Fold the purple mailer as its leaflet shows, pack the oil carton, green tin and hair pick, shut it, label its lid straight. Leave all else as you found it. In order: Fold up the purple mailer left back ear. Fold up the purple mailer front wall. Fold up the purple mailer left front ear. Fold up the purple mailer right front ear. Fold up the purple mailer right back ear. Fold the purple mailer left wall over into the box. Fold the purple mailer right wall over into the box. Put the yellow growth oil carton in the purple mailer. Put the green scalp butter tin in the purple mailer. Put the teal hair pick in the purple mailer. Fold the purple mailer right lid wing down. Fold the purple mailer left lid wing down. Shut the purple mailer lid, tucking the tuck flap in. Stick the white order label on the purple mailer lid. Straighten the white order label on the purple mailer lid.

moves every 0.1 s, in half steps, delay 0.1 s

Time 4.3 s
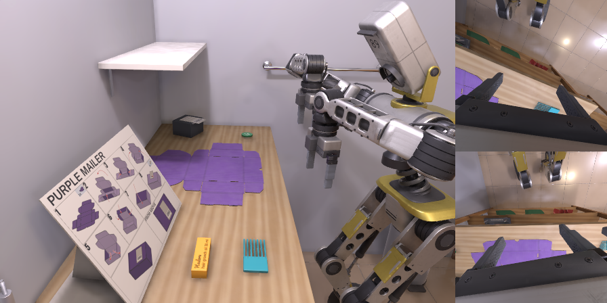C523 R569592521500600500517500401110e572549593 L564606457500600500517500401110e601560395

hold
R500496500 L500496500
R500484500e500484500 L500484500e500484500
R500468500e500466500 L500468500e500466500
R500454500e500456500 L500454500e500456500
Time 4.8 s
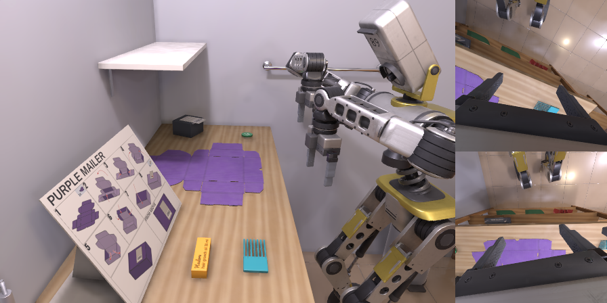C523 R569589521500600500517500401110e572547593 L564603457500600500517500401110e601559395

R500446500e501454498 L500446500e500454500
R500452500e501456498 L500452500e500456500
R500458500e500458500 L500458500e500458500
R500460500e500458500 L500460500e500458500
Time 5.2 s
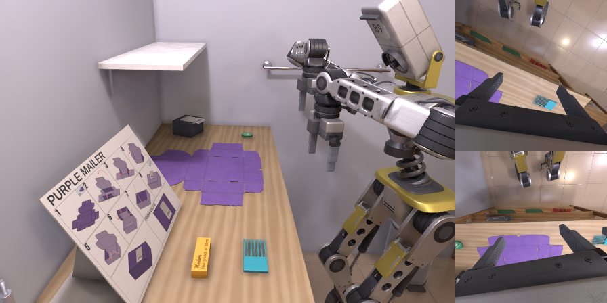C523 R569578521500600500517500401110e572538593 L564592457500600500517500401110e601549396

R500458500e500458500 L500458500e500458500
R500460500e500460500 L500460500e500458500
R500464500e500462500 L500464500e500462500
R500476500e497468501 L500476500e499468497
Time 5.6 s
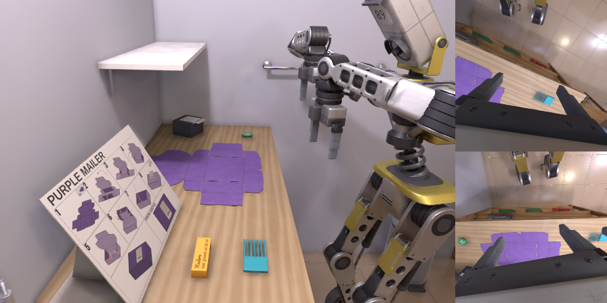C523 R569569521500600500517500401110e572528593 L564583457500600500517500401110e601540396

Re499482502
hold
hold
hold
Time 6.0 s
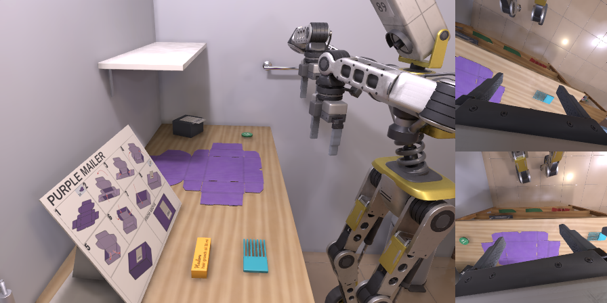C523 R569568521500600500517500401110e572524593 L564582457500600500517500401110e600536395

hold
B501500498
B508500488
B520500471
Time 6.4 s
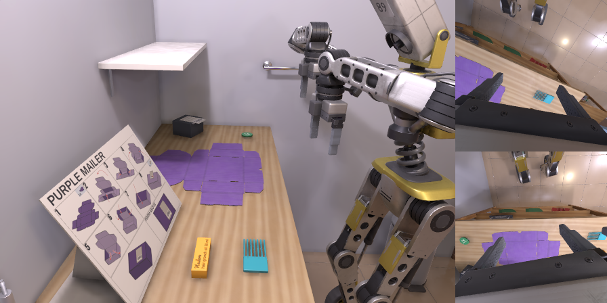C523 R569567522500600500516500401110e572524593 L564581457500600500516500401110e600536395

B532499455
L494502503 B541498442
R498502503 B545497435
R501500503 B546497434
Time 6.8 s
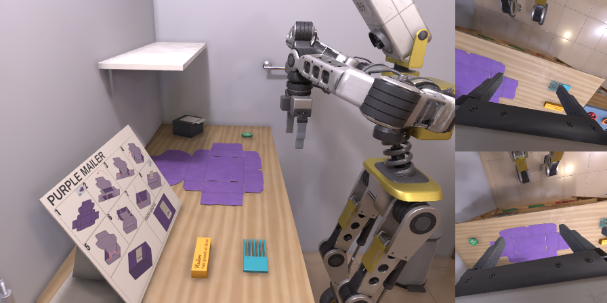C523 R557567532500600500502500400110e571524601 L543581469500600500502500400110e575536401

B542497440
B535498449
B525499463
B513500481
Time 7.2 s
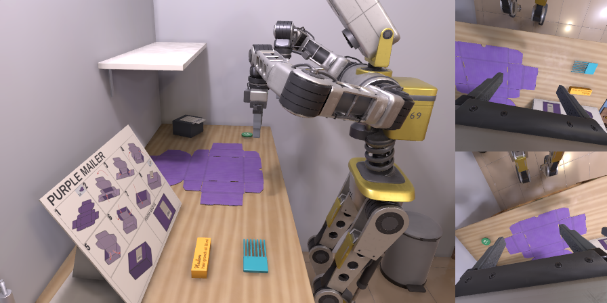C523 R546568547500600500484500401110e571524613 L521582488500600500485500401110e539536416

L502498497
R502498497 L503498495
hold
hold
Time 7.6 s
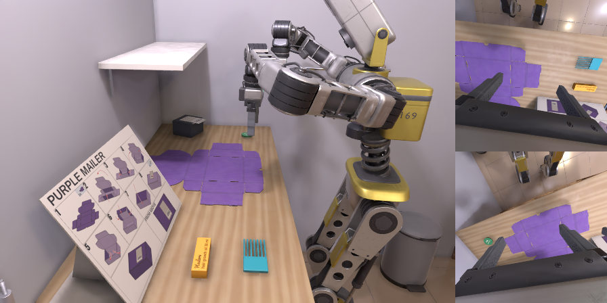C523 R545567549500600500483500402110e572524615 L520581489500600500483500401110e533536419

hold
hold
R497502501500506500466 L497502501500494500460
R476514505500538500500 L481508501504464500460
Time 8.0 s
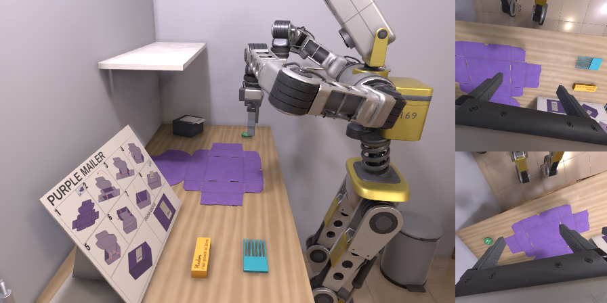C523 R545567549500600500482500402110e572524615 L519581489500600500483500401110e533536419

R454528508500572500500 L464516503507432499460
R445534508500588500500 L452520503510416499460
R444534510500590500500e490498490 L452520503510412499460
R446538510500592500500e490498490 L454518504510412499460
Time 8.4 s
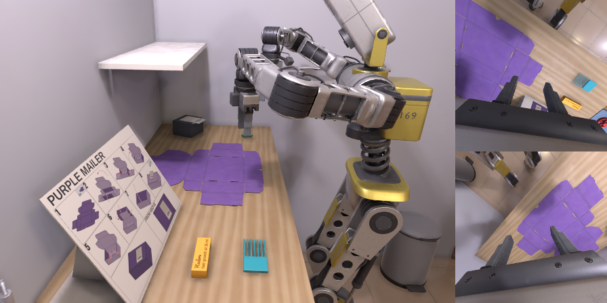C523 R535573550500600500435500424076e570525614 L511585490499600506533505406037e533538419

R446542510500592500500e485504489 L454520504509414500470
R444550510500590500500e482510487 L454530504509414500500
R444558510499590502500 L454538504510414499500
R446560510501590503500 L454542504510414499500e495512504
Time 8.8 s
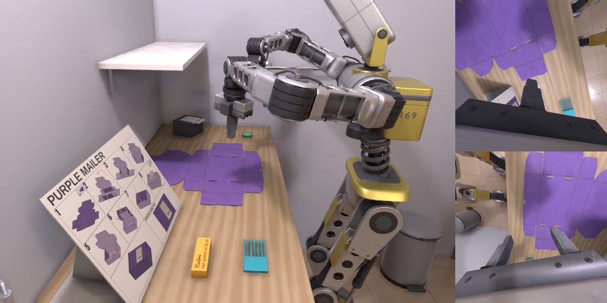C523 R523583552501600500402501482076e566526611 L501590491495599510583510446000e532540419

R446560510502590501500 L454542504509412500500e494510506
R447560509500590500500 L454542504509412500500e491514511
R446560510500592500500 L455542502510414499500e490512517
R446560510500592500500 L454542504510414499500
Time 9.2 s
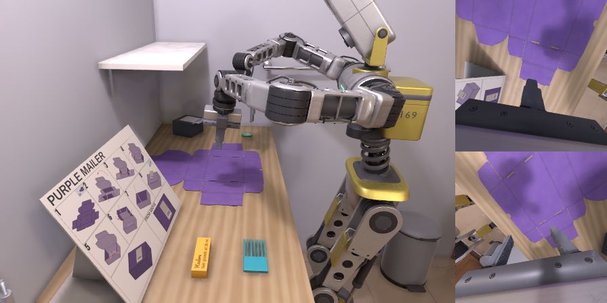C523 R512597555501600500412500548076e561530607 L491600491488599511599511508000e531543420

R444560510499590502500 L454540504509412500500
R447568509501586503500 L454542504509412500500
R449576508502584501500 L454544504510414499500
R451586509500582500500 L455552502510414499500
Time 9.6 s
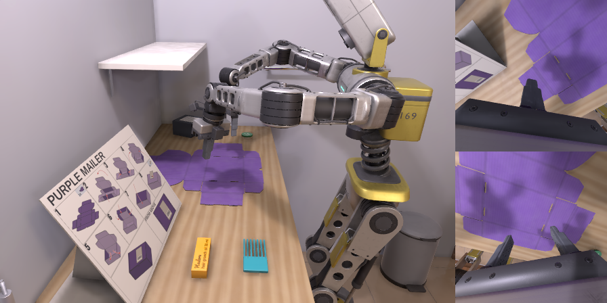C523 R500611557500600500461500592076e555537602 L481609492482598508574508567000e528546425

R456586509500574500500 L455562502509412500500
R474556506500544500500 L454574504509412500500
R491518500501516503500 L459578504509420500500
L476550502504450500500
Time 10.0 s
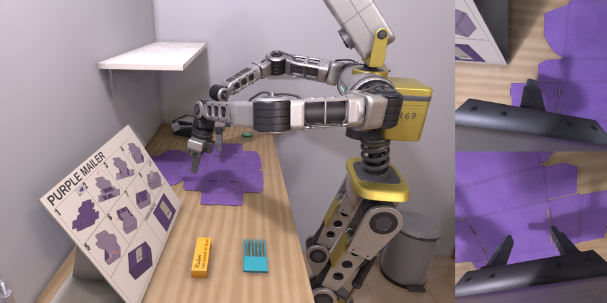C523 R492625558501600500503500600076e549546595 L472624493480598502518501598000e525553433

L493516501502482501500
L498500499
L501500498500500500500
R499506502 L500506500
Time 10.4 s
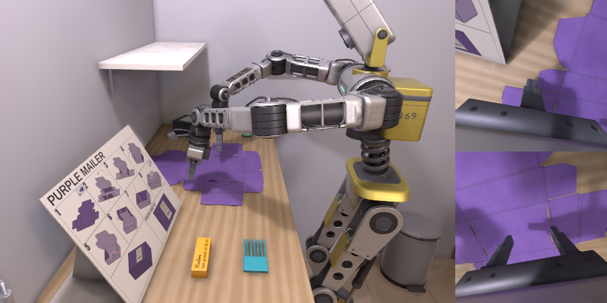C523 R492625558500600500503500600076e549546595 L470628493479598501503500600000e524557437

R501540503e493516492 L497542505
R502572501 L498576508500502500500
R503576499 L499560506
R502560501 L499520502
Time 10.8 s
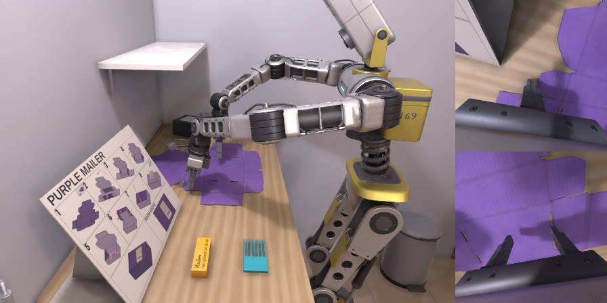C523 R493635558500600500503500600076e549550594 L469638494480598501503500600000e524562440

R502544501
R500532500
R500520500
R500522500
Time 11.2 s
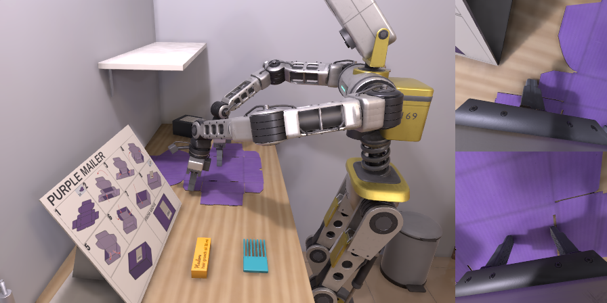C523 R493642558499600500503500600076e548555592 L470638494479598501504500600000e524563441

hold
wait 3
L495504501
hold
hold
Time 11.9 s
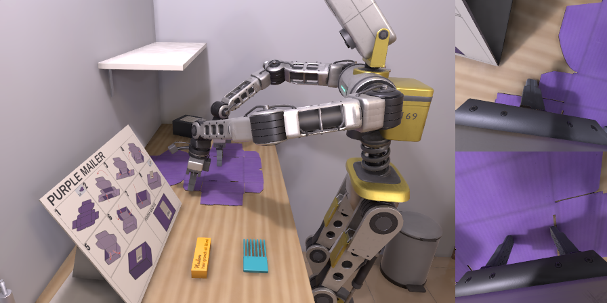C523 R493642558500600500503500600076e548555592 L469639494479598501504500600000e524563441

hold
L498514503
L498524508
L498520512
L497508514
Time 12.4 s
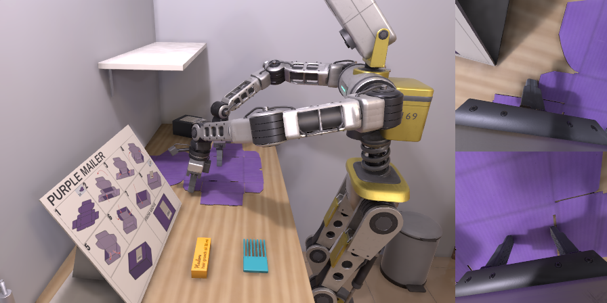C523 R493642558500600500503500600076e548555592 L469641495479598501504500600000e524565442

L498504512
L497500505
L497492505509500500500
L499482506519502499500
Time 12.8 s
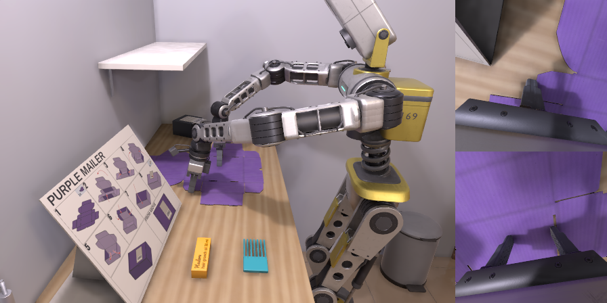C523 R493642558500600500503500600076e548555592 L469642496479598500503500600000e524565444

L499476511526504499500e508492458
L498474515532504497500e511494456
L498472520536504497500
L499472527538504498500
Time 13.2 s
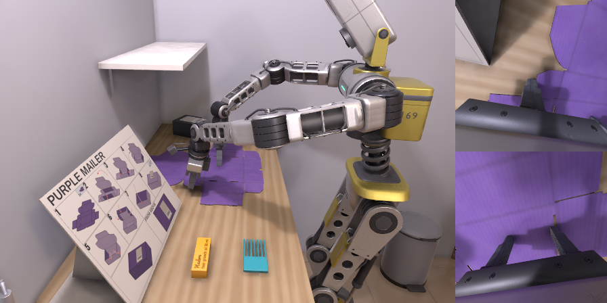C523 R493642558500600500503500600076e548555592 L469637497480596517505483598000e525564436

L498474536535504499500
L500476548528504500500
L501486563516502500500
L500496573
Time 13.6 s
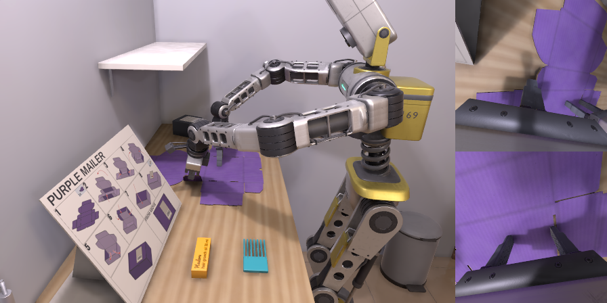C523 R493642558500600500503500600076e548555592 L469630503481590540507460592000e527566430

L498502572498500499500
L500512569493500501500
L500526564491498500500
L500536557491498500500
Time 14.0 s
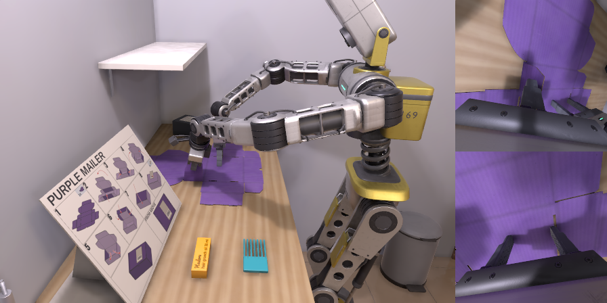C523 R493642558500600500503500600076e548555592 L470630519481590540508460591000e525566442

L499540546493500501500
L499538534496500500500
L499526518
L499506502498500499500
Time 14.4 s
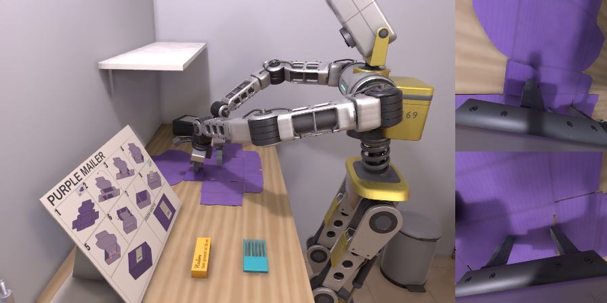C523 R493642558500600500503500600076e548555592 L470638529481592535507465594000e524570455

L495476472496498500500
L495450444491498500500
L495446428484498500500
L497454429475498500500
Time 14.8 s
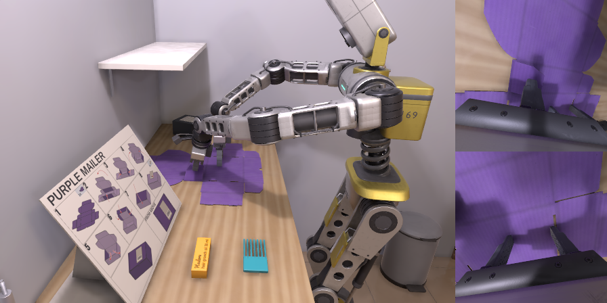C523 R493642558500600500503500600076e548555592 L470633523481593532506469595000e524566451

L499454444468498500500
L502452464468496500500
L500470484478498502500
L498492496491500500500
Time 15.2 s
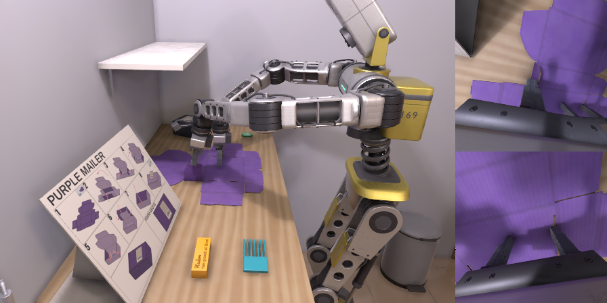C523 R493642558500600500503500600076e548555592 L471622511479597512504489599000e523556447

hold
hold
hold
hold
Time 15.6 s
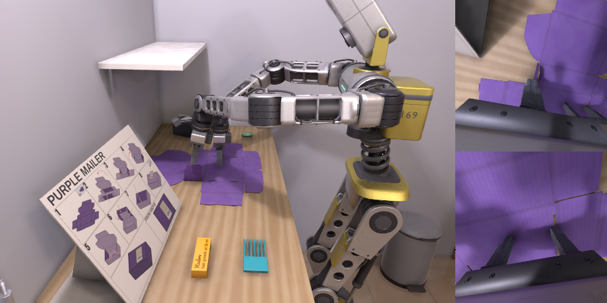C523 R493642558500600500503500600076e548555592 L471621511479597508504493600000e523555448

L497504501
L497506501
hold
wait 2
L538508501497520498500
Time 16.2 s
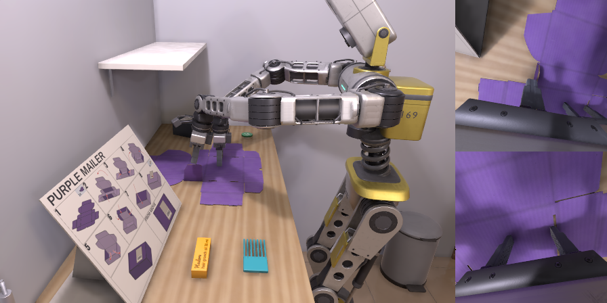C523 R493642558500600500503500600076e548555592 L471621511479598508504493600000e523555448

L580512502494542499500e502486460
L597512500491550500500
L597512500491550500500
L595514499492552498500
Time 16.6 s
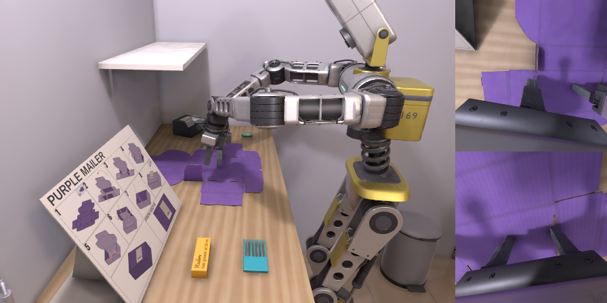C523 R493642558500600500503500600076e548555592 L485623511481598509528497596000e523553442

L595514499492550498500
L594512501492550498500
L596512502492550498500
L595514503492552498500e500496504
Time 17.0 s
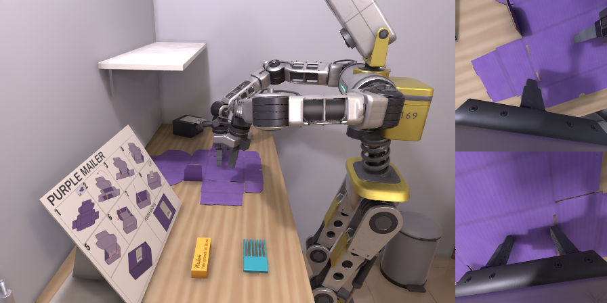C523 R493642558500600500503500600076e548555592 L506625511485598509562502578000e524552437

L594518510490552497500e496494516
L586520526489554496500
L575526545490556494500
L557532565491556492500
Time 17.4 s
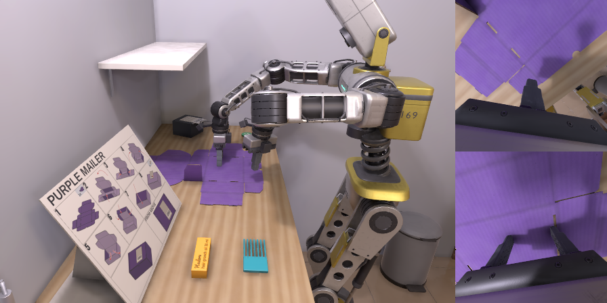C523 R493642558500600500503500600076e548555592 L527628513490599507588506548000e523552441

L541534578490552490500
L532534585490550490500
L527532582491546492500
L516520553496528495500
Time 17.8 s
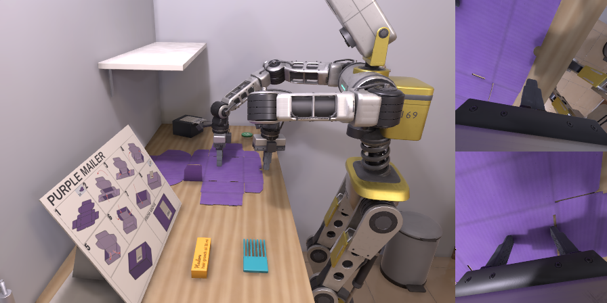C523 R493642558500600500503500600076e548555592 L538635529498600502600502509000e523557461

L503506518499510497500
hold
hold
hold
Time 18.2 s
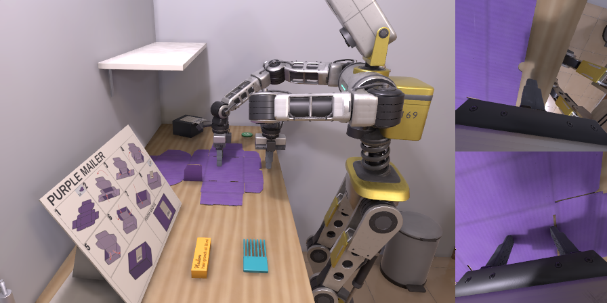C523 R493642558500600500503500600076e548555592 L540637536500600500600500496000e524559469

hold
L496502500
L496500500
hold
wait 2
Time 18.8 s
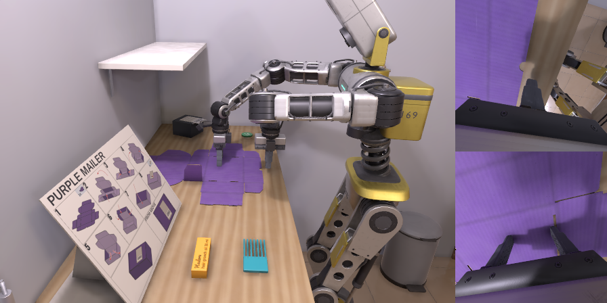C523 R493642558500600500503500600076e548555592 L540637536500600500600500497000e524559469

L492524498
L486544497500502500500
L480534498
L478512499
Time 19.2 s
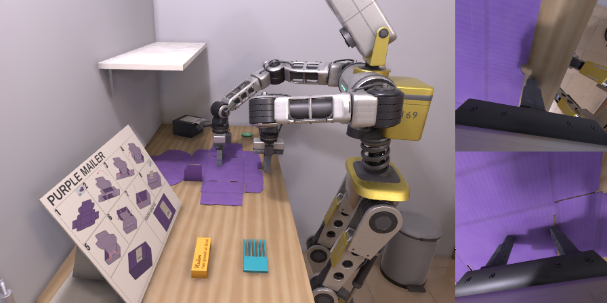C523 R493642558500600500503500600076e548555592 L538642535500600500600500496000e525562469

L482502499
L488500500
L490492501501500507500
L490484501501500514500
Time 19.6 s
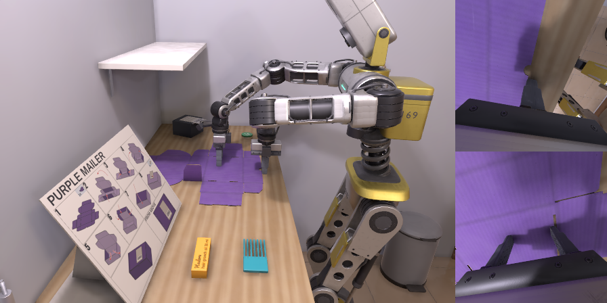C523 R492642558499600500504500600076e548555592 L536642535500600500600500495000e525562468

L487476502502500524500
L485472503502500533500
L479470504502500538500e503454527
L475470504502498538500e506458529
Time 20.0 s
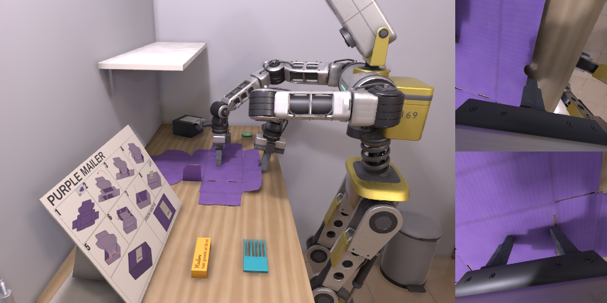C523 R492642558499600500504500600076e548555592 L535638535482598501598518495000e524557470

L470470504503498539500e507466525
L463472504503500539500e508474523
L453478506502500538500
L441484506501500535500
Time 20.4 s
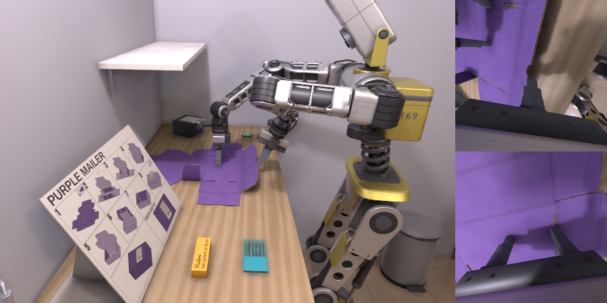C523 R492642558499600500504500600076e548555592 L531632535457590502590543496000e526550475

L425492506501500526500
L418504506503500515500
L412524505
L422532504
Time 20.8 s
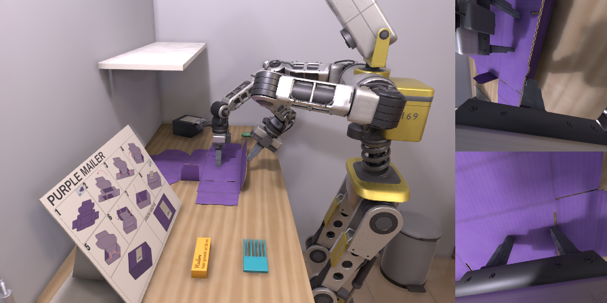C523 R492642558498600500504500600076e548555592 L518629536443582503582557496000e527547477

L444534501
L463538500
L479530500
L494516499498500499500
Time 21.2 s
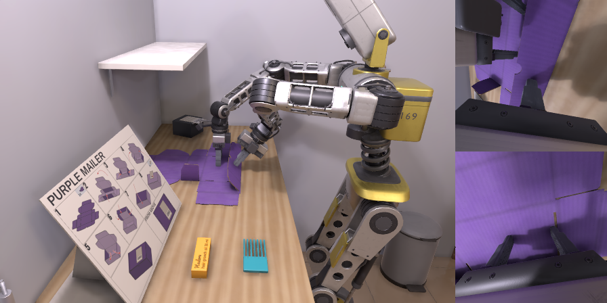C523 R492642558499600500504500600076e548555592 L508635536442582503582558497000e526552475

L498510499
hold
hold
hold
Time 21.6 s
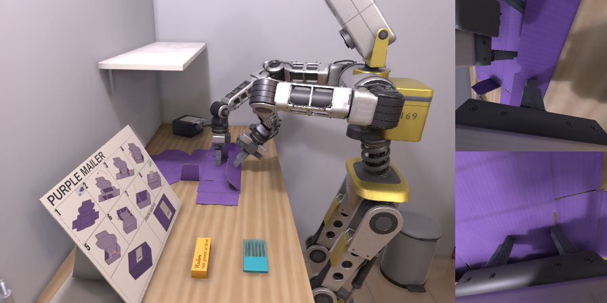C523 R492642558499600500504500600076e548555592 L507635536442581503581558496000e526552475

L522490494502494492500
L545470489505488487500
L552460486509484484500
L549462482512482484500
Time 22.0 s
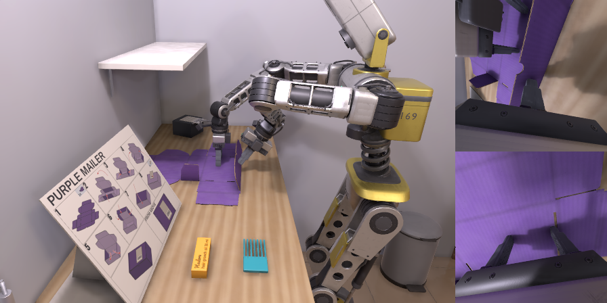C523 R492642558499600500504500600076e548555592 L514631535447585502585553502000e525550474

L541476477513478482500e493486468
L533490470515474481500e492494461
L528498467516472479500
L526500466516474479500
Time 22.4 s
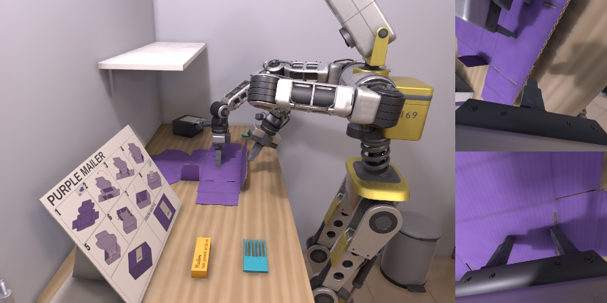C523 R492642558499600500504500600076e548555592 L522626529458591504589540523000e524547467

L523502464517474482500
L518506460516472484500
L511510453513470485500
L504516445512470484500
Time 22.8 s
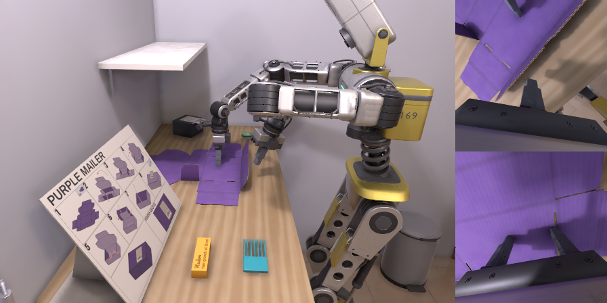C523 R492642558499600500504500600076e548555592 L527627521469595508586525545000e523550454

L497522436511468485500
L490524432510468487500
L480526438508470486500
L468524447509472489500e518508436
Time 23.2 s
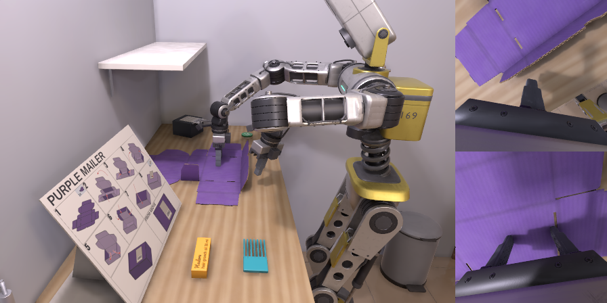C523 R492642558499600500504500600076e548555592 L526631507477597509575512566000e524554438

L452514468509472492500
L441502490511474493500
L444496505514474492500
L449496512517470491500
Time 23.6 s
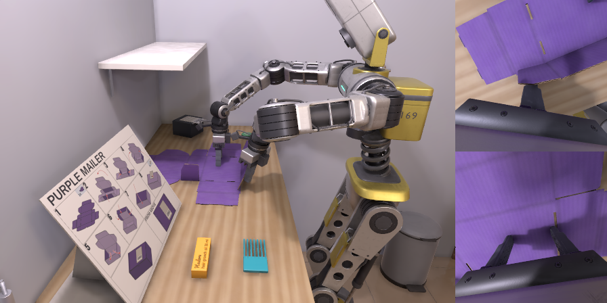C523 R492642558499600500504500600076e548555592 L516633502481597513560501580000e527555427

L453498522517468491500
L458500529517470491500
L467502541518470489500
L475504548517470487500
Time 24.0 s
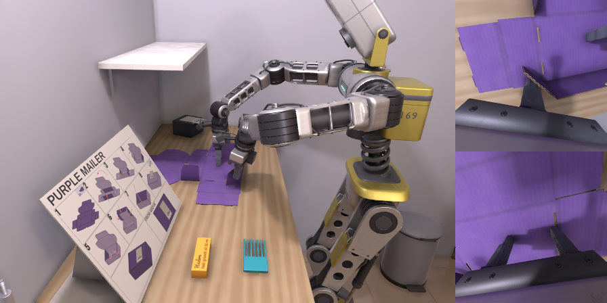C523 R492642558499600500504500600076e548555592 L507633507485596521540486591000e528558427

L484506548514472483500
L491508543512476484500
L497506526509486489500
L499502511
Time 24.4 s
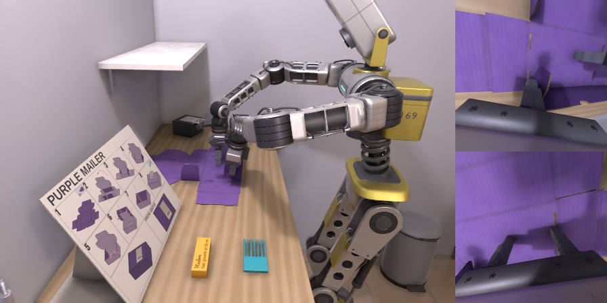C523 R492642558499600500504500600076e548555592 L505634516491595528519474595000e526562432

L498502503500498500500
L499502502
hold
hold
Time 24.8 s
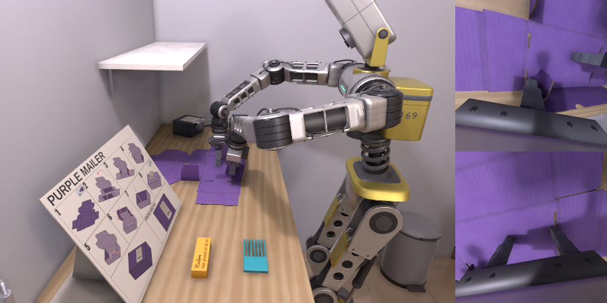C523 R492642558499600500504500600076e548555592 L505634516491595529518473595000e526563433

hold
L509508521506492490500e497504514
L520514541512484479500
L532518546512486479500
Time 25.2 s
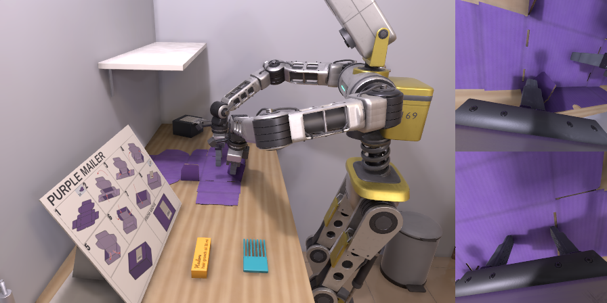C523 R492642558499600500504500600076e548555592 L506634519495595531512470594000e526563434

L534520538508492486500
L522514522504496493500
L503506502501500498500
L481502477495508509500
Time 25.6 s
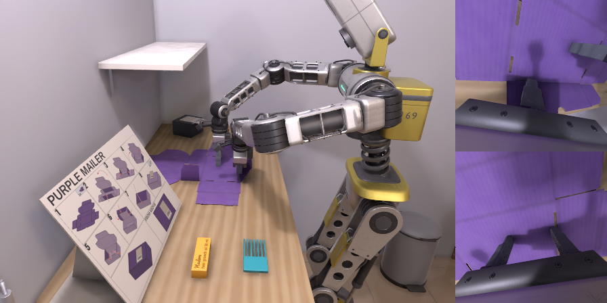C523 R492642558499600500504500600076e548555592 L512637525501593536504464593000e525567438

L459500456490512517500
L456500440486508517500
L466504430485500510500
L478510425486490504500
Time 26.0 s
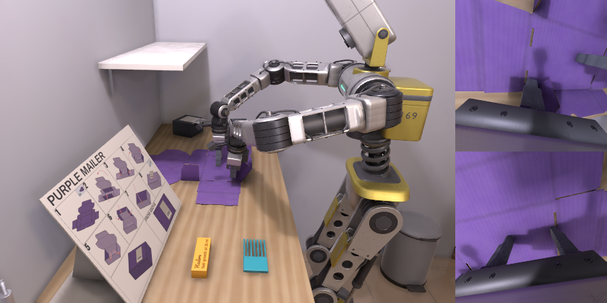C523 R492642558499600500504500600076e548555592 L505637515493596529513472595000e526565434

R507514499499500497500 L487506426488484500500
R508480502495500497500 L493464452489490499500e505464475
R512438507492500498500 L496420484489496496500e497450498
R514410524491502504500 L501400510489500496500e490446517
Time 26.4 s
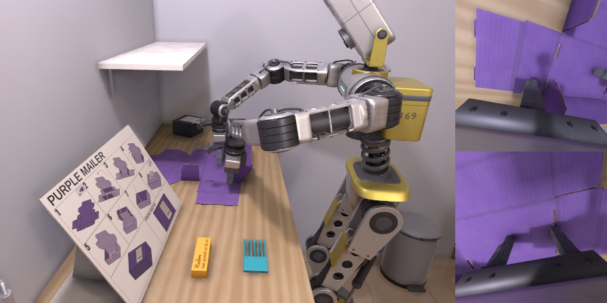C523 R493639559500600498504502600076e548554593 L502633503491598520505480598000e528561426

R526418540494502506500 L503406527490500494500
R535432557496500507500 L502438557486500492500
R542440563498500508500 L502472586486500492500
R559462559499500511500 L503500600486500492500
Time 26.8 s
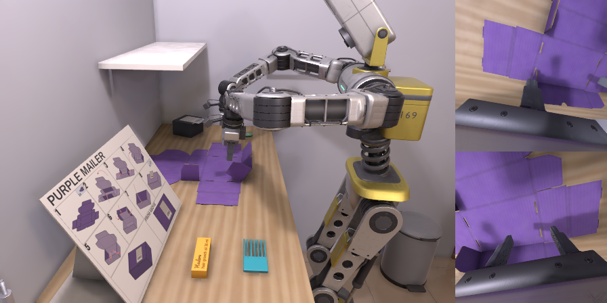C523 R499621568495600494504506600076e557543607 L502616511496599511505489599000e525551434

R574480547499500511500 L501520595487500495500
R587496533498500512500 L503554568489500496500
R594506526499500513500 L502578540491500500500
R594510521500500512500e592522557 L500558516
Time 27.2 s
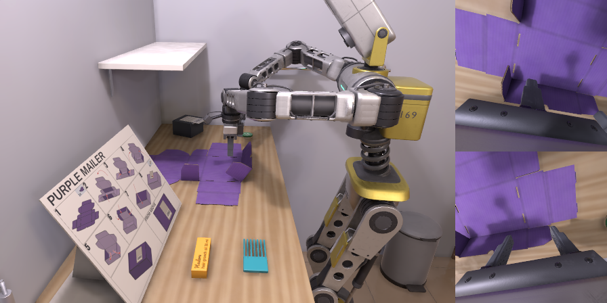C523 R516618578485599493504508600076e574538623 L503623529501600501504499600000e523554458

R586510519499500511500 L500522504
R556506511
L498500499500500500500
hold
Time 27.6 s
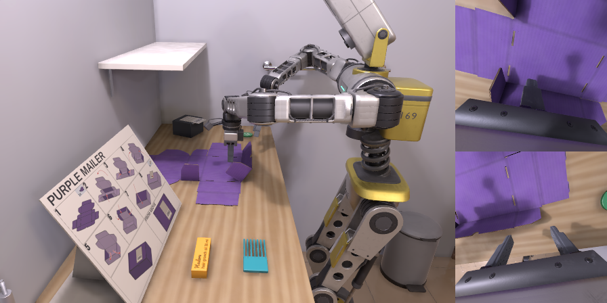C523 R531619581478597492504509600076e592543632 L503628530500600500504500600000e523558463

hold
R500502500500500500500
hold
L503500499
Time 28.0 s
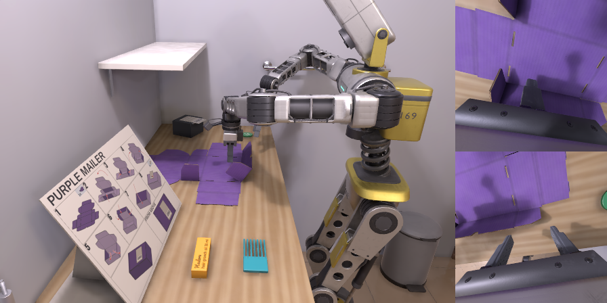C523 R530619581479597492503509600076e592543632 L503629530500600500504500600000e523558463

L504500500
hold
hold
R510522499500502500460 L493534501500502500540
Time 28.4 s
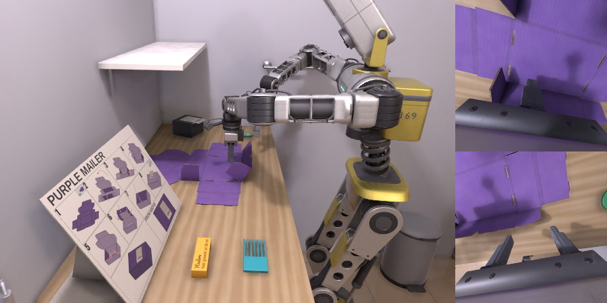C523 R530619581479597492504509600076e592543632 L503629530500600500504500600000e523558462

R519546499500502500460 L487566502500502500540
R513562501500502500460e496534502 L492566502500502500540
R497562501500502500464e485534498 L496546502500502500540
R470548504500500500500 L497534501500500500534
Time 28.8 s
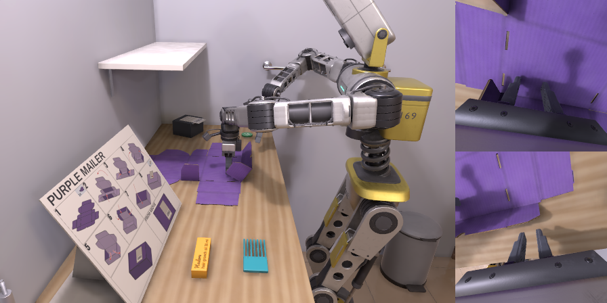C523 R533629581479597493505509600008e591547633 L502640531500600500506500600056e524563465

R444530505 L498528499
R434506506494500499500 L499520497
R435488502486498497500
R435484488484498496500
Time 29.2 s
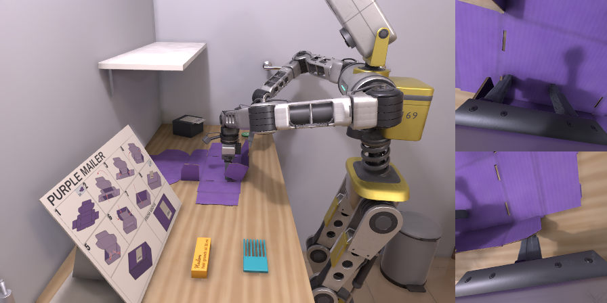C523 R522633582480597489505512599000e584550630 L502642531500600500505500600076e525565466

R439484470484498496500
R449488448483498493500
R463496435483498490500
R486510432480498486500
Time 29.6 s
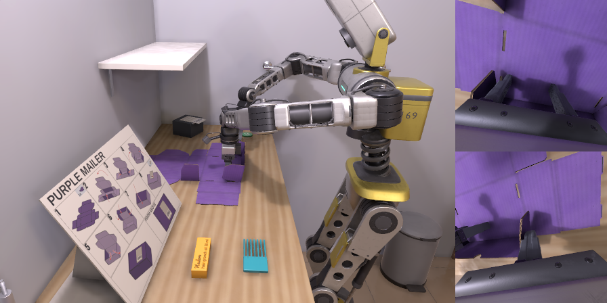C523 R510631574485596477504524597000e575551625 L502642531500600500505500600076e525565466

R504518433480496482500e465518473
R520526445486496485500e476514482
R524528458490498490500 Le501504503
R517520478 L499520497
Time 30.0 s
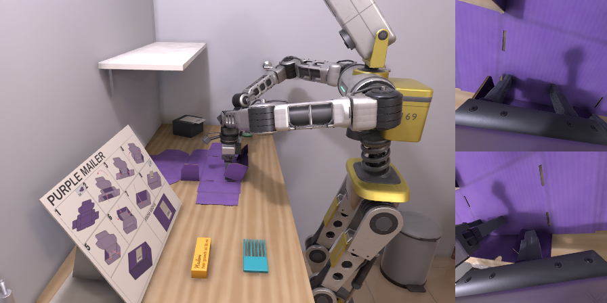C523 R512635561496594466505534594000e568555619 L502642531500600500505500600076e524566466

R502508497
R482498527506500506500
R463490553512502511500
R461494568515504511500
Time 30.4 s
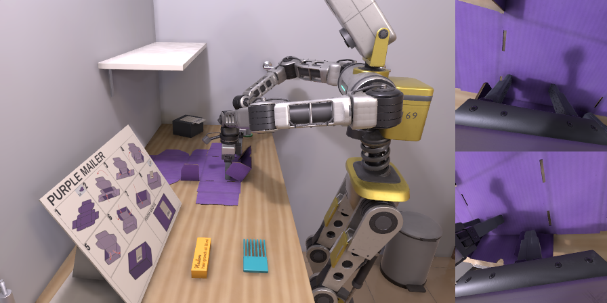C523 R511636563494594467504533594000e567555619 L502642531500600500505500600076e524565466

R469506574516502509500
R479518578515502506500
R479524578515502502500
R450518564517502503500
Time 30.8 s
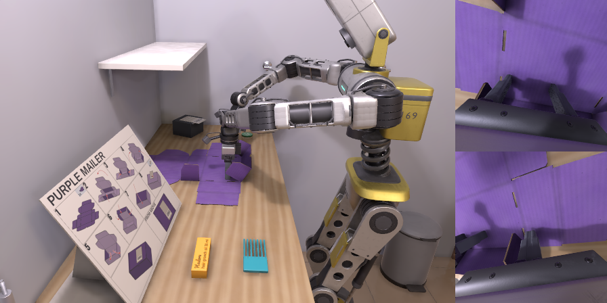C523 R506637579488597478505523597000e570554621 L502642531500600500505500600076e524565466

R414506546518500505500
R396500537518502508500
R396500537520502509500
R399500537518502508500
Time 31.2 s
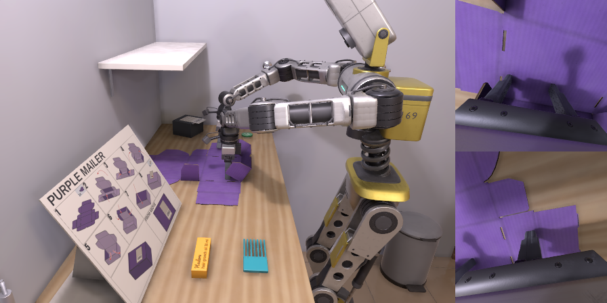C523 R488638589484598491505510599000e562556614 L502642531500600500505500600076e524565466

R402500534518502508500
R434500522
R473502507505500503500
hold
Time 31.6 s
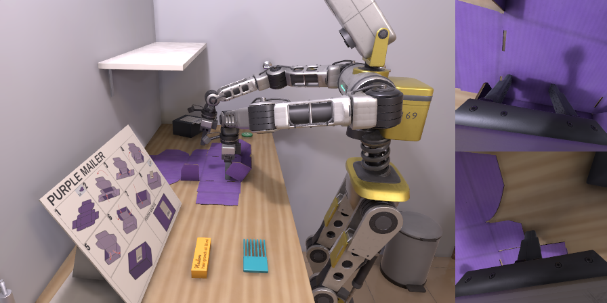C523 R472638595480598501506501600000e552562599 L502642531500600500505500600076e524565466

hold
hold
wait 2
R496504500
hold
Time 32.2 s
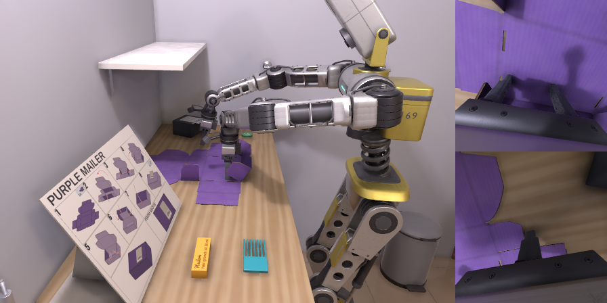C523 R472638595479598501506500600000e551562599 L502642531500600500505500600076e524565466

hold
hold
R497518498
R496530495
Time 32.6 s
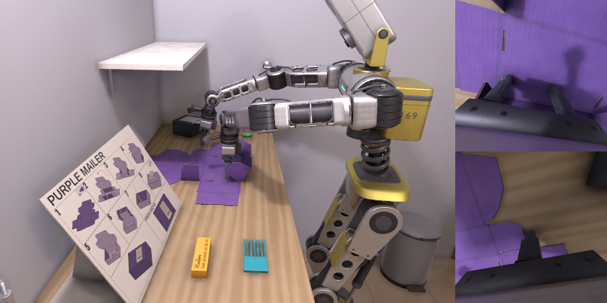C523 R472639595479598501506500600000e551562598 L502642531500600500505500600076e524565466

R497524489
R497508485
R498504487
R497502494498500499500
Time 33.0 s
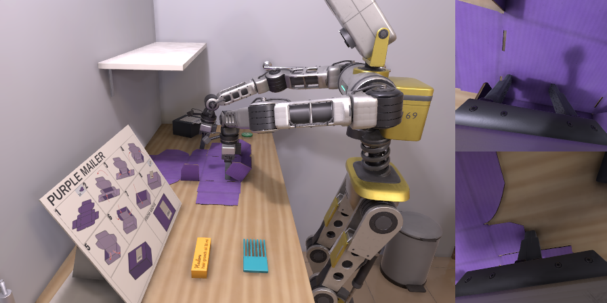C523 R472642593479598502506499600000e550564596 L502642531500600500505500600076e524565466

R498494496491500500500
R497484494483498502500
R496476491474498501500
R496472486467496502500
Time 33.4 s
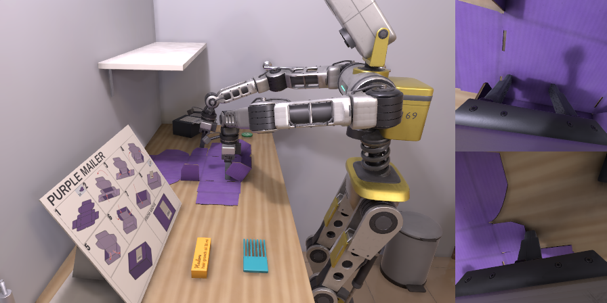C523 R472639592479598494505507600000e551564598 L502642531500600500505500600076e524565466

R497472482464496503500
R496474475463496504500
R496474463466496504500
R495478451472496500500
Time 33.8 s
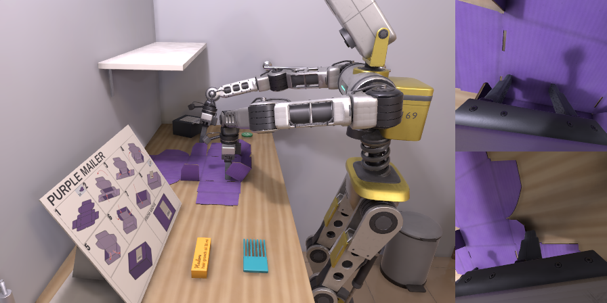C523 R471633589477592469503532595000e553565601 L502642531500600500505500600076e524565466

R494486434482496499500
R493494432
R494500430502500501500
R493510432507502499500
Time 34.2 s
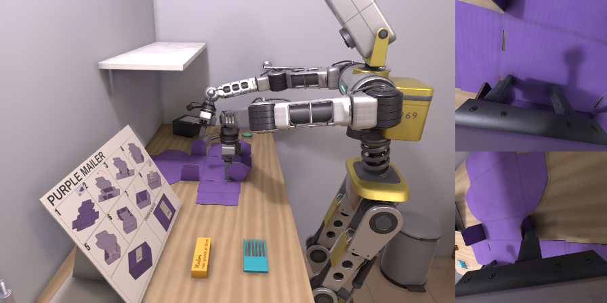C523 R470630576477589460501541591000e553565600 L502642531500600500505500600076e524565466

R494526437508502498500
R493536443508500498500
R495540456507500499500
R495538468504500500500
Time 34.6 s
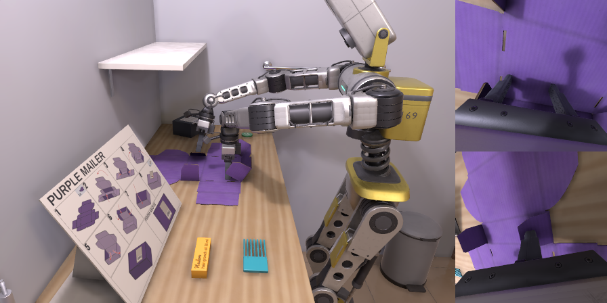C523 R469635563478591466502535593000e550565595 L502642531500600500505500600076e524565466

R498526483
R498508499501500498500
R499476530504502500500
R501450558509502500500
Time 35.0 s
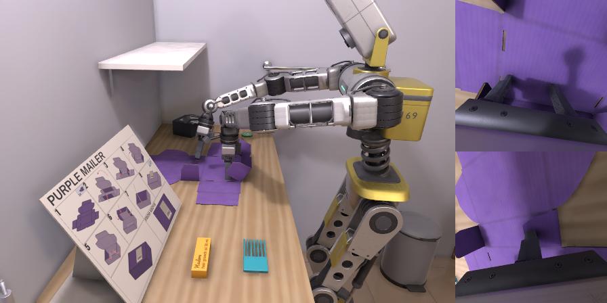C523 R470638560478592468502534594000e549567592 L502642531500600500505500600076e524565466

R504444574517502498500
R505452572525502496500
R505452556530504496500e500442512
R504452537532504497500
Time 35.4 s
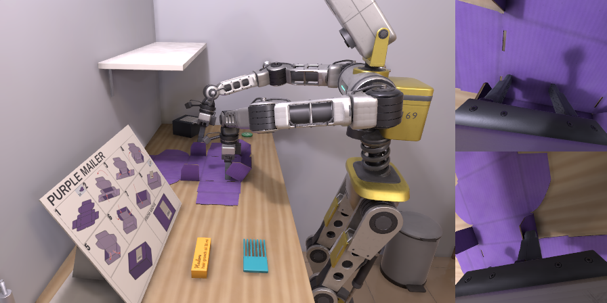C523 R471626575478596482504519598000e551559599 L502642531500600500505500600076e524565466

R502470517522502498500
hold
hold
hold
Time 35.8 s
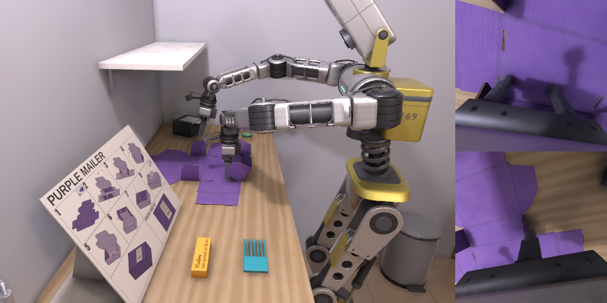C523 R472621578478597495505507600000e551550599 L502642531500600500505500600076e524565466

R497502501
R497504498502500501534
R485516482508500507500
R470530467514500512500
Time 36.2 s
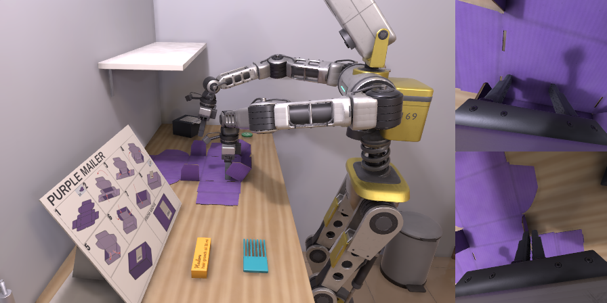C523 R471621578477597496505506600021e551550599 L502642531500600500505500600076e524565466

R471548474511500509500
R476558493
R478564502
R481562501
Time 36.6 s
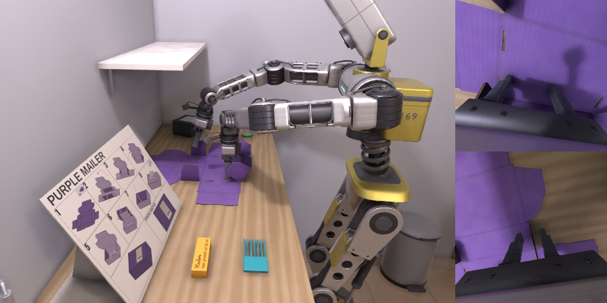C523 R466631574473596502505500600034e547556591 L502642531500600500505500600076e524565466

R488540500
R495514501
hold
hold
R497502501500500500496
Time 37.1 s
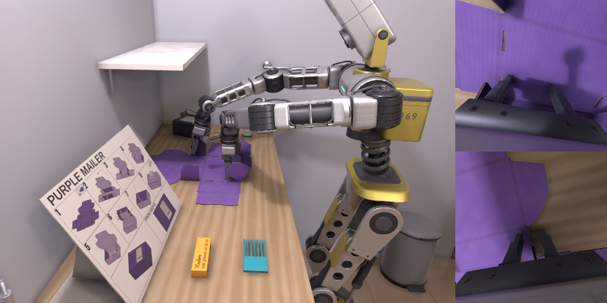C523 R464638574472596502505500600034e546562586 L502642531500600500505500600076e524565466

hold
R497502501500500500496
hold
R497504501500500500496
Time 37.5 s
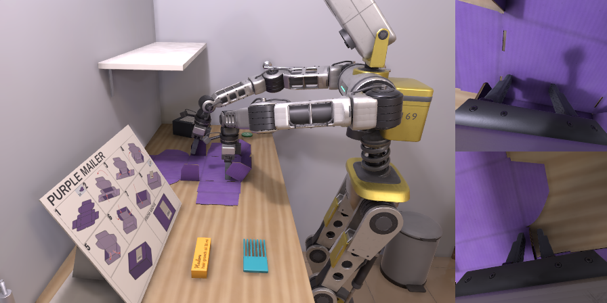C523 R464638574472596502505500600026e546562586 L502642531500600500505500600076e524565466

hold
R500504500498500499496
hold
R497502501501500498496
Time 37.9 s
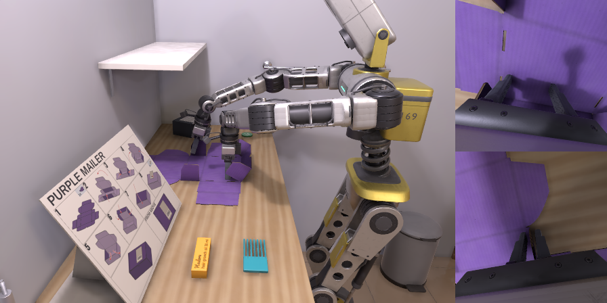C523 R464638574472596501505500600018e546562586 L502642531500600500505500600076e524565466

hold
R498502499500500500497
hold
R499502502500500500497
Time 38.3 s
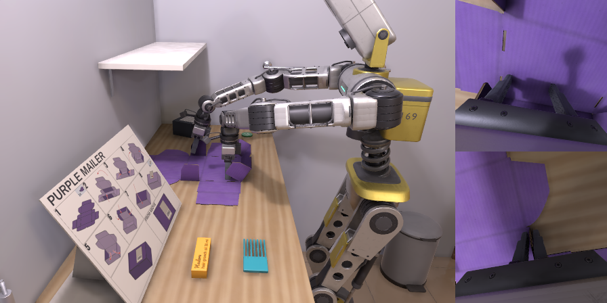C523 R464638573472596501505500600011e546562586 L502642531500600500505500600076e524565466

R497504501
R497504501500500500497
hold
hold
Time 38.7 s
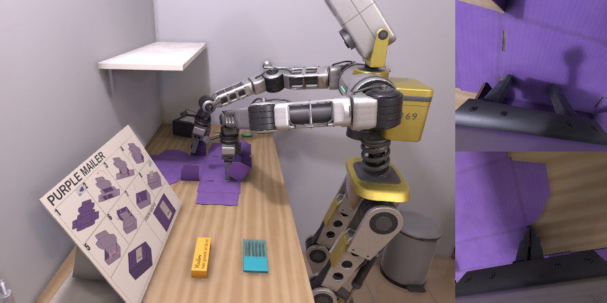C523 R464638573472596501505500600003e546562586 L502642531500600500505500600076e524565466

hold
R502494501501500503500
R509486500502500508506
R517478498500500512500
R525472496500498512500
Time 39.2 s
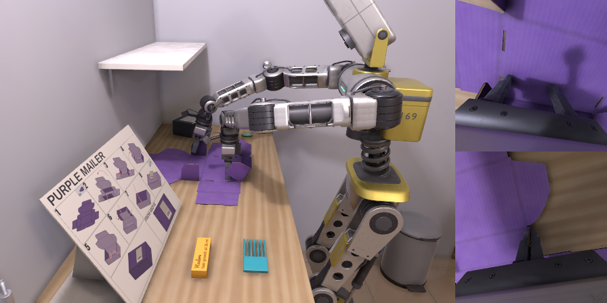C523 R465637574468595502506499600003e547560590 L502642531500600500506500600076e524565466

R532474493500498512500
R536476493499498513500
R540482491499496513506 L498522496
R544488488499496513500e526478540
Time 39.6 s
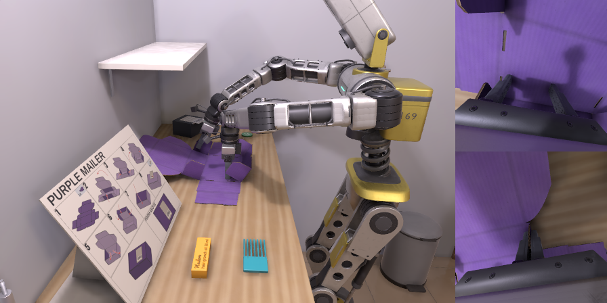C523 R470633574457590504507499600004e552551601 L502642531500600500508500600076e524565466

R545496486498496512500e529494542
R545504486498496512500e530502540
R545512486499496511500e525510533
R545520486500496509500
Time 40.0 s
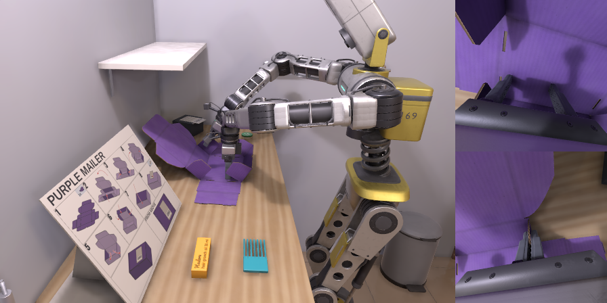C523 R478630574445583504507499600004e558549609 L502642531500600500507500600075e524565466

R544528488499496506500
R539534488498496503500
R528532488
hold
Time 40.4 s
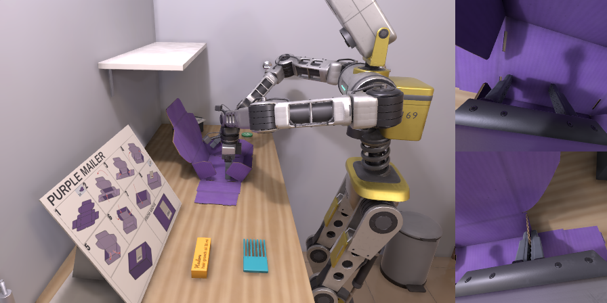C523 R484631573437577504507500600004e563552615 L502642531500600500507500600075e525565466

hold
hold
hold
L500476496502498504460
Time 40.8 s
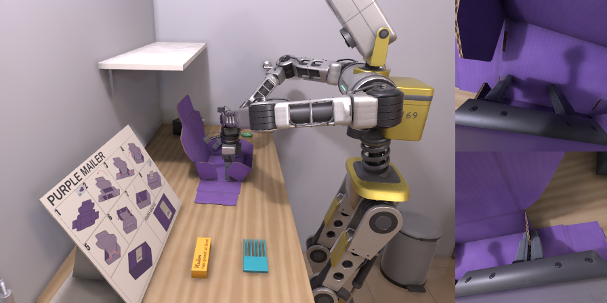C523 R486632573437578504507500600003e563553615 L502642531500600500507500600075e525565466

L505434496503500506460
L507400499505502507460
L516400500505504507460
L540422498506504510500
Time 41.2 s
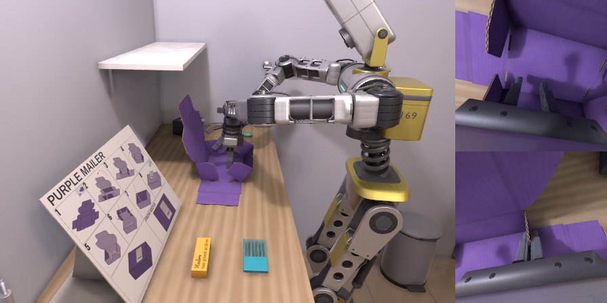C523 R486633572437578504506500600003e563553615 L503630530496600502508498600034e523557462

L569450496504502514500
L587476492503500515500
L592498492503500515500
L584522495504500514500
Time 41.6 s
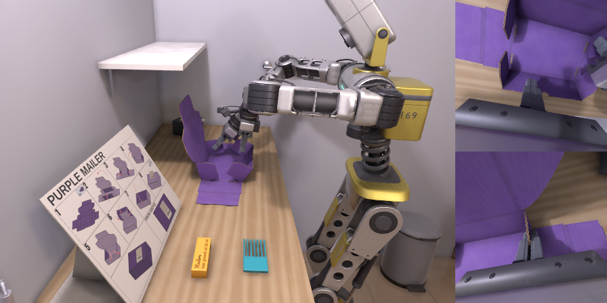C523 R486633572437578504506500600003e563553615 L516617529486599506510496599000e523548456

L565538498503500511500
L527546501
L489544503
L466530504
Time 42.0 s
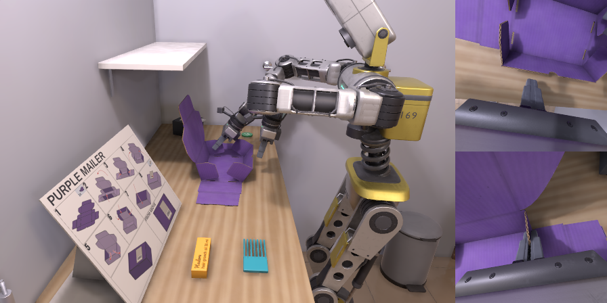C523 R486633572437578504506500600003e563553615 L530624529478597508511494599000e523550458

L458512506e501500503
L453504506
L449508505
R511518493 L457512503
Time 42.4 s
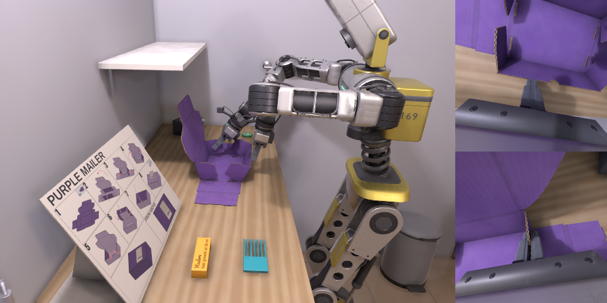C523 R486633573438579504507500600003e563553615 L524626529479597507511495599000e523551458

R516524496499498497500
R520528497499500495500
R520528497 L499522495
R519528499501500494500 L513520461499500497500
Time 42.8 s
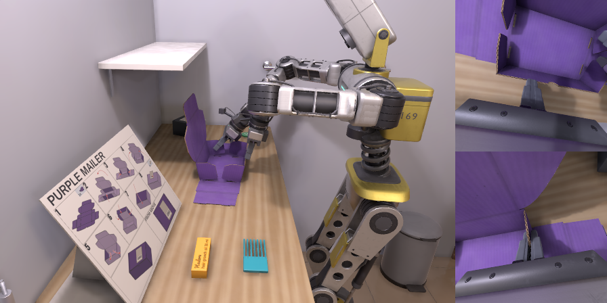C523 R487634573437578504507501600003e564554616 L519625530477597508511494599000e523550457

R515526497e496506495 L527520421498500496500
Re498506499 L518522391494498490500
L494510393499500490500
L480506394496500491500
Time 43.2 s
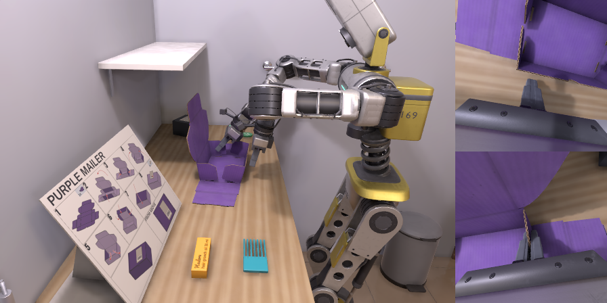C523 R489634572439579504507501600003e564553616 L522627516479598507510495599000e523550445

L471506398496500491500e528494403
L457512406497500489500e530492416
L439516417497500489500
L423520433496500491500
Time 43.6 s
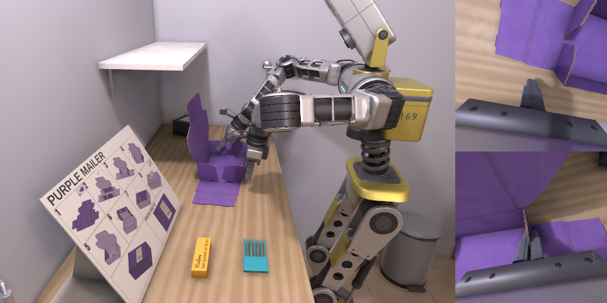C523 R489635572439579504507500600003e564553616 L516629494486599505510496599000e529549424

L413522446494500490500
L407522454494500490500
L406522455496500491500
L405522457496500491500
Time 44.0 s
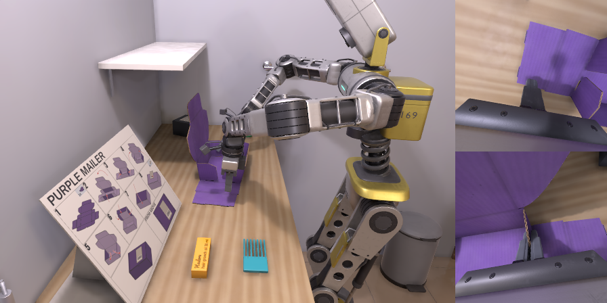C523 R489635572439579504507500600003e564553616 L498633481494600502510498600000e530552420

L410520460496500491500
L443512475
L480506491
hold
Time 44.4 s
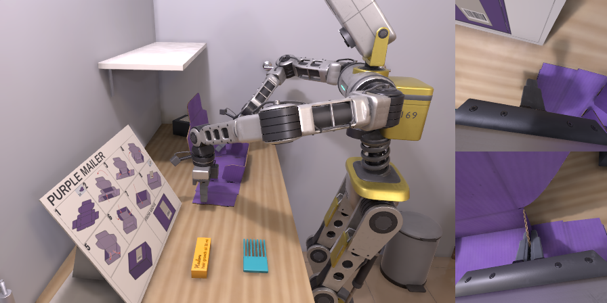C523 R489635572439579504507500600003e564553616 L482637473501600500510500600000e528556425

hold
hold
hold
L495502501
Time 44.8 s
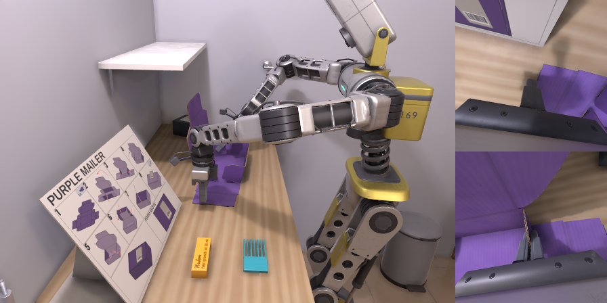C523 R489635572439579504507500600003e564553616 L482637473500600500510500600000e528556425

hold
hold
hold
R509526500501500494500
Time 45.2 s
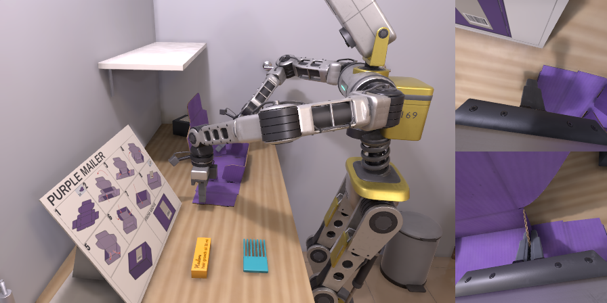C523 R489635572439579504507500600003e564553616 L481637473500600500510500600000e528556425

R514530499500500488500
R514530499499500490500
R510526499
hold
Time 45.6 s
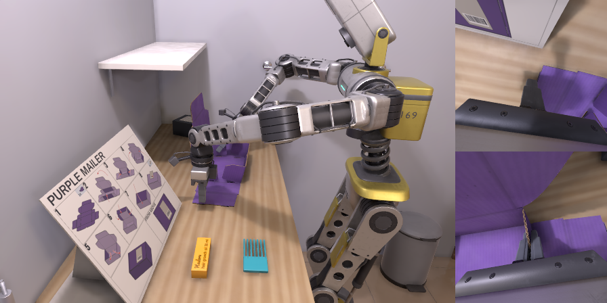C523 R490636572443582503507501600003e563552615 L481637473500600500510500600000e528556425

hold
R507522499497500498490 L496512500500502500500
R507522499494500499500 L491524500500504500500
L490530501500504500500
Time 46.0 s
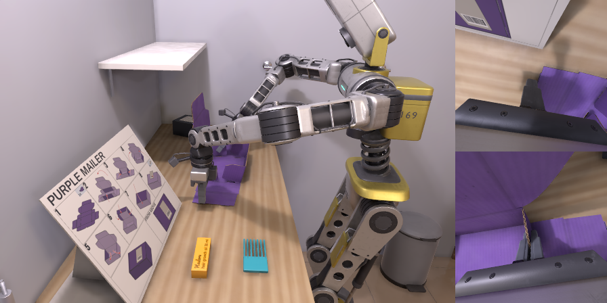C523 R490636572443582502507502600003e563552615 L481638473500600500511500599000e528556425

R507522499497500501500 L492526502500504500500
L495516509
L499506518
hold
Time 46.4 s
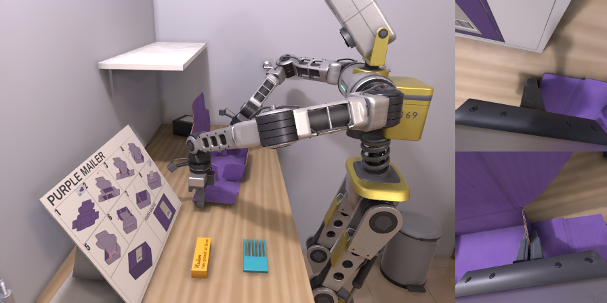C523 R490636573443582501507503600002e564552616 L479643474500600500513500599000e527559428

L500500509
L501490507504500498500
L500476509510500499500
L500466512518500501500
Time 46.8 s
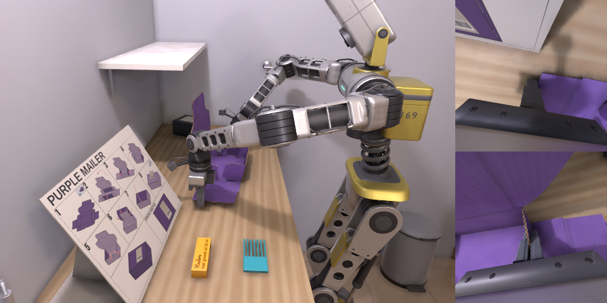C523 R490636573443582501507503600002e564552616 L479641475500600501513499599000e527559428

L500464516525500500500
L502464522533500503500
L504466530538500506500
R507522499500500500500 L505472540538500510500
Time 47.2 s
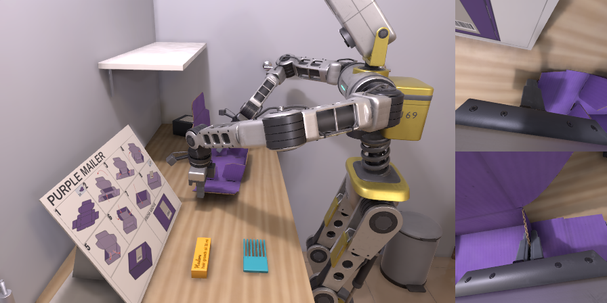C523 R490636573443582501507503600002e564552616 L479634477498598521513480597000e530558421

R508522498501500498500 L506482550535500515500
R506522497501500498500 L509490561528500520500e512502479
L510490563519498523500
R507522499501500498500 L508472562513496526500
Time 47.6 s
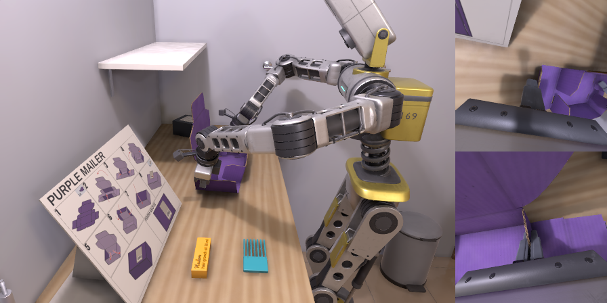C523 R490636572443582503507501600002e564552616 L481630488486590542516460590000e534559414

L507456564509494528500
R507522499500500500500 L510452572508494526500
L511458578508496523500
L511472582505498515500
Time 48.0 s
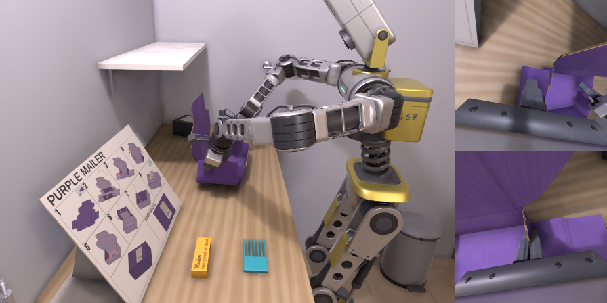C523 R490636572443582503507501600002e564553616 L483621501467582546520458589000e533555414

L512486585503500506500
L510502579501500503500
L510510568
L505510540
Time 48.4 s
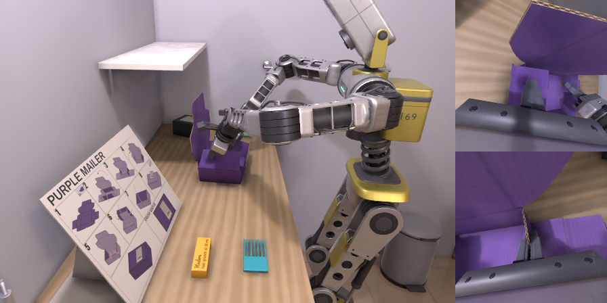C523 R490636572443582503507501600002e564553616 L485618519462579548522458588000e528556425

hold
hold
hold
L504508525e492502526
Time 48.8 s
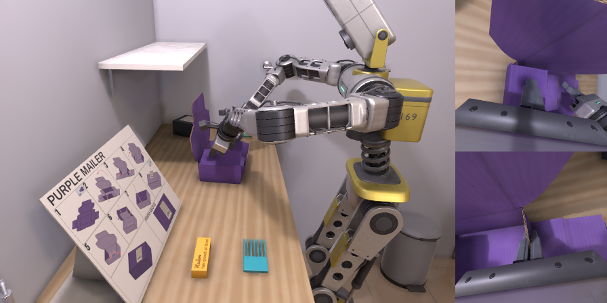C523 R490636572443582503507501600002e564553616 L486619522462579548522458588000e527557429

L507516548e487506548
L507534548494498499500e486514557
L506552533487496499500e488516558
L503564511478496502500e491516552
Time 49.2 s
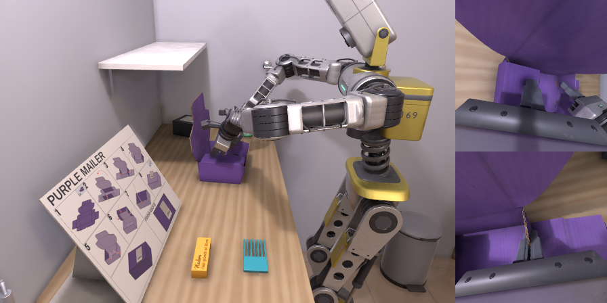C523 R491636573443582503507501600002e563552615 L486622529460580545521461590000e525558436

L503574495472496500500e495522545
L502582485469494498500e496520548
L501596473464492495500e497526549
R494506503 L494506503501500498510e500504500
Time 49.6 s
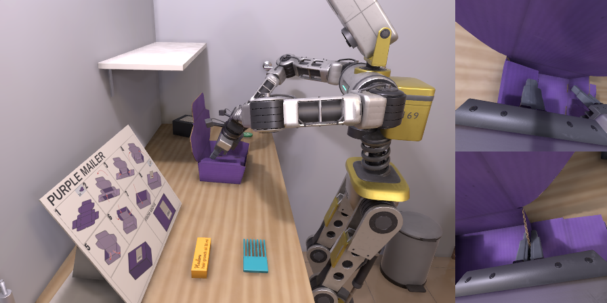C523 R491636573443582503507501600002e563553615 L486624529454584529519478596000e523557445

L494506503509502496505e502506485
hold
hold
L498510499499500497500
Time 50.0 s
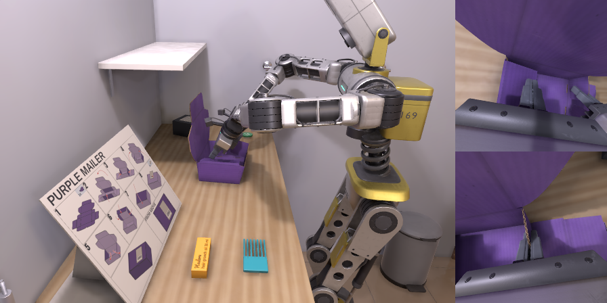C523 R490636573444583503507501600002e563552615 L486624530454583530520476595000e523557445

hold
L499508497
L499504490508504493500
L498498483518506489500
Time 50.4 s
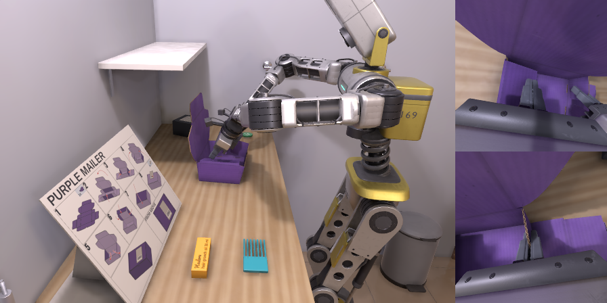C523 R490636573444583503507501600002e563552615 L486624530454583531520475595000e523557445

R500510500501502505500 L499494477523506488500
R500512500501502510500 L499490477523508488500
R502516501502502513500 L497494482516506493500
R502518501503500515500 L497500489
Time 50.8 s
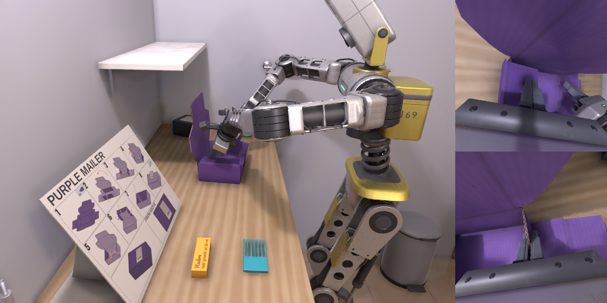C523 R490636573443582503507501600002e563552615 L486621526463580547522458588000e525558435

R502520501503500518500
R502524501503502520500
R502524501
hold
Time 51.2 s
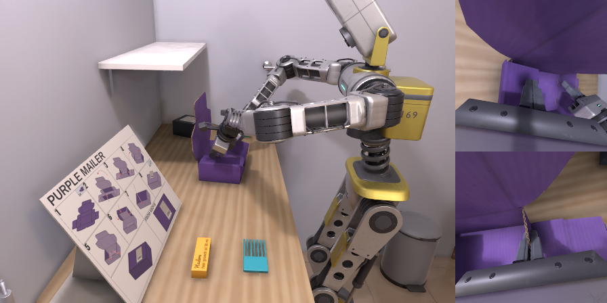C523 R490635573439579503505500600003e564554616 L486621526463579549523457587000e526558433

hold
R502522501501504507500 L509484505488496498500
R500518500499502502500 L527462513474494497500e486452540
R499514502501502498500 L550456517471494495500
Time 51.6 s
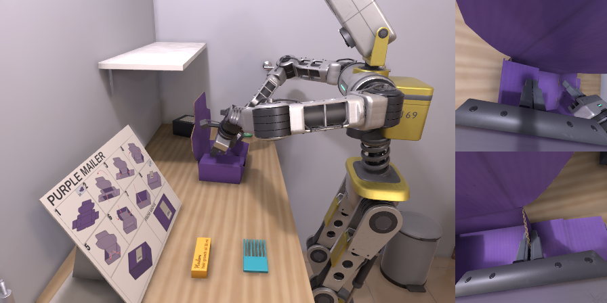C523 R490635573440580503506501600002e565554617 L488618527463582543521462590000e525557434

R499508502501500498500 L567466511471496490500
R499506502500500500500 L583486504473496487500
L594504496474498485500e497474537
R500506500501500503500 L601514493477498484500e498482536
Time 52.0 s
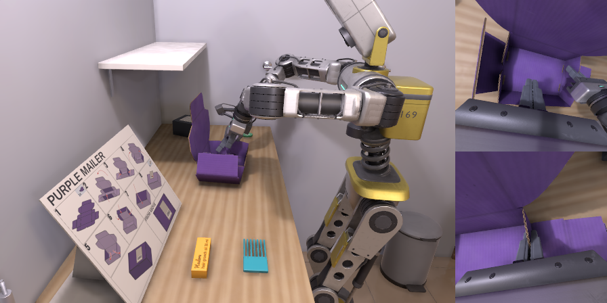C523 R490636573443582503506501600002e564552616 L504613529469592524516480597000e523548444

L596520493478498483500e499492543
L576538495483498486500
L551558499487500490500
L520564502
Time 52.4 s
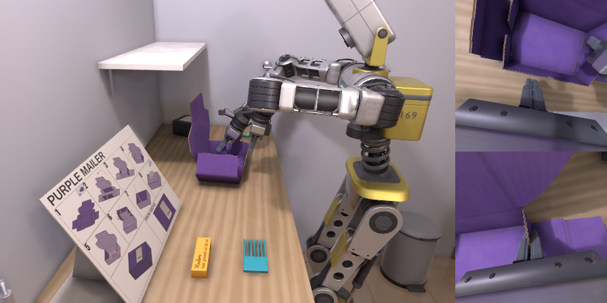C523 R490636573443582503506501600002e564552616 L522619527478597510513493599000e523546452

L491554504
L472532505
R500508500 L465512505
R500512500502500508500 L475504504
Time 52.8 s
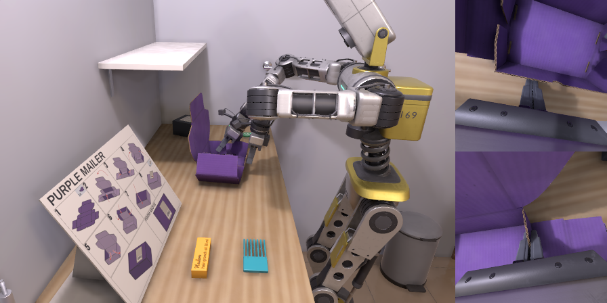C523 R490636573443582503506501600002e564552616 L520629528480598508514495599000e522552456

R501516498502500513500
R502520497502500517500
R503522495503500520500e505534503
R503524495
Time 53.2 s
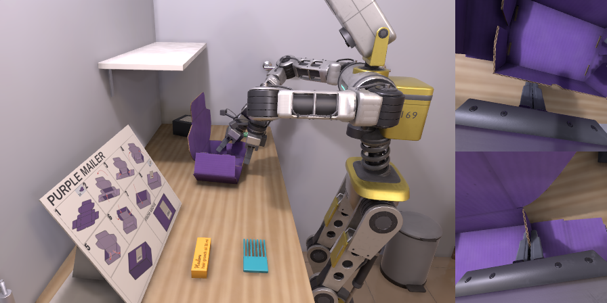C523 R490636574440580504507500600002e564554616 L518629528480598508514495599000e522553456

hold
hold
hold
R500520496500502504500 L503484490500504500500
R499514497500502500500 L511468476499506497500
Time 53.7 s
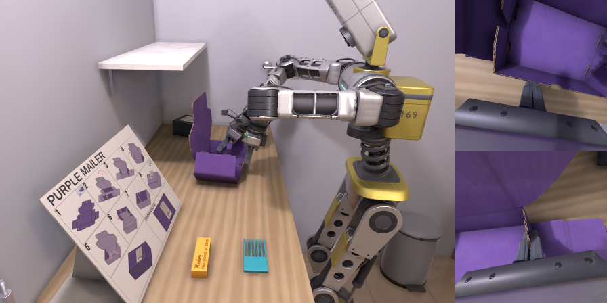C523 R490635574438579504506500600003e565553617 L518629528480598508514495599000e522553456

R499508502501502498500 L502450464496504491500
R498502503502502497500 L483442461495502485500
R498502503501500498500 L459456463495500485500
L444482466494500487500
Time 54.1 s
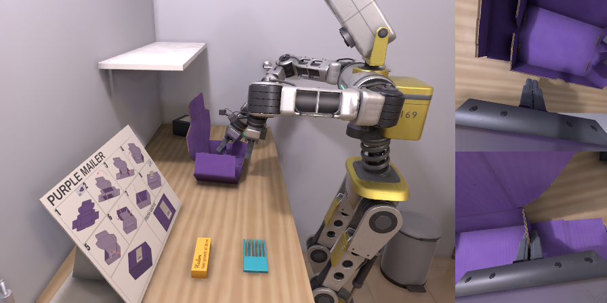C523 R490636573443582503507501600002e564552616 L518619521486599506516496599000e523547448

R497502501 L435500468493500489500
L436508471494500490500
L454522480497500494500
L473534491
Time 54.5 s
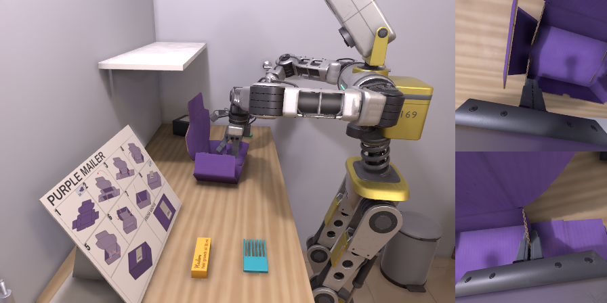C523 R490635574443582503507501600002e564552616 L505617514495600502516499599000e523548444

L484530500498500499500
L486518501
L487514502
L490512501
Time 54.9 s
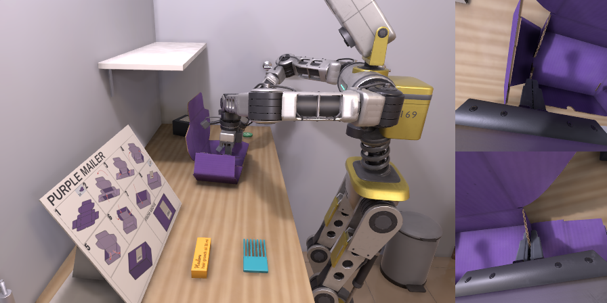C523 R490636574443582503507501600002e564552616 L500623513497600501516500599000e523551446

L495512501
hold
hold
hold
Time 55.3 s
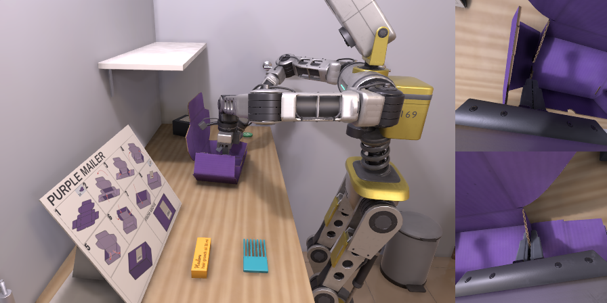C523 R490636574443582503507501600002e564552616 L498624514496600501516500599000e523552447

L498510499
L495512501
R500504500502500504500 L496512500
R500506500502500508500
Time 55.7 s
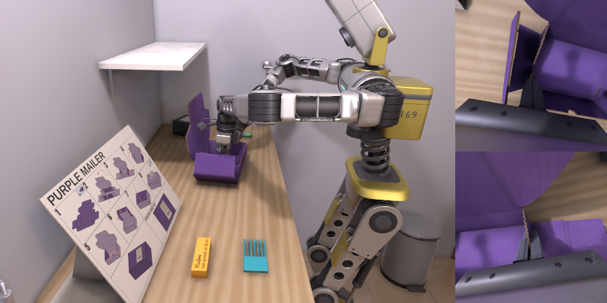C523 R490636574442582503507501600002e564552616 L497624514496600501516500599000e523552447

R499508502503500511500
R499510502503500511500
R499512502504500514500
R497516501503502515500e502522501
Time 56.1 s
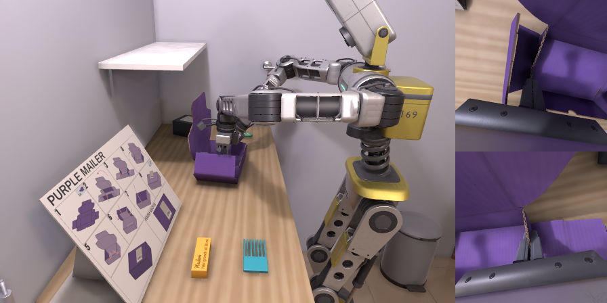C523 R490636574439579503506500600002e565554617 L497624514496600501516500599000e523553447

R497516501503502515500e502520501
Re503528502
hold
R497518501
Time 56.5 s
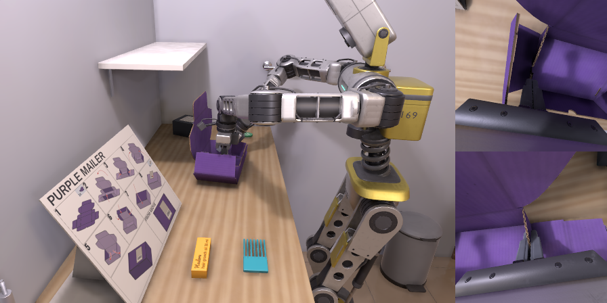C523 R490635574438578503506501600002e565553617 L497624514496600501516500599000e523553447

L502504501500500500500
L500478500501502505500
L497444498507502511500e504460472
L485416494516500516500
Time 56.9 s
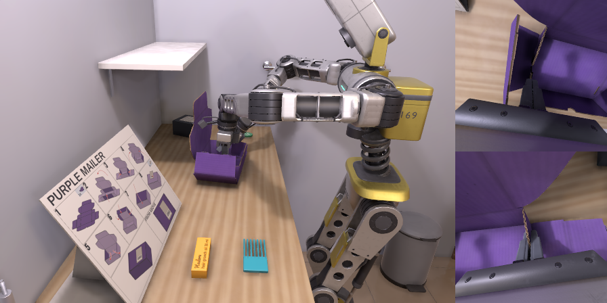C523 R490635574437578503506501600002e565554617 L497621514493600502517499599000e523552447

L473412487522500517500
L456442464527500518500
L445478439531502515500
L442510428531502511500
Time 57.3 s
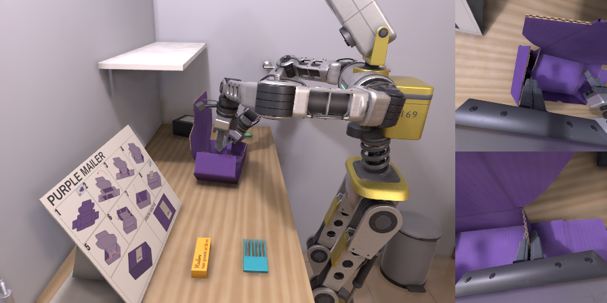C523 R490635573437578503506501600002e565553617 L491606508480596519518484597000e526544433

L445528432530502508500
L455556454528504504500
L466574478524504502500
L480560511519502506500
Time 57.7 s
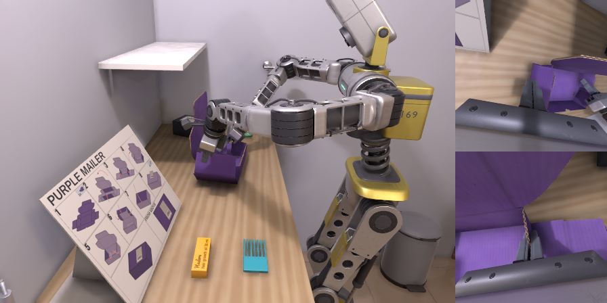C523 R490635573437578503506501600002e565553617 L480614496476589540522465591000e533553415

L493532540515498511500
L506502563510498515500
L510486572507496516500e481494533
L510484579503498511500e476488542
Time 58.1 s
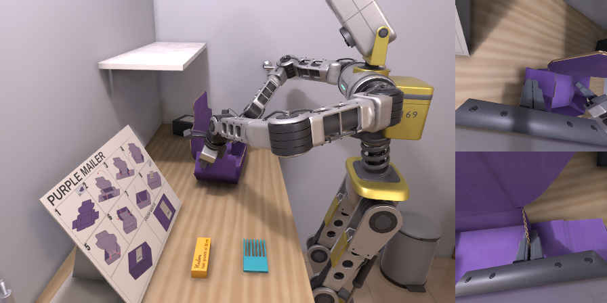C523 R490635573437578503506501600002e565553617 L480619505469582549525458587000e533559416

L512492580
L512504576
L510508563500498500500
L507510536
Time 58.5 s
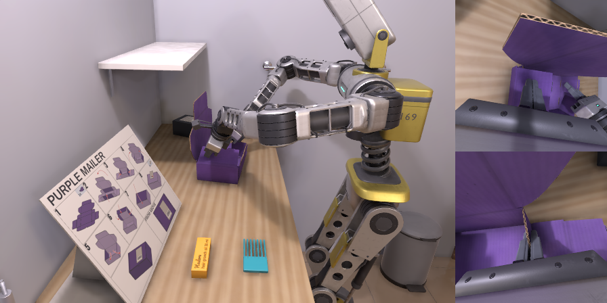C523 R490635573437578503506500600002e565554617 L482618521466580549525458587000e527558427

L500506512
L499504502
hold
L499504506
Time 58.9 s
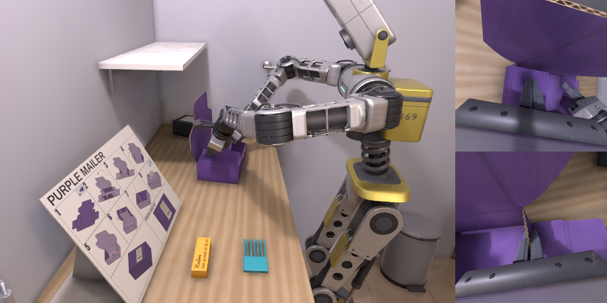C523 R490635573437578503506501600002e565554617 L483619524465580549525458587000e526559431

L504508525
L509516544
L508534542492498502500
L503552523483496502500
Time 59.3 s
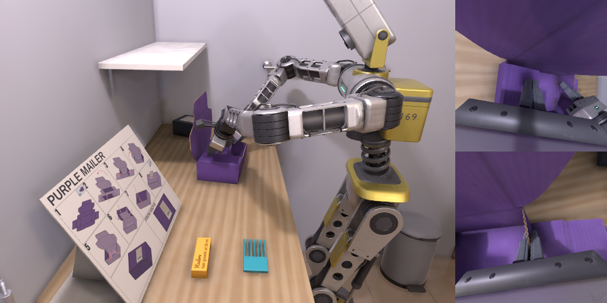C523 R490635573437578503506501600002e565554617 L484621530465580548525458587000e525561435

L499558502477494503500
L496556484473494503500
L496550475470494504500
L495546472468492505500e497500537
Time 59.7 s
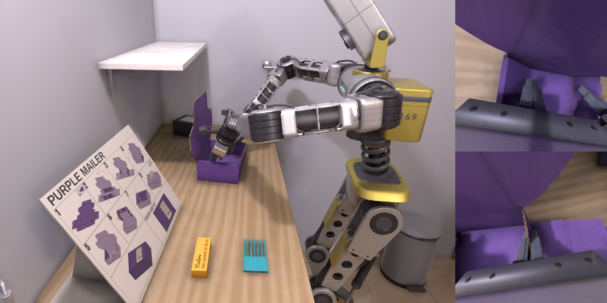C523 R490635573437578503506501600002e565554617 L484632529461587531522476594000e524564445

L494534471468492505500e497492537
L492522470472492505500
L492512470477494503500
L493504473485496503500
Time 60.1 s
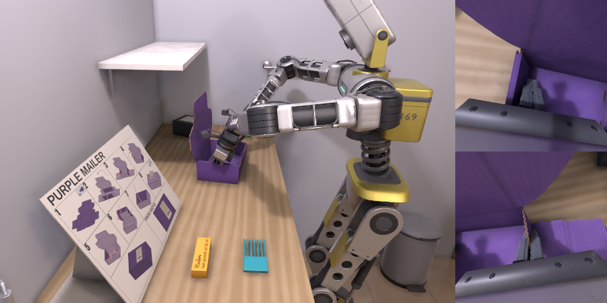C523 R490635573437578503506501600002e565554617 L484638523457590510517497598000e523563452

L493498473490498501500
L491494472493498501500
L491494467493498501500
L492494466
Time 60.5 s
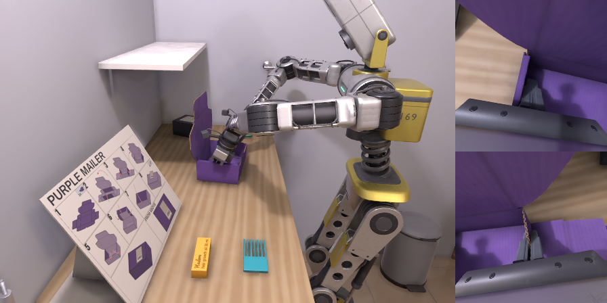C523 R490635572437577502506502600002e565554617 L483638519455589503515504599000e523562453

L491496472496500500500
L491500479
L492508482498502503500
L492516482501502507500
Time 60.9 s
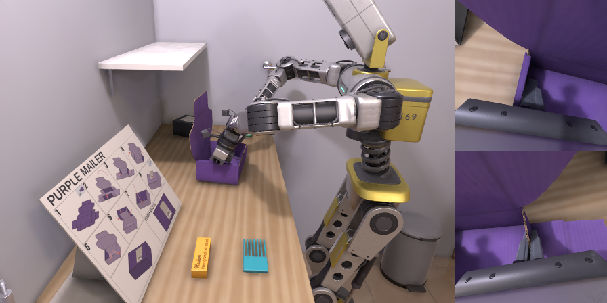C523 R490635570436577500504503600003e565555617 L483637517455589501514507599000e523561452

L492520482501500510500
L494522483501500510500
L496526484500500512500
L497534482500500512500
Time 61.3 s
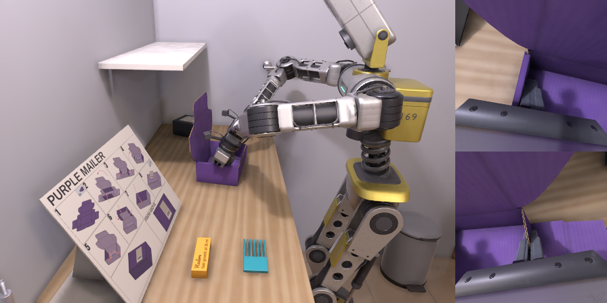C523 R490635570436577501503502600003e565554617 L482639517449586502515506599000e523562451

hold
L499532481501500505500
hold
hold
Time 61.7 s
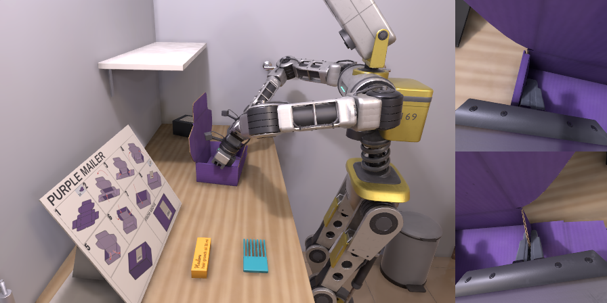C523 R490635570437578500503502600003e564554617 L482639517447585503516507599000e523563451

R497516514506514510514 L502524488
R495514504505518507500 L506520494504500505500
R496512484502516508500 L502516497
R498512471501514505500 L501516498506500506500
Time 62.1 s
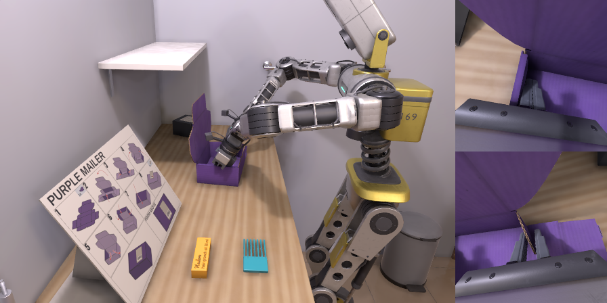C523 R490635571437577506509500600017e564555616 L483639517447585503516506599000e523563451

R500514468501512505500
R500508472501512505500
R508484486e492494491
R515456497
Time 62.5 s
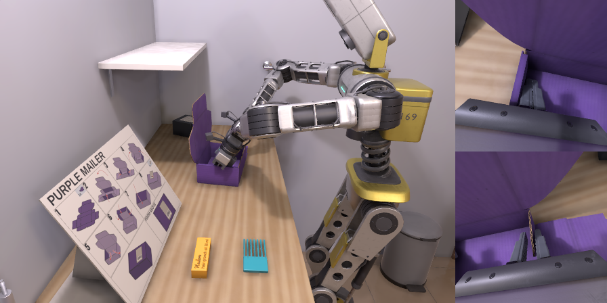C523 R490635566438578510516500599017e560557612 L483639517447585503515506599000e523563450

R516434509501502503500
R521436516499502495500
R529452542494500478500
R538470567491500460500
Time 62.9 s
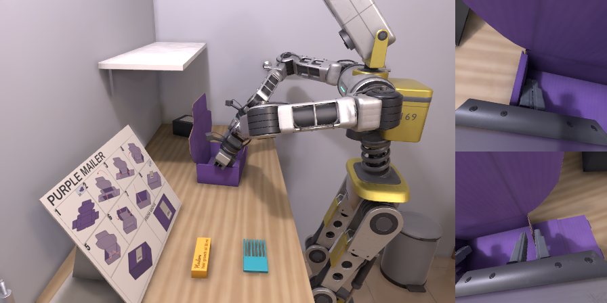C523 R495622568440579510517500598017e564550616 L483639517447585503515506599000e523563450

R535488580488498452500
R526506584489498455500e532480521
R512526585492500461500e513502510
R499542582495500468500e494518499
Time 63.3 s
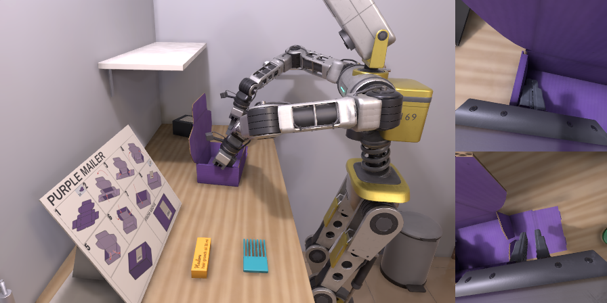C523 R501621586468595503517502598017e573543623 L483639517447584503515506599000e523563450

R493554581496500470500e483530493 L501518498
R491554580498500471500
R491554580500498472500
R490548575499498477500
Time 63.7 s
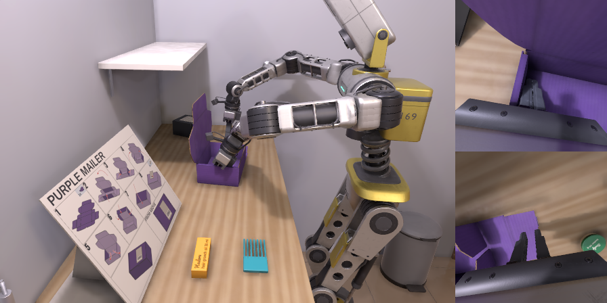C523 R500631604490600501518501598017e571549622 L483639517447584503515506599000e523563450

R494530547499500486500
hold
hold
R497500501
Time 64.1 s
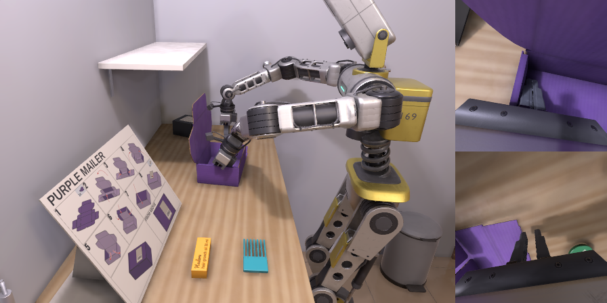C523 R500637612499600500517500598017e566555618 L483639517447584503515506599000e523563450

R497504501500500500484
R498514499501500498500 L501516498507500504500
R498524496 L501516498512500502500
R497528494501498498500
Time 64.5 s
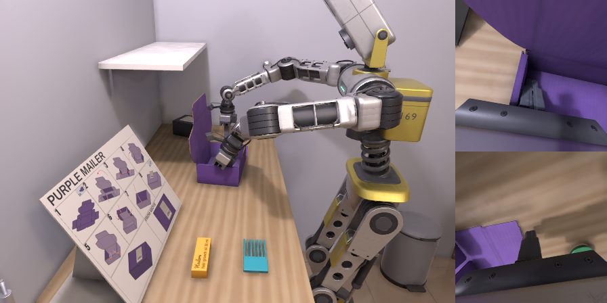C523 R499638612500600500517500598000e566555618 L483639517447584505515504599000e523563450

R498526492
R496516486
R496506484
R496502486
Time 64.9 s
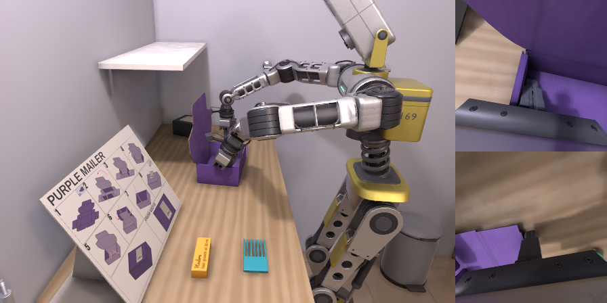C523 R499642610500600501517499599000e564558616 L483639517447584507515502599000e523563448

hold
R499490495497500501500
R499478495492500502500
R498468492484500504500
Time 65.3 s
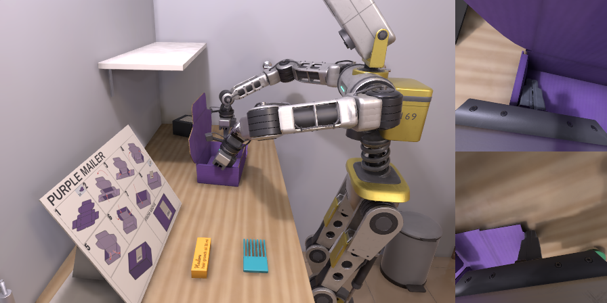C523 R499641609500600500517500599000e564557616 L483639517447585507515502599000e523563448

R497464489475498507500
R495462481468500512500
R494466474465500517500
R493474464468500521500 L500518496501500503500
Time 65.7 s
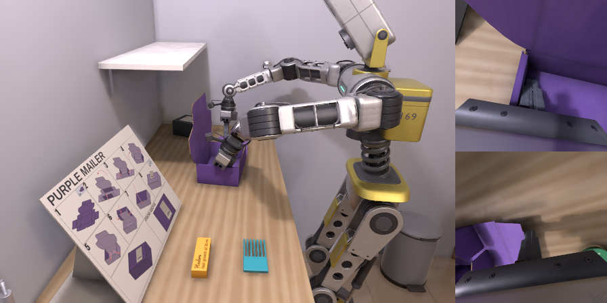C523 R498633606493598480516521597000e569556621 L483639517447585507515502599000e523563448

R492484454473502524500 L499518497500500504500
R491492442481502526500 L499518497497500505500
R490492437489502528500 L500520500
R488476440495504529500e523484516
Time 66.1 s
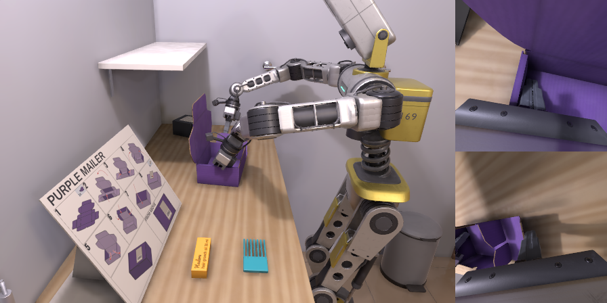C523 R497629596475590464511539591000e577558626 L483639517446584504515505599000e523563449

R488458440500506528500e523474513 L500518500502500504500e500502504
R488454433501506526500e512476507 Le501504503
R487460426501504523500
R486472419500502516500
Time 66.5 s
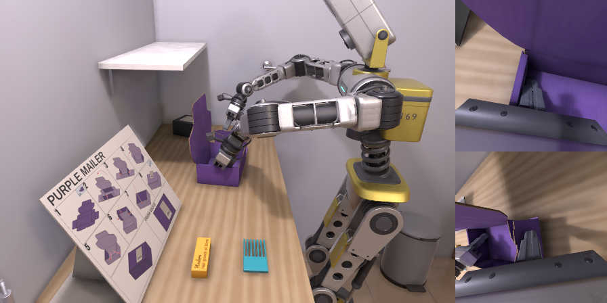C523 R494621583455583466507541591000e582554629 L483639517446584503515506599000e523562450

R486486416500502509500
R485502422
R488512433
R492510461
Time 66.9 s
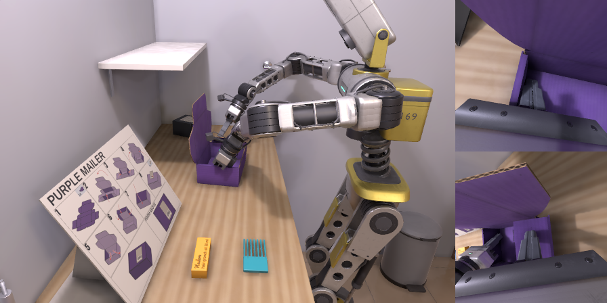C523 R492618565449579466505542591000e575551625 L483639517446584503515506599000e523562450

R496506486
hold
hold
R496510479499498497500e485498489
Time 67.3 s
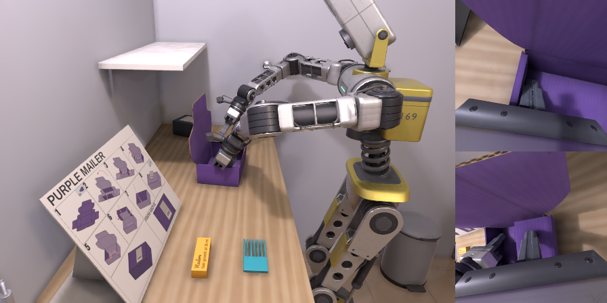C523 R491618562449579466505542591000e572551623 L483639517446584503515506599000e523562450

R494518458e470500476
R493534455504500498500
R494548467511502497500
R497554489519504495500
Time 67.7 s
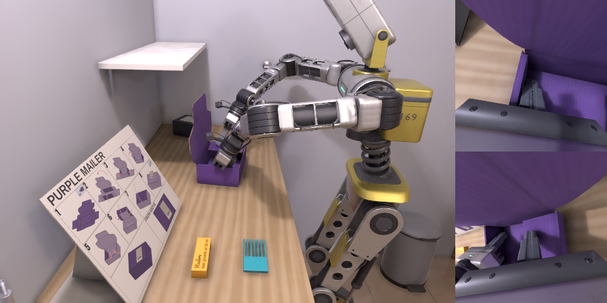C523 R490623554450580467505540592000e567552619 L483639517446584503515506599000e523563450

R501554510525506493500
R503550523527508493500
R503548527529508494500
R504544530531508495500e476500473
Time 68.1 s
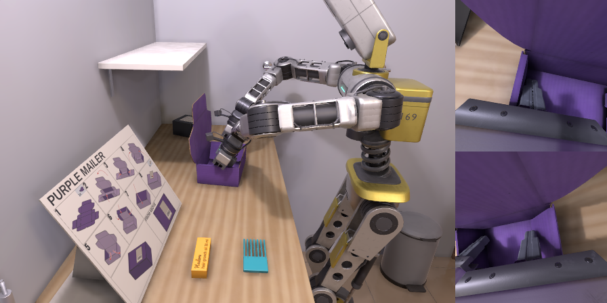C523 R491633556453587485510522597000e561554613 L483639517446584503515506599000e523562450

R503534532531508495500
R503520532526506494500 L502518497
R504516537522506494500 L501520494501500503500
R504512541516506496500 L503520490
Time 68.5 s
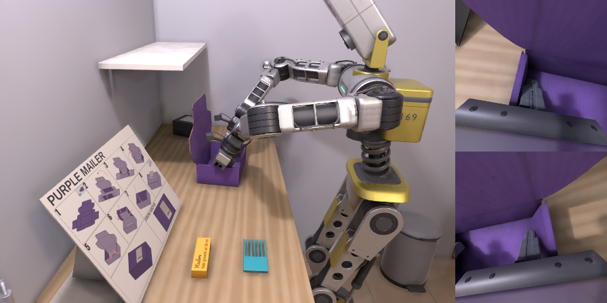C523 R491638560455589504514503599000e556554607 L483639516446584504515505599000e523562450

R506508547514506496500 L501520487
R504504553513506498500 L499520481
R501500556513506498500 L498522476500498504500
R498502547 L498522471
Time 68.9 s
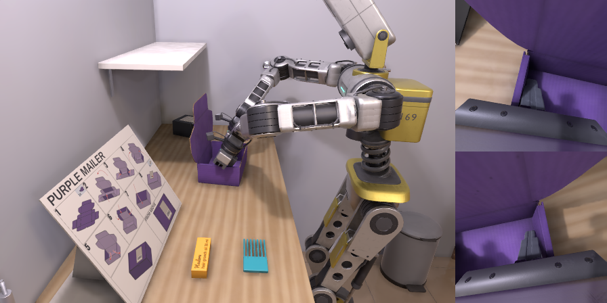C523 R493638564456589509516498599000e556553607 L483639517447584503515506599000e523562451

L499522469
R497508533507504504500 L498522467500498504500
R497516533507504508500 L499522465
R499524534506504510500 L496522466
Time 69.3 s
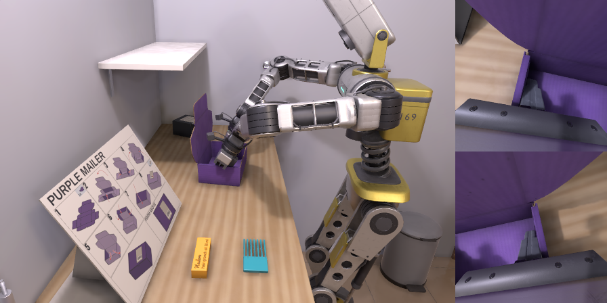C523 R493638564455588512516495599000e556553607 L484639516446584502514507599000e523562451

R501532535506502510500
R501536535505502512500
R503540536503502511500
R504538537e511520513
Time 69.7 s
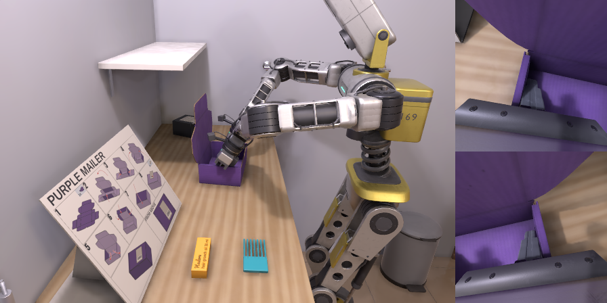C523 R492639564448584514517494598000e556555607 L484639516446584501513507599000e523563451

R505538535501502503500e511518513
Re513518517
hold
hold
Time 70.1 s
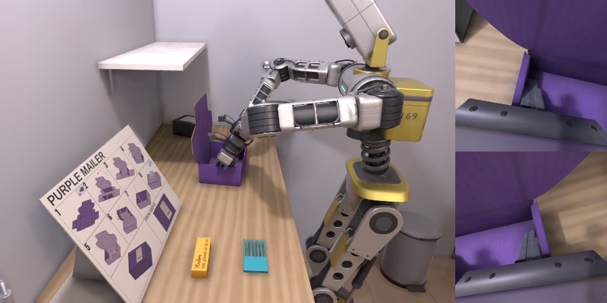C523 R492639564448584515517493598000e556555606 L484639516446584502513507599000e523562451

hold
R505524519496500502500 L497510482503502502500
R505512507494500503500 L503496495507504499500
R504498493491498504500 L508476507511506497500
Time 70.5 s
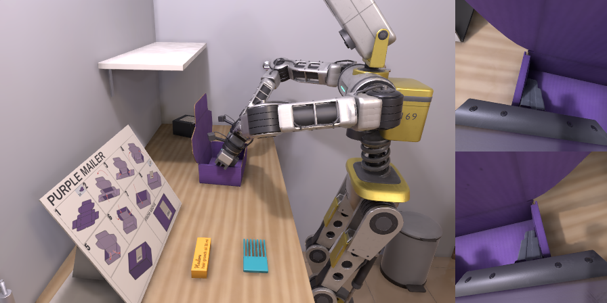C523 R492639564448584514517494598000e556555606 L484639516447584502513506599000e523562451

R504480484489498503500 L513452517512506495500
R509448480488498500500 L523426516512506491500
R521422480488498493500e519446520 L532410504511502485500e500442468
R529408486488498489500e526436524 L529410482506490481500e504444465
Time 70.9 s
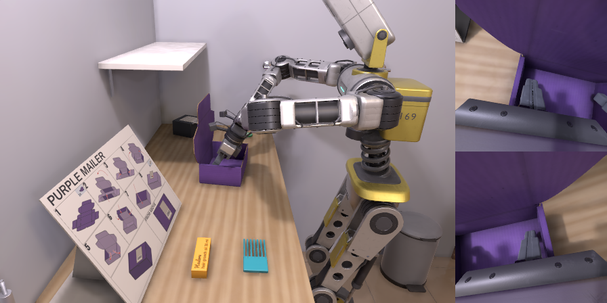C523 R494632561449586507516501599000e558553609 L488627518452587510516498599000e523558446

R531410499489500487500e533444528 L522424462505476480500e507458463
R528436536494508483500e539460532 L505456434499456481500e505474466
R525464574497516480500e542476535 L490484412497440482500
R523486593502520480500 L485500402497434485500
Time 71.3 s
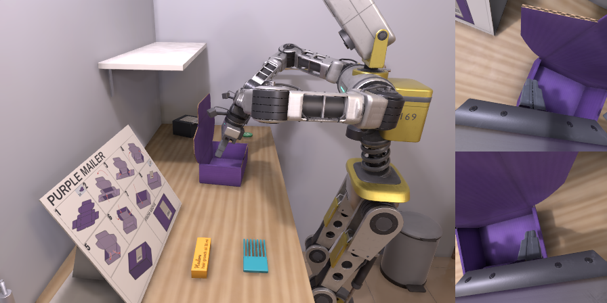C523 R501615565459591504520505598000e564541615 L491614507463593501491495599000e524548438

R524498599502520485500 L488504396497436489500
R531508598501520489500 L491510394498444492500
R537514597502520492500 L491512394500448496500
R542518593500518496500e558508535 L493514395501450498500
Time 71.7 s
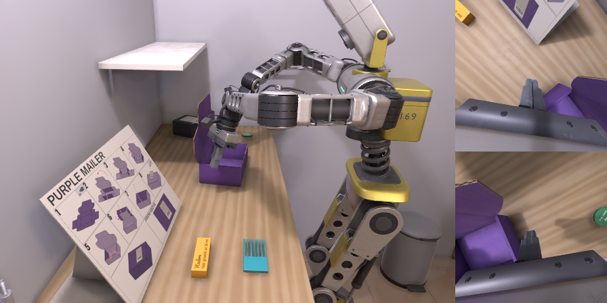C523 R507615586470595510535501594000e575541623 L489614485474595486448498585000e527548428

R543522591499518497500 L493516395501452498500
R545522590499518497500 L495516396501454498500
R545522590499516497500 L493514395501452498500e531500449
R544520589499516497500 L493514395501452498500
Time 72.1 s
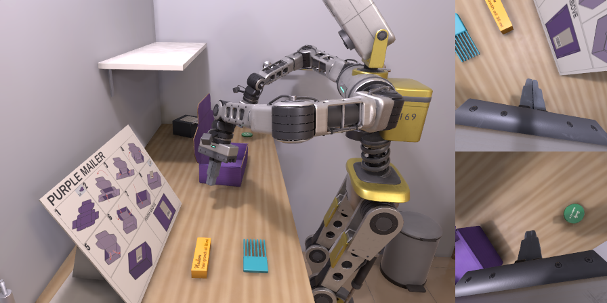C523 R516620606474596513547501588000e589544631 L488618462481596479421498561000e533551415

R543520591501518498500e566530521 L493514395501452498500
R544522592502518497500 L493516395499452497500
R543520587499518497500 L493516395501452498500
R526512552 L493514395501452498500
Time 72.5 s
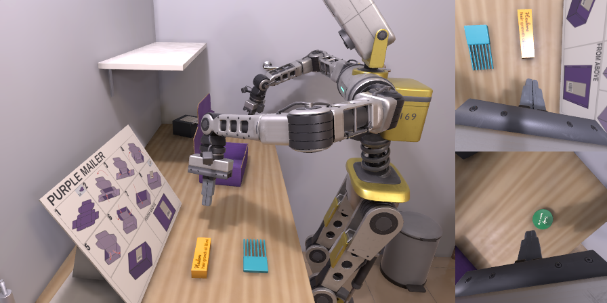C523 R526624626478596516558500582000e603549636 L486621439492596474404499528000e540552405

R509504517 L494514402501456498500
L495510440500474500500
L497504480500490500500
hold
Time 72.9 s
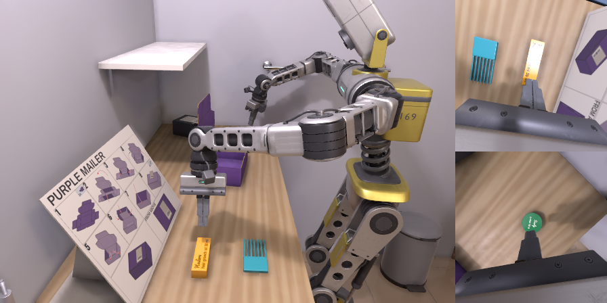C523 R528625630478596516560501580000e608551637 L485623422499597474400500503000e545553400

hold
L500500500
hold
R500498500 L502498501
hold
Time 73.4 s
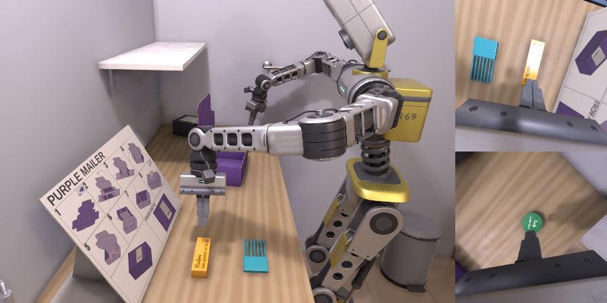C523 R528625630478596516560500580000e607551637 L485623423499597474400500503000e545554400

hold
hold
L499526481500502500540
L497550464500502500540
L498562455500500500540
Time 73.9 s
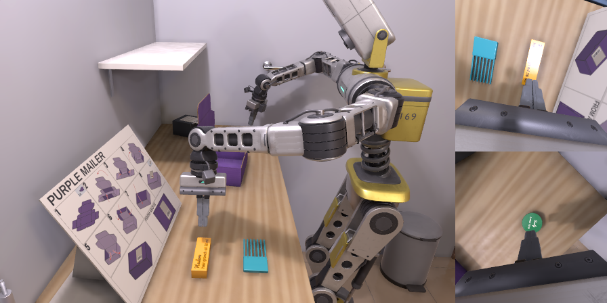C523 R528625630478596516560501580000e607551637 L485625421499597474400500503001e545554399

L498558460500500500530
R500500500 L499548474
L499534490
L500518500
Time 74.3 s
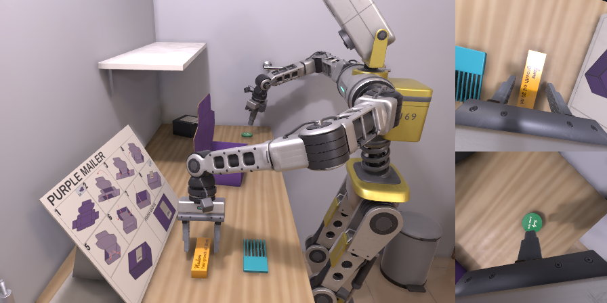C523 R528625630478596516560500580000e607551637 L485637413499597474400500503062e546559399

hold
L500500500
hold
L500500500500500500497
hold
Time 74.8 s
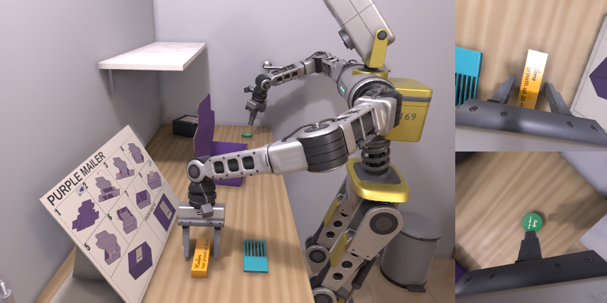C523 R528625630478596516560500580000e607551637 L485639413499597474400500503062e546559399

hold
L500500500500500500497
hold
L500500500500500500497
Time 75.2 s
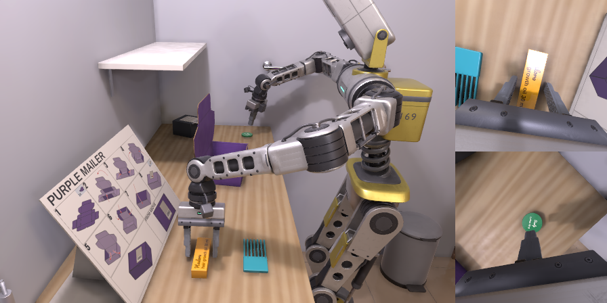C523 R528625630478596516560500580000e607551637 L485639413499597474400500503056e546559399

hold
L500500500500500500497
hold
L500500500500500500497
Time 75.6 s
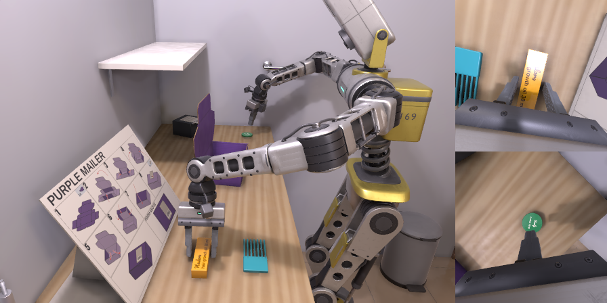C523 R528625630478596516560500580000e607551637 L485639413499597474400500503050e546559399

hold
L500500500500500500497
hold
L500500500500500500497
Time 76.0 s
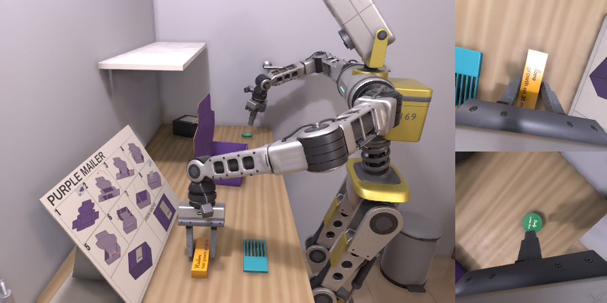C523 R528625630478596516560500580000e607551637 L485639413499597474400500503044e546559399

hold
L500500500500500500497
hold
L500500500500500500497
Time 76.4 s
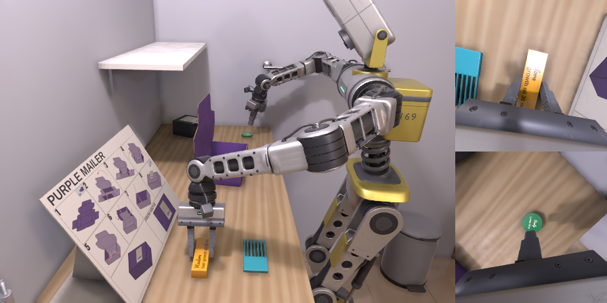C523 R528625630478596516560500580000e607551637 L485639413499597474400500503038e546559399

hold
L500500500500500500497
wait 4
L502452513500508500500e504476493
L504410530500518500500
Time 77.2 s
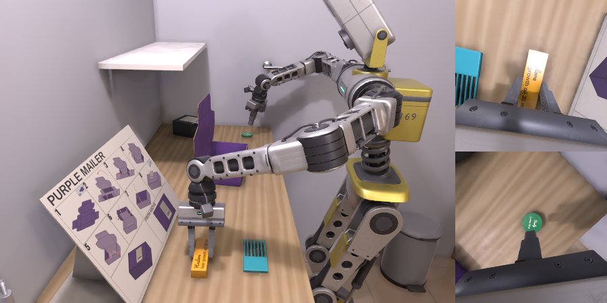C523 R528625630478596516560500580000e607551637 L485639413499596474400501504035e546559399

L507416564499536502500
L511450594500552500500
L512472608500560500500
L510480612500562500500
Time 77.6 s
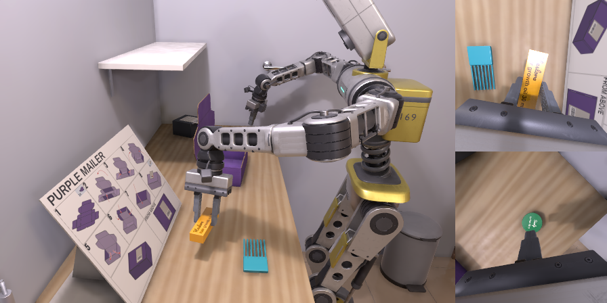C523 R528625630478596516560500580000e608551637 L487623429491597475406500534035e547553398

L513482611500562500500e472486530
L513482611500562500500
L513482611500562500500
L513482611501562498500
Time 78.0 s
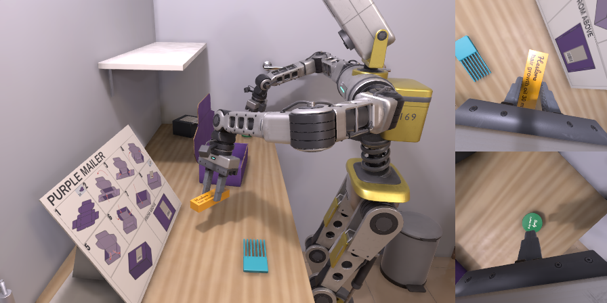C523 R528625630478596516560500580000e607551637 L489619453480596482432500573035e541551404

L513482611501562498500
L512482613500560500500e465488554
L514486614500556500500e464486563
Re500500500 L515490612500550500500
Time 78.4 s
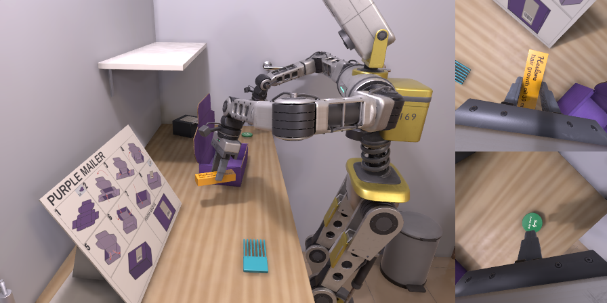C523 R528625630478596516560500580000e607551637 L492615478475596492471500596035e533549415

L515496607500542500500
L516498606502536501500
L517502604503532499500
L513502602500530500500
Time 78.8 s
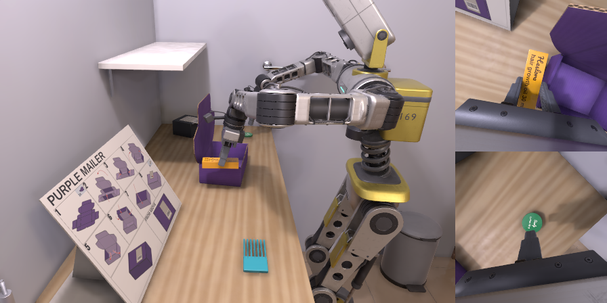C523 R528625630478596516560500580000e607551637 L495615501474596500502500600035e526548430

L510514595500520500500
L507520585502510501500
L504514550502504501500
hold
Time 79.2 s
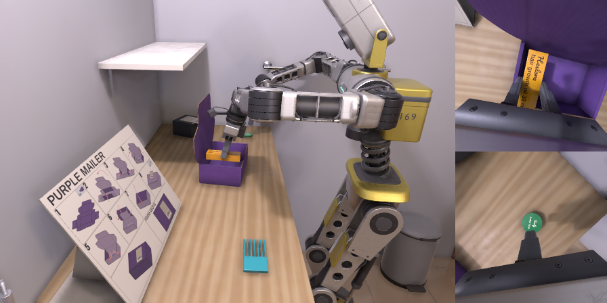C523 R528625630478596516560500580000e607551637 L497618521474597504515500599035e523551447

hold
hold
hold
hold
L496532500
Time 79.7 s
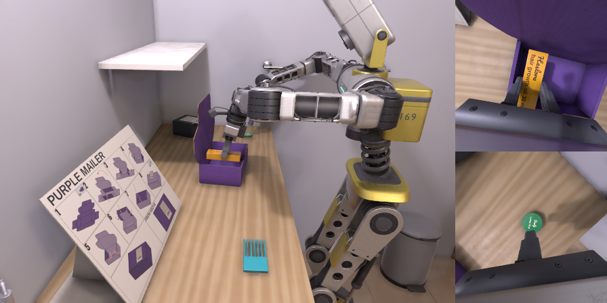C523 R528625630478596516560500580000e607551637 L497618521474596504515500599035e523551449

L492566502
L495582501
L495576501
L497558501
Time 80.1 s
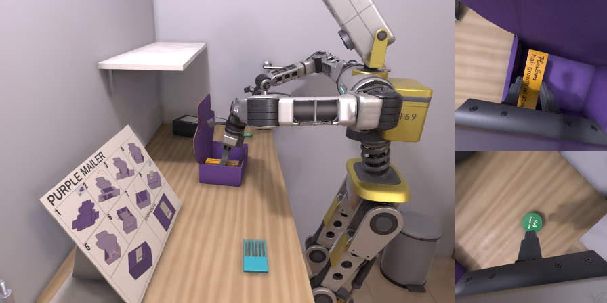C523 R528625630478596516560500580000e607551637 L496629521474596504515500599035e523557450

L500536500
L500516500
hold
L500500500
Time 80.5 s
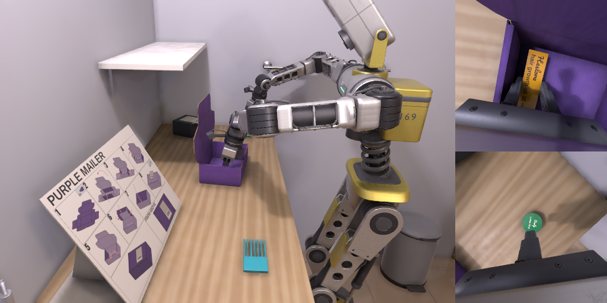C523 R528625630478596516560500580000e607551637 L496638521474596504515500599035e523563452

hold
R499504502500500500540 L500500500500500500508
R494526506500500500540
R489550515501500498540
R486560517503500499540
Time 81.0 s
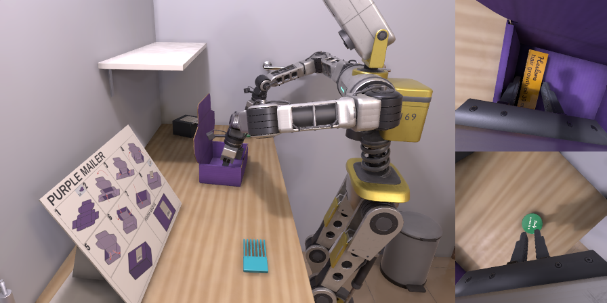C523 R528627631478596516560501580030e606551637 L496638521474596504515500599043e523563452

R487558515502500501540 L500496500
R492546509 L505474499
R498530503 L507450499e498468492
R500514500 L508436498e498460492
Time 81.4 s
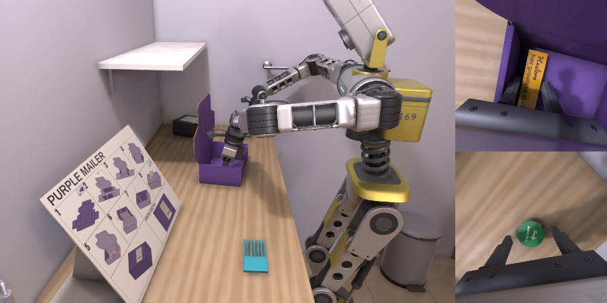C523 R525639634479596517560500580080e600554636 L496636521474596504515500599043e523561451

Re502508501 L508428498e497456489
L513420498
R502500501 L513420498
L508448498
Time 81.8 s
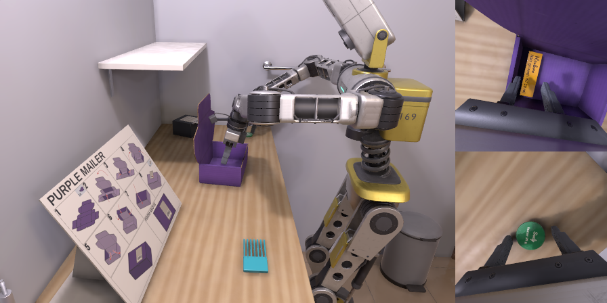C523 R525641634478596517560500580080e600555636 L498621521474596504515500599043e523552449

L503484499
hold
hold
hold
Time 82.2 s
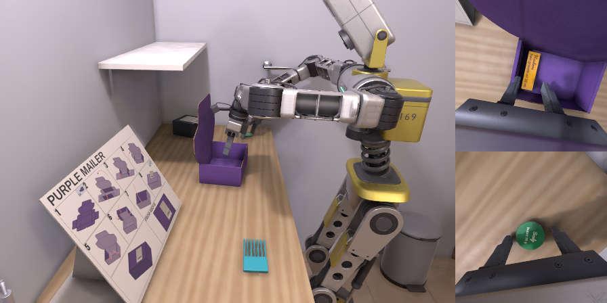C523 R525641634478596517560500580080e600555636 L499614521474596504515500599043e523549448

hold
R500500500500500500496
hold
R500500500500500500496
hold
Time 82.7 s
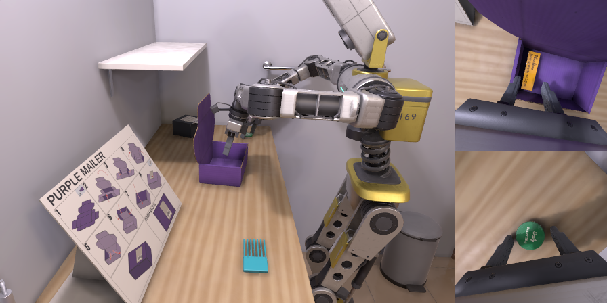C523 R525641634478596517560500580076e600555636 L499614521474596504515500599043e523549448

R500500500500500500496
hold
R500500500500500500496
hold
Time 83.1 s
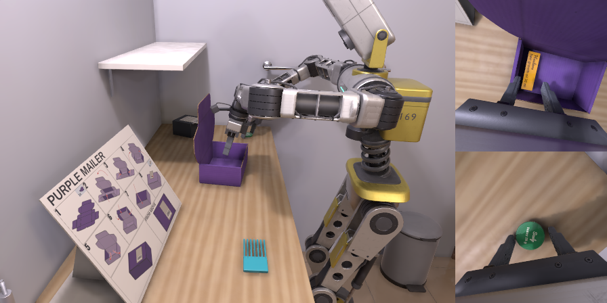C523 R525641634478596517560500580069e600555636 L499614521474596504515500599043e523549448

R500500500500500500496
hold
R500500500500500500496
hold
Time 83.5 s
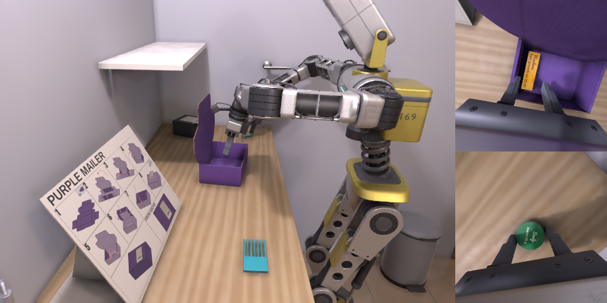C523 R525641634478596517560500580061e600555636 L499614521474596504515500599043e523549448

R500500500500500500496
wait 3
R500500500500500500496
hold
hold
R497452494500498500500 L487496458501522503500
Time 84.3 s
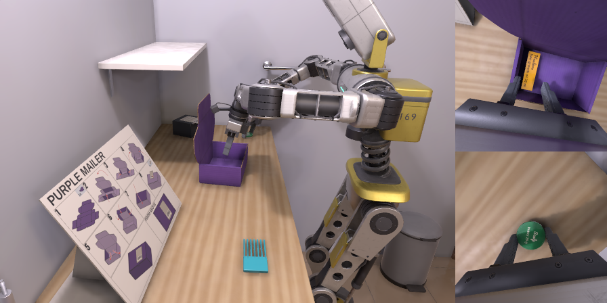C523 R525641634478596517560500580055e600555636 L499614521474596504515500599043e523549448

R495410481500496500500 L475494414500546504500
R482408446500486500500 L474494393501554505500
R471438417500478500500 L482498395501552505500
R462460400500472500500e450480487 L495504396501548503500
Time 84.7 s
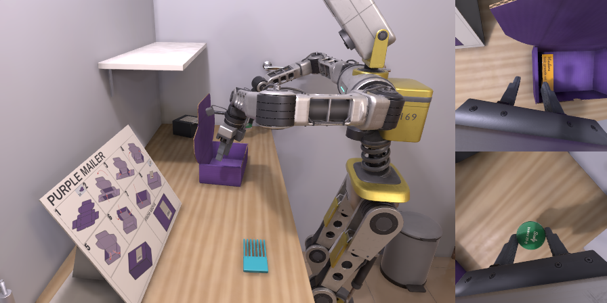C523 R522625626477596515554500584055e603552636 L495613503473595513545500589043e526549430

R461468395500470500500e443478483 L508508394497544501500
R465472392500472500500e438480479 L519510394498538499500
R468478394500474500500e439482474 L527514396498536499500
R473482395498476499500e438486472 L529514397498534499500e573506420
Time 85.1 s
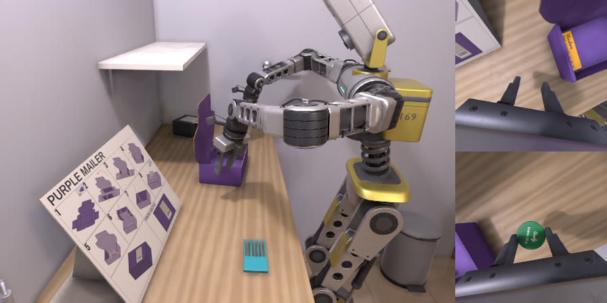C523 R515618603474596510535499593055e591548633 L497615480478595521570501571043e538550407

R478486398498482499500e441488471 L530514395498534499500
R487494398500488500500e439490465 L530512395498534499500
R493498399500492500500e441492462 L532516396497536498500
R495498400499492502500e441494457 L530514395497536498500
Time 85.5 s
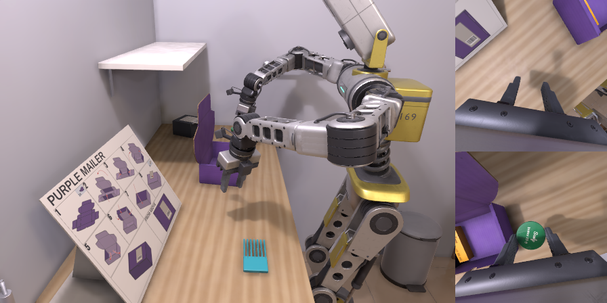C523 R511616581474596507524499597055e577545626 L504618458484596525586501551043e556552391

R496500401499494502500e442494453 L530514395498534499500
R499502401500494500500 L530514395498534499500
R497502400500494500500 L530516395497536498500
R496502401498494499500 L529514397498536499500
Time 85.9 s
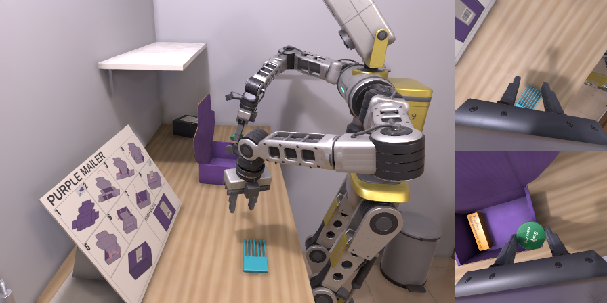C523 R510616559473596506519499598055e565544615 L510621435491596527596501527043e573554383

R495504403 L529514397498534499500
R489512411500498500500 L530514395497534498500
R486518423e460506436 L528512403498534499500
R491514456499498502500 L518508441498522499500
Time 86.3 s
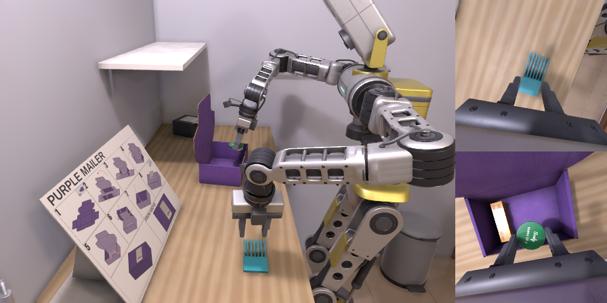C523 R508618539474596505517499599055e553545601 L517624412499596527600500502043e585555380

R496504486 L506504481
hold
L499500502
hold
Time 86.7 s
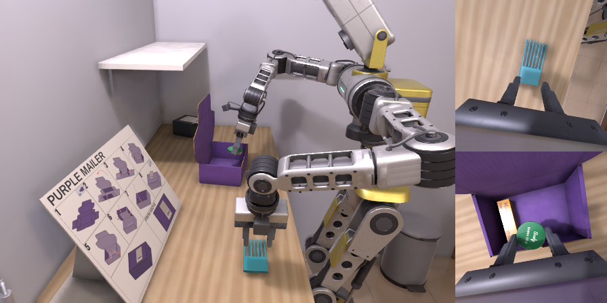C523 R507619535473596504516500599055e550546596 L518624407501597526600500496043e587556379

hold
R493532501
R486566501
R486582501
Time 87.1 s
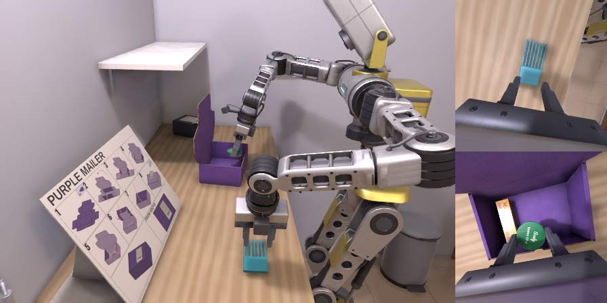C523 R506624535473596504516500599055e550547596 L519624407501597526600500496043e587556379

R493576501
R498558499500502500500
R500538500
R500516500500500500500
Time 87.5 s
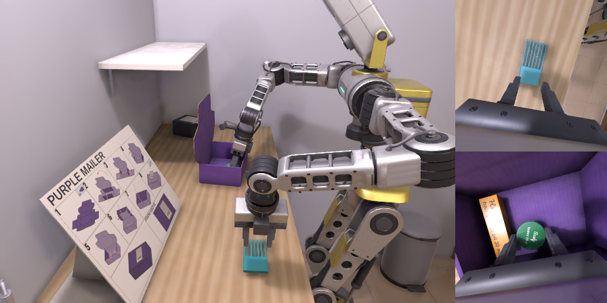C523 R505639535473596505517500599055e548557593 L518624407501597526600500496043e587556379

hold
hold
R500500500
R500500500500500500510 L499504502500500500540
R500500500500500500506 L499524518500500500540
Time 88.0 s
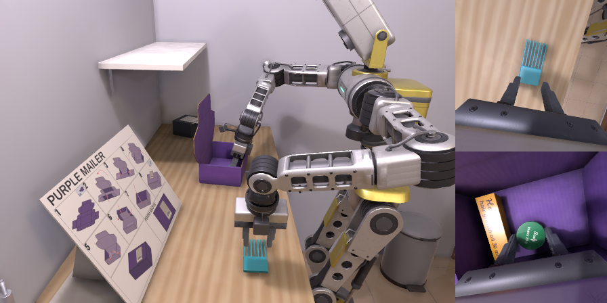C523 R505640535473596505516500599055e548558592 L518625407501597526600500496043e587556379

L500548532500500500523
L500560541
R500496500 L501558539
R503474499 L501546526
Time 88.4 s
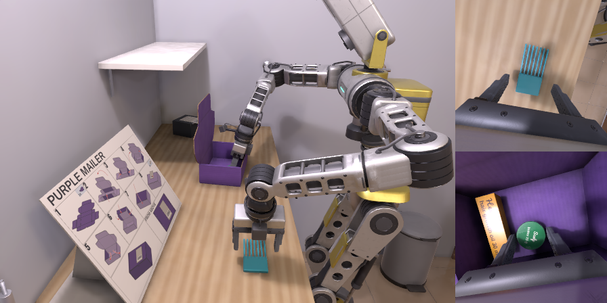C523 R505640535473596505516500599061e548558592 L518633413501597526600500496086e583556380

R507448499e504464509 L501534510
R510432499e506454513 L500518500
R510424499e507452511
R511416497
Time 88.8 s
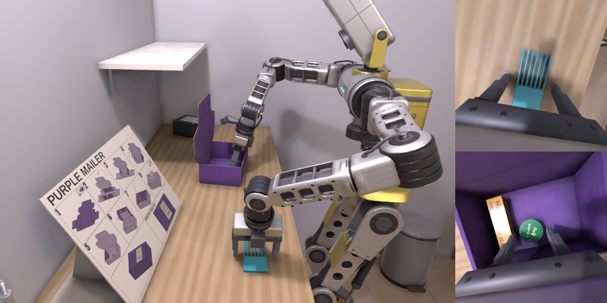C523 R506630535473596505516500599061e549552594 L518641417501597526600500496086e579557381

R511416497
R509448500
hold
hold
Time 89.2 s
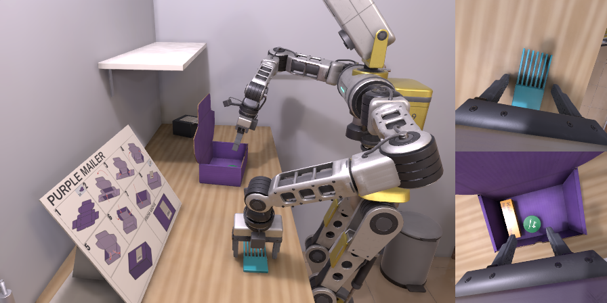C523 R508614535473596505516500599061e551543596 L518641416501597526600500496086e579556381

R498500499
L500500500500500500496
hold
L500500500500500500496
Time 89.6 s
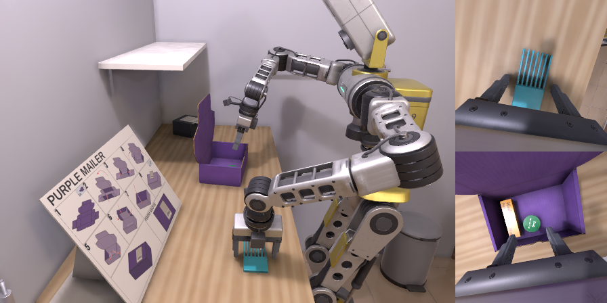C523 R508614535473596505516500599061e551543596 L518641416501597526600500496082e579556381

hold
L500500500500500500496
hold
L500500500500500500496
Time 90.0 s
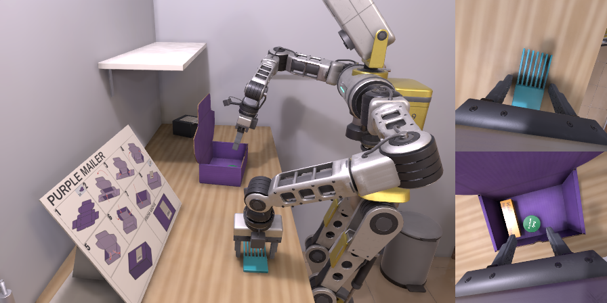C523 R508614535473596505516500599061e551543596 L518641416501597526600500496074e579556381

hold
L500500500500500500496
hold
L500500500500500500496
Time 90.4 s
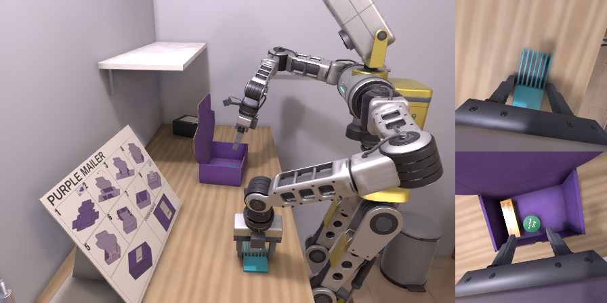C523 R508614535473596505516500599061e551543596 L518641417501597526600500496066e579556381

hold
L500500500500500500496
hold
L500500500500500500496
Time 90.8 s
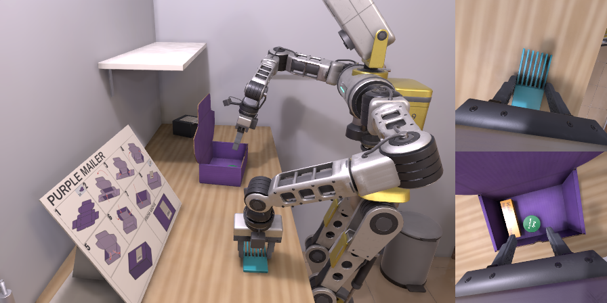C523 R508614535473596505516500599061e551543596 L518641417501597526600500496059e579556381

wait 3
R499494543504484498500 L496452507500498500500
R497486586507466492500 L491408520500492500500
R500482606507458492500 L481412554500474500500
R499482603507458492500 L468444585500456500500
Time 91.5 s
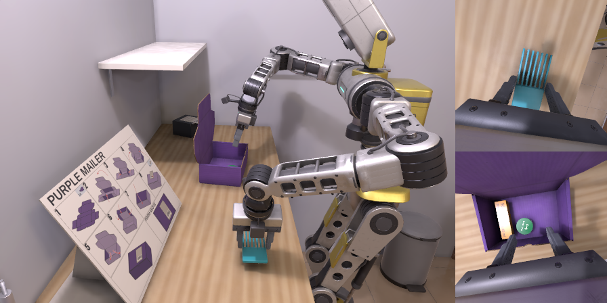C523 R508613544475597504504497600061e555542603 L517631418500597526600500499059e582556380

R497484602508460491500 L459470604501448498500
R496482604508460491500e552494550 L456480609500444500500e427490523
R497482602508458491500e550494545 L455484610502442501500
R497482602509458492500e545498537 L455482610502442501500
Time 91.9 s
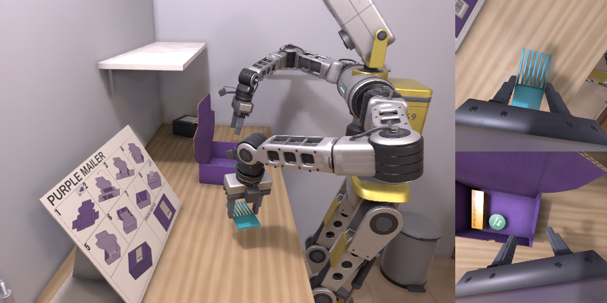C523 R507609566480598502474493596061e567542617 L509623439492597524594500534059e571555384

R499484603509458492500e540500530 L458484610500442500500
R498486596507462492500 L456482609500442500500
R499490559505476496500 L458484610502444501500
R500496521 L464486608502448501500
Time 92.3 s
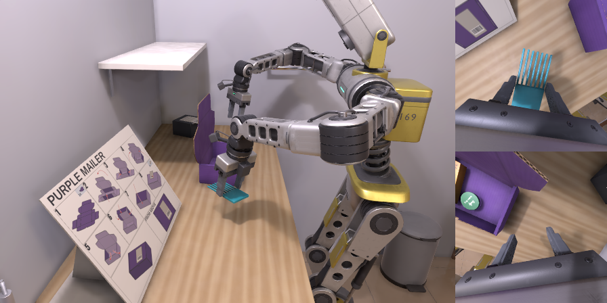C523 R507605588486599502446490584061e576542624 L500619463482597518572500570059e551552395

L475490605502454501500e422486592
L486492605500462500500
L500494606500472500500
L511498603500480500500
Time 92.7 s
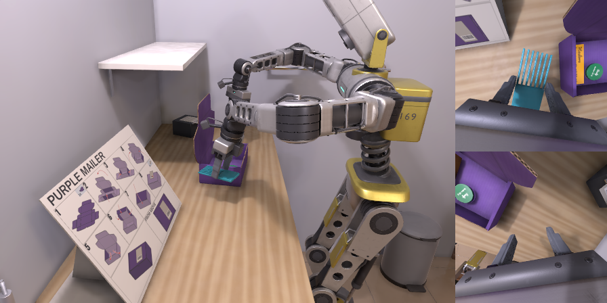C523 R507605591486599503443490581061e577541625 L494616486476597511544500590059e534549414

L515500598502484501500
L515500598502486501500
L517500599500486500500e476500595
L517500599500488500500e483496599
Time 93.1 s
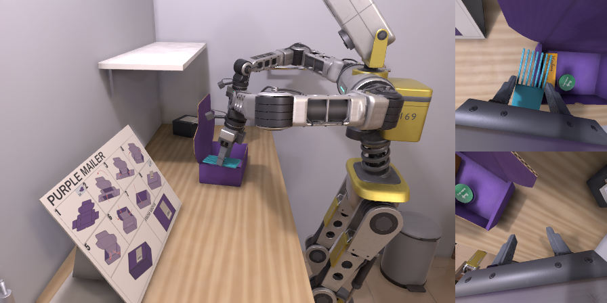C523 R507605591486599503443489581061e577541625 L497616508475596508532500595059e525550434

L517500599500488500500
L517502599502486501500
L517502599502486501500
L516504597500488500500
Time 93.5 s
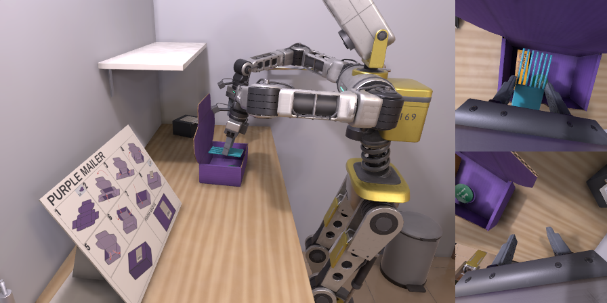C523 R507605591486599503443489581061e577542625 L500617530474596505522500598059e523550457

L512510592
L507518580502496501500
L503514548
L498506515
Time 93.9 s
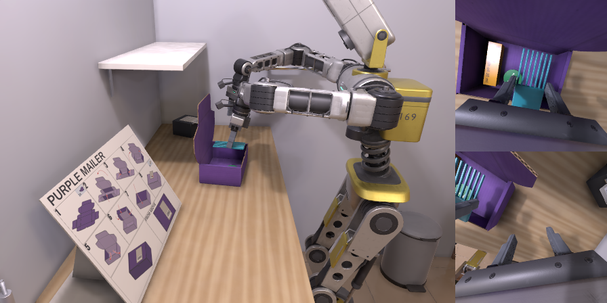C523 R507605591486599503443489581061e577542625 L503619550474597504516500599059e526554477

hold
L499500497
hold
hold
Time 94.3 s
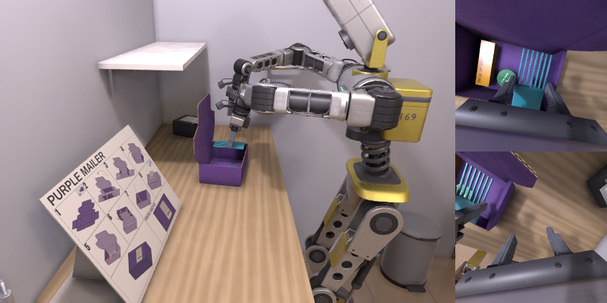C523 R507605591486599503443489581061e577542625 L503620552474596504515500599059e527554479

hold
hold
R499500502
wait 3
L494534503
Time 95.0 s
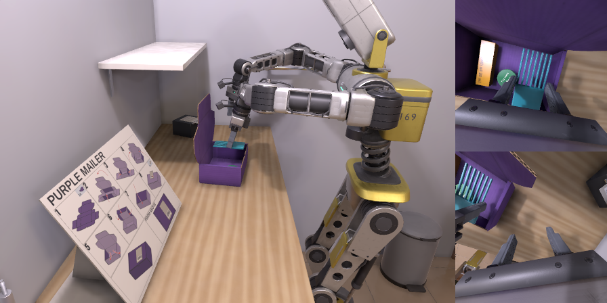C523 R507605591486599503443489581061e577542625 L503620552474596504516500599059e527554479

L488566505
R500500500 L491582504
L495576501500500500500
L498558499
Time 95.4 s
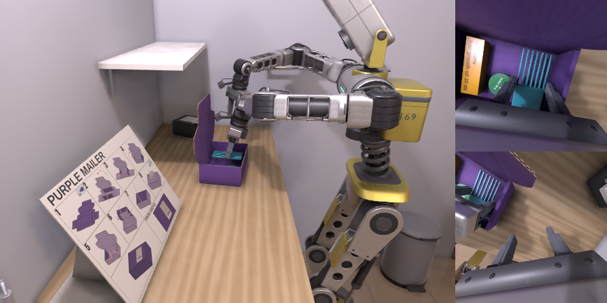C523 R507605591486599503443490581061e577542625 L501633552474596504515500599059e528561481

L500536500
L500516500
L500504500
hold
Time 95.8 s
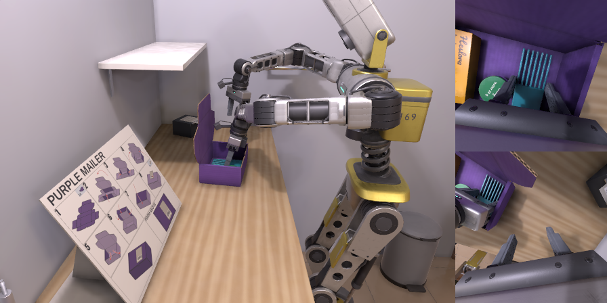C523 R507605591486599503443489581061e577542625 L501640552474596504515500599059e529566482

L500500500
L500500500500500500510
L500500500500500500508
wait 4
L500494500
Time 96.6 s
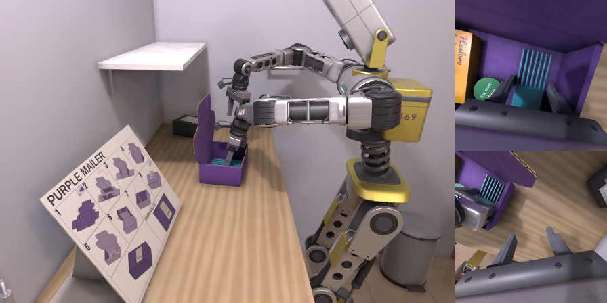C523 R507605591486599503443489581061e577542625 L501640552474596504515500599067e529566482

L503470499
L507440499
L510416499
L513406494
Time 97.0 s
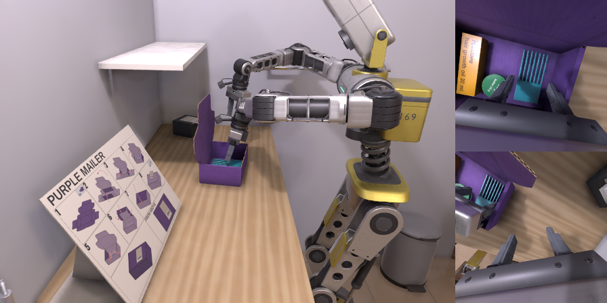C523 R507605591486599503443489581061e577542625 L502631552474596504515500599067e528562481

L507408476498508499500
L497416457496520495500
L485436429494532494500
L478454409492540493500
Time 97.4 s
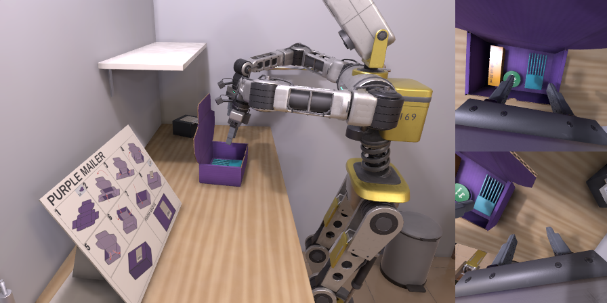C523 R507605591486599503443490581061e577542625 L503612546476597505525501597067e525551474

L475464403492544493500
L473464402492546493500
L473464402491546492500e504480408
L474464400491546492500e509480415
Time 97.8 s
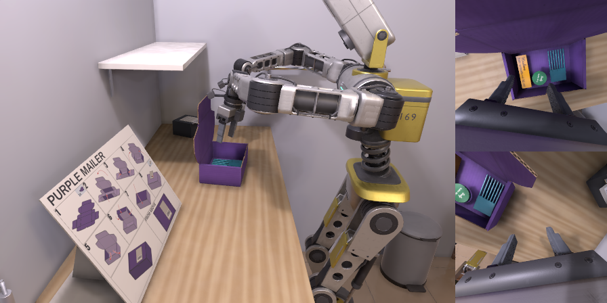C523 R507605591486599503443490581061e577542625 L497604524482598507556504583067e523546453

L473464402491546492500
R495498497501494498500 L472464404492546493500
R473478482501470494500 L466464418491552492500
R449458464501444489500 L459464438489562491500
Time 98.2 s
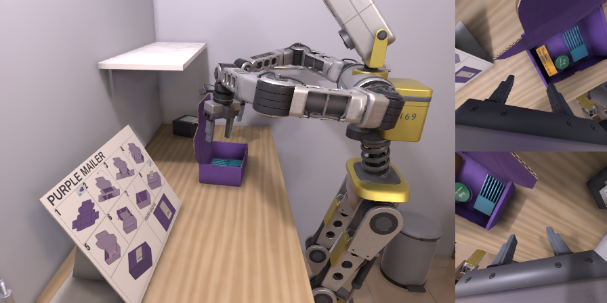C523 R506604590487599503439490579061e576541625 L491596503490599506581505559067e525543435

R435450456502432488500 L451470477489568491500
R433450455502430488500 L445476515491572492500
R434448458504430489500 L444480542490574494500
R438452463503434490500 L447484548491570495500
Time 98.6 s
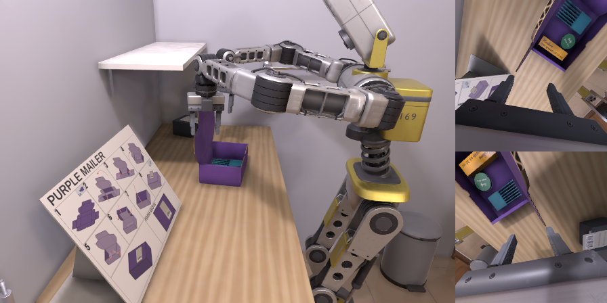C523 R492593581496600500408496540061e563539612 L480589500498600502599502511067e525542439

R463470476501458494500 L468490532495544497500
R488490493 L489498512
R501504503500504500500 L499500502500502500500
hold
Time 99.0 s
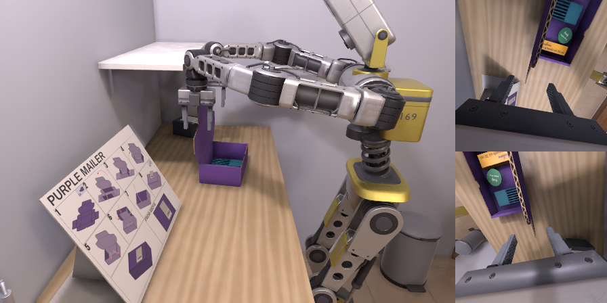C523 R486588576500600500401500516061e554537600 L475588505500600499599500488067e524541453

L499500502500500500500
R497500501
hold
R500502500501500503497 L500502500499500502491
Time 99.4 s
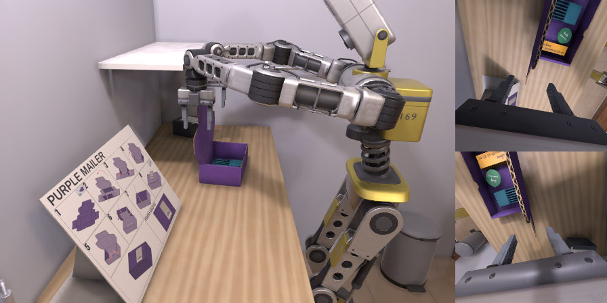C523 R486588577500600500402500518061e554537601 L475588505500600499599499487067e524541453

R513504498503498511500 L509506500503504511500
R523506497503498518500 L518512501505506519500
R521516496502500517500 L516522500503506518500
R510532499501500510500 L506534501503504511500
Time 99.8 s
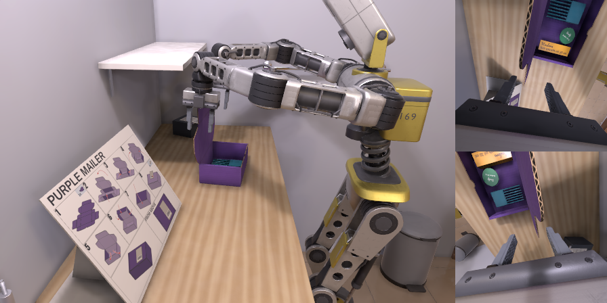C523 R489589576491600502402490517061e558537606 L478590505491600501598509484058e524541447

R500544500 L497542501
R496540500 L495540501
R497524501 L497522501
L500508500
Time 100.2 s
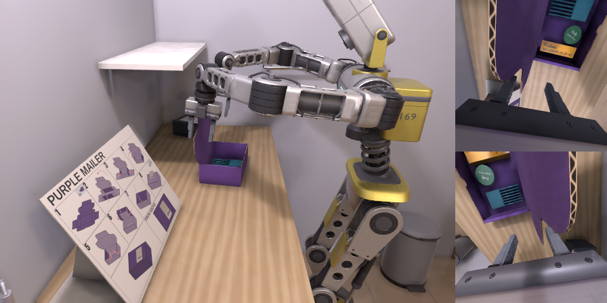C523 R489597576488599503402488517058e560540609 L477598506488599502598512483058e524545444

hold
hold
R500500500499500502460 L500500500500500500460
R500500500499500502460 L500500500500500500460
R500500500500500500460 L500498500500500500460
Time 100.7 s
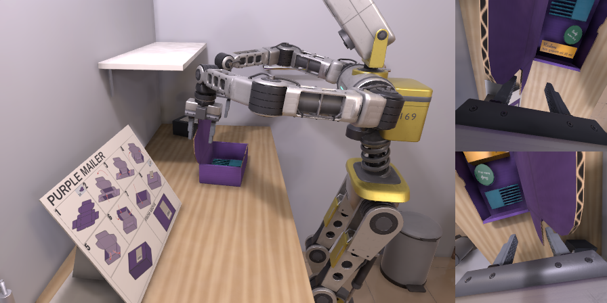C523 R490598576488599502402487517051e560540609 L477598506488599502598512483054e524545444

R500500500501500498480 L500500500500500500477
L500500500
hold
hold
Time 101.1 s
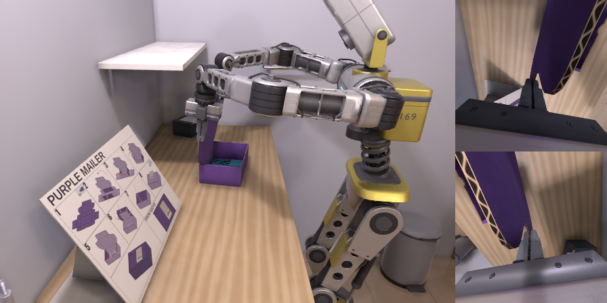C523 R490598576488599502402488517002e560540609 L478598506488599502598512483002e524545444

hold
R501500498499504502500 L502500501500496500500
R506502497497522501500 L507500499503476499500
R512502495495544501500 L513502501504456500500
R516502493494554503500 L517502503507446499500
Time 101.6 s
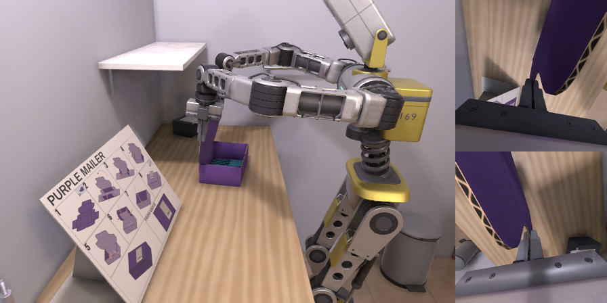C523 R491598576488599502405488528002e560540610 L479598505488599502599512495002e524545444

R517502491492556502500 L519502504507444499500
R516502488493556501500 L518502505507444499500
R514502487493556501500 L517502507506444497500
R512502486493556501500e503490499 L517502510506444497500
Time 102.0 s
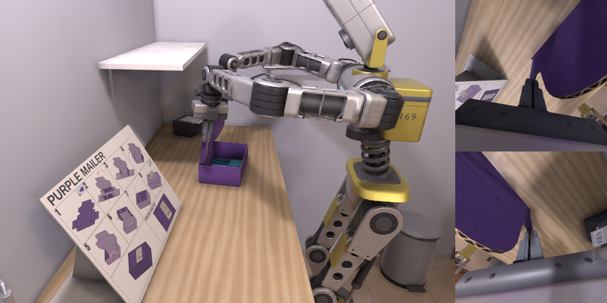C523 R494598574488599502425489565002e561540611 L482599506488599502593511536002e524545442

R511502485493556501500 L517502510507444499500
R510502483492556502500 L516502512507444499500
R509502484495554501500 L513500514507444499500
R507500483493554501500 L512500516506444497500
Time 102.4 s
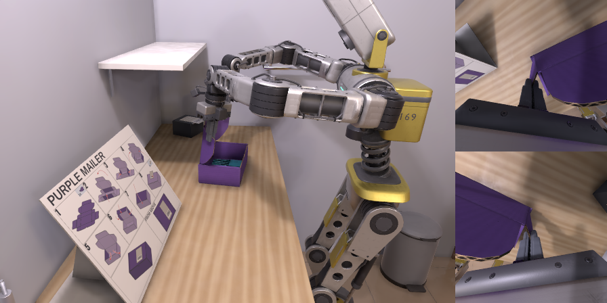C523 R496599571488599502458493590002e562538611 L486599508488599502570507571002e524545442

R505500482493556501500 L510500515506444497500
R502502480493556501500 L509500517507444499500
R501502482494554503500 L507502516507446499500e500494509
R505504482493550508500 L510504515509452505500e500492504
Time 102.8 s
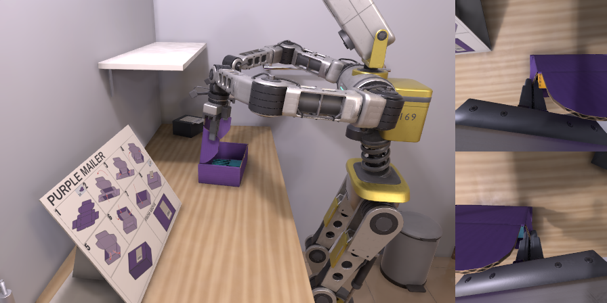C523 R497599567488599502497497600002e561538610 L488599512488599502535502593002e524545444

R509508484497542514500 L515506511509458512500
R519514490500524525500 L523514504509476524500
R528520495504510534500 L527520497508492534500
R532524497506502538500 L531524495506498538500
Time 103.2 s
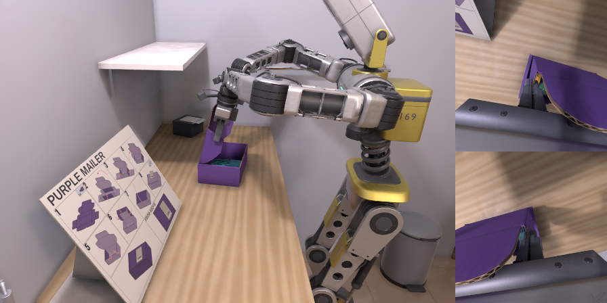C523 R500601564474596505521501598002e563537612 L492601513474596505513499599002e524544442

R530526496506502538500 L529526494506498538500
R525530496506502538500e514510515 L526528494506498538500
R524532498508502539500 L524530495506498538500
R522534498508500539500 L521532496508500539500
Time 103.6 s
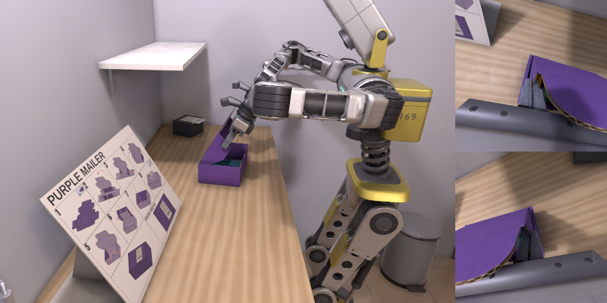C523 R506607563447584510521502598002e568538618 L498607512447584509513497599002e525545437

R517534498505500535500 L518532497507500536500
R510520499503502523500 L510518499506500522500
R503508499501502507500
hold
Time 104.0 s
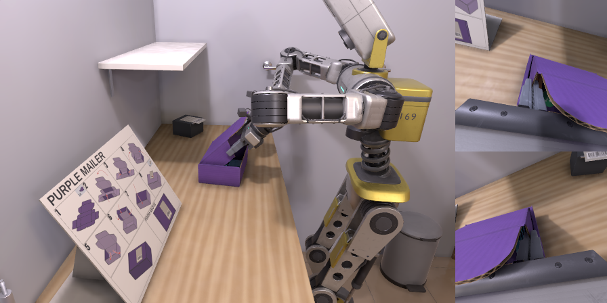C523 R510612562430571513521503598002e568545619 L501612512430570513514496599002e524551438

hold
L500498500
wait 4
L500498500500498500512
hold
hold
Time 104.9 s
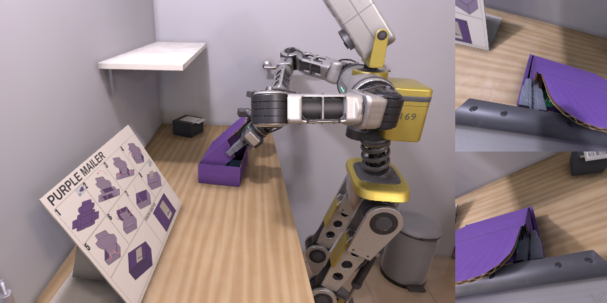C523 R510612562430571512521503598002e568545619 L501612512430571512513496599012e524551438

R499500502
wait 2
L514490496502502492500
L537472487508502477500
L535466462508502470500
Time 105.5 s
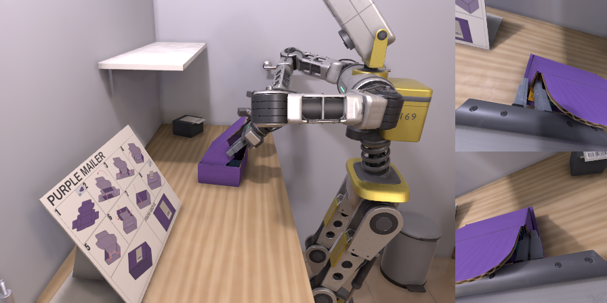C523 R510612562430571513521503598002e568545619 L502611511432572513513495599014e524551437

L508478429501504470500e536470408
L474500416498510471500
L449522427501514470500
L437536462500514463500
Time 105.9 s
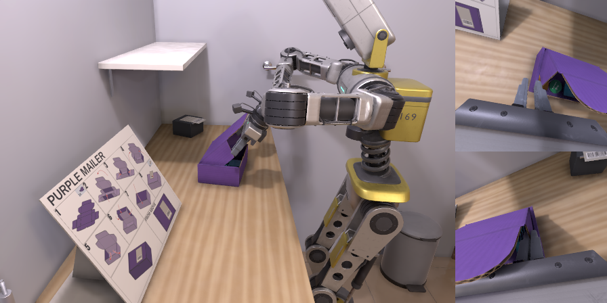C523 R510612563430571513521503598002e568545619 L504607499450585517515490598014e531546419

L435540505497510452500
L444538542496508450500
L467544566499506453500
L485542570500504463500
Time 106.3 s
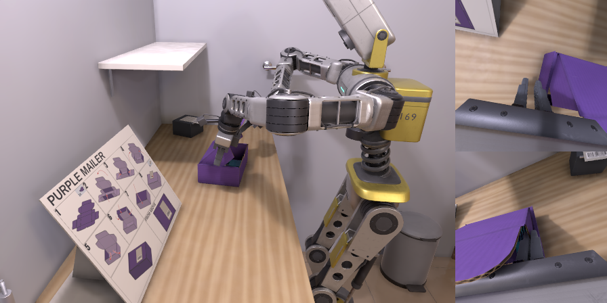C523 R510612562431571513521503598002e568545619 L491615498481596519519484597014e529549422

L497524542499502481500
L499506513
hold
hold
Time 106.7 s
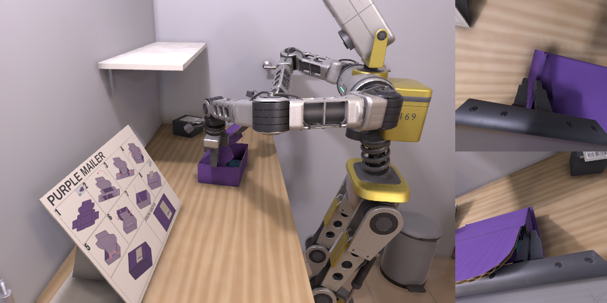C523 R510612563431571513521503598002e568545619 L489621507498598519518481597014e525554435

hold
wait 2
L498502499
hold
hold
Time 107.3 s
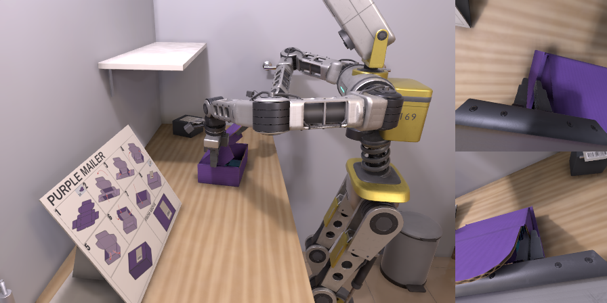C523 R510612563431571513521503598002e568545619 L489621507498598519518481597014e525554435

hold
R500500500500500500512 L500504509500500500486
L499510518
L500528516
R503498499498500499500 L501544507
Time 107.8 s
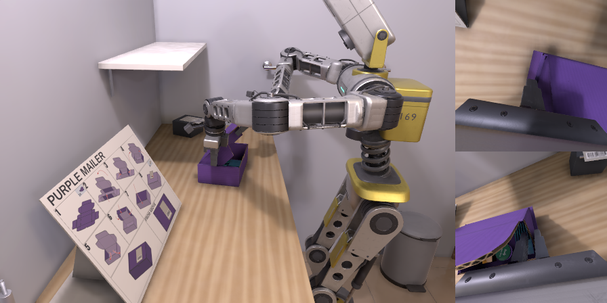C523 R510612563431571513521503598014e568545619 L489622509498598519518481597000e524554436

R523484499488500489500 L500534500
R542468508481500477500 L504528498
R537460540487498470500e571462541
R523454564498496467500e572460534
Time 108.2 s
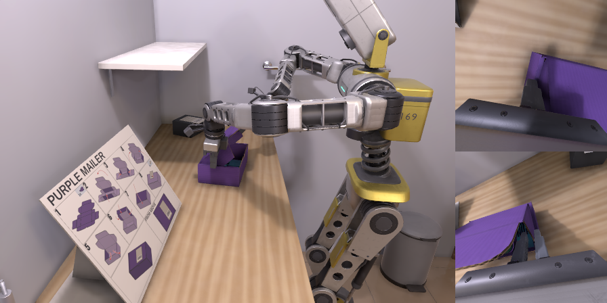C523 R515608563437577507521508597014e574543623 L488624510497598520518480596000e524556437

R507434545501496466500e543454513
R496412507503494467500e503446486
R490404478503494467500e472442464
R489416459503496467500e455444449
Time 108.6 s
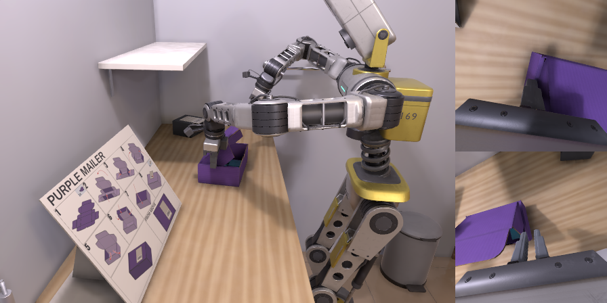C523 R518594571456590505520504598014e583533626 L488624510497598521518480596000e524556437

R481450432501498473500e435454433
R475484407499498481500e423472424
R471502398497500485500e423486417
R471508398497500485500e429492414
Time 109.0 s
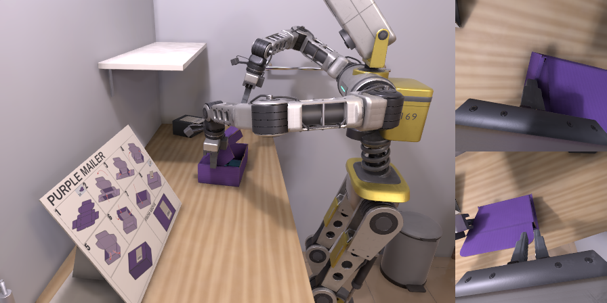C523 R514582557475597505517499598014e570523613 L488624510497598521518480596000e524556437

R476512401496500486500
R484518410497500489500
R508530442498500492500
R531544474
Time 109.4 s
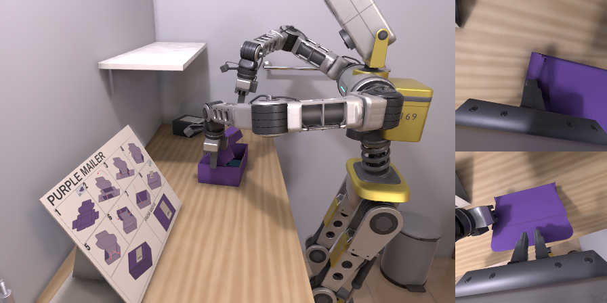C523 R510584536485599503518499598014e556523595 L488624510497598521518480596000e524556437

R544558491
R548568493
R543576492
R538580494
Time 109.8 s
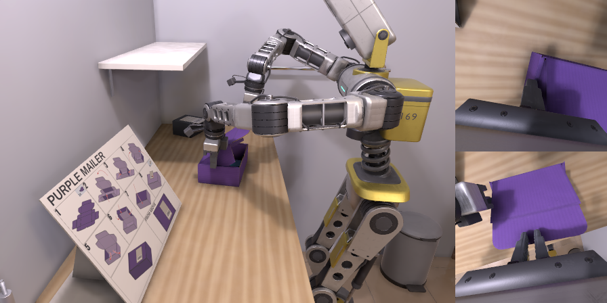C523 R518596532486599503517500598014e555526594 L488624510497598521518480596000e524556437

R530580496
R523578497e486526492
R515568497499500495500
R513554498497500489500
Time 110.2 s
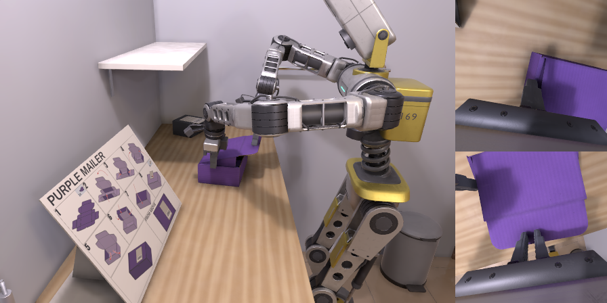C523 R525612530486599503517500598014e552532593 L488624510497598521518480596000e524556437

R513542498497500477500
R515534497495500468500
R515534497493500464500
R513536498492500461500
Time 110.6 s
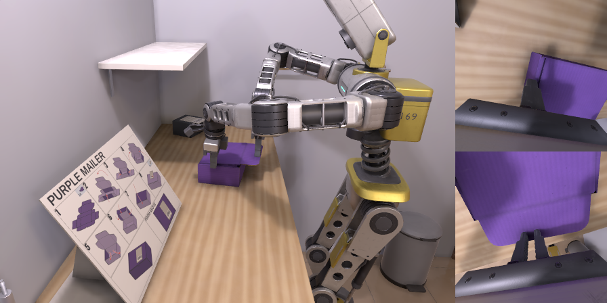C523 R529622530501600500518499598014e549540593 L488624510497598521518480596000e524556437

R509540500492500461500
R507544499494500462500
R503546499495500468500
R497538501495500476500
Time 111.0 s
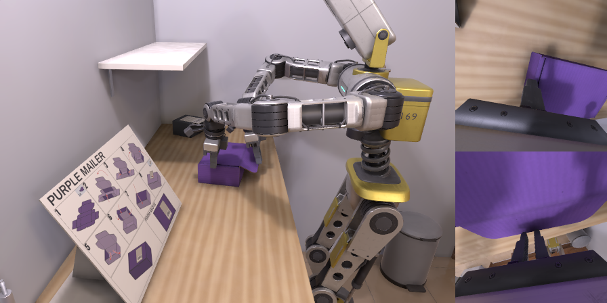C523 R531629529529596495518500598014e547551591 L488624510497598521518480596000e524556437

R484516504499500495500
R475494507501500510500
R467478506503500523500
R462470506505500528500
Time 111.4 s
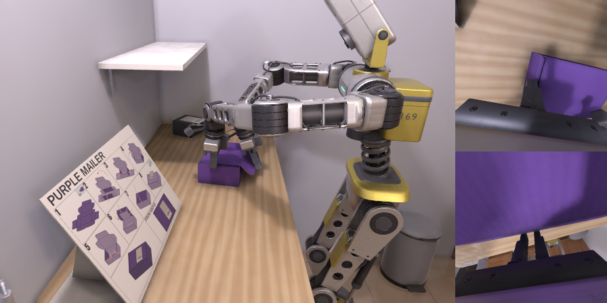C523 R530633530536593494517500598014e546555589 L488624510497598521518480596000e524556437

R458464506506500533500
R458464506505500535500
R459464507505500532500
R462468506505500528500
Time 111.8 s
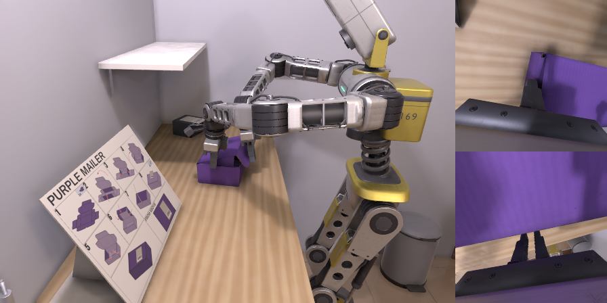C523 R524627531516599498517500599014e548547591 L488624510497598521518480596000e524556437

R473480503
R486494501501500507500
hold
hold
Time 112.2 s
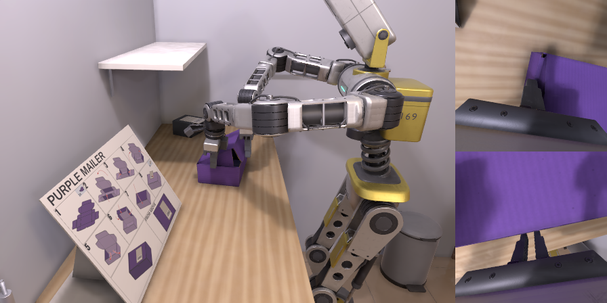C523 R520623532504600500517500599014e548543592 L488624510497598521518480596000e524556437

R479498504501500505500
R469500505502500508500
R474508506501500507500
R486516504 L504520498
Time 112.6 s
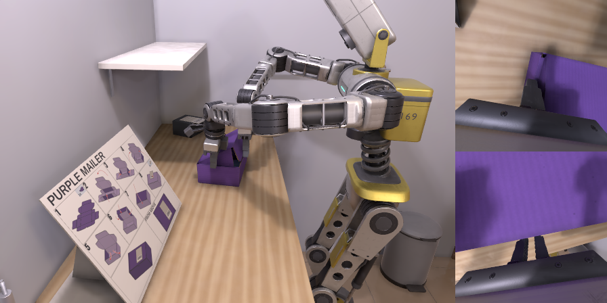C523 R517623532502600500517499599014e548543591 L488624510497598521518480596000e524556437

R492514502 L499486495499500495500
R495510501 L493446492500500491500
L488412493502502492500
L488408500502502492500
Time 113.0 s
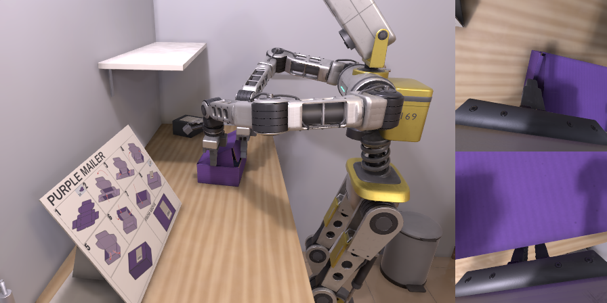C523 R516624532500600500517500599014e548543591 L488619509500598521517480596000e524554437

L496448535501502489500
L508492567501502487500
L513526558500502484500
L511540529498500483500
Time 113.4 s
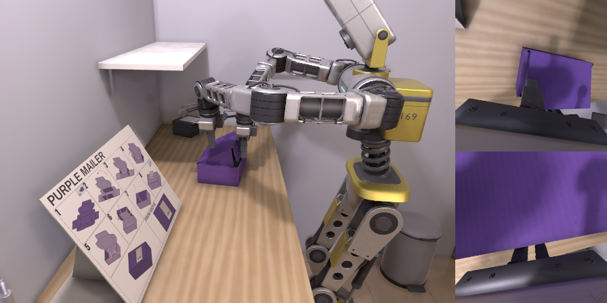C523 R516624532500600500517500599014e548543591 L488607516508597522517477596000e523550444

L508538507
L509528500
L508524498500502500500
R502508501502500501500 L511530497
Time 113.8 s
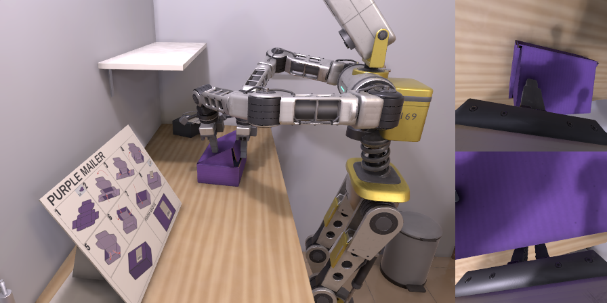C523 R516624532500600500517500599014e548543591 L490614519515596522515476596000e523554449

R519492499503500511500e507472504 L508534498
R540476502505498519500e515454513 L504528498
R543464534508486523500 L504526498
R531464571510474519500 L502526497
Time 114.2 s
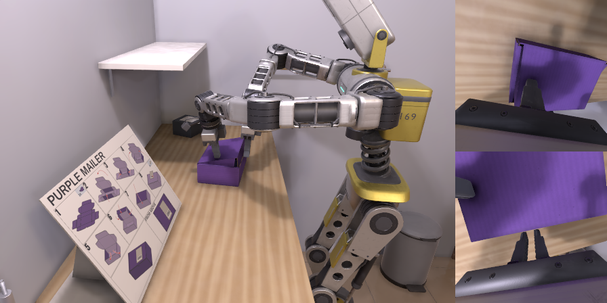C523 R520622532493600501516500599014e550538593 L492619519516596521516476596000e523557448

R522468591509466517500 L501526498
R519470596512464516500 L501522498e500502500
R513470595514462515500 L501514498
R502472593517462514500e574482565 L498504496
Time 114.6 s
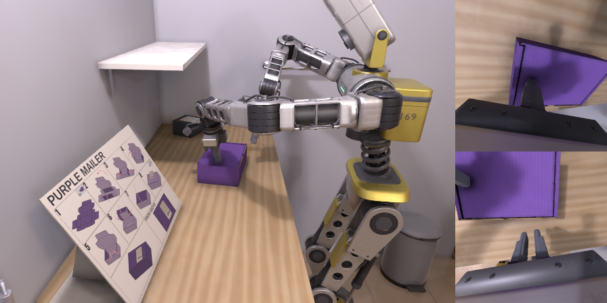C523 R526614550478597505494493600014e562531609 L492623519516596521516476596000e523558448

R476476590523464513500e558486544 L488482481500498509500
R451480582529464514500e536502530 L476458466498496520500
R433482573533466512500e513514517 L471442458498498524500
R427484567535468511500e501512507 L470438460498498524500
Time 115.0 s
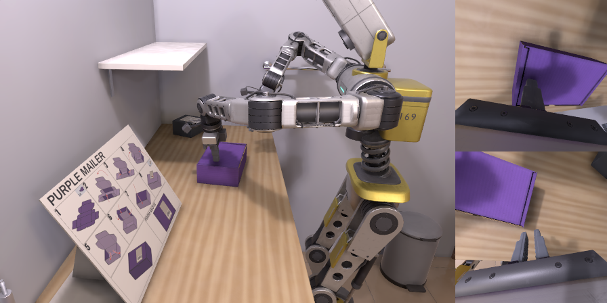C523 R521609569465593512468476592014e575530620 L490619515509597521516478596000e523555443

R423486567534470513500e497518505 L470438460498498524500
R423488567534470513500e499516506 L473444462497498521500
R426490569534470513500e501520507 L483466477499498513500
R429494572533472512500e505526512
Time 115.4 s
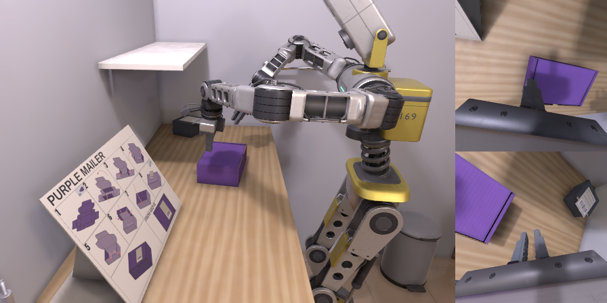C523 R505605584453584525452451573014e575533621 L484606507491598519518483597000e525546434

R433502577526474510500e508528514
R440512581525478509500e514538520
R450520584521482507500
R456526585517484507500 L500500500
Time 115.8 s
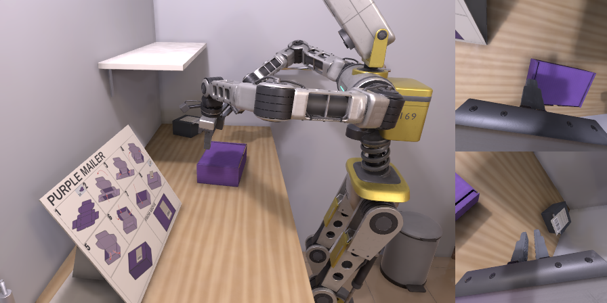C523 R490606601441574532444434550014e576539624 L483605506489597519518483597000e526545433

R461530588515488506500
R466534589513490505500
R466536589513490505500e503536506
R467532582511490504500
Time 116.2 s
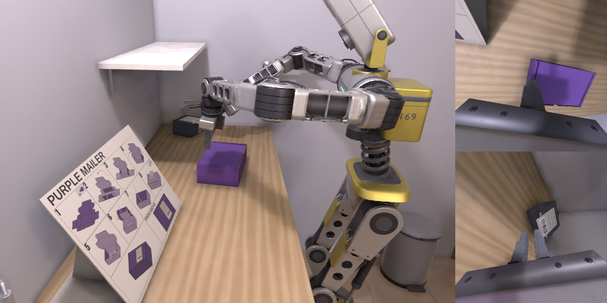C523 R482612620435568535443426536014e578545626 L483605506489597519518483597000e526545433

R480520551507494504500
R493506517
hold
hold
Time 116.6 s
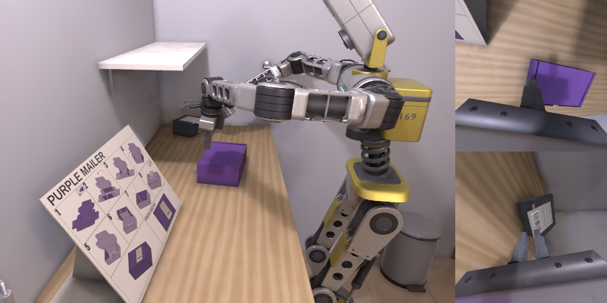C523 R477617632432564536443423529014e578550627 L483605506489598519518483597000e526545433

hold
hold
R499500497
hold
hold
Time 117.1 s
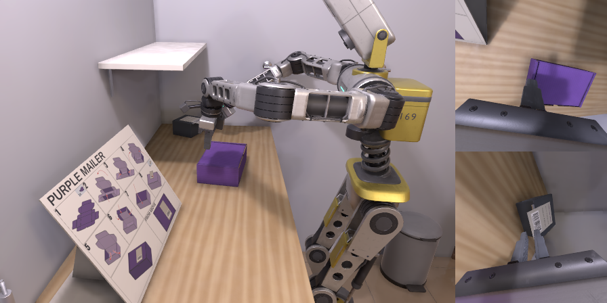C523 R477616631432564536443423529014e578550627 L483605506489598519518483597000e526545433

hold
R489520507500498500512
R477538517
R471534518
R471516515
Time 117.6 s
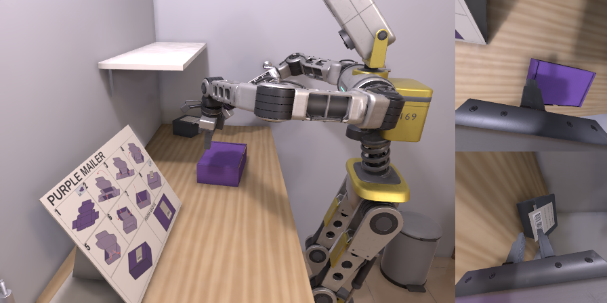C523 R475621633432564535443423529026e575552625 L483605506489598519518483597000e526545433

R472506516
R473504515
R483502509
hold
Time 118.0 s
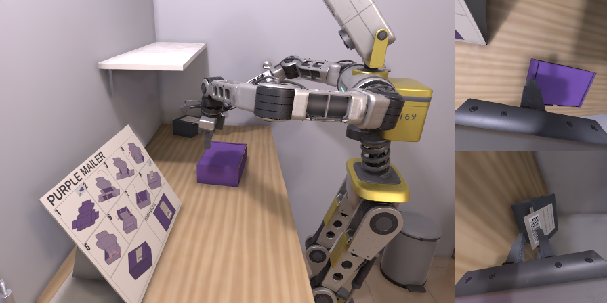C523 R468623636432564535443423529026e570555621 L483605506489598519518483597000e526545433

hold
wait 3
R497492501500500500474
R495484501
R495486501
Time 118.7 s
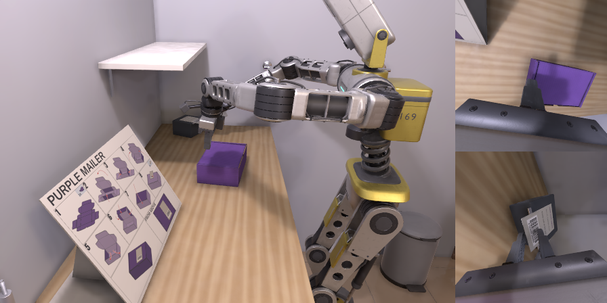C523 R468623637432564535443423529016e570555621 L483605506489598519518483597000e526545433

R500500500
R497484501
R493460505e505486503
R488438505
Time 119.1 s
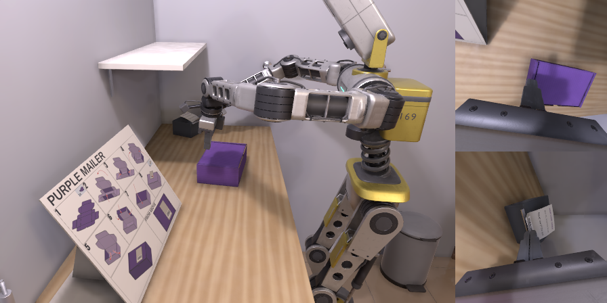C523 R466619637431564535443423529000e570553621 L483605506489598519518483597000e526545433

R491436504
R499430493
R514430476500498500500
R524454445500496500500
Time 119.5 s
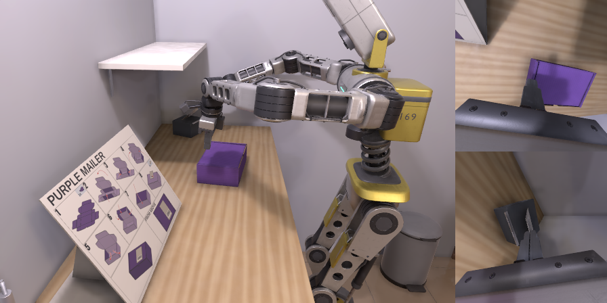C523 R465605637432564535443423529000e571548622 L483605506489598519518483597000e526545433

R532484419500494500500
R535500407500492500500
R534502404500492500500
R534502404498492499500e501488498
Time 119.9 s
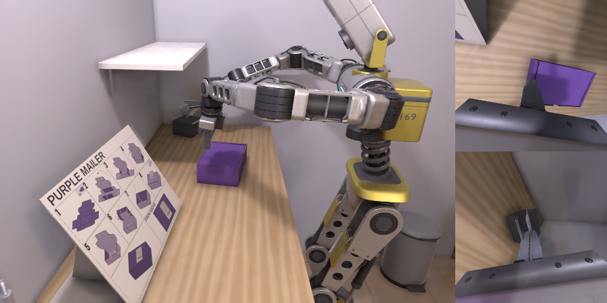C523 R471599622430564532442423526000e576544625 L483605506489598519518483597000e526545433

R534502404498490499500
R536502405501490498500
R536502405501492498500
R534502404500492500500
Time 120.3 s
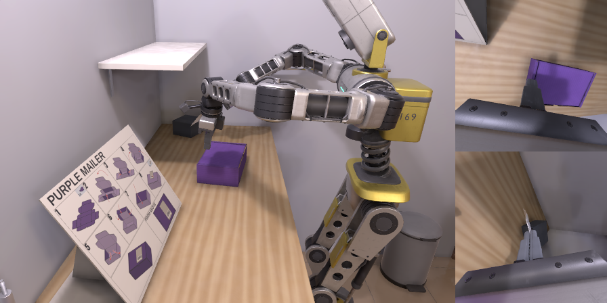C523 R479599601428564527440423522000e576542624 L483605506489598519518483597000e526545433

R534502404500492500500e476492482
R535502407500492500500e472490477
R535500407500492500500e467492472
R534502404498492499500e463496468
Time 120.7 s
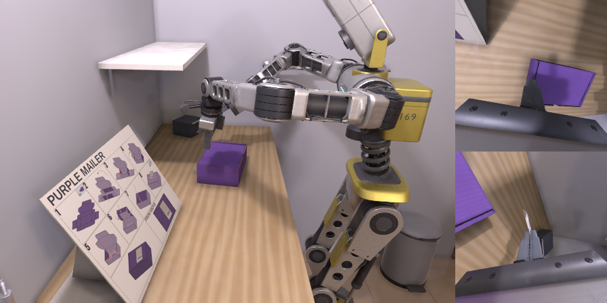C523 R487599581427564523439423518000e571541621 L483605506489598519518483597000e526545433

R534502404498492499500e461496464
R534500404500490500500e457496455
R536500405500490500500e456486445
R536502405500492500500e454488439
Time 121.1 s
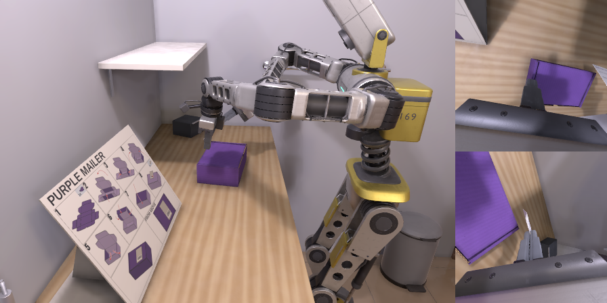C523 R494599560425564518438423515000e562540612 L483605506489598519518483597000e526545433

R532502412500492500500e458494440
R520500445
R508500482
hold
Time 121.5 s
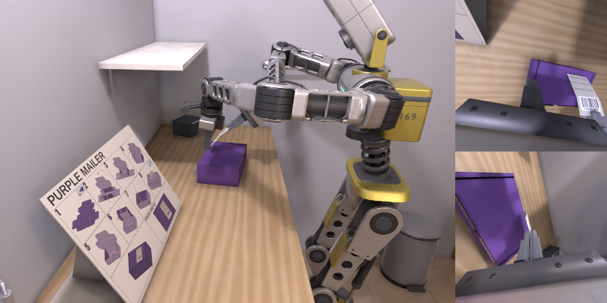C523 R501599542424564514437423511000e554538601 L483605506489598519518483597000e526545433

hold
hold
hold
R502520501
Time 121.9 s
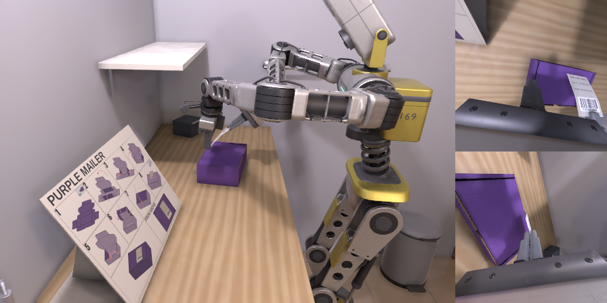C523 R501599542424564514437423512000e554538601 L483605506489598519518483597000e526545433

R506540501
R513544501
R520536497 L501502505498500499500
R521534496 L504514537493500496500
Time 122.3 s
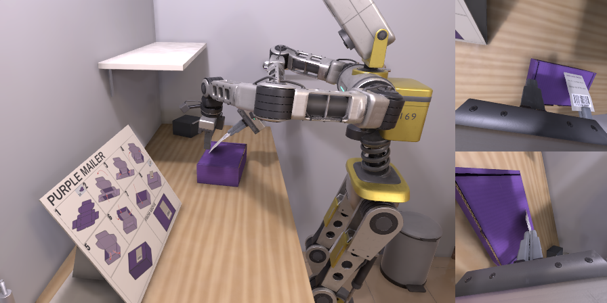C523 R502606543425564514437423512000e553542601 L483605506489598519518483597000e526545433

R521534496 L508528571488500493500
R517536498 L507536589484500491500
R514536499 L507534589483500493500
R511532497 L508534587483500493500
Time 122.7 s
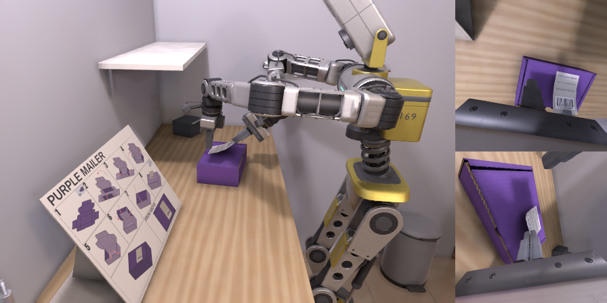C523 R507613542424564514437423512000e551547599 L484610518494599512518490598000e523547450

R508526498 L509534586485500494500
R503516499 L510530579490500494500
L512526569495500497500
L510526552
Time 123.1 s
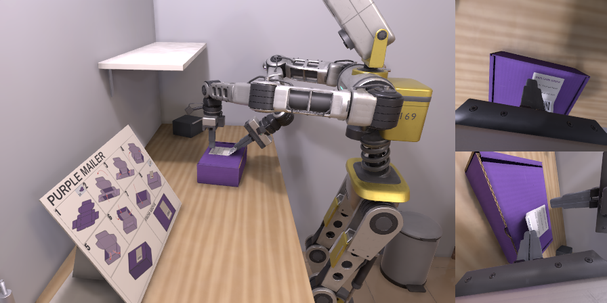C523 R508619541424564514437423512000e551551598 L486617537500600501517499598000e526553477

L507528536499500502500
L503530518
L501528505
L498518499
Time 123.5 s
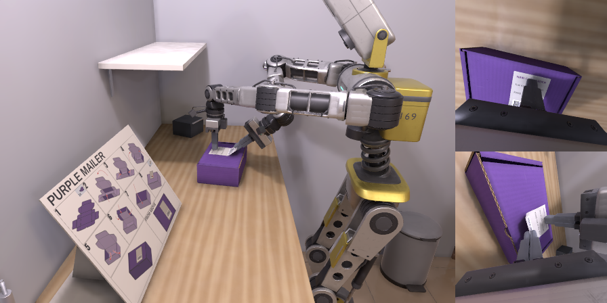C523 R508619541424564514437423512000e551551598 L488623545500600499518501598000e531558488

hold
hold
R500498500500500500516
hold
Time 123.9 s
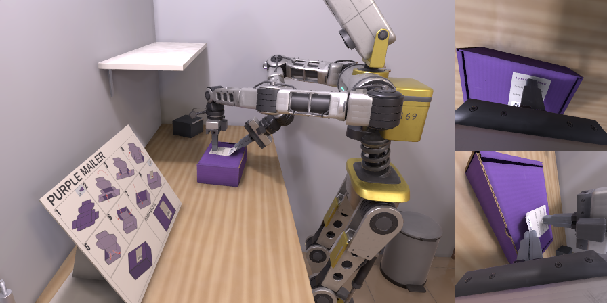C523 R508619541425564514437423512000e551551598 L488624545500600500518500598000e532558489

hold
hold
hold
hold
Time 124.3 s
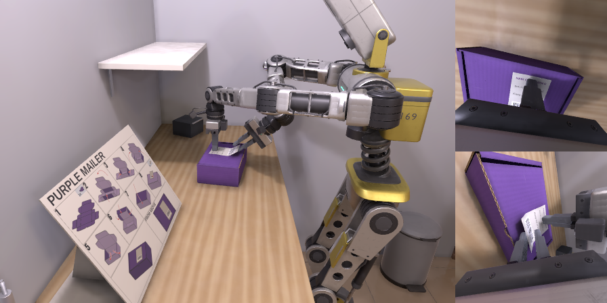C523 R508619541424564514437423512016e551551598 L488624545500600500518500598000e532558489

R504502500499500497500
R515500497499500493500e499488497
R523498497499500490500
R525498496498500487500
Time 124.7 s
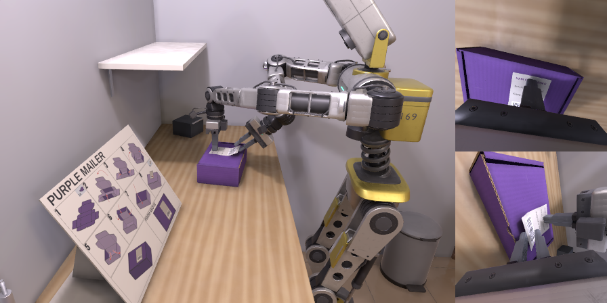C523 R510618541426566514435425512016e551550598 L488624545500600500518500598000e531559489

R528496500496500479500
R531492506494500467500
R535486520491502456500 L500506500
R538482535488508452500 L506492497
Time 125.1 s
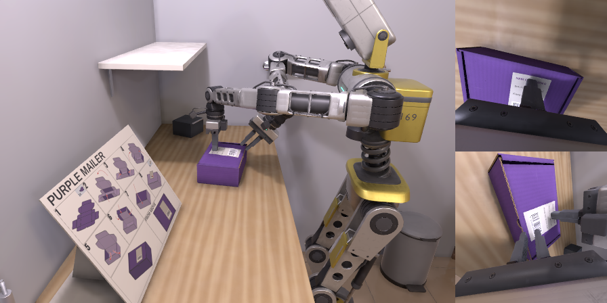C523 R517617541437577512424436514016e553547601 L488624545500600500518500598000e531559489

R535480552487514451500 L521486496
R532478569483520453500 L536490493
R522476579483522461500 L536506493
R505474584487522470500e560492553 L518520497
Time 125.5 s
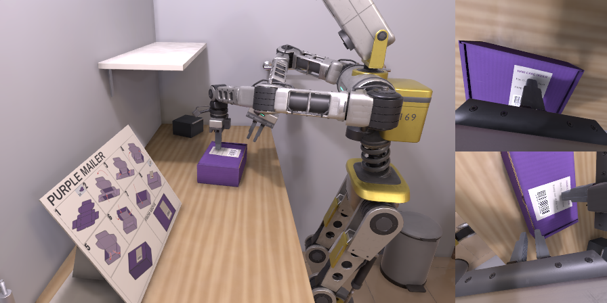C523 R524613552469595507409468527016e564542614 L493622544500600500518500598000e528556483

R489474584491520479500e550490538 L507514499
R478474584495518488500 L508490498
R470474584498516492500 L521484496
R468470581497516494500 L536488493
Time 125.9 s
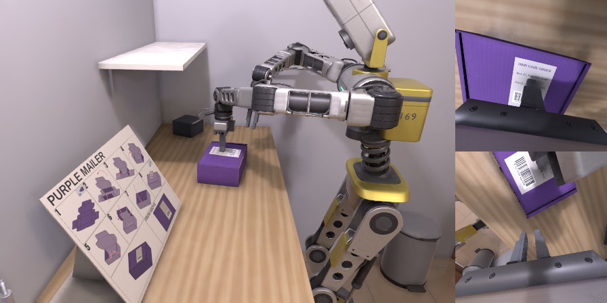C523 R523607570486599502410486542016e576541624 L496623544499600500517501598000e527556480

R476478562499514495500 L536506493
R489490531 L518520497
L508514498
L508490498
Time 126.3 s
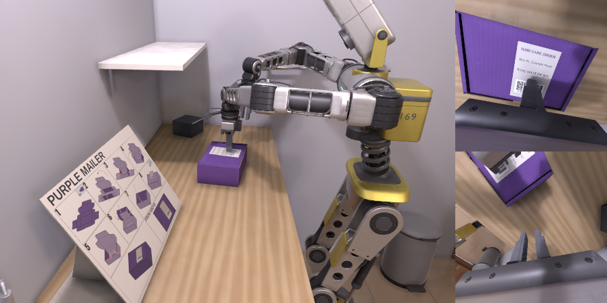C523 R518602583490599502414491550016e580541626 L502624543499600500517501598000e526554476

L521482496
R500500500 L536490493
L535506495
L518520497
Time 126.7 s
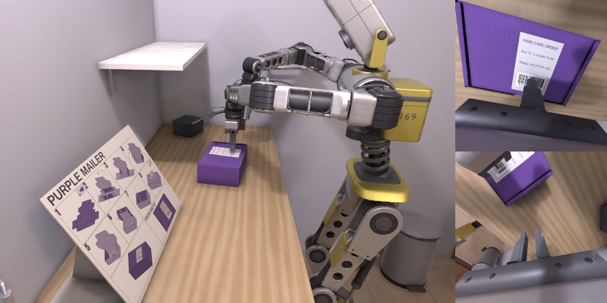C523 R518602583490599502414490550016e580541626 L507622542499600500517500598000e525552474

L504510500
L500478500
L500464500
L500480500
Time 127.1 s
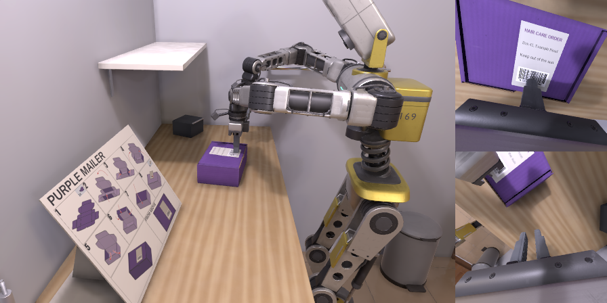C523 R518602583490599502414490550016e580541626 L509622541500600500517500598000e525552473

hold
L498500499
hold
R500500500500500500540 L497482489500500500540
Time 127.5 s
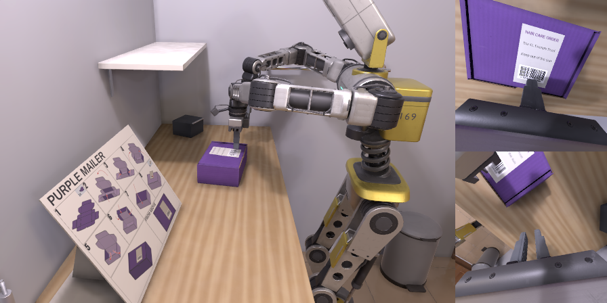C523 R518602583490599502414490550016e580541626 L509619541500600500517500598000e525551472

R500500500500500500540 L493450473500500500540
R500500500500500500536 L488434452500500500540
L484442436501500503527
L481460425501500505500
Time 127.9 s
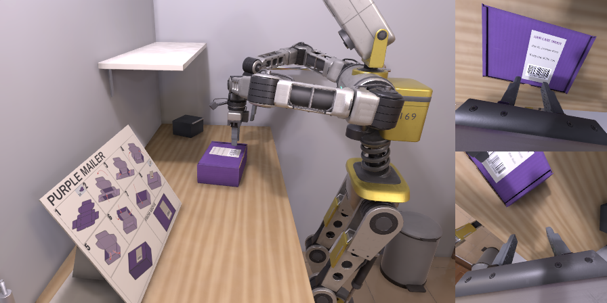C523 R518602583490599502414490550060e580541626 L507611536499600500517500598042e524546466

L480474417501500505500
L481480413501500507500e506478413
L479482412501500507500e511478416
L479482412501500507500
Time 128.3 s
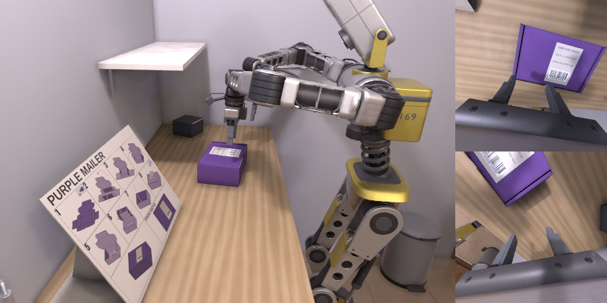C523 R518602583490599502414490550060e580541626 L503604518494600501517500598060e524540448

L479482412501500507500
L486486432
L493494468
L499498495
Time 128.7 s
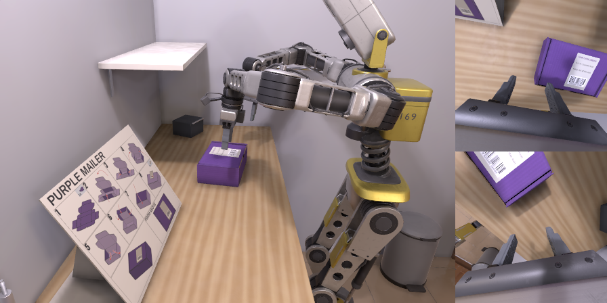C523 R518602583490599502414490550060e580541626 L499600500490599502518500598060e528538431

hold
hold
hold
hold
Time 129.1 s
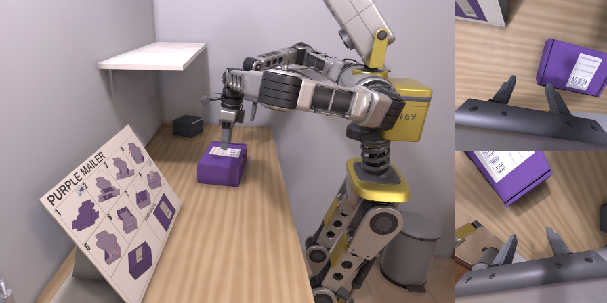C523 R518602583490599502414490550060e580541626 L499600500490599502518500598060e528538431

hold
hold
hold
hold
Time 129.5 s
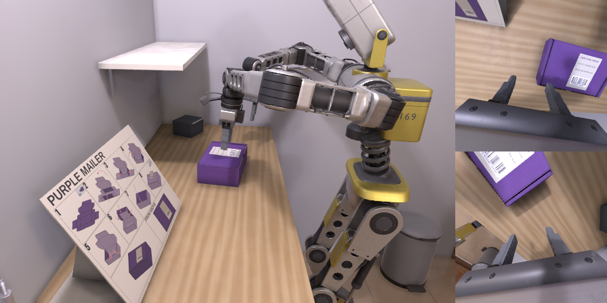C523 R518602583490599502414490550060e580541626 L499600500490599502517500598060e528538431

hold
hold
hold
hold
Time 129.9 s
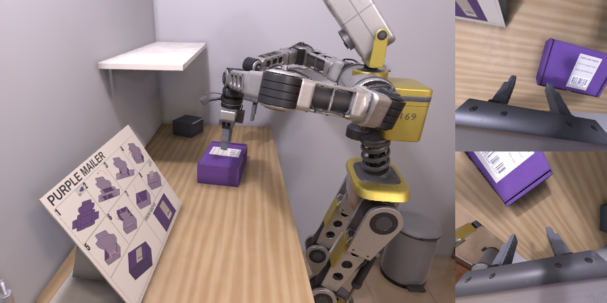C523 R518602583490599502414490550060e580541626 L499600500490599502517500598060e528538431

done
